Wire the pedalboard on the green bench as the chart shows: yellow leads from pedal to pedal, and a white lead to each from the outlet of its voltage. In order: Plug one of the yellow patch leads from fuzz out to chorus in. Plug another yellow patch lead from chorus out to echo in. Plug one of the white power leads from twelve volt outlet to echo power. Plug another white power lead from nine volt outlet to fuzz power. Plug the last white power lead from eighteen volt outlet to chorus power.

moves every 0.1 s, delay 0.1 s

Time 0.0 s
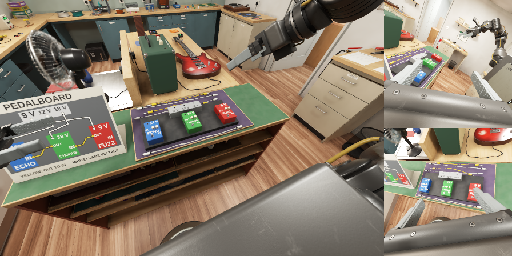C549 R536546351450573546574508567110e627496290 L420560299584507554554474420110e351591209

hold
R500497500 L500497500
R500490500e500491500 L500491500e500491500
R500481500e500482500 L500482500e500482500
R500475500e500476499 L500474500e500476501
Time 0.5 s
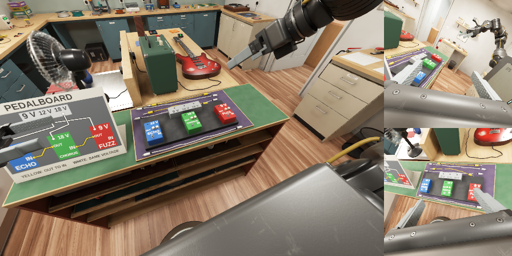C549 R536545351450573546574508567110e627497290 L420559299584507554554474420110e351592210

R501473499e499476498 L500472499e499475502
R500475500e500477499 L500475500e499477501
R500478500e500478500 L500478500e500478500
R500481500e500479501 L500481500e501479499
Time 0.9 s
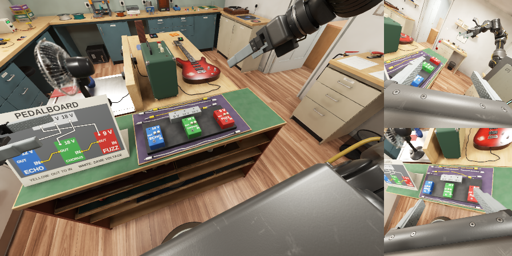C549 R536544351450573546574508567110e627497290 L419558299584507554554474420110e350591210

R500486500e501482502 L500486500e502483497
Le501491497
hold
hold
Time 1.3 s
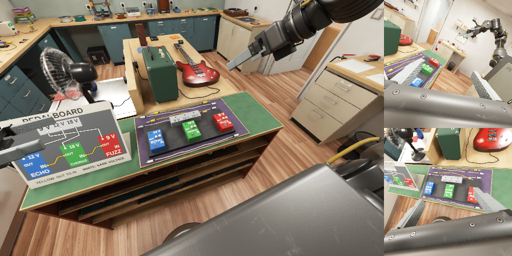C549 R536546351450573546574508567110e627496290 L419560299584507554554474420110e351591210

hold
hold
hold
B500500496
B500500487
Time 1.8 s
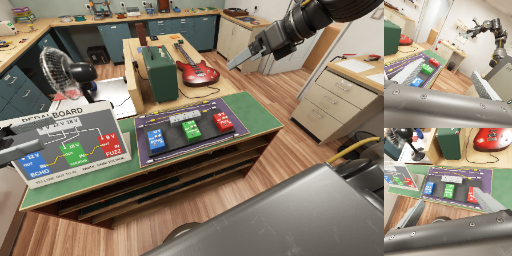C549 R536546351450573546574508567110e627496290 L419560299584507554554474420110e351591210

B500500476
R502500500 B500500465
L502500501 B500500455
B500500446
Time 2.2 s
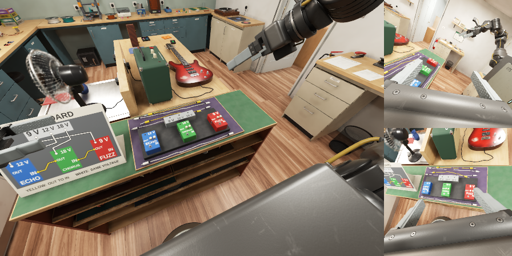C549 R536546351450573546574508567110e627496290 L420560299584507554554474420110e351591209

B500500438
R501500500 L501499500 B500500432
B500500427
B500500423
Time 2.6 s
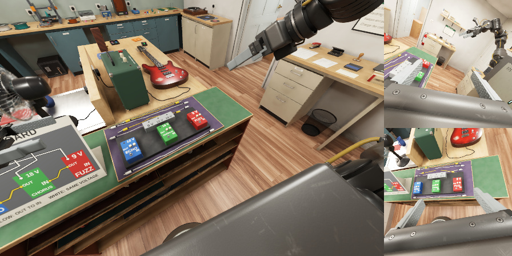C549 R536546351450573546574508567110e627496290 L420560299584507554554474420110e351591210

R501500499 B500500420
B500500419
L500500500 B500500419
B500500422
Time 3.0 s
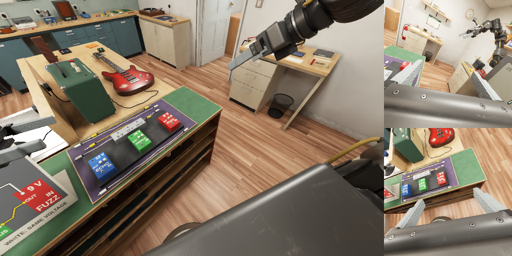C549 R536546351450573546574508567110e629497286 L420560299584507554554474420110e350591214

B500500426
B500500431
B500500437
R499499500 B500500444
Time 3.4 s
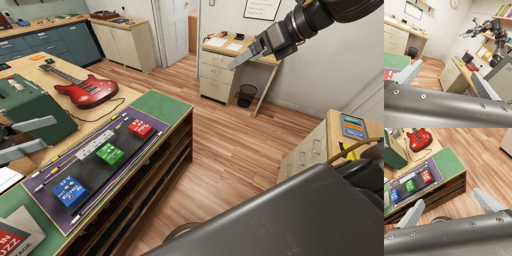C549 R536546351450573546574508567110e627497290 L420560300584507554554474420110e351591210

B500500452
L499500499 B500500462
B500500473
B500500483
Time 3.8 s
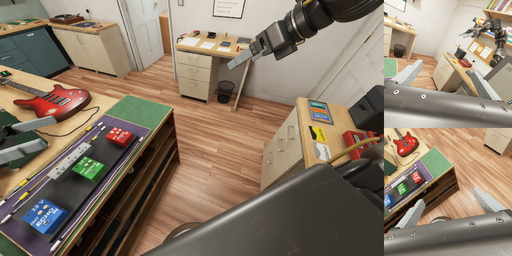C549 R536546351450573546574508567110e627496290 L420560300584507554554474420110e350591210

R498500500 L498500499
B503500506
B507500519
L499500501 B511500531
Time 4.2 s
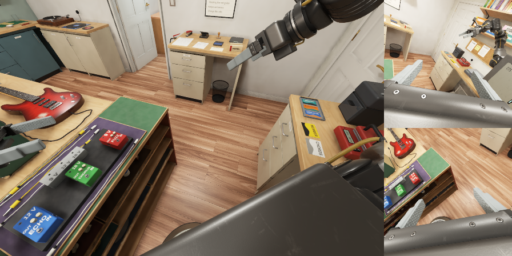C549 R536546351450573546574508567110e625496292 L419560299584507554554474420110e350591209

R497501502 L498501501 B515501542
B520501553
R497500501 B523501560
B526502568
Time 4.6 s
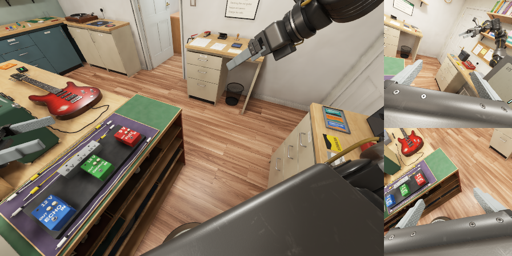C549 R535546351450573546574508567110e626496290 L419560299584507554554474420110e350591209

L499500500 B528502574
B529502577
B530502578
B530502579
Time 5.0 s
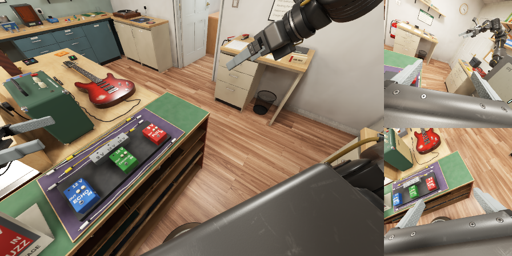C549 R535546351450573546574508567110e626496290 L419560299584507554554474420110e350591209

L499500499 B529502576
B528502574
B526502567
B523501559
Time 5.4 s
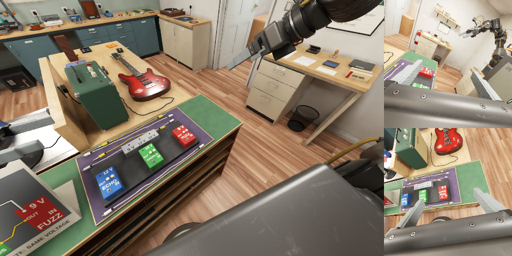C549 R535546351450573546574508567110e624496294 L419560299584507554554474420110e350591206

B519501550
B515501541
R502499498 L502499499 B511501530
R502499498 B507500516
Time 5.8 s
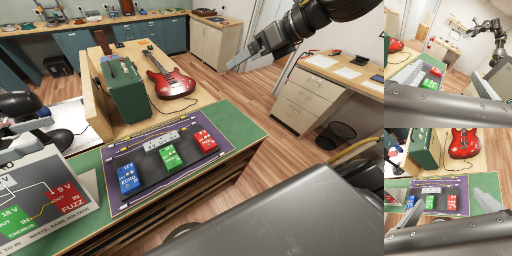C549 R535546351450573546574508567110e626496291 L419560299584507554554474420110e351591208

L502500500
R503500499
hold
hold
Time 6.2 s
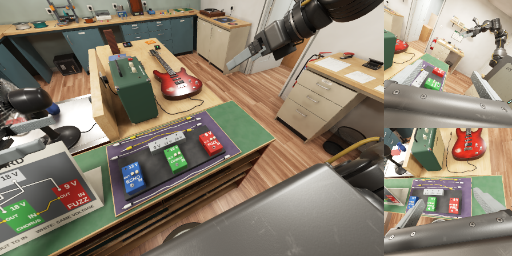C549 R536546351450573546574508567110e627496290 L419560299584507554554474420110e351591209

hold
hold
hold
hold
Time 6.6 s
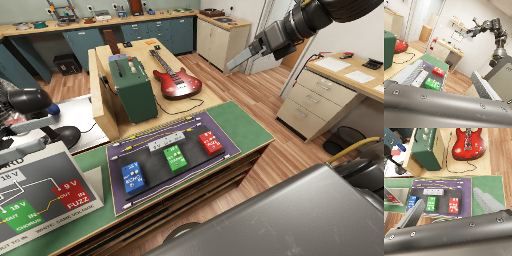C549 R536546351450573546574508567110e627496290 L420560299584507554554474420110e351591209

R511499509498505505460 L501509508489498498460
R523498521495511510460 L502519519477496497460
R536496535492518516460 L503528530466494495460
R546496545489522521460 L504534536460491494460
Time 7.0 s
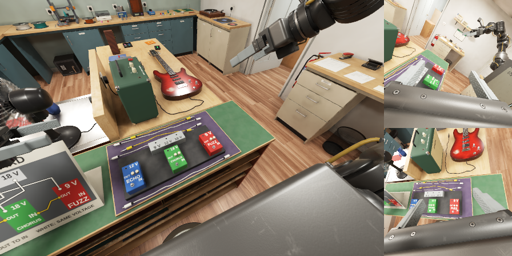C549 R540545355449571548577515562100e631501291 L420564303583513554555461426093e351590214

R551497550488524524460 L503538538456487493460
R552500549487524525460 L502538537456484494466
R551506548485524526472 L502537536457481495500
R550514546484523527500 L502537535459479495500e505475543
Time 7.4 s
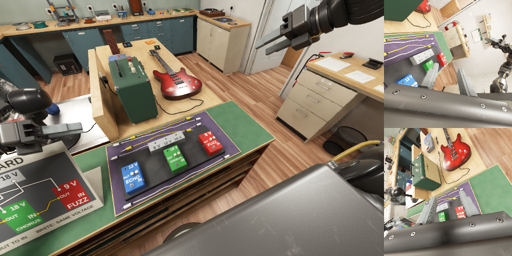C549 R559544373443562554582548531043e640520293 L421578317577537552557424469035e351586231

R548525544482522526500 L501537536460476495500e505468541
R545535541481520524500 L501537537461473496500e507464541
R541544538480519523500 L501537538462471497500e513466545
R535550535480518523500e494551518 L500537539465469498500e518467546
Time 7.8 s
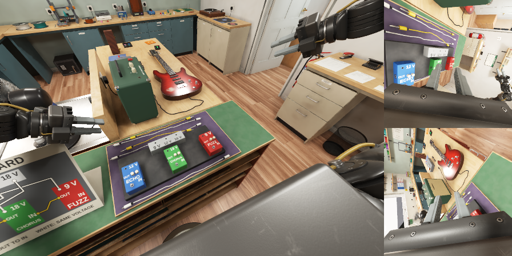C549 R578553390438554557562578493030e643542299 L422593332564561547551421533030e354576248

R526556532479516523500 L500537540467466499500e524470547
R517561528478515522500 L500537539469465500500e530471548
R505563524478512519500e487530518 L500537539471463501500e537472549
R494566521478509517500 L501536539473462502500e545473549
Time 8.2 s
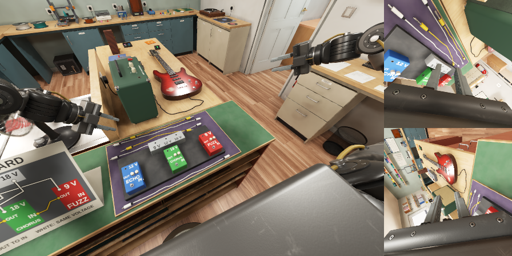C549 R589575403434550556530586458030e640559305 L422608347546580538522448583030e364563267

R482565518477507516500 L500537538475459503500e553480549
R472564514477506515500 L500539534478460504500e558487547
R463559510478503511500 L500545525484468504500e552503534
R455555506479500509500 L500549515490478503500
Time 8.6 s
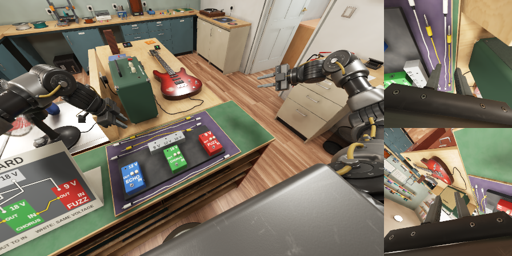C549 R583600410427550547505572431030e630572316 L422623362526593526473481594030e384555287

R447546503481498507500 L499546505494486502500
R440542499482496505500e459511532 L499539501497490502500
R436535497482495503500e458504531 L499523500499495501500
R436529495483495501500e458500530
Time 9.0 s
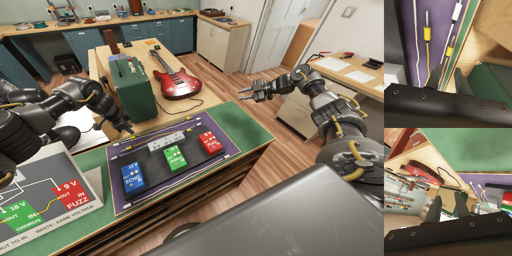C549 R560623412420553528501548412030e610580332 L422642366516597521451490586030e397563294

R434522493485493498500e454495529
R432516490487491496500e451489529
R431509488488490495500e448484528
R431504487488490493500e443479526
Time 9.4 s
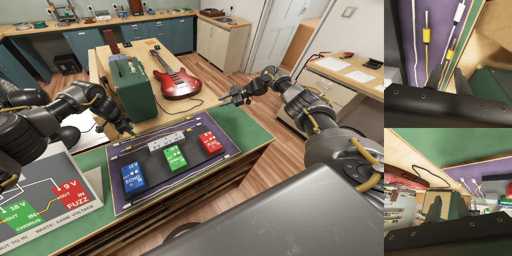C549 R533632409419559508511528405030e590577344 L422643366516597521450489586030e397564294

R435498487491490490500e444476522
R439493487494490487500e443472518
R444488486495490485500e440466514
R447488486496490484500e434463510 L501499499
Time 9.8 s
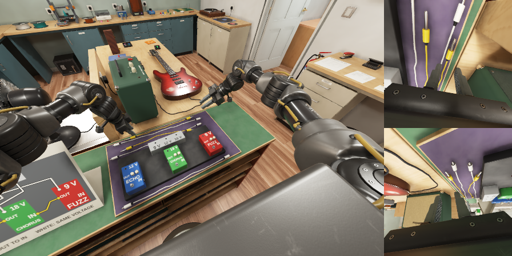C549 R510631405427568492525515404030e574570350 L422643366516597521451490586030e397563294

R459507489498492487500e440480503
R471529492499495491500e446504496
R488539496499498495500e463518495
R497534499500499498500e479519496
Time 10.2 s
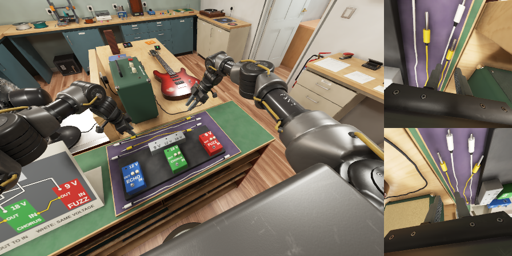C549 R493633401441579481537506407030e550562353 L422643366516596521450489586030e398564294

R502521500
hold
R500501500
hold
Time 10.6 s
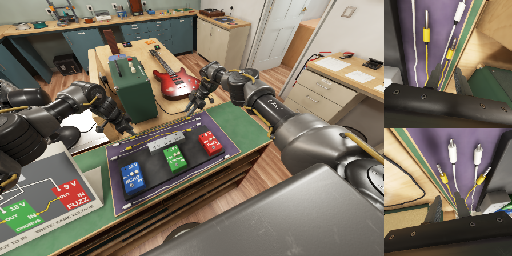C549 R492643400443580480538505408030e544567351 L422643366516597521451489586030e397564293

hold
hold
R499507500500501500492 L499508501500497500490
R497514500500502500500 L497516502500494500500
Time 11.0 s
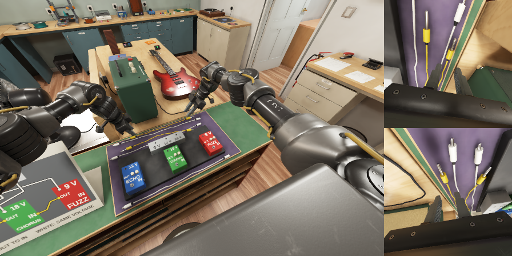C549 R492643400443580481538505408030e544567351 L422643366516597521451489586030e397564294

R497519500500502500500 L497520502500494500500
R498518501 L497518502
R499517501 L499517501500499500500
R500514500 L500515500
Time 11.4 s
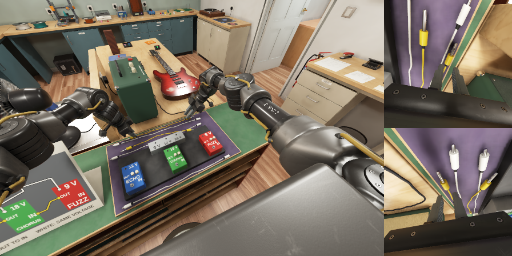C549 R491649400442580482536505407022e541572350 L421650367515596522445490583020e399568294

R500510499 L500510499
R500505500
L500501500
hold
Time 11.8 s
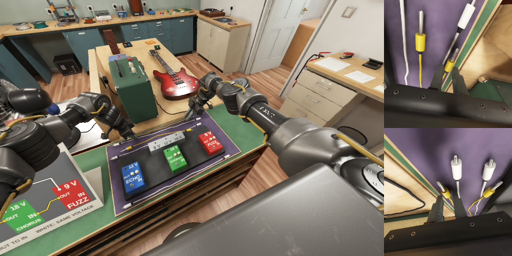C549 R491653400442580482536505407022e539575349 L421654367515597522445490583020e400570294

hold
R500500500500500500478 L500501500500500500480
hold
R500500500
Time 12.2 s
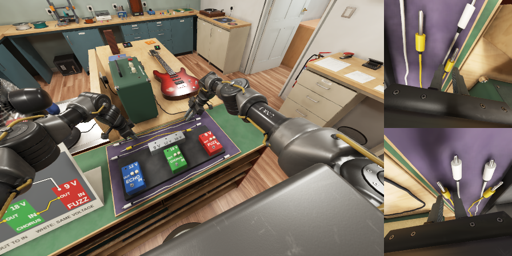C549 R491654400442580482536505407017e539575349 L421654367515597522445490583020e400570294

hold
hold
hold
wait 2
R497486499 L503486502
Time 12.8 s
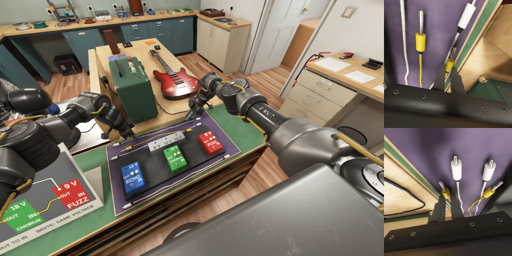C549 R491654400442580482536505407012e539575349 L421654367515597522445490583013e400570294

R495473496500501500500 L507473502
R500468488499501500500e540480509 L514467496500499500500
R509472480499501500500e560492507 L520471487499498500500
R517474477500502500500e572499502 L525475481499497499500
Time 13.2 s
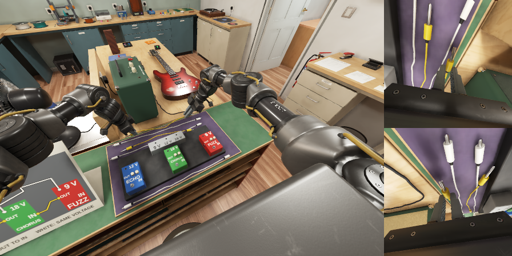C549 R491645397443580482535505406012e547569351 L425645366514597522444490582013e399566294

R525480472499503500500e574506494 L531480474499496499500
R532485466499505500500e576509488 L535486467499496499500e486491495
R536487460498505500500e574508482 L540488461498495499500e492482496
R539485457498505501500 L543485457498495498500e497475501
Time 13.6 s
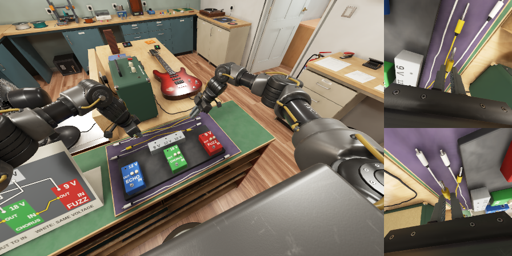C549 R501636386442580486530505405012e576571350 L437637355514597522439491579013e393563291

R542486454498505501500 L546485454497494498500e504477504
R542486454498506500500 L547485454497494498500e510475507
R536488454498506500500 L549487456497494499500
R526490454497505501500 L549487460498495499500
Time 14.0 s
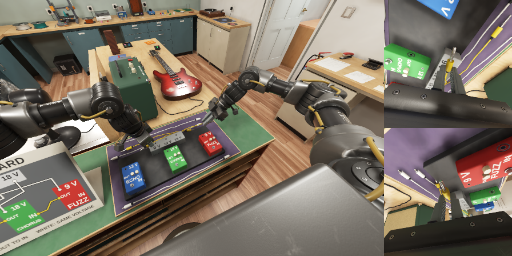C549 R517631369441580490522504402012e603572339 L455632337514597521433494574013e393554293

R504494452497500500500 L551489468498499498500e532478513
R479498452497494500500 L550491477497506498500
R459502454498490500500 L548494486497510498500
R449505460498490500500 L546495493497510498500
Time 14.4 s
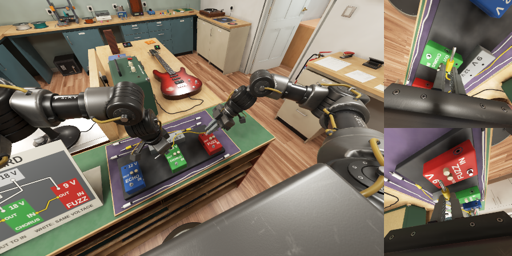C549 R515627350441580487524502403012e613571334 L475626326516597518434497575013e405545298

R456513468498489500500e462513518 L537501497498508498500
R468521476499488500500 L530505499499506499500
R485527486499489500500 L520510501500503499500
R495530493500490500500 L512512502
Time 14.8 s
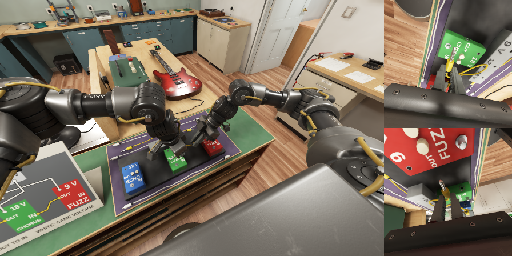C549 R500635339444580477539500408012e600577340 L490628324519597513442500582013e418547301

R500520498500493500500 L505509502
R500509499
hold
hold
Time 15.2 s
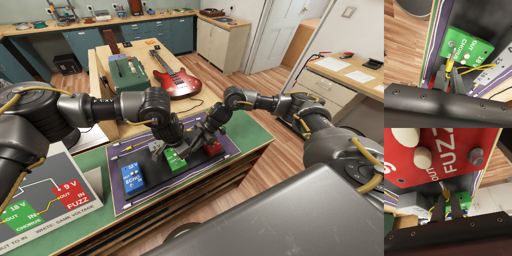C549 R500642337446580472546500411012e596582340 L492631325520597514442500582013e421550302

hold
hold
R501505502
R502509502
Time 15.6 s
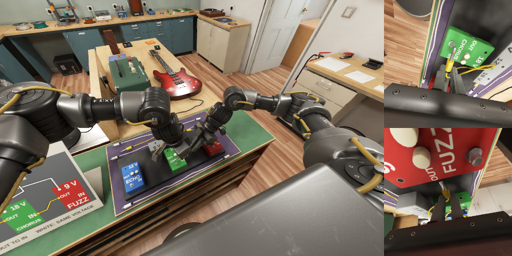C549 R500642338446580472546500411012e596582340 L492631325520597514442500582013e420550302

R504508503
R507503504
R510501505
R513500506
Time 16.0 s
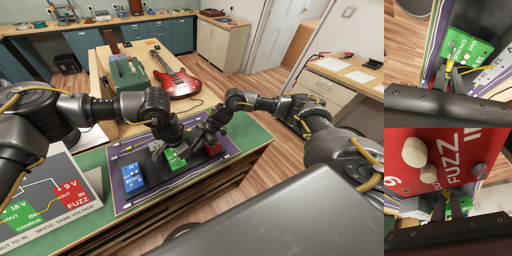C549 R502644339446580472546500411012e597582340 L492631325520597514442500582013e421550302

R515500508
R514500508
R516500508501500499500
R516501509502500498500
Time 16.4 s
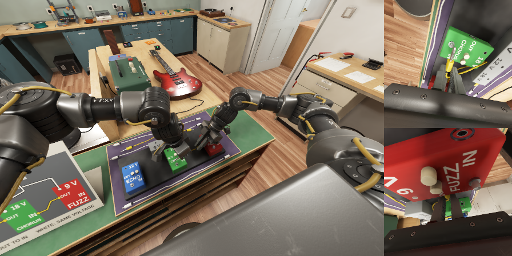C549 R507644341446579472546500411012e601581338 L492631325520597514442500582013e421550302

R515501509
hold
R507500504 L502500501
hold
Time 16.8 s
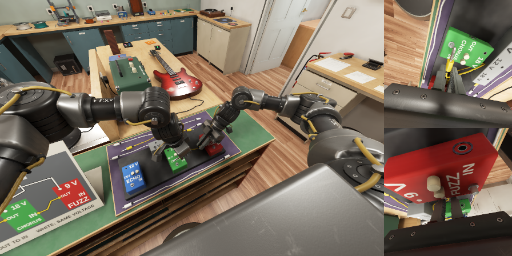C549 R509644343446580472546501411012e602581338 L492631325520597514442500582013e421550302

hold
R502500502
R498500500500501499500
R498499499
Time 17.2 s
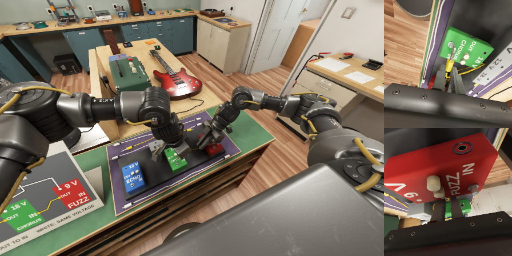C549 R509644343446580473546501411012e602581338 L492631325520597514442500582013e421550302

R498499499500500500500
hold
hold
R498499499 L499500499
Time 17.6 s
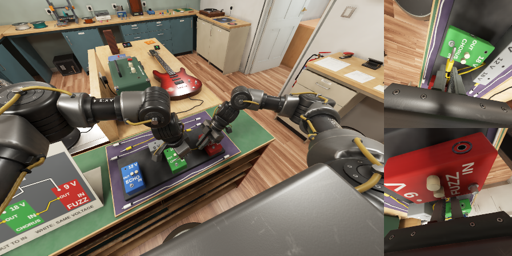C549 R508644342447580473546500411012e601581338 L492631325520597514442500582013e421550302

R498499499500500500510
hold
hold
R499500499
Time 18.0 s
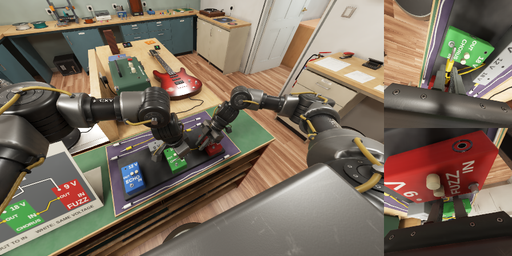C549 R508644342447580473546500411022e601581338 L491631325520597514442500582013e420550302

hold
hold
hold
hold
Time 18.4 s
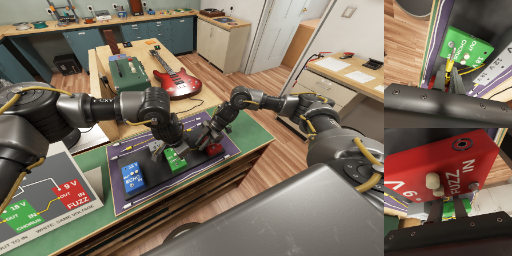C549 R508644342447580473546500411022e601581338 L491631325520597514442500582013e420550302

R503489501
R506478503 L502500501500501500500
R509467505 L514503507500504500500
R511462506 L526507512500507500500
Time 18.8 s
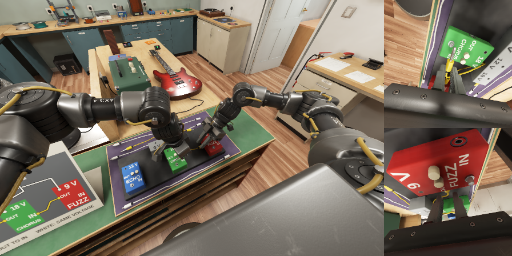C549 R510639343447580473546500411022e603579338 L492631325520597513443500582013e421550302

R516461508 L534512516501509500500
R520464510 L534516517501509500500
R519471510 L523521512501506500500
R515479508 L510523505
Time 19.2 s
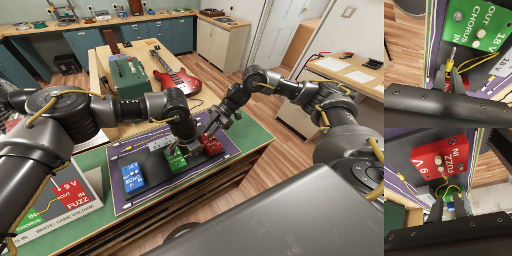C549 R516624346447580473546501411022e607570337 L505636331521597511453500588013e433553303

R508489505 L501517500
R502496501
hold
L500500500
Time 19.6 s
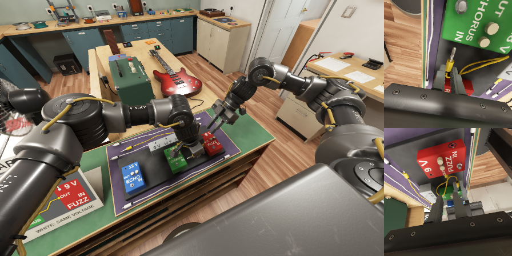C549 R519620348447580473546500411022e610567336 L506642332522597511454500589013e437558303

hold
L499503500
L497508499500501500500
L495509498
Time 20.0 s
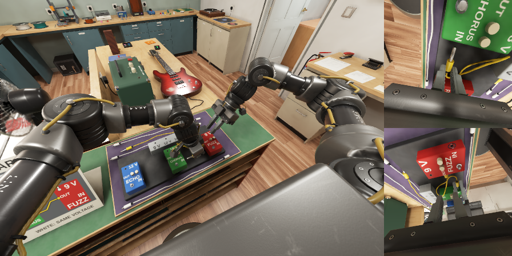C549 R519620348447580473546500411022e609567337 L506643332522597511454500589013e436558303

L494506497
L492502495e494497501
Re501497500 L488500494e489496500
L486499493
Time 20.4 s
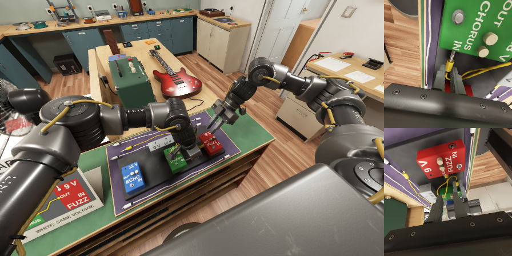C549 R519619348447580473546500411022e609567336 L503645330521597511455500589013e434559303

L485499492499500501500
L484500491
L484500491
L483501490
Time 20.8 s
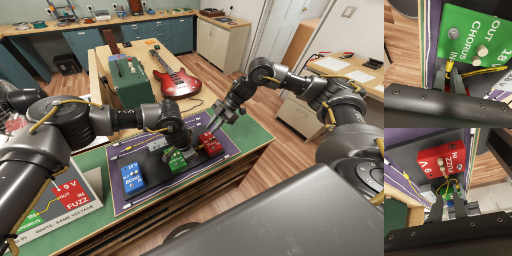C549 R519620348447580473546500411022e609566336 L499645328522597512455500589013e428559302

R497498498500500500500 L485500492498500503500
hold
hold
hold
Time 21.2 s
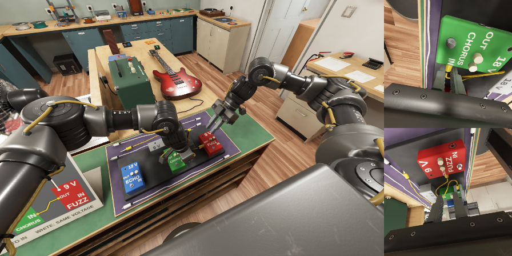C549 R519620348446580472546500411022e609566336 L497645327522597511455500589013e426559302

L498500498499500502500
R498499498 L501499501500500501500
L502499501
hold
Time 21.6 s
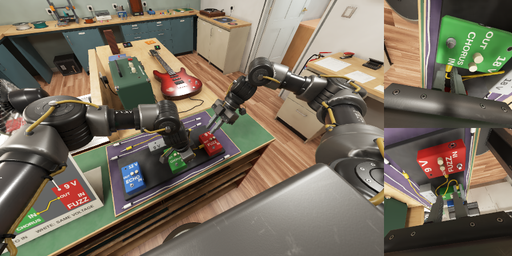C549 R519619348446580473546500411022e610566337 L497645328521597511455500589013e427559303

L502499501500500500500
hold
hold
L502499501500500499510
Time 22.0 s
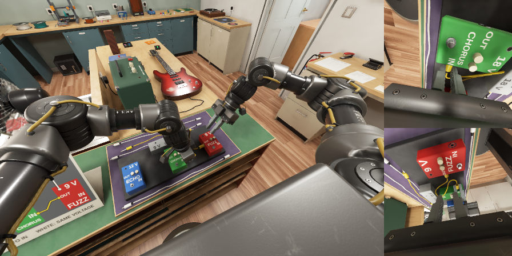C549 R519619348446580473546500411022e610566337 L497645327521597511454500589013e428559303

hold
hold
hold
hold
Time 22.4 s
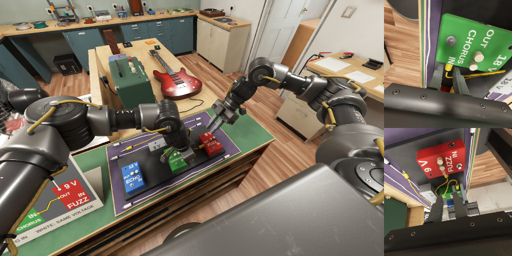C549 R519620348446580473546500411022e610566336 L498645328521597511454500589023e428559303

hold
hold
hold
hold
R490501510500503500508 L498486499
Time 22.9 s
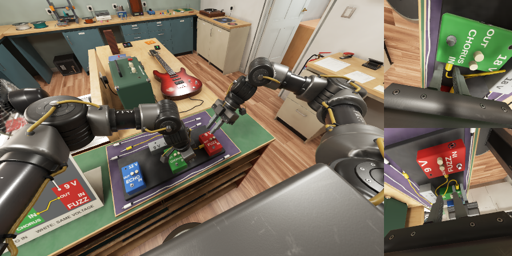C549 R519619348446580473546500411022e610566337 L498645328521597511455500589023e428559303

R479501522499506499500 L496470498500500500508
R467504533498510499500 L490458500
R462509540498512499500 L481458502
R463519539499511499500 L465469507499499500500e471476494
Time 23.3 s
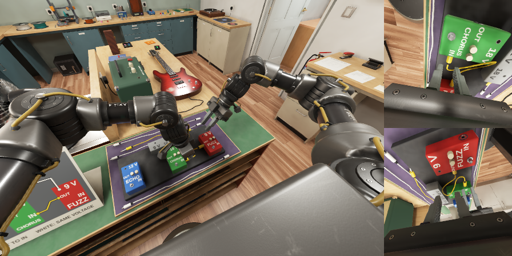C549 R512620356445580475539498408030e602567341 L496635328521597511454500589030e425552303

R467528536499510499500 L451483513499498500500e459483490
R471537531499509499500e467515509 L442494517499498499500
R474541527499508500500 L440499517499498499500
R479536523500507500500 L439502518499498500500
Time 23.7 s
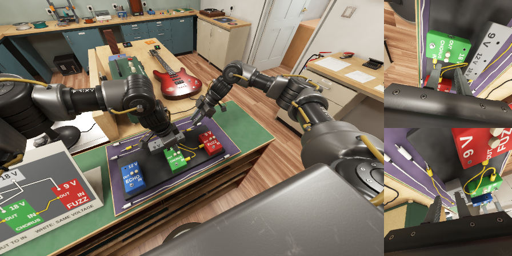C549 R498632371443580481525495403030e584573347 L476626333522597510453501588031e406544298

R485530516500505500500 L441507517499498500500
R493516509501503500500 L444510516499498500500
R498506503 L446513515499498500500
L447517515499498500500
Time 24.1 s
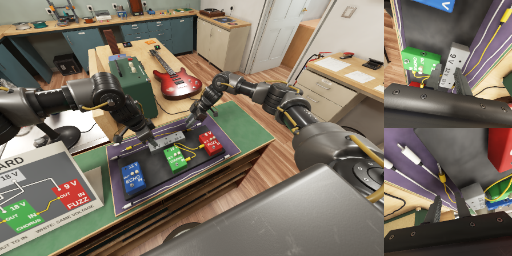C549 R493642377442580484520494402030e579577348 L455628339522597510450503587031e396546293

R500499500 L449520515499498499500
L449524515
L451524515500498500500
L458520512
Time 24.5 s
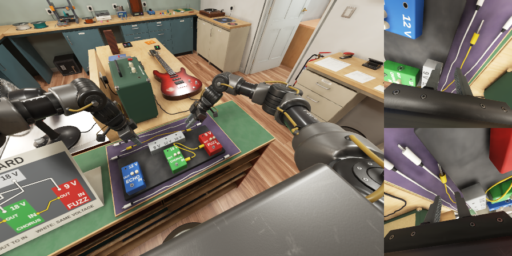C549 R493642377442580485519495402030e579577348 L434636345523597509448505586031e388551289

L468515509500498500500
L482508505
hold
L500500500
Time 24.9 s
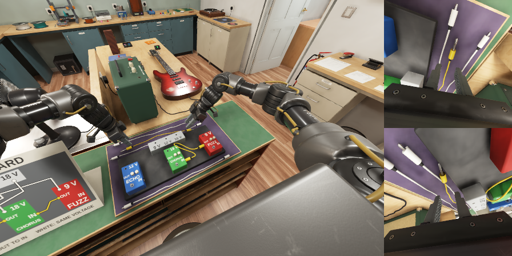C549 R493642377442580485519495402030e579577348 L421643349523597509447505584031e386555288

hold
hold
R498505500499499489486 L500504500500501500490
R496510500498499480500 L500509500500502500500
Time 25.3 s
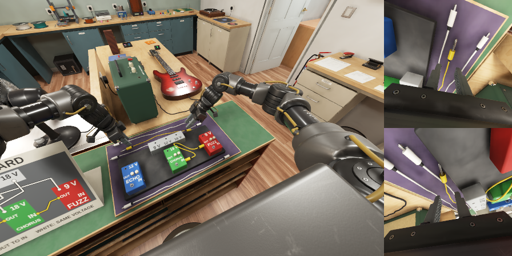C549 R493642377442580485519495402030e576576348 L421643349523597509447505584031e386555288

R495514501499499482500 L500516500500502500500e504507502
R497517500500499490500 L498519500e504508502
R501516500500500496500 L500515500
R502510500 L502509500
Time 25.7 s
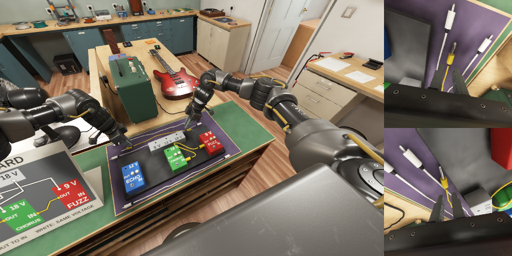C549 R492648377460590482519489402016e565574351 L421649349523597508448505586021e388558289

R502507499 L502506499
R499505498 L499505500
R498507499 L498507500
R499509499 L499509500
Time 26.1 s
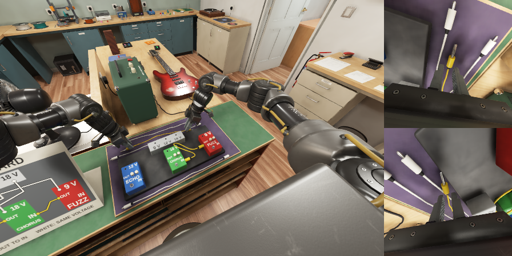C549 R491651377460590483519489402016e564576350 L421652349523597508448505585021e387560289

R501507500 L501507500
R501504500500500500484 L501504500500500500479
hold
hold
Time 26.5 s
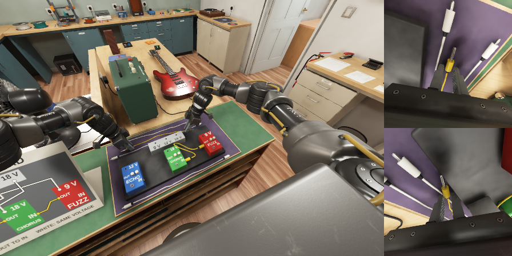C549 R491654377460590482519489402016e563577350 L421655349523597508448505585019e388562289

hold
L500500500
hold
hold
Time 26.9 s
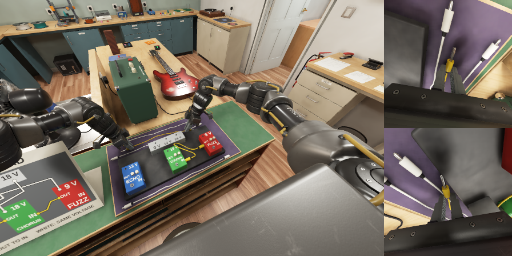C549 R491654377460590483518489402012e564577350 L421655349523597508448505585013e388562289

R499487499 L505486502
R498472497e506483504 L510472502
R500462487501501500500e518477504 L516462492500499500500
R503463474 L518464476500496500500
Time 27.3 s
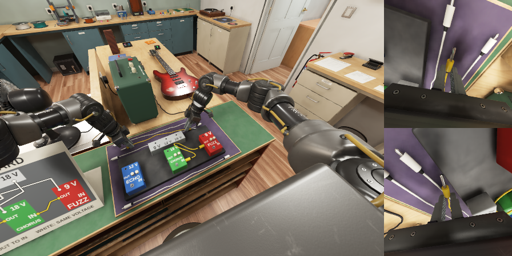C549 R491647376460590483518489402013e567571351 L424648349523597508448505585013e387556289

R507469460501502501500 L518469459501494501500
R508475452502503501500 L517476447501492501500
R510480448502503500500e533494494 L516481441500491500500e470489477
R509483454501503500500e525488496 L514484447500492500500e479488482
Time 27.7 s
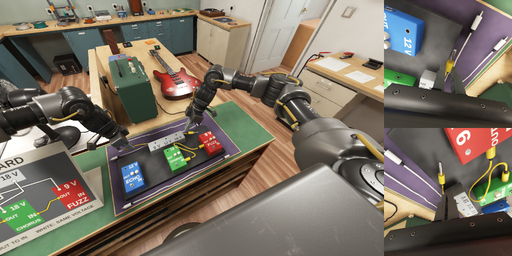C549 R493636363459590487515492401000e577570350 L430637336521597512442503581013e378552283

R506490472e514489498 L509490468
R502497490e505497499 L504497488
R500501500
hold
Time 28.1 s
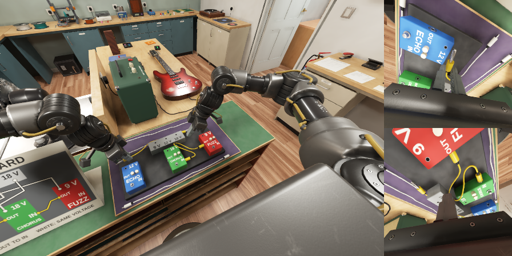C549 R496631351459591489512494401000e584567349 L433632322520597514436502577012e372549279

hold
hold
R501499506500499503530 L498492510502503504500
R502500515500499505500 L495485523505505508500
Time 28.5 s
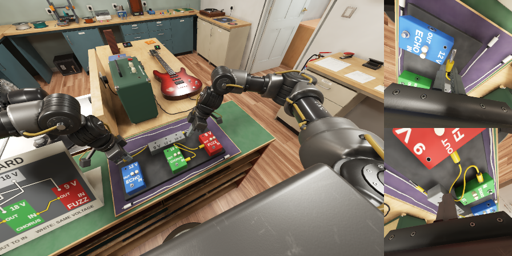C549 R496632351459591489513493401000e584567349 L433633322520597513436503577012e373549278

R503501521500498507500 L493477535506508511500
R503501520500498507500 L495473540507509513500
R502500519500498507500 L500468539508510514500
R500500518500498507500 L506466535508510513500
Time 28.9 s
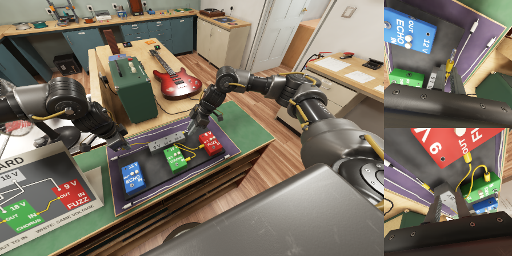C549 R496632358451586487516494401030e588568347 L431623336507598520446487583012e383538285

R500501518500498508500 L513463531508510512500e536466515
R500502518501498507500 L518463527508509512500e541459512
R499503518501499507500 L522462526508509512500e542460509
R497504516500499507500 L522463524507509512500e541467507
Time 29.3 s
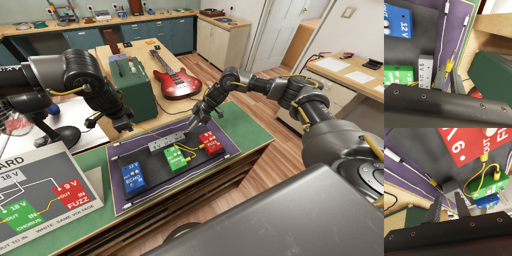C549 R497632365444582486519496402030e590570346 L436610347495595529460471587012e395527289

R496505515500498507500 L521465522507509510500
R495505516501498507500 L520468520507509509500
R495505516501499507500 L519470518507509509500
R496504514501499507500 L520471517507509509500
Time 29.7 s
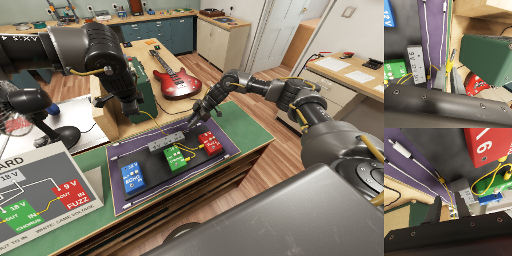C549 R495634371437576484522498402030e588572346 L444596356486591540476458588012e409516292

R498503508 L521470517508509509500
L521471516508508508500
L519473514507508508500
R499499500 L516477512506506507500
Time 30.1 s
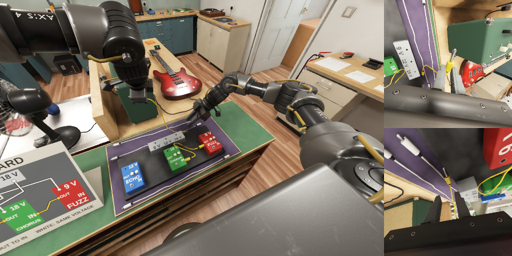C549 R494636375432572484523500403030e587574346 L453583364480583552494446584012e423508291

L509486507503504504500
hold
L500500500
hold
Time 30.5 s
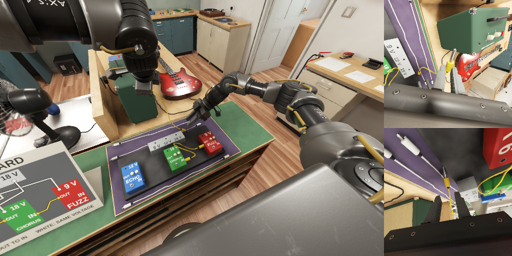C549 R494635375432572484523500403030e587574346 L457578366478580556501443582012e426507291

hold
hold
R494510499493498503493
R487521498486496506500
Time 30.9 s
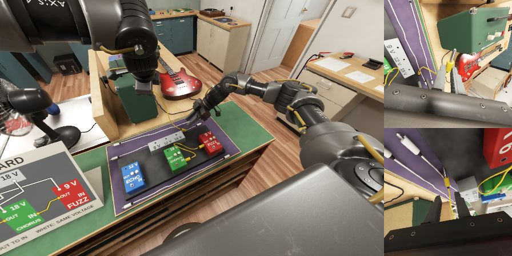C549 R494635375433572484523500403030e588574346 L457578366479580556501443582012e427507291

R483525496486496505500
R484521496491497503500
R486517495
R489514494
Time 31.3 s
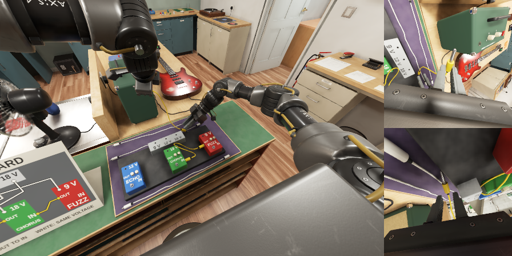C549 R488645374429564469529486405023e574580347 L457579366479580556501443582012e427507291

R493508495500500500500
R497504497
hold
hold
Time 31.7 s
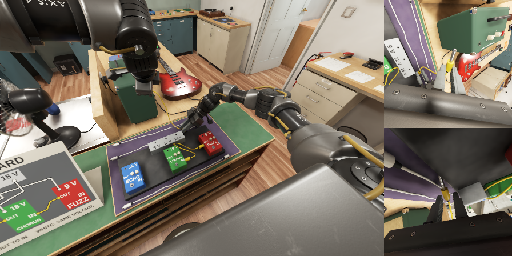C549 R485648373429563469529485405023e572582348 L457578366478580556501443582012e426507291

hold
R500499500500500500477
hold
hold
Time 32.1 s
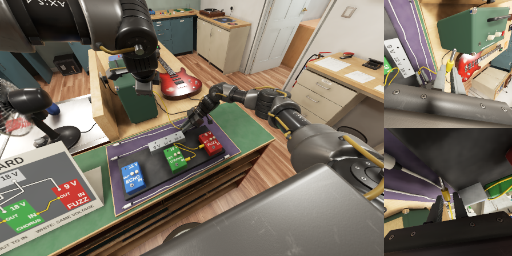C549 R485648373429563469529485405023e572582348 L457578366479580556501443582012e426507291

hold
hold
hold
hold
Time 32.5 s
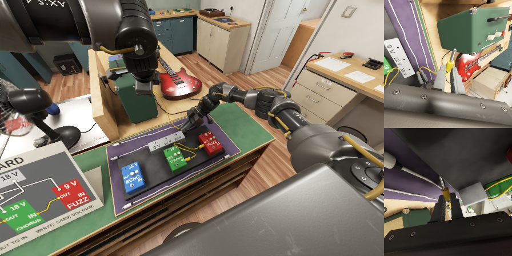C549 R485648373429563469529485405013e572582348 L457579366479580556501443582012e426507291

hold
R499491501501501499500 L486507490499497497500e483499497
R499481502502501497500 L471515480498495494500e464501494
R498472502503502496500 L459522471497492491500e448505490
R496470499503502495500 L455526466496491490500
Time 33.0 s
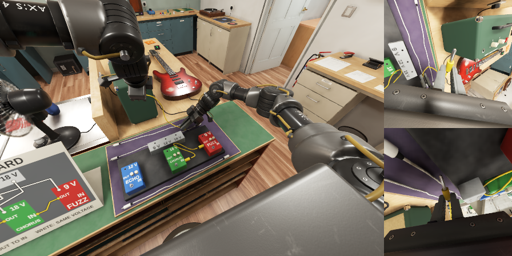C549 R485643373430565470527486405013e573580348 L450582361480582554495444583012e419507290

R498470495503502493500 L458530462495490489500
R501472490504503492500 L465535460494490489500
R503476484505503491500 L471539457494489489500
R504479478505504491500e512483501 L476541455494489490500
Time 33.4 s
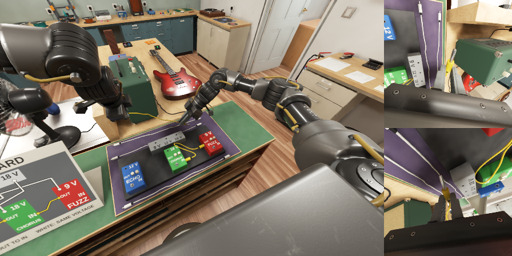C549 R485632371436574477522489403013e578573349 L434595346486588546475452584012e398513285

R506484469505503491500 L484542452494490491500
R510490461504503492500 L492542450494491492500e475522492
R513498455503502493500 L501540450495492493500e485520497
R515504452503502494500 L509538451496492494500
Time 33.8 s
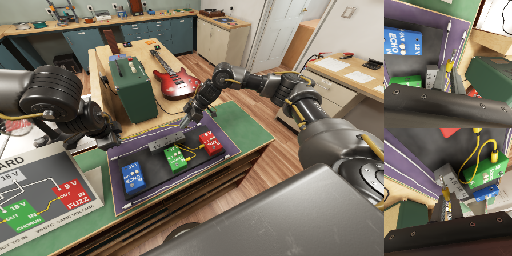C549 R488626358445582486516493402013e584568349 L428612327492592538458463583012e384523281

R511507451503502494500 L516536450496493494500
R502508452503502494500 L519532452495493494500
R484506454504497492500 L521521461494496492500
R467505458504493490500e436487516 L521511473493498490500
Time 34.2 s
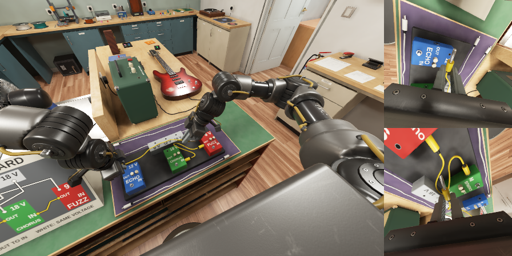C549 R490629338451587491513497401013e585570348 L434626308496595532447471580012e382532283

R454504463504490489500e418476516 L521503480492500489500
R449503468504490489500e412468509 L522500483492500489500
R448503470503491490500e410472499 L524498484492500489500
R451503472503491491500e416471491 L525498485493500490500
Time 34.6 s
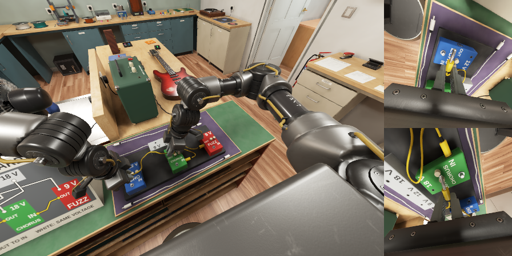C549 R473630324466594491526500403013e557562353 L444627299510597521443488582012e382535283

R463512477503490493500e437486488 L521502489495500492500
R475521485502488496500e458501489 L517507494496500495500
R488528492501489498500 L512511500
R497527498500490500500 L509511503499500499500
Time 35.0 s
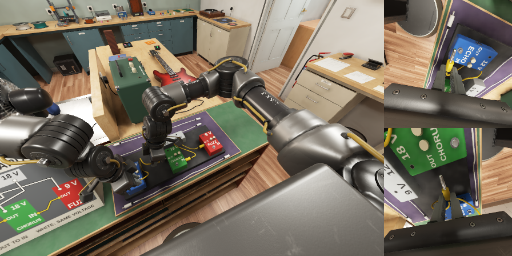C549 R458638316477597489541500409013e528558349 L452629296519597514443499582012e382540285

R501517500 L505507503
R501507500 L502503500
R500500499500499500500
hold
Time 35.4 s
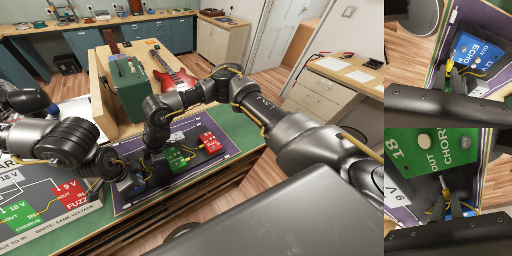C549 R458642316477596488546500411013e528561348 L453631296520597514443500582012e382542285

R500500500500500500500
R500500501
R501503501
R501508502501500500500
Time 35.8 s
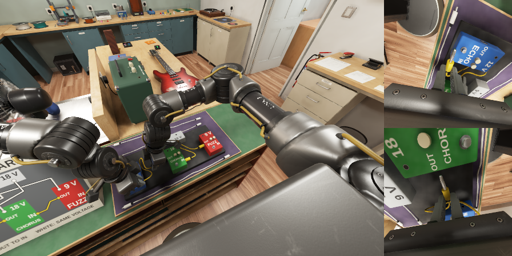C549 R458643316477596488546500411013e528561348 L453631296520597514443500582012e382542285

R503510502
R505506503
R509502505
R512500507
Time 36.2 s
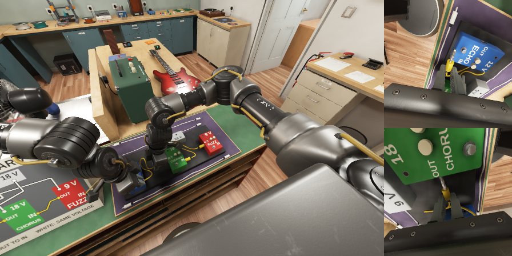C549 R460645317477597489546501411013e529563349 L453631296520597514443500582012e382542285

R514500507
R515500508500500499500
R516500508
R516500508
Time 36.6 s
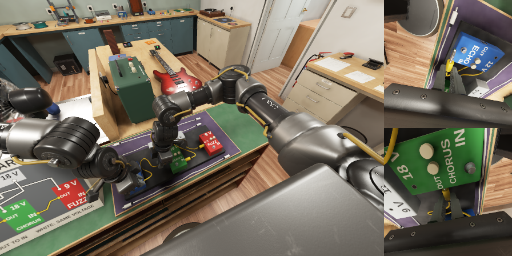C549 R465645320476596488546500411012e536563351 L453631296520597514443500582012e383542285

R516501509501500498500
hold
R509500505
hold
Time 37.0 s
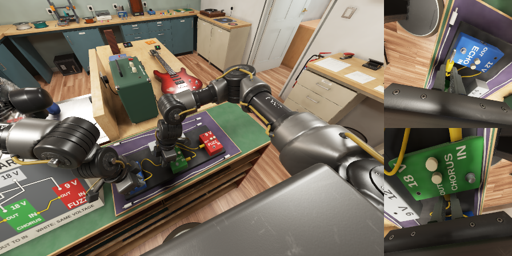C549 R467645321476596488546500411012e539563351 L453631296520597514443500582012e383542285

L501500501
hold
R506500504
R502500502
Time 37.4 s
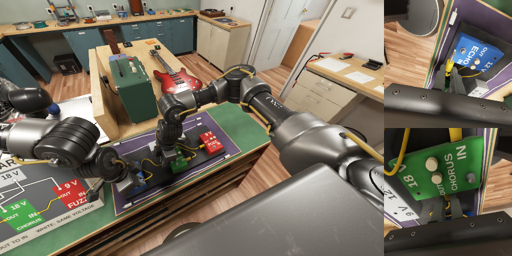C549 R468645321476596488546500411012e539563351 L453631296520597514443500582012e383542285

R499500500501500499500
R498499499
hold
hold
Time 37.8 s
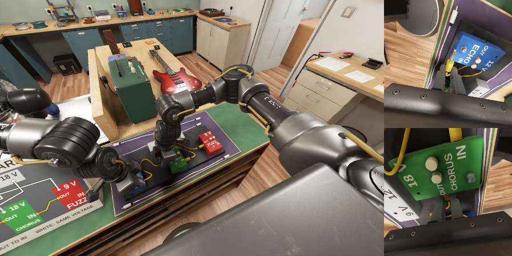C549 R466645320477597488546500411012e537563350 L453631296520597514443500582012e382542285

R498499499 L499499499
hold
R498499499500500500510
hold
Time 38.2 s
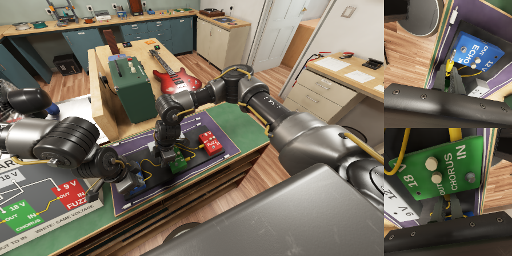C549 R466646321477597489546500411012e536563350 L453631296520597514443500582012e382542285

hold
hold
hold
hold
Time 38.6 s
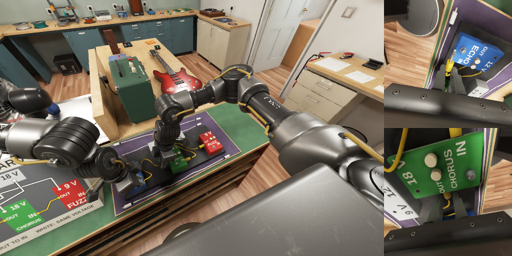C549 R466645320477597489546500411022e536563351 L453631296520597514443500582012e382542285

hold
hold
R501489501 L500500500
R503477501 L502501502500501500500
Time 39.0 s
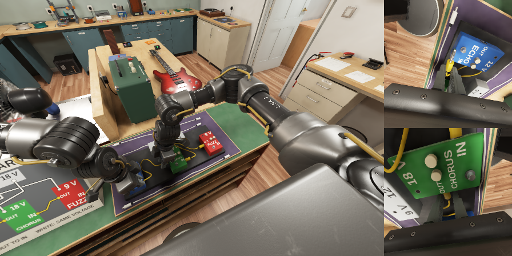C549 R466644320477597489546500411022e536562351 L453631296520597514443500582012e382542285

R504465502e506471502 L511503512500503500500e509500507
R506459502 L520506524500506500500
R511458506 L526510533500509500500
R517462509 L527515534500510500500
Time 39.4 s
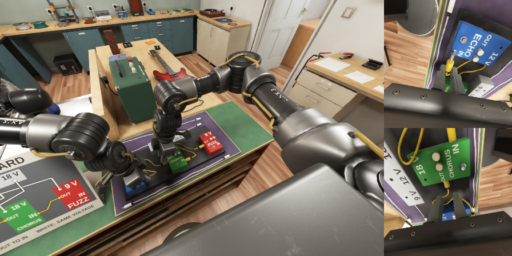C549 R468631322477597489546501411022e538554352 L458633302520597513447500585012e386543288

R518470509 L519521523
R516478508 L509525510
R509489504 L501518501501500500500
R502495501
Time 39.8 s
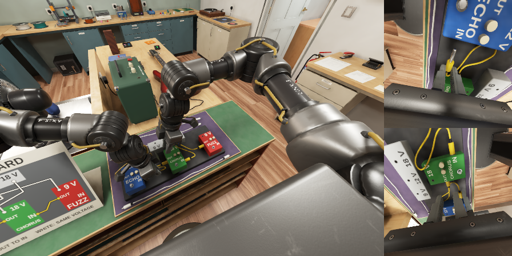C549 R474620325477597489546501411022e546545352 L464642310521597511454500589012e393551292

hold
hold
hold
hold
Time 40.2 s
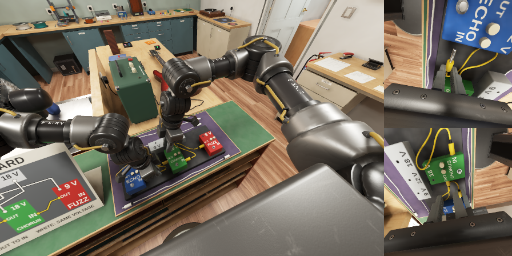C549 R475620325477597489546500411022e547544353 L464643310521597511454500589012e393552293

L498505500
L496509500
L494508498
L493503497
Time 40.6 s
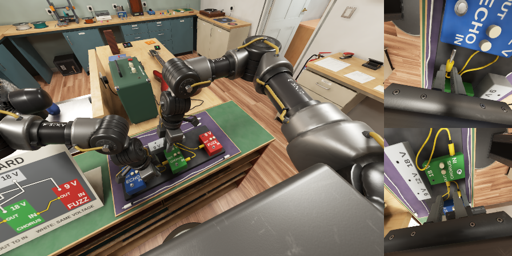C549 R475620325477597489546500411022e547544353 L463645310521597511454500589012e393554292

L490501495e491498495
L488500493e487497494
L484501491e486497493
R499500499 L478501488
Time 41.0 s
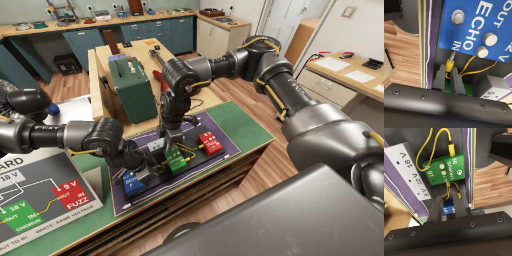C549 R475620325477597488546500411022e546544352 L461645309524596513454500589013e388554290

L473502486
R495499497 L472501486497500504500
L478501488
R497499498500500500500 L486500492
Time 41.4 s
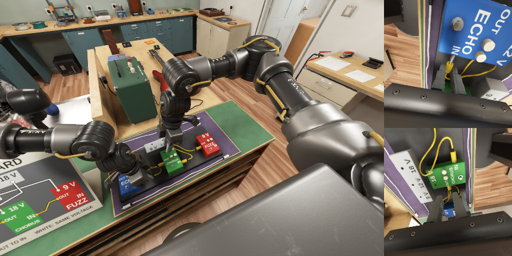C549 R475620325477597488546500411022e547544352 L455645306523597512454500589013e384554287

hold
R501500500 L496500497
R500500499
L497499498
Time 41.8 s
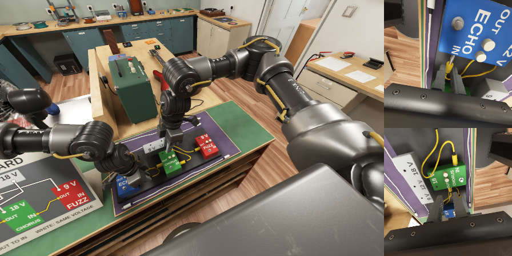C549 R475620325477597488546500411022e547544352 L454645305522597511454500589013e383554286

L500499500500499500500
L502499501
hold
hold
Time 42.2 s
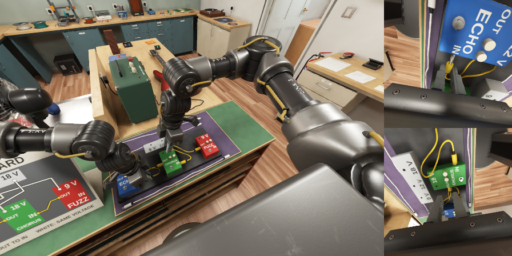C549 R475620325477597488546500411022e548544353 L455645306522597511454500589013e385554287

hold
hold
L506500504
L513500507
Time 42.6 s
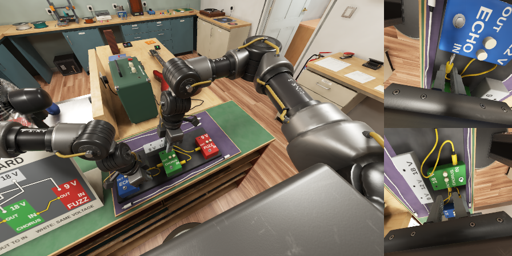C549 R475620325477597488546500411022e548544353 L456645306522597511454500589013e386554288

L518500509
L518499509
L515494507
L511490505
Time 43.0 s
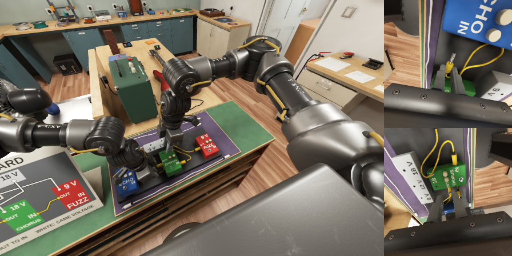C549 R475620325477597488546500411022e547544352 L462645309521597511454500589013e390554291

L507491502
L503496501
hold
hold
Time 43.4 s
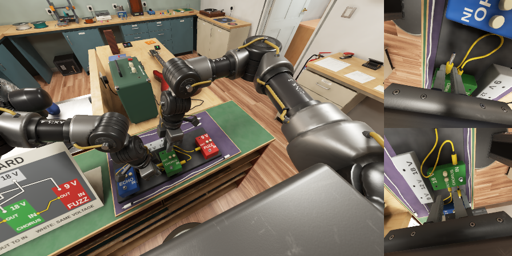C549 R475620325477597488546500411022e547544353 L464642310521597511453500589013e393552293

R500500500500500500540 L494499496503501494500
R500500500500500500540 L487499493506502488500
R499500499500500500540 L481499490508502485500e444519461
R498500499500500500538 L481499490508501486500e450517460
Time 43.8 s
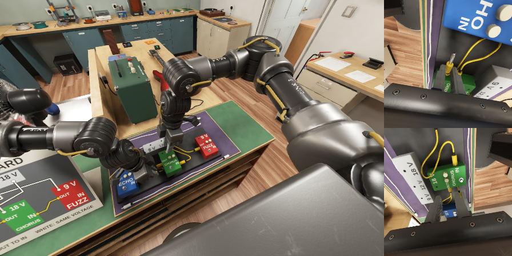C549 R475620325477597488546500411035e547544352 L460642309531594515455500589013e385555288

L488499494505501491500e467511472
L496499498
hold
hold
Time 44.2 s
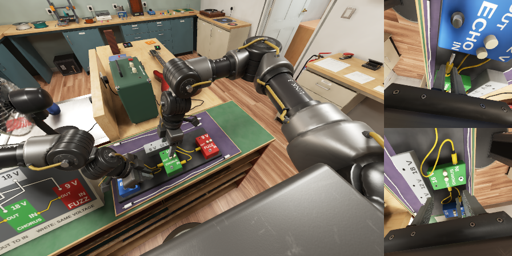C549 R475620325477597488546500411066e548544353 L457642307541589520456500590013e372559277

hold
hold
hold
hold
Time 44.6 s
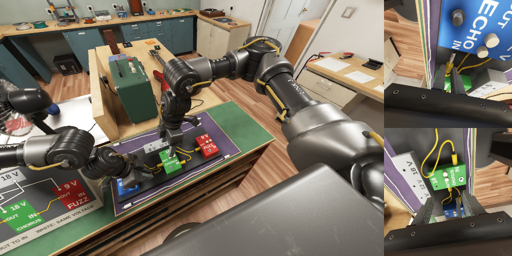C549 R475620325477597488546500411066e548544353 L457642307541589520456500590013e372559277

hold
hold
hold
L498505499500499500500
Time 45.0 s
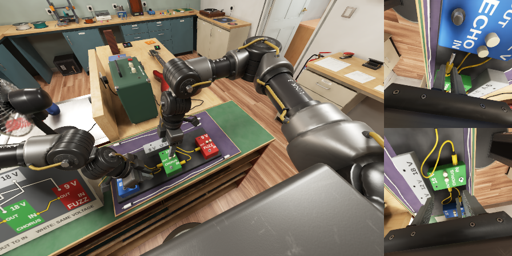C549 R475620325477597488546500411066e548544353 L457642307541589520456500590013e372559277

L497510498
L496510497
L495505497
L494501497
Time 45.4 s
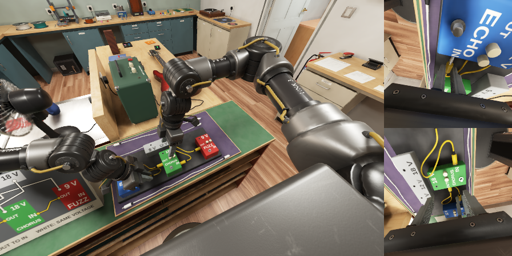C549 R475620325477597488546500411066e548544353 L456645306541589520456500590013e371562276

L494500496
L496500497
hold
hold
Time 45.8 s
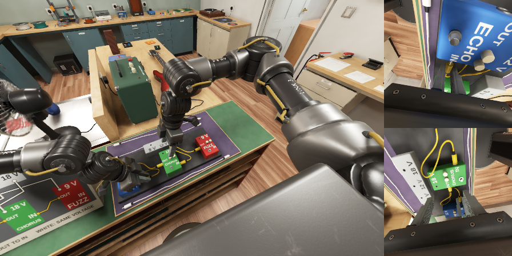C549 R475620325477597488546500411066e548544353 L454645305541589521456500590013e369562274

hold
hold
L495500497
L491500495
L490500494
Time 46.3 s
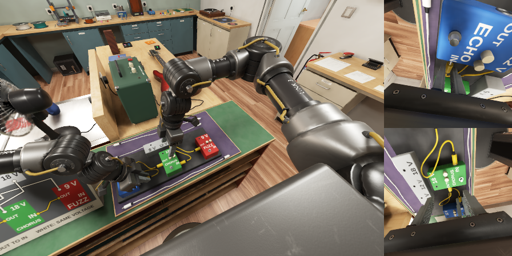C549 R475620325477597488546500411066e547544352 L452645304541589520456500590013e368562272

L490500494
L492500495
hold
hold
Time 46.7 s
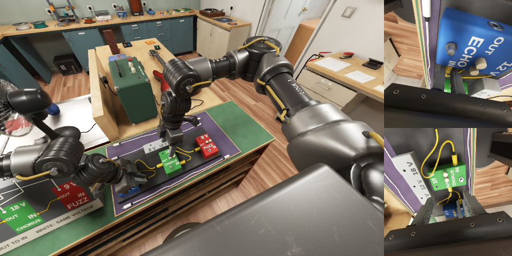C549 R475620325477597488546500411066e547544352 L450645303541589521456500590013e365562270

hold
L498501498
L500501499499500501510
L500501500499500500506
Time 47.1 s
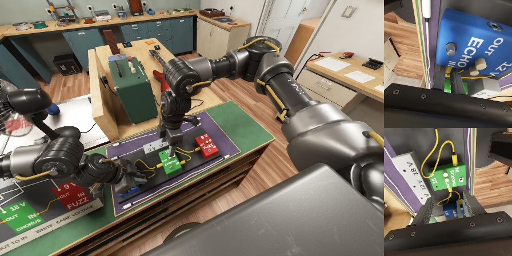C549 R475620325477597488546500411066e547544352 L450645303541589521456500590013e366562270

hold
hold
L502499500
L505500502
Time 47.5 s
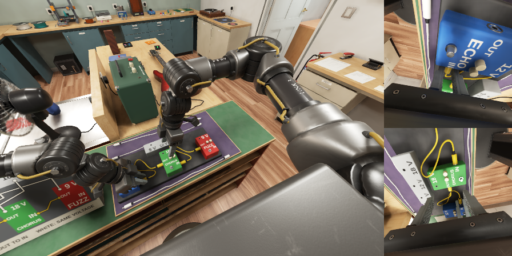C549 R475620325477597488546500411066e548544353 L451645304541589520456500590019e366563271

L507501503
L506502503
hold
hold
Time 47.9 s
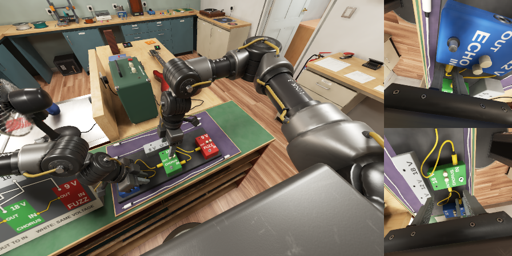C549 R475620325477597488546500411066e548544353 L453645304541589520455501590019e368563272

hold
L500500500501500500481
L500500500
hold
hold
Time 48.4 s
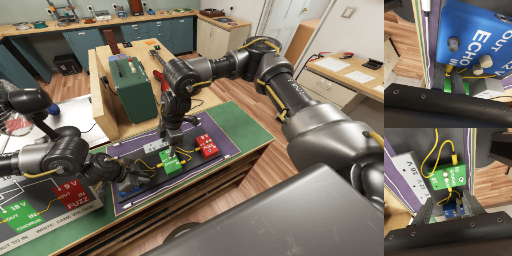C549 R475620325477597488546500411066e548544353 L453646304541589521455500590013e368563272

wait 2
L495500497499500501500
L491500495
L486500493
L483500491499500502500
L484500491
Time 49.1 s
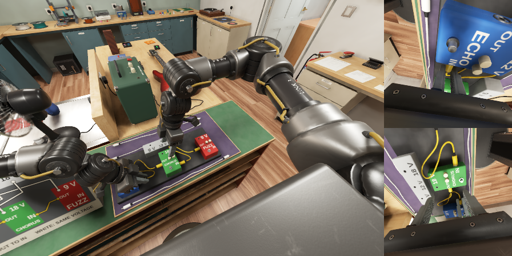C549 R475620325476596488546500411066e547544352 L451645304542588521456500590013e365564270

R497499497 L488500493
R498499498
hold
L494500496
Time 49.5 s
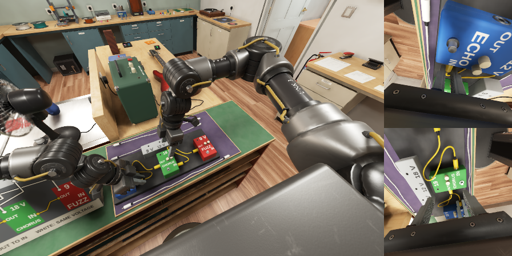C549 R475620325477597488546500411066e547544352 L449645303541589520456500590013e365563269

L496500498
L500500499500500501500
R499500499 L502499500500500500500
hold
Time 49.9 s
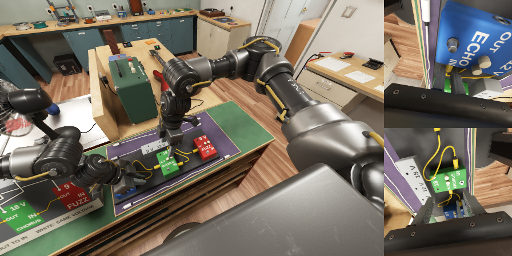C549 R475620325477597488546500411066e547544353 L449645303541589520456500590013e365563270

R501500500
hold
L502499500
L501499500500500500510
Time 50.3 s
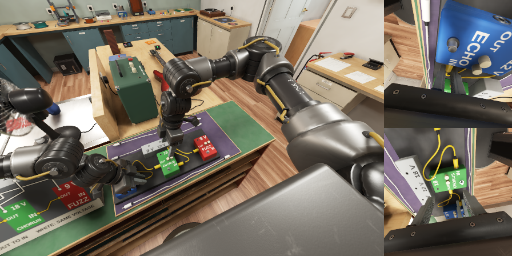C549 R475620325477597488546500411066e548544353 L450645303541589520456500590013e366563270

hold
L500500500
hold
hold
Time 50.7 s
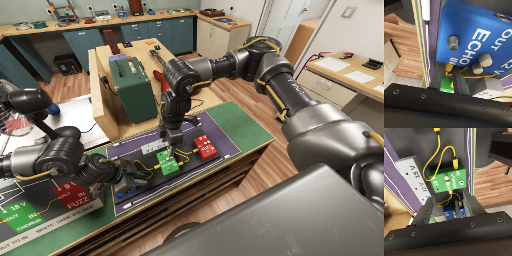C549 R475620325477597488546500411066e548544353 L450645303541589520456500590023e366563270

hold
R514503502500501501460 L499500498
R530507504499501502460 L498500497
R547511507498501503460
R555514508498501504460 L501499500500500500477
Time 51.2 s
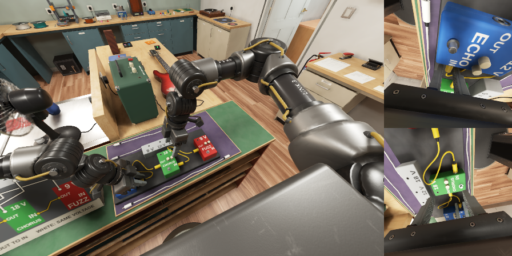C549 R483622326475596488545500411050e561548353 L450645303541589520456500590023e366563269

R556518507498502504470e569516493 Le501495502
R550521506498502503500
R534527504498501502500
R518533502
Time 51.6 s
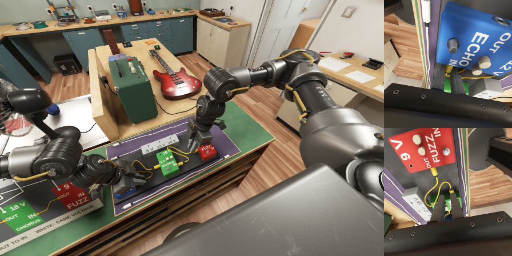C549 R501628328470594486543500410013e580552351 L449645303541589520456500590013e365562270

R506536500
R501534500
R501524500
R504513501
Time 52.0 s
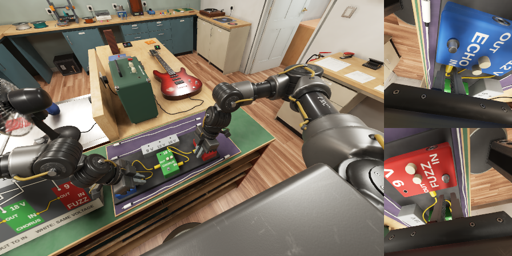C549 R506641329470594485543500410013e586562348 L449645303541589520456500590013e366562270

R506504503
R507501503
R505500502
hold
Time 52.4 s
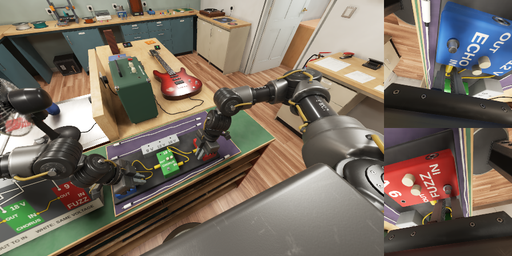C549 R507645330469594485543500410013e587565348 L449645303541589520456500590013e366562270

hold
L496500497
L491500495
L486500493499499502500
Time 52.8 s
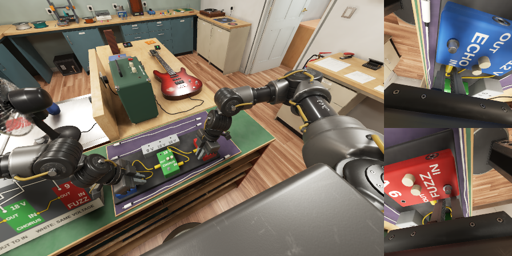C549 R507645330469594485543500410013e588565348 L449645303542588521456500590013e365562269

L482501491
L483500491
hold
hold
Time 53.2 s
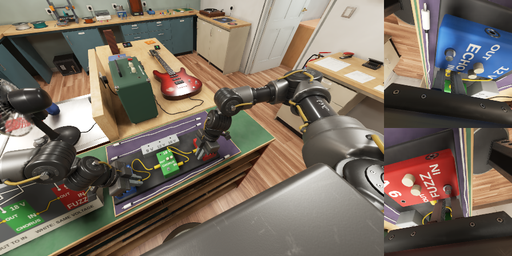C549 R507645330469594485543500410013e588565348 L447645302542588521456500590013e363562266

R502500501 L498500498499500502500
R499500499 L502500500499500501500
R498499499 L503500501
R498499499
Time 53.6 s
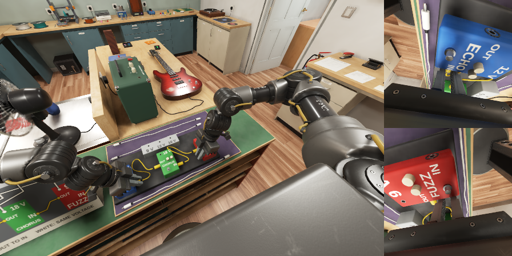C549 R507645330469594485543500410013e587565348 L447645302541589521456499590013e363562267

hold
hold
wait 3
R501500500
hold
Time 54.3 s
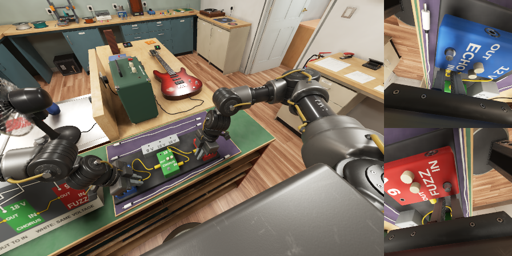C549 R507644329470594485543500410013e586565348 L447645302541589520456500590013e364562267

hold
L503499501500500499510
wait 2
R501500500 L501500500
hold
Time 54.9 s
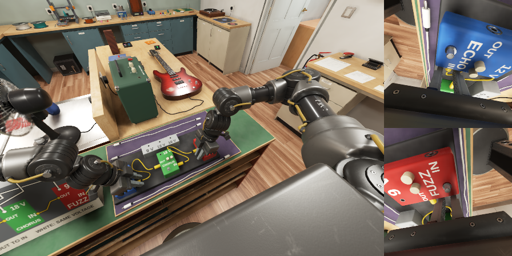C549 R507644329470594485543500410013e586565348 L447645302542589520456500590023e363562267

hold
hold
hold
hold
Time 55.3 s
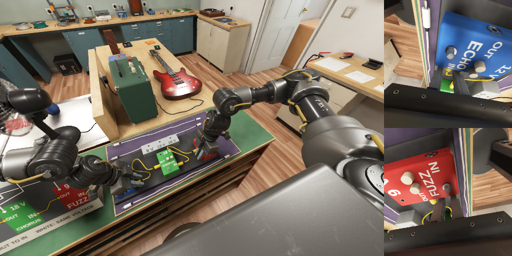C549 R507644329470594485543500410013e586565348 L447645302542589520456500590023e364562267

R499486499e499487502 L497485498
R497471499500499500515 L493469497501500501506
R495463504503495500500 L491457501502502502500
R496466510505488498500 L493457504502507504500
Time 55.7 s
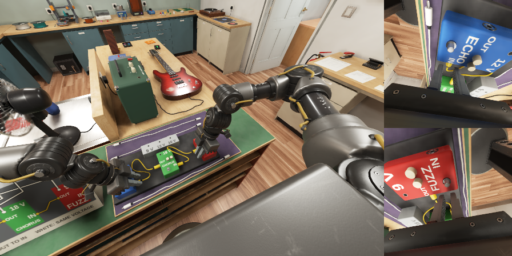C549 R506639329470594485543500410013e586560348 L446639301541589521456500590023e362558266

R499477520510475496500 L495466510506520511500
R501487528514464495500 L497478515510533518500e522462523
R502495533515457493500e473472505 L498486520511541522500e531464530
R503497537515455492500e470469504 L499488523510543522500e536466530
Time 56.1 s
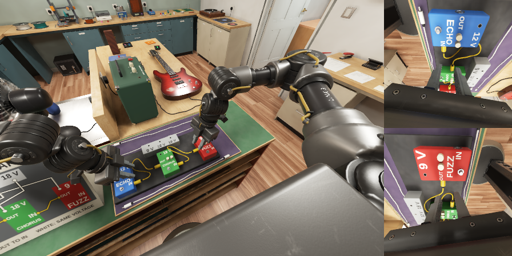C549 R506629336477597489569508428028e580551351 L444626305534592519480487597029e366543270

R502497537513454491500e468465502 L499488523508544522500e537469528
R502497536511455490500e468470500 L498488522506543521500e538471525
R502497536509455489500e467476500 L497489523504544521500e539472522
R503500536508454488500e468484499 L497490523502545520500e541475520
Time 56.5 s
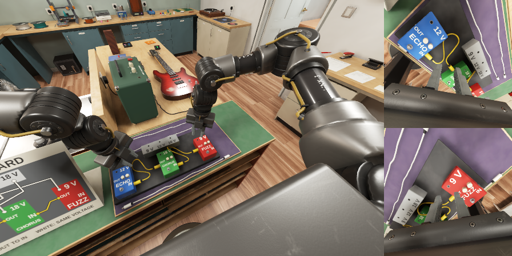C549 R506628351494600498599506484028e568538352 L443621314516598515544479588029e380530281

R503502536506454487500e467488499 L496490523499546519500e540477517
R503503536504454486500e465492498 L494491522497545519500e540479515
R502505536501454485500e463495497 L491492521495546519500e541481514
R502508536500455485500e462498496 L489494520493545518500e540484512
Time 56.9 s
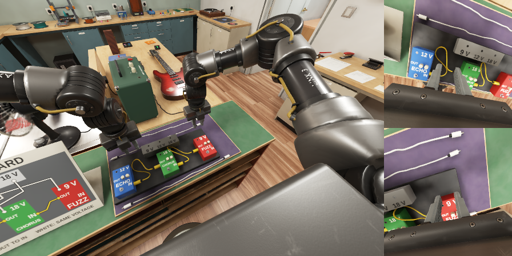C549 R508629365510599507588488546028e554533351 L441617323497599511590498543029e396521288

R502511537498456484500 L481495525490545517500e538488510
R502513537497456483500 L472497531488544516500e535493509
R502516537495456481500e457518494 L460501534486545516500
R502518537493457480500e456522492 L450505534485545516500e524509510
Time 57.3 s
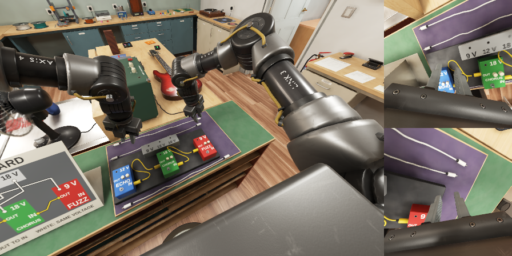C549 R509632380525596514541476588028e538534350 L434615333478597505596522482029e411516292

R502519536491458479500e456531490 L445508532482544515500e518519512
R502518535490459479500e459538489 L444511531480543514500e515529514
R502516530490465481500e466541489 L448516528479541513500e515538516
R502514523492474485500e472536488 L456525523479537512500e514549516
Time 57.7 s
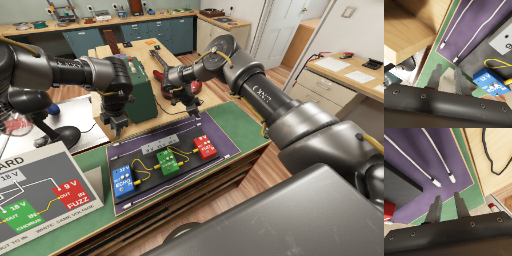C549 R510639395540589522480485597028e521545346 L414618346461592501561527426029e420522297

R501508513496485491500e483522492 L470539515483528510500e512557514
L483550507488519507500e508560510
L493549501492512505500e508555507
R500501499500500500500 L497540499495507503500e509543503
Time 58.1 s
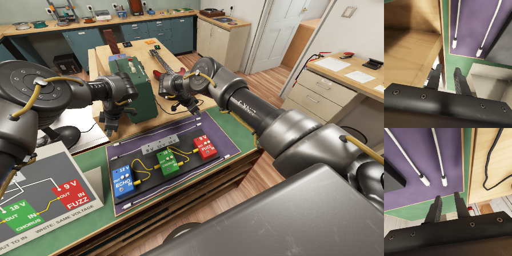C549 R510642401547584527455496589028e514555343 L400634353448585498521510403029e426549302

L500524499498504502500e505525501
Le500510500
hold
hold
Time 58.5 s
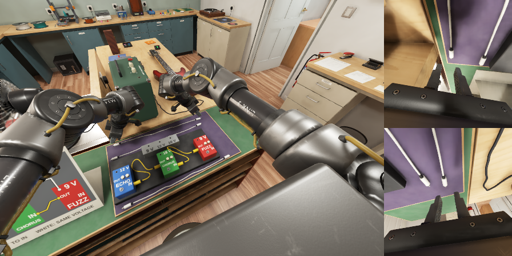C549 R510643401546584527455497589028e513555343 L400642354446584498516508402029e427555303

R501499499
hold
hold
hold
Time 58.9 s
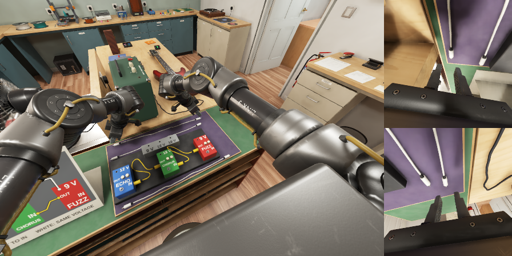C549 R510643401547584527455497589028e514555343 L400642354446584498516508402029e427555303

hold
hold
R499500500
hold
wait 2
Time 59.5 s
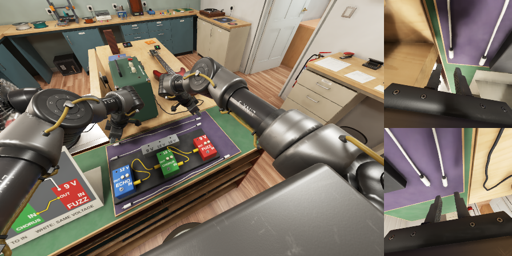C549 R510643401546584527455497589028e514555343 L400642353446584498516508402029e427555303

R500499499 L495502500499507499500
L492503500499514499500
L493501500500512499500
L497500500
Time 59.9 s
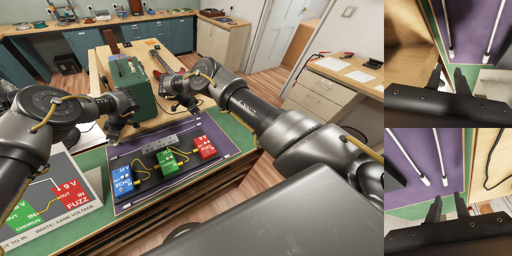C549 R510643401546584527455497589028e513554343 L398643353447585503505507400029e422552302

R500500500
hold
hold
hold
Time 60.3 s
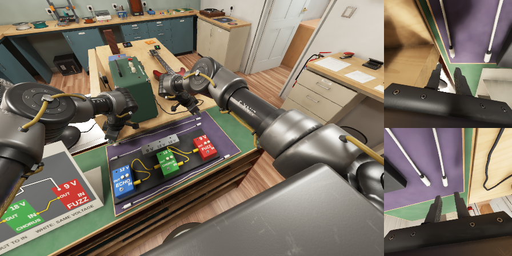C549 R510643401546584527455497589028e513555343 L398643354447585505503507400029e420551302

R499505500500500500492 L502505500499493500493
R498511500 L505511501499487500500
R499518501e496521496 L507517502500489500500
R501520501e499523496 L504519502
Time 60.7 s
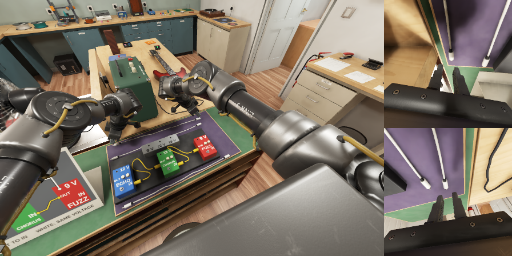C549 R510645401547584527455497589020e513557343 L399645354447585498513506401022e426556303

R501520500 L501520500
R499517499 L500518499
R499512499 L499512499
hold
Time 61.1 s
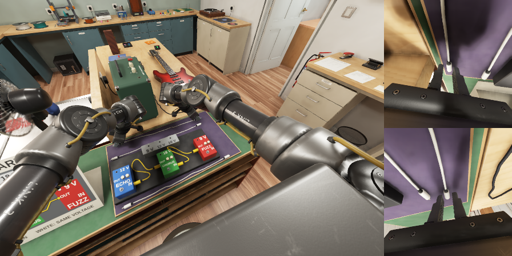C549 R510653401547585526455497589020e511566340 L400653354447585497515506401022e431565302

L500501500
hold
R500500500500500500480 L500500500500500500478
hold
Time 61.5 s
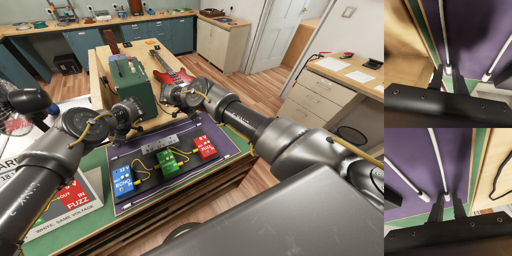C549 R510654401546585526455497589020e511567340 L399654354447585497515507401022e431567302

hold
hold
hold
hold
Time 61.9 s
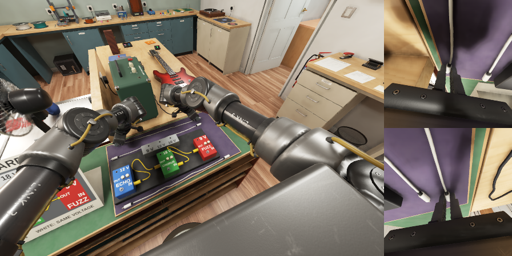C549 R510654401546585526455497589011e511568340 L399654354447585498515507401010e431567302

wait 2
R500499500 L500499499
R500493500e502495501 L500493499e499496499
R500485500e502487501 L500485500e499489499
R501476500e503478502 L500477500e498479500
R500476499e503476502 L500475499e498476500
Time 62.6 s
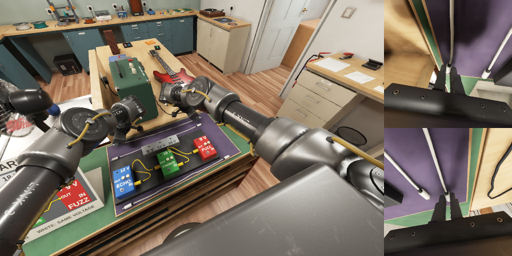C549 R510653401546585526455497589011e511566340 L400653354447585497515506401010e431565302

R500478499e502479501 L500478499e498479500
R500482499e500483500 L499482499e500483500
R500482501e500481500 L499482500e501482499
R500482500e500481500 L499481500e500481500
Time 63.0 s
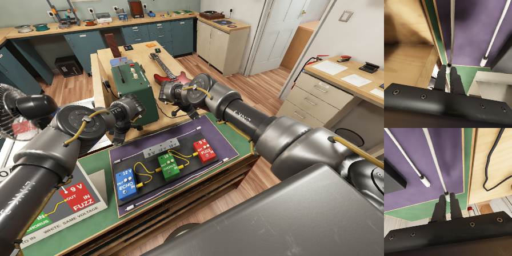C549 R510652401546585526455497589011e512565341 L399652354447585497515506401010e430565302

R500482500e500482500 L500482499e500482500
R500482499e500483500 L500483499e500483500
R500482500e500483500 L500483500e501483500
R500484500e500484500 L500484500e501484500
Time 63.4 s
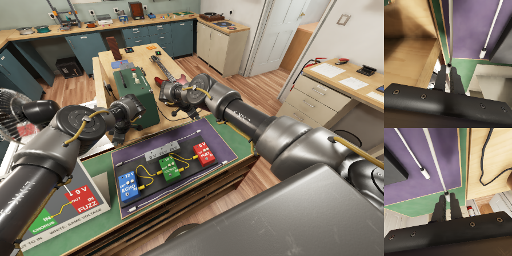C549 R509652401546585526455497589011e512565341 L399652354447585497515506401010e430564302

R501484500e500484500 L500484500e501484500
R500483500e500484499 L500483500e501484499
R500485500e499486498 L500485500e502486499
R500492499e498493497 L500492499e503492499
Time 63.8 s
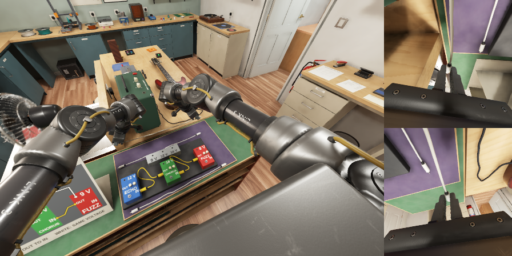C549 R510652401546585526455497589011e512566340 L399652354447585497515506401010e430566302

L500498499e502498499
hold
R500500501
hold
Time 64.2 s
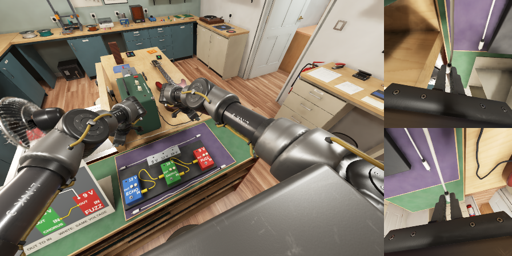C549 R510654401546585526455497589011e511569340 L399654354447585497515506401010e431568302

hold
hold
hold
R497498496504502505500 L503499498508497498500
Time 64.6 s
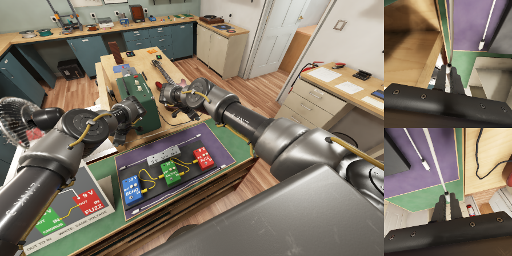C549 R510654401546585526455497589011e511568340 L399654354447585497515506401010e431568302

R493496491508505511500 L507497497516494495500e445475495
R487491486511507517500 L512493498525492491500e428473488
R483490481511508521500 L516491498530490488500
R482488480511509524500 L518490496532489484500
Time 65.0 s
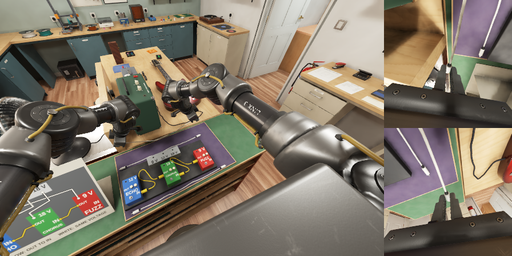C549 R507653398537587532461483591011e522559346 L402653353452587510523524406010e414560300

R483489480510510525500 L519491495531489482500e438500473
R483490481509510525500 L518491495530489480500e442507470
R483491480508510525500 L516492495529489478500e449510468
R482491479507510526500 L515494493527490476500e453513465
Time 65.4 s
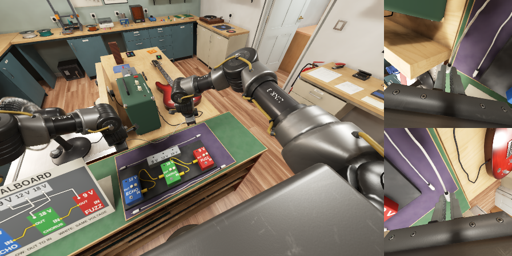C549 R500648391512590543483460590011e541552352 L409649352468585542545553428010e390559291

R480490475506510528500 L515494491525490475500e454521461
R474490463504510530500 L515495487521490475500e460523461
R468490452502510533500 L514497483518489476500
R465491446501510535500 L513499481515489476500
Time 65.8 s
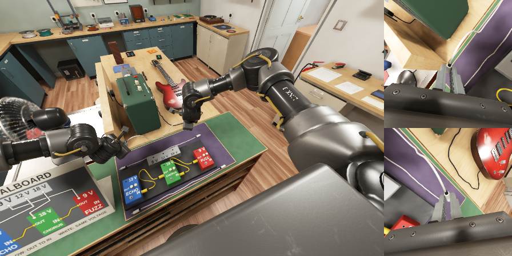C549 R491644380485585551514451586011e554554353 L415646349486574566572553455010e372565277

R465492445499510535500 L512501480513489476500
R468494449497508532500 L510501482511491477500
R471495454496506529500 L508502483510493480500
R475496460496504525500e528554487 L507502485509494482500
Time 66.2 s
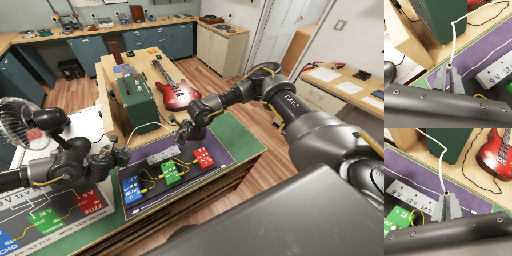C549 R478640359456571554545466582011e561565353 L420646341498564577591533476010e363575263

R480498468496503521500e531557483 L506502488507496485500
R485499476497502518500e528555480 L505502490506497487500
R487499481497501516500e518550478 L505502491505497488500
R487500483498501515500e510552475 L504503490505497488500
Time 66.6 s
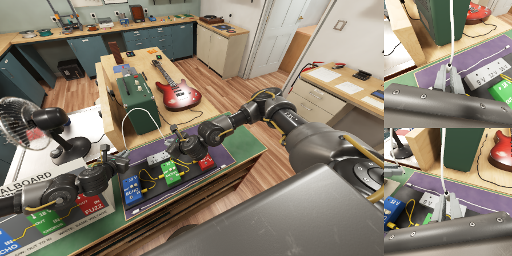C549 R468639344438558553558489581011e571589345 L422646336506555583598512485010e359585251

R487504486499501512500e501546476 L504504484504496491500
R489512490500501508500 L506508474503494495500
R490519495501500504500 L507512466501492498500e511537482
R491524497 L507515463501492499500e517544480
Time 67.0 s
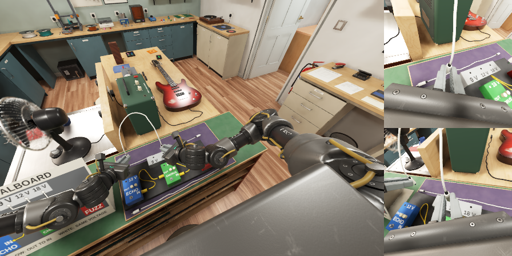C549 R465641339431550552560499580011e572602339 L424648330507550586600502491010e360592246

R493526501 L507517462501492500500
R494528502 L506517462500491500500
R495527503 L505516465500491501500e531554462
R496524503 L504515467500492501500e532550455
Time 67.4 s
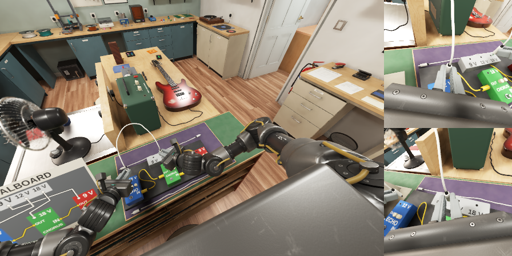C549 R461651339430549552560499580011e569608335 L426654315498550586600500502011e367609237

R498516502 L503511477501495501500e524535464
L502505489
hold
R499500501
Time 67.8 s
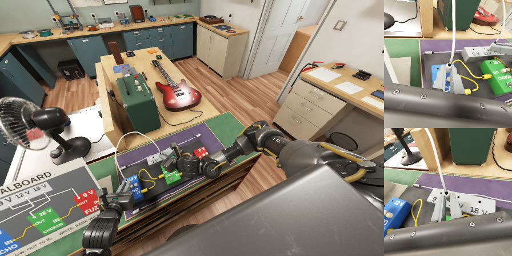C549 R460658340430549552560499580011e567610334 L427658305492550586600501509011e376623224

L500500501
hold
hold
hold
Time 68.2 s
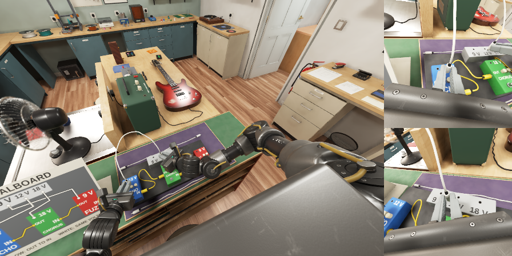C549 R460658340430549552560499580011e567610333 L427658305492550586600501509011e376623224

L501499500
hold
hold
hold
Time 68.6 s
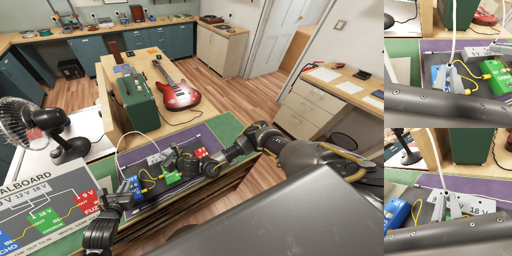C549 R460658340430549552560499580011e567610333 L428658305492550586600501509011e376623224

R501501507500500501500 L493502504e494495496
R502503515 L486504507500499500500e488490493
R503505519500500502500 L482506509499499499500e484486495
R502505515 L485506508e485486500
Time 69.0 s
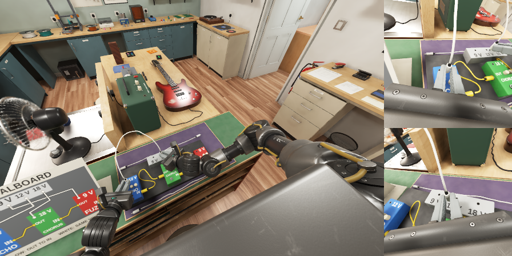C549 R460659344430548553560500580011e569609334 L424659307491550586600501510011e372621222

R501506509 L491507505
R500506504 L497507501
R500509501 L500509500
R500512499499500499500 L500511499499500500500
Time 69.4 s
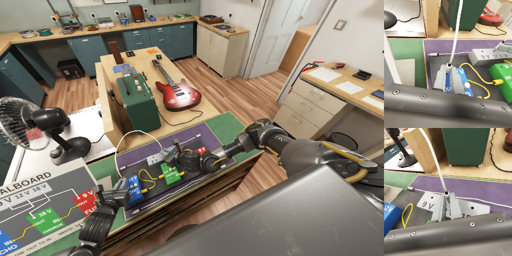C549 R461661347429547552560501580011e569609334 L421662309491551586599500510011e370618222

R500513500 L500513500498500500500
R500516500498500498500 L500516500
R500515500498500497500 L500515500
hold
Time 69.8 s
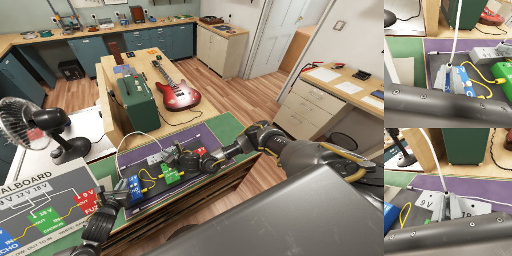C549 R460664348429546553560501580011e568610334 L420664310491550586599500510011e370619224

hold
hold
hold
hold
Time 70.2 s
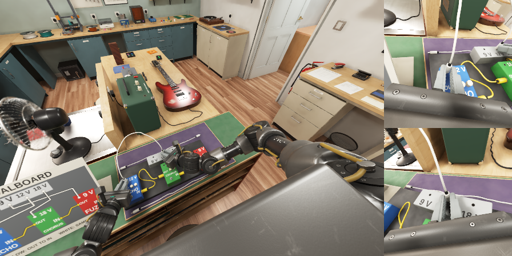C549 R460665348429547553560501580011e567611334 L420665310491549587599500510011e370619224

R501504500499500498500 L500504500497501500500
R501499500500500499500 L500499499498501500500
R501498500 L500498499
R501498500500500500500
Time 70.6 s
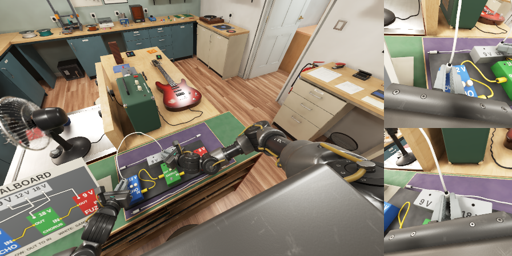C549 R461664347429548552560501580011e569610333 L421665309492550586600500509011e371618222

hold
hold
hold
R501498500500500500513 L500498499501499500513
hold
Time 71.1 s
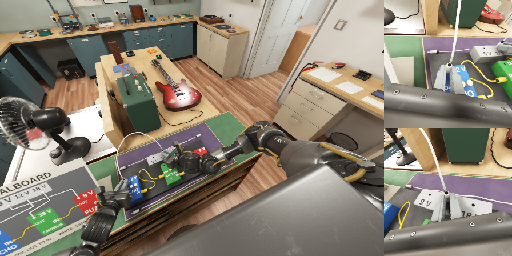C549 R461664347429548552560501580011e569610333 L421665309492551586600500509011e371618222

hold
R501499499
hold
hold
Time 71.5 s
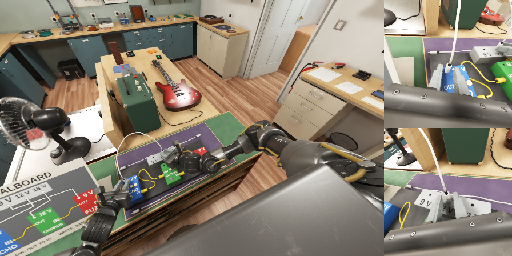C549 R461664347429548552560501580024e569610333 L421664309491550586599500510024e371619222

hold
hold
hold
L500501500
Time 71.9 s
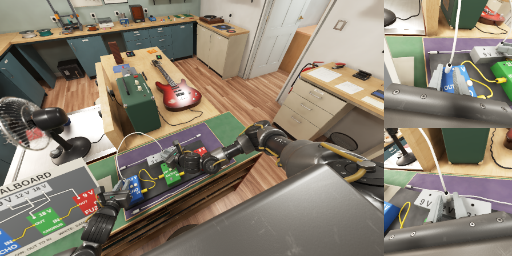C549 R461664347429548552560501580024e569610333 L421664309491550586599500510024e371619222

hold
hold
hold
R508490494 L502489490500503500500
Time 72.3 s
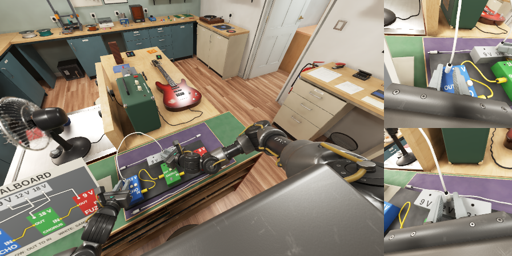C549 R461664347429548552560501580024e569610333 L421665309491550586599500510024e371619222

R517480488501500500504e514492503 L503478482499506500504
R524473488502499497500e520486506 L503468481497510501500
R525472492503498494500 L503464489494512502500e466459503
R522477503504497488500 L501468499492512502500
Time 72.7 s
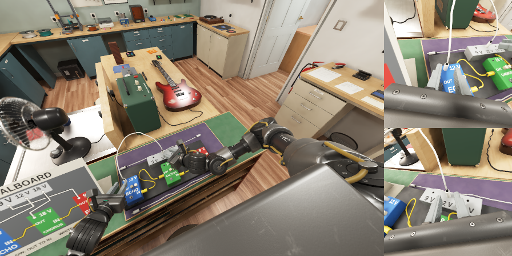C549 R469655343430549552559497581028e576605336 L422654303501554584600501498028e362610220

R516484511505495483500e507460523 L499475508491511502500
R513488517506493481500e496447529 L498481512490510502500
R513488517506493480500e487439530 L496481512490510502500e476424538
R515488517506493480500e483440526 L495482510490510502500e485429535
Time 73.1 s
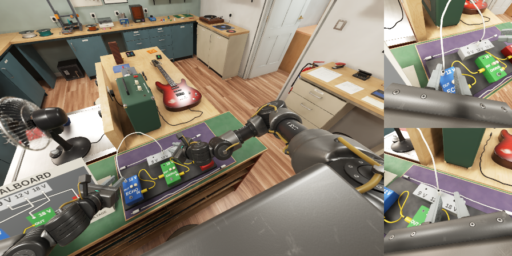C549 R474649347438559551550480584028e577593342 L422645306510562578599503485028e353591227

R516488517505492480500 L494484509490510502500e493439531
R516488518505491479500 L494484511490510502500e497449527
R516488519504492479500 L494484512490510502500e500456523
R519485525504488474500 L492484517488512505500
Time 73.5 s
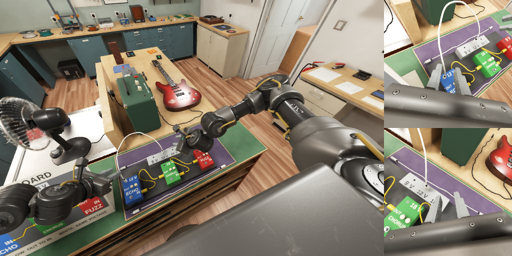C549 R480644353449570550532462587028e571572351 L420638310518571568596503471028e349568239

R525482532504483466500 L487483524485515510500
R531482539503481460500 L483484530483516517500
R536485543501483457500 L479488533482515523500
R539492545499486456500e456461497 L477494534481515527500
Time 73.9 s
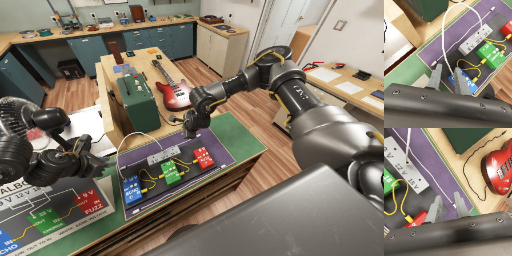C549 R492637368479587544485453587028e559547354 L414632321515588546585513448028e357545258

R541498546497489455500e445473494 L476498535481516528500
R538506543495491455500e437490491 L475500536480517527500
R534515538493493457500 L473501536478517525500
R524527528493495468500 L475503533476518523500
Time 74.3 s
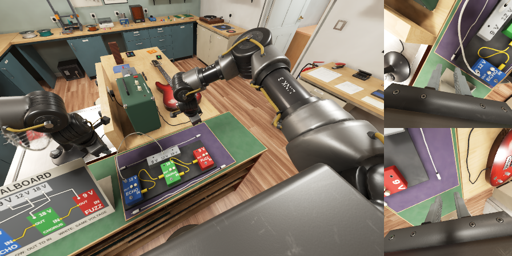C549 R506639383521590539454474585028e543541352 L405632333492597523566523429028e372535275

R515541517495497482500 L478506529475518521500
R508551508497498491500 L484519524478515517500
R505556502498498495500 L489534521483511512500
R501550500498498496500 L494548510487508508500
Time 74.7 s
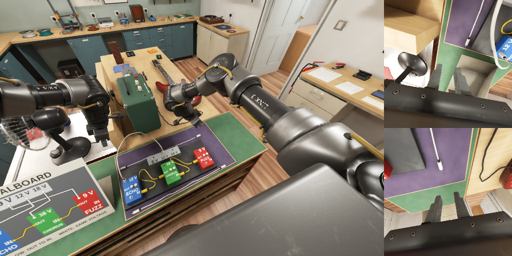C549 R511655389541585534446492584028e526555348 L397637344469595496544511411028e399537294

R499540499499499497500e490544490 L499554498491506506500
R498525499500499498500e496532493 L507547484495504504500
R500512498 L517532472e493516498
L522522468500501501500e485506495
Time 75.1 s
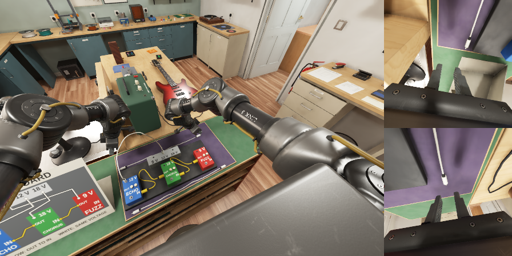C549 R512670389543584533444496583028e522572344 L398655341462592488538503407028e415556300

L521524472e490512496
L514530484
L507532497
L502524503
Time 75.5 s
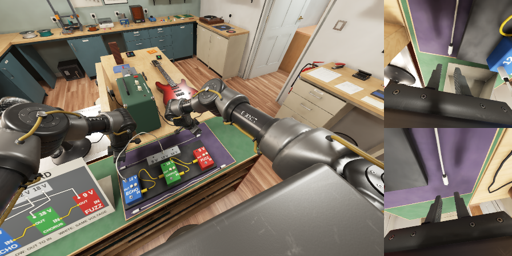C549 R511670389543584534444496582028e521572344 L404666333461591488537504407028e411561300

L500512502
hold
hold
hold
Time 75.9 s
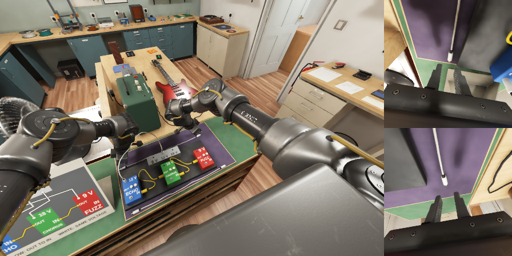C549 R511670389543584534444496583028e521572344 L405670333461592488537503407028e414567299

L500500501
hold
hold
hold
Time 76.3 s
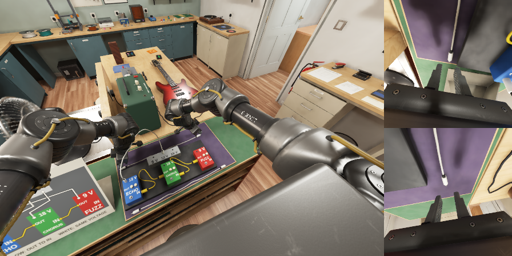C549 R511670389543584534444496583028e521572344 L405670333462592488537503407028e414567299

hold
R499508500499498500492 L500508499500500500491
R498516500499496500500 L499516500e501518496
R498521500e498521494 L499520500500500499500
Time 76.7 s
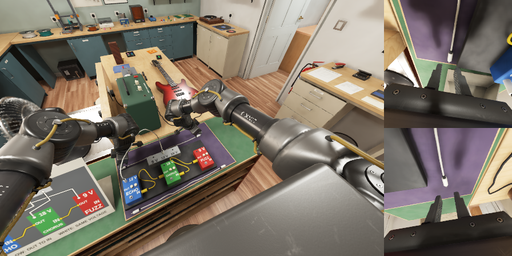C549 R511672389543584534442496582028e521573344 L405672333462592488537503407026e414568300

R498518501500498499500e498520492 L499518500
R499517500 L500517500
R500515499500499500500 L501515500e504519495
R500510499 L500510499
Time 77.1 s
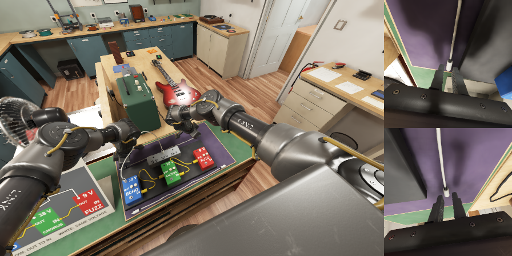C549 R511680389542584535440497580020e519582340 L405680333462592488537503407019e416577298

R501505500 L499505499
hold
hold
R500500500
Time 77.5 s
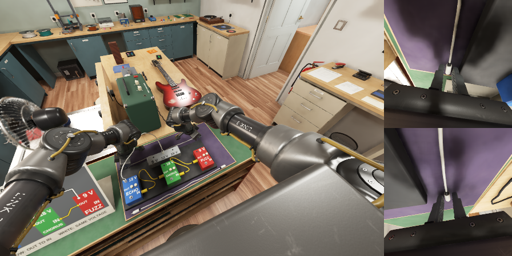C549 R511681389542584535440497580020e519583340 L404682333462592488537503407019e416579297

R500500500500500500480 L500500500501500500481
hold
L500500500500500500500
hold
hold
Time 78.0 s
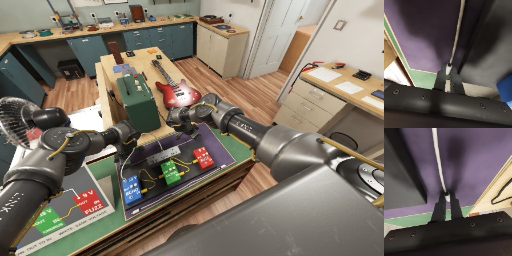C549 R511682389542584535440497580011e519583340 L404682333462592489537504407011e416579297

hold
hold
hold
R498488502 L499489502
R496477505 L497477506
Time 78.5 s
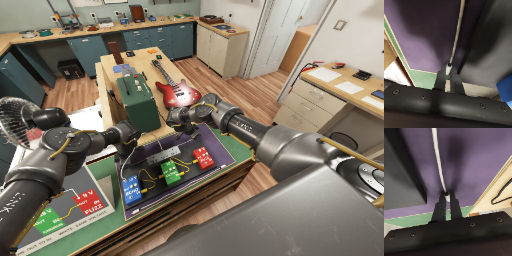C549 R511682389542584535440497580011e519583340 L404682333462592488537503407011e416579297

R492471513501500501500 L493471514501499500500
R489474519501501502500 L490474521501499500500
R485473526501501502500 L487474528502499500500
R483472528501501503500 L486472532503499500500
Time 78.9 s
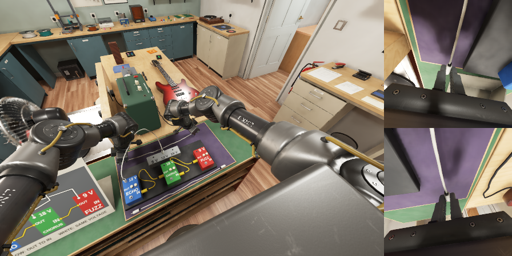C549 R508672394541584535440496580011e518577342 L402672339462592489538504408011e416573299

R484462523502501504500 L489463526505498500500
R488452516503502504500 L494452518505498500500
R493447508504503505500 L497442510506497499500
R496450501503503506500 L501441505506497499500
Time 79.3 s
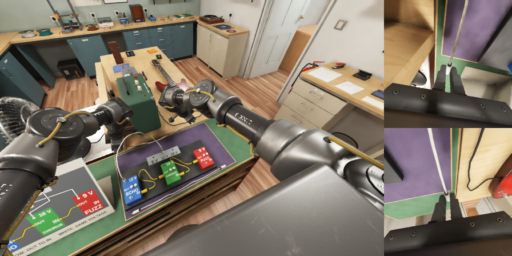C549 R502655404537585537443490581011e516565342 L398655349463593494540510409011e414560300

R497453498503503507500 L503440503508497499500e473447492
R497458497503503508500 L505443501508497499500e479448491
R498467497503503507500 L505452500506497498500e486455491
R498476497502503505500 L504465499504497498500e495464493
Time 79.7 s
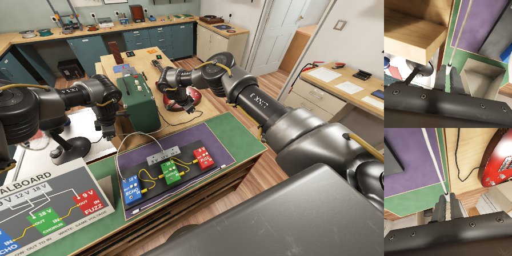C549 R500636403530587540447480583011e526549348 L399631351464593503544519412011e405540297

R499487498 L502481500
L500494500
L499500500500500500500
hold
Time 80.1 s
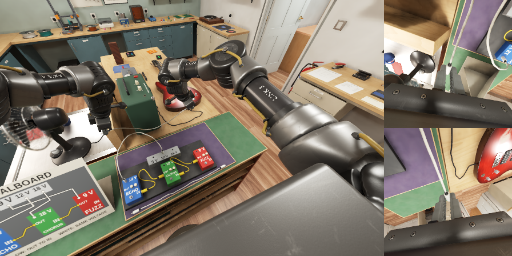C549 R500632403528587540450478584011e527547349 L400625351466594504546521414011e405534296

L500500500
R500499499
hold
R500499499
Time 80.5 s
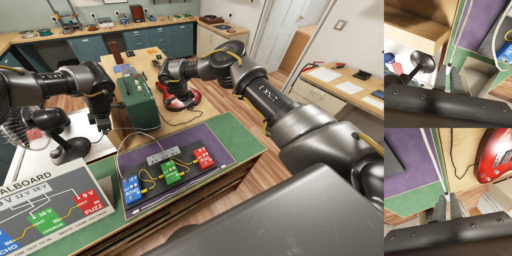C549 R500632403529587540450478584011e527547348 L400625351466594504546521414011e405534296

hold
hold
hold
hold
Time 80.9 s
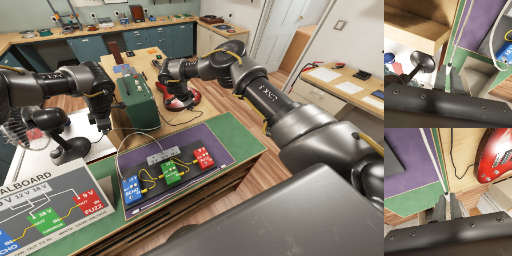C549 R500632402529587540450478584011e528547348 L400625351466594504546521414011e405534296

R499497496500504507500 L506498500506497495500
R498494493500509514500e525485506 L513497501512493489500
R497490489500515521500 L519494501517489483500
R495487486498518525500 L523493501519486479500
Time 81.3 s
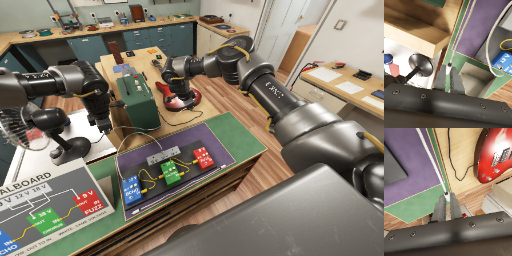C549 R499630401521590539460472587011e532545349 L403624351474596512554525419011e399533293

R495487485497520527500 L525492502519485475500
R495487485495521527500 L527492502519484473500
R496489485493521527500 L527492502517485472500
R496490484492521526500 L527494500515486471500
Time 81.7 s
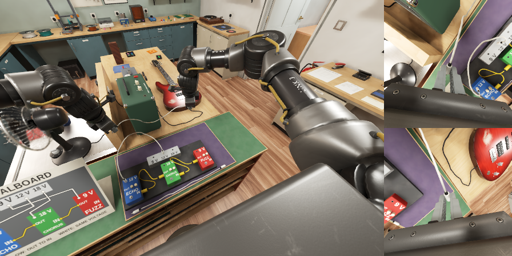C549 R497625395497595532497468595011e550542353 L413621352501594535577521440011e380536283

R499492476492519526500 L529495497515488473500
R502493466494517525500 L533497494514489476500
R508498455496514524500 L539502489514490482500
R512503447498511523500 L543507485514491486500
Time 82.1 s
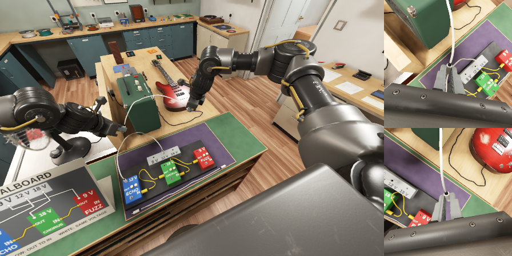C549 R497622384472592528531481593011e572546352 L425619350524581554590502456011e367547271

R515507443499509522500 L544510482514493488500
R515508442499509523500 L542511482514494488500e498540493
R514510442498509523500 L540514483514494488500
R512513444498508523500 L538517483514494488500
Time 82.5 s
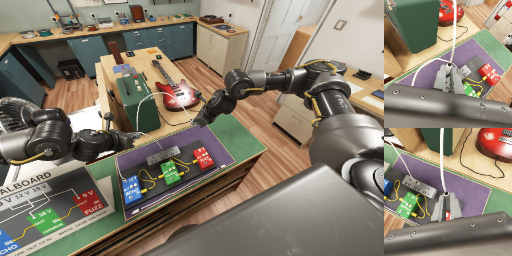C549 R502625359446578533549497587011e601560342 L444624343531562572594493466011e364566267

R510520453499506521500 L532524486513493491500
R509530464501504517500 L525531488512492495500
R508538479505502512500 L515539492511491499500
R506543490508501507500 L505544496510490503500e531573477
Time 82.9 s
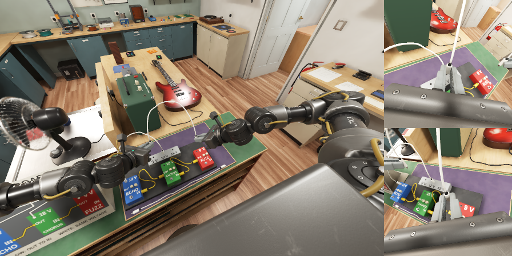C549 R506635344432563537554508584011e617578328 L455635338527547584596489475011e370596260

R504546497509500504500 L498547498509490505500
R502547499508500504500 L496547499508491506500
R502542500508500503500 L496541500507492505500
R502534500507500502500 L498533500506493504500
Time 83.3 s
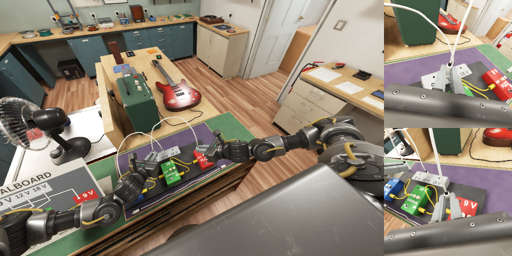C549 R507651343429556543554504584011e618590321 L454651337515541590599496485011e380612255

R501521500504500501500 L500520500504496503500
L500508500
R499502499
hold
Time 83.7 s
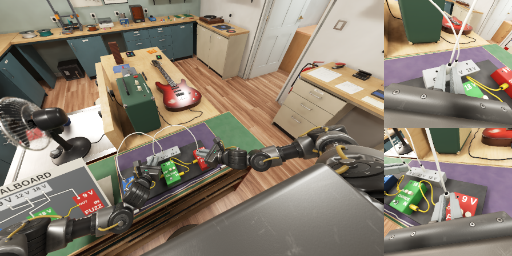C549 R507658343428552546554500584011e617598317 L453658337509537593600500490011e387621252

hold
hold
R500500500
R500501501
hold
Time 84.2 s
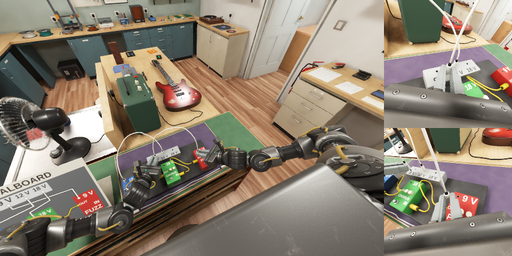C549 R507658343428553546554500584011e617598317 L453658337509537593600500490011e387621252

hold
hold
hold
hold
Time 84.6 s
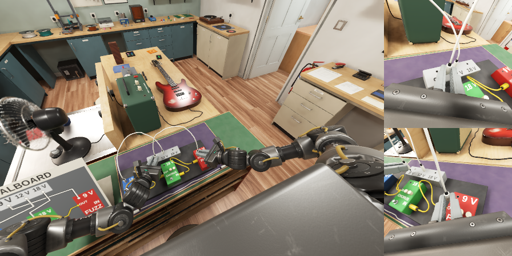C549 R507658343428553546554500584011e617598317 L453658337509537593599500490011e387621252

R499502510e497497505 L492502506
R499505519501500501500e495496508 L485505512
R499507520 L484507513
R499509513 L489509509500500500500
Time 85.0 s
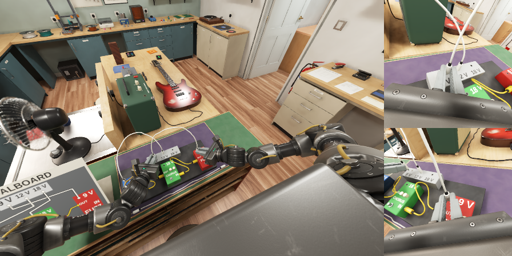C549 R507660348428552546554500584011e616597319 L450660340509537593600500490011e386619252

R500510506 L495510504
R501511501500500499500 L499511500
R501514499 L501513499499500500500
R500516499499500498500 L500517499497500501500
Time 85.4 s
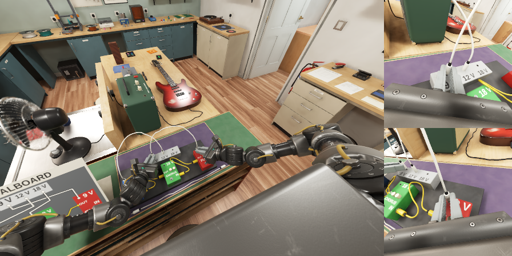C549 R507663351427551546554500584011e614598320 L448663342509536593600500490011e385619252

R500516500 L500516500
hold
L500509500
R500509500498500497500
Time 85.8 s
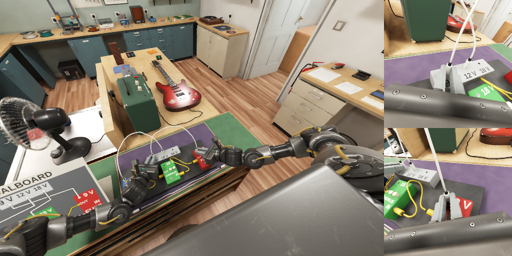C549 R506665351428551547554500584011e613600320 L448665343509536593600500490011e386620253

hold
hold
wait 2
R500503500498500499500 L500503500498500500500
R500499500499500499500 L500499499499500500500e497497502
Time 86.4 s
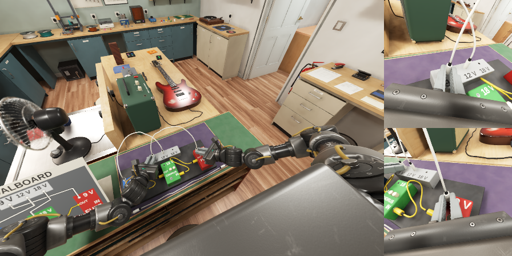C549 R506665351428551547554500584011e613600320 L448665343509536593600500490011e386620253

R500497499 L500498499
R500497499500500500500
hold
L500498499501500500500
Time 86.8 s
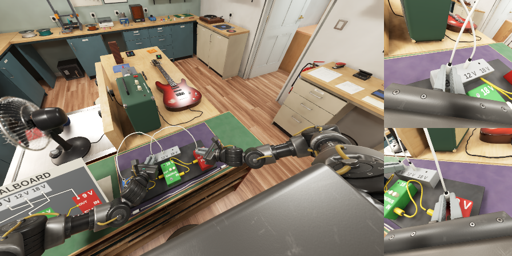C549 R507665350428552546554500584011e614599318 L448665341509537592600500490011e386619252

hold
hold
R500498499501500501513 L500498499501500500513
hold
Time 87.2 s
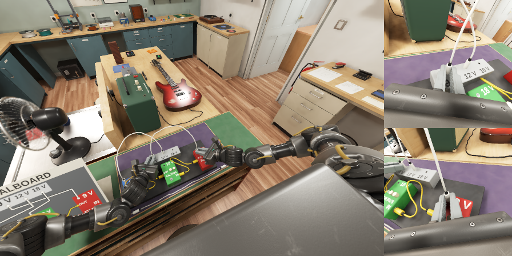C549 R507665350428552546554500584011e614599318 L448665341509537593600500490011e386619252

hold
R501500499
hold
R501501500
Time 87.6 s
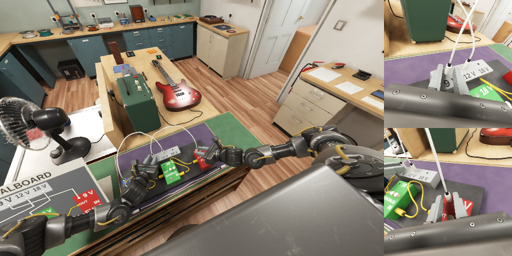C549 R507664350428551547554500584024e614600319 L448664342509536593600500490024e386619253

hold
hold
hold
R508490494 L499491488
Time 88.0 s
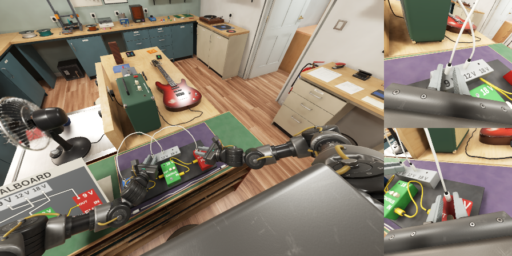C549 R507664350428551547554500584024e614600319 L448664342509536593600500490024e386619252

R517480490500500499504 L498482477499501500494
R524474487501499498500 L497477467497502503500
R525475487502499496500 L497478466494504505500
R519484492503499492500 L498485472490506508500
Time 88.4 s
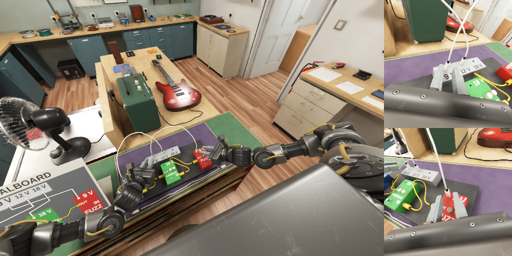C549 R514657346429552547554498584024e620594316 L447658332510539592599502488018e382618249

R511493497504498488500 L499492480487509510500e476470509
R506499501505497485500 L499496485485510511500e475456522
R506500502505497485500 L499497486485511511500e476443531
R506500501504497486500 L499497485485511511500e480439534
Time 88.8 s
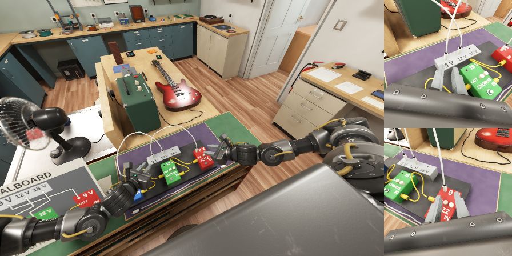C549 R519654345437561548550484585028e624588316 L447654324514556582596512475018e373608251

R506500499503497487500 L498497484487510510500e488445531
R506500499503497487500 L497498484487510509500
R505500499503497488500 L497498484487510508500
R505500500502497488500 L495499485487510508500
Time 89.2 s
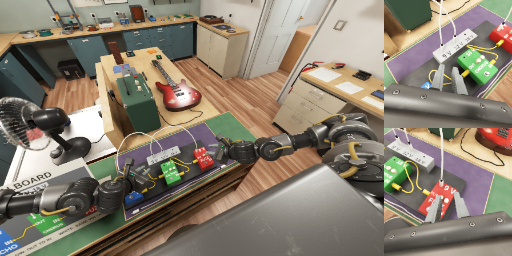C549 R521654345447569549542472586028e622586319 L447653318517570569589518459018e367587263

R506500500502497487500 L495499486487511508500
R508500500502495483500 L495500481483515510500
R509502498502493479500e468479536 L496500475478520511500
R510502498502492476500e446467553 L494500470476522514500
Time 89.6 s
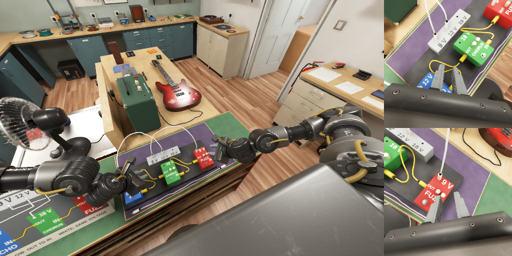C549 R524654345458577548530462587028e619583324 L446652311519584551578519440018e371571274

R512502499502491474500e422456563 L491503467477517521500
R514502501501491473500e407456558 L488506465480511528500
R519505502500490471500e403463543 L486508463480509534500
R523511498498489468500e403472530 L485511459477510538500e603487546
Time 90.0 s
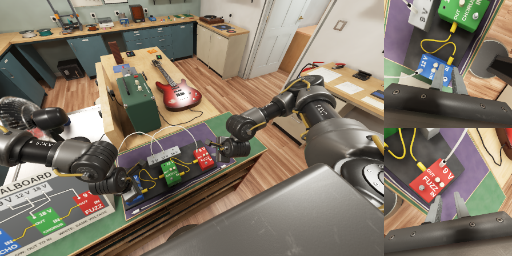C549 R528655343480586546503454589028e594569345 L443654297500598521557517420018e387555289

R524517492496487466500e407480519 L485517460475510536500e597508534
R522521489494486466500e413489508 L487525466476509530500e577526518
R520524487491486467500e429501500 L491531477480507520500e549537506
R518524485489486467500e441512495 L494534488486505510500
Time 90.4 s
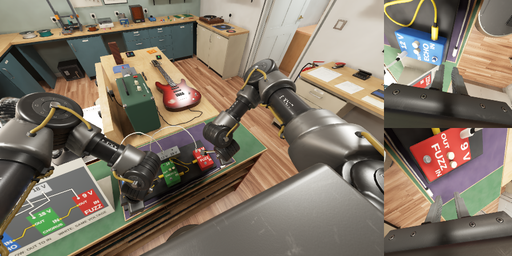C549 R536662341511591540468465588028e558561353 L436662282458591493538510408018e421556302

R516522485488488471500e451511494 L498525497492502504500
R514518487489491477500e462511493 L500513499
R510511492492494486500e477507494
R506505495e492505497
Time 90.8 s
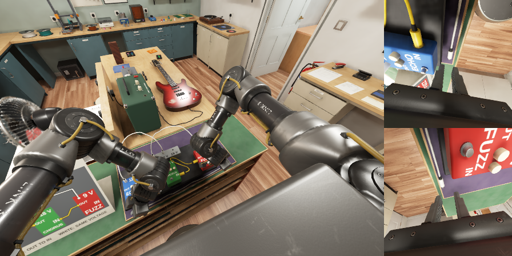C549 R543669336538587531446494584028e539565351 L436670280453587485535503406018e429567302

R502501498499499498500e498501500
hold
R499500500
hold
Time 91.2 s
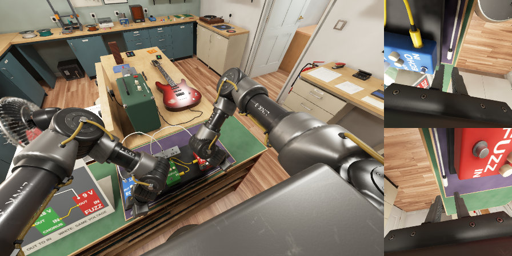C549 R544670335540587530445497583028e537566350 L436670281453587485535503406018e429567302

R500500499500500500492 L500500500
R500505499 L500504500500499500500
R498513500500501501500 L499511501500497500500
R498518500 L499517501500496499500
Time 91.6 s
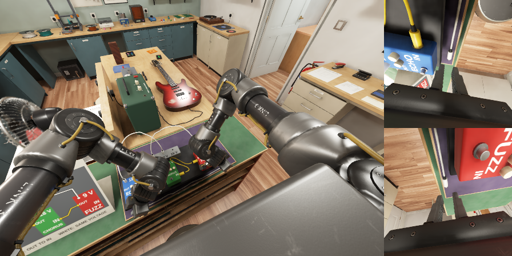C549 R544671335540587530445497583020e537567350 L436671281453587485536503407018e428567302

R498519500 L499519501
R499518500 L500519500
R500517500 L500518499
R501513500 L501513499
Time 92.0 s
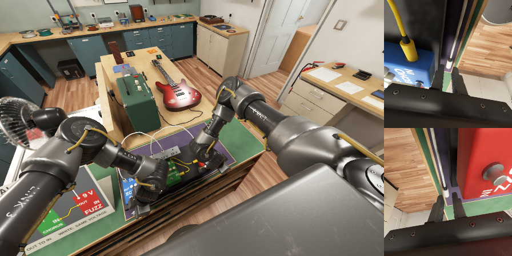C549 R543679335540587529446497584020e537573349 L436679281454587483539503408018e428573300

R501507500 L500507500
R500502500 L500502500
hold
hold
R500500500500500500480 L500500500500500500482
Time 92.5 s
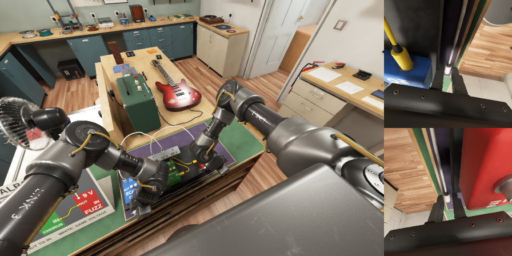C549 R543682335540587529446497584020e537576348 L436681281454587484539503408018e429576300

hold
hold
hold
hold
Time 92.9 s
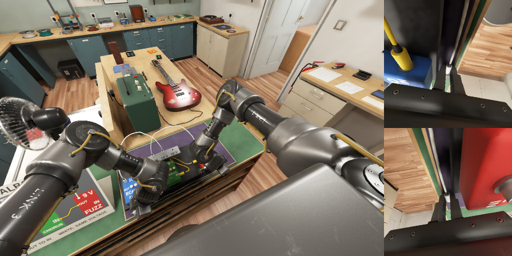C549 R543682335540587529446497584011e537576348 L436681281454587483539503408011e429576300

hold
R497486498 L503486501
R494471497501501500500 L506472503501500500500
R489463499503505503500 L507463506504497499500
R487463501505510506500 L506463507508492497500
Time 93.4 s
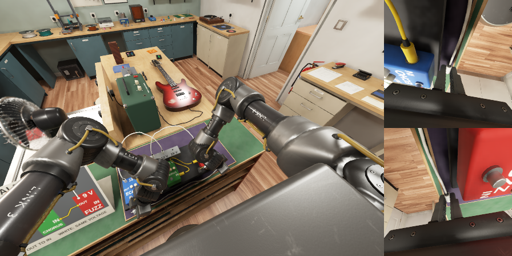C549 R542675334539587530446496584011e535569349 L438674282454588484539504408011e428569301

R484465506507518512500 L506465508513485494500
R481469510510524517500 L505469509516479492500
R480472513510528519500e515467504 L504471511518476490500
R479472513510529519500 L505471512518475488500
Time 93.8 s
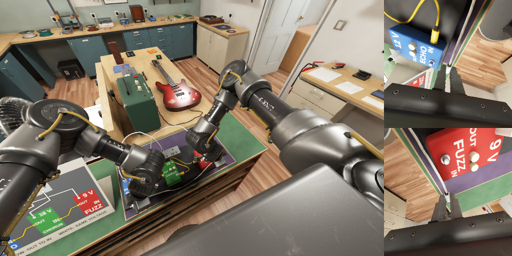C549 R535661337531590530473478594011e540556352 L440661285465593492559516421011e418556301

R477473512509530519500 L506472513517474487500e467471491
R475475510508529520500 L508475514515475486500
R470478509506526523500 L512477518516478484500
R464480507505522526500 L516480521518482482500
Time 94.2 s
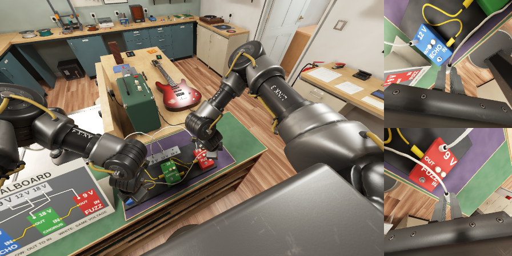C549 R527652342521593531514466593011e544548352 L442651290481598504583518447011e408549299

R453482505505516530500 L522482526521488479500
R444485502505511534500 L526486530524493477500
R438488499503508535500 L530489533525496476500
R437490497501507535500e527526502 L531490534525497476500
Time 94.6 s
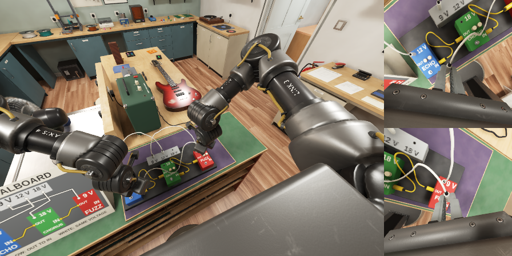C549 R506644344486592536551476582011e554547353 L452644302509594533595502468011e391551291

R444493497500506533500e532535500 L528493531523498477500
R453496497499504530500e538543498 L523497526520498480500e451577448
R459499498499503526500e542553493 L519500522518499483500e459587437
R466506500503501522500e540564488 L516507520518500489500e476587437
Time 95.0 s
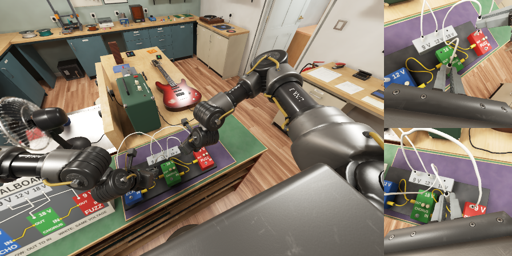C549 R485642343452579538563501577011e567562352 L463641313533574558594483469011e374578274

R473514502508500518500e539576479 L512513519519501495500e493584441
R482520504511500514500e534578472 L508520517518500501500
R490524507513500510500e527577466 L504525513516500505500
R494527508514500508500e517572462 L502528510514500507500
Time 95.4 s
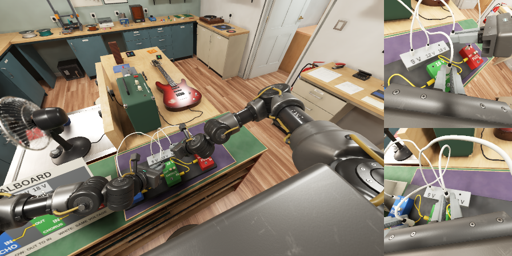C549 R474646343438565543563509577011e576583347 L467645320537559572592483466011e373600259

R495529507515500507500e507564462 L502529508514500507500
R495527506514500506500e498549469 L502528507513500507500
R498517504 L501519504
R499507500504500501500 L501507501504500502500
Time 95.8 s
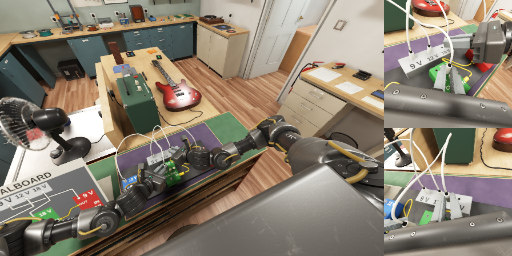C549 R472657347432549555563501578011e579608333 L468658324532548582593499464011e382619249

R500502499
R500502499501500500500 L501501499
hold
hold
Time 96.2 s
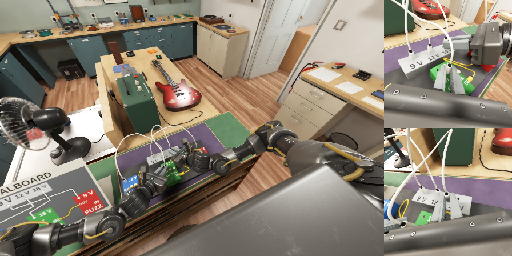C549 R472658347432547556563499578011e579609332 L468658324531546583593501464011e383620248

R500500501 L499500501
R502502509 L495503508
R503504517 L490506516
R503507518 L489508516
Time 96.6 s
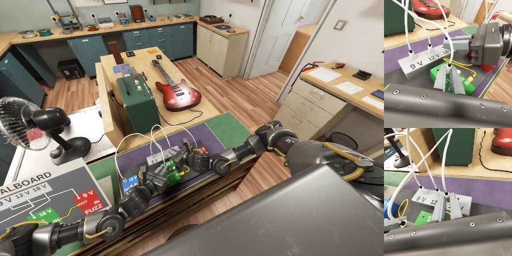C549 R472659348432547556563499578011e579609332 L467659325531546583593500464011e383619249

R502509512 L492508512
R501510505499499500500 L496510505
R500511501 L499512501499500501500
R500514499499500499500 L500514499
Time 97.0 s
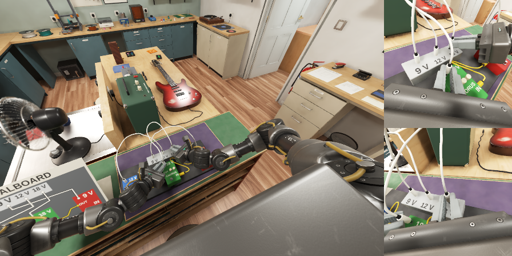C549 R473662353432547555563499578011e580607333 L464662330531546583593501464011e382617250

R500517500499500498500 L500518500498500501500
R500516500 L500517500497500501500
hold
hold
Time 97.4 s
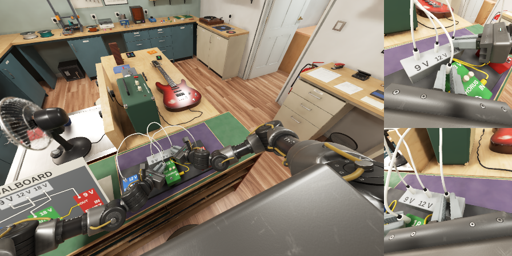C549 R472665355431546556563499578011e578609333 L463665331531545584594501465011e383619251

hold
R501504499499500498500 L500504500498500501500
R501499499499500499500 L500499499499500500500
R501498499 L500498499
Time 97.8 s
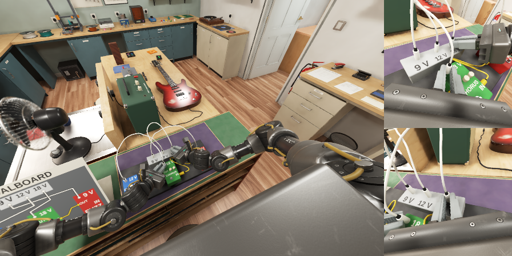C549 R473665353431547556563500578011e579609332 L464665330531546583594501465011e383619249

hold
R501498499501500500500
hold
hold
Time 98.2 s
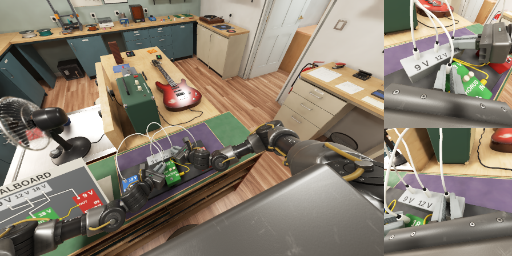C549 R473665353431547555562499578011e579609332 L464665330531546583594500465011e383619249

hold
R501498499500500500513 L500498499500500500513
hold
hold
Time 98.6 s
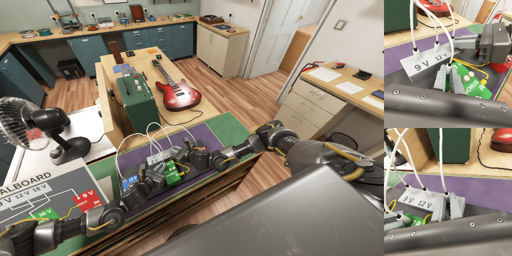C549 R473664353431547555562500578023e580608332 L464664330531546583594500465023e383618249

hold
hold
hold
hold
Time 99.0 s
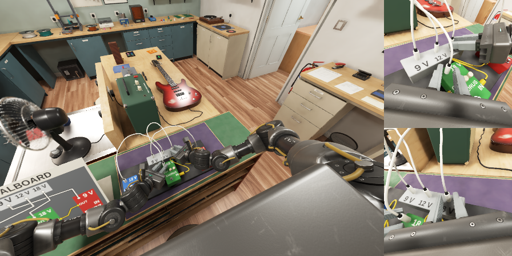C549 R473664353431547555562499578024e580609332 L464665330531546583594500465024e383618249

R507491494 L497490490
R514482488500500500531 L493480479500500501531
R522476483 L488473469498500501500
R526476481e525490498 L487473465495501502500
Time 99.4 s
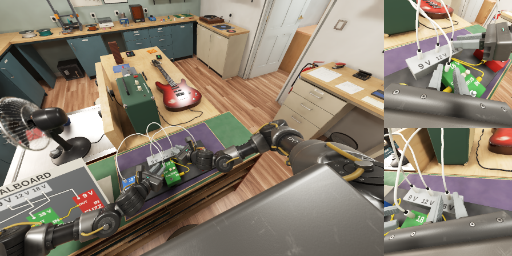C549 R477660350431547555562499578024e583607331 L462660324531547583594501465031e380618247

R527482483498499497500e525485501 L486478466490502504500
R526488487496497494500e524478504 L486484469486503506500
R526493489495496493500e524475505 L487488471483504506500e472440531
R531494488494496492500 L486489471483504506500e479422549
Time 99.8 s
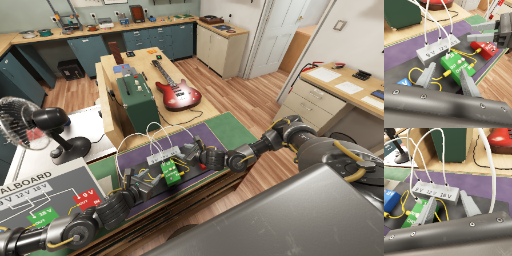C549 R487653344433553552561499580055e593602332 L457651311530560574592501462055e370609244

R537494484493495490500 L486491472484503507500e493412563
R542491482493494489500 L485493476486502507500e506419560
R546491480492493488500 L489497486e509448538
R545492481491493488500 Le506476518
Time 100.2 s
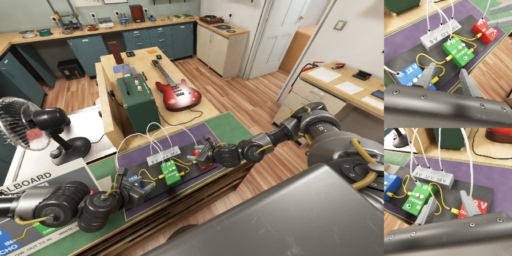C549 R502650337437565542554498584055e604588333 L451647301528575560591501458055e365580263

R537494484492495490500 L497502499498500501500e504491509
R526496488494496492500
R513499494 L499501500
hold
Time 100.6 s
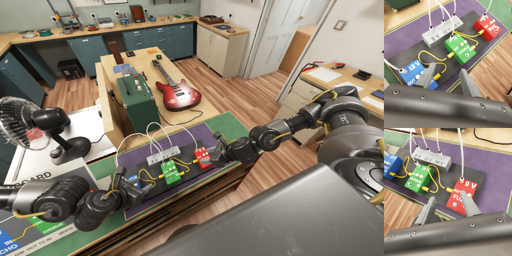C549 R515647332443576532548500587055e614572333 L451647301527576559591501458055e366574268

R501501500
hold
hold
hold
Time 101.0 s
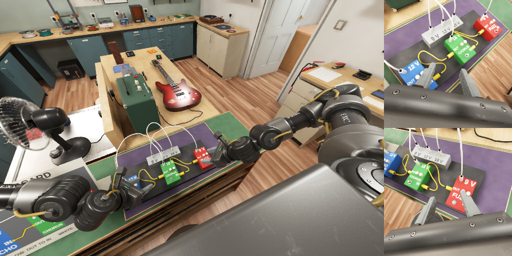C549 R516647331443576531548500588055e614570333 L451647301527577559591501458055e366573268

hold
hold
hold
hold
hold
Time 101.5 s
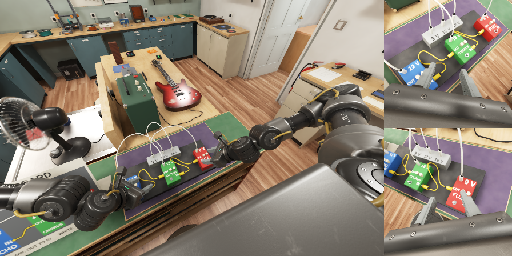C549 R516647331443576531548500588055e614570333 L451647301527577559591501458055e366573268

hold
hold
hold
hold
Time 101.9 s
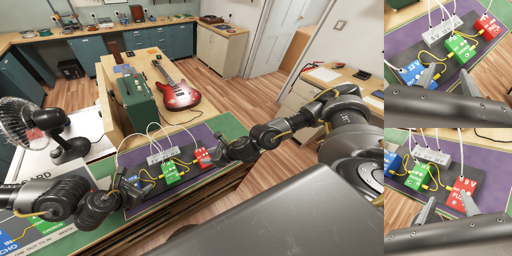C549 R516647331443576531548500588055e614570333 L451647301527577559591501458055e367573268

hold
hold
hold
hold
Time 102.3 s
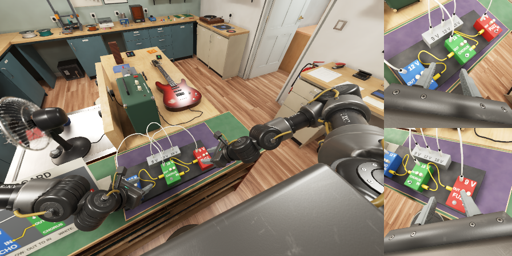C549 R516647331443576531548500588055e614570333 L451647301527577559591501458055e366573268

done
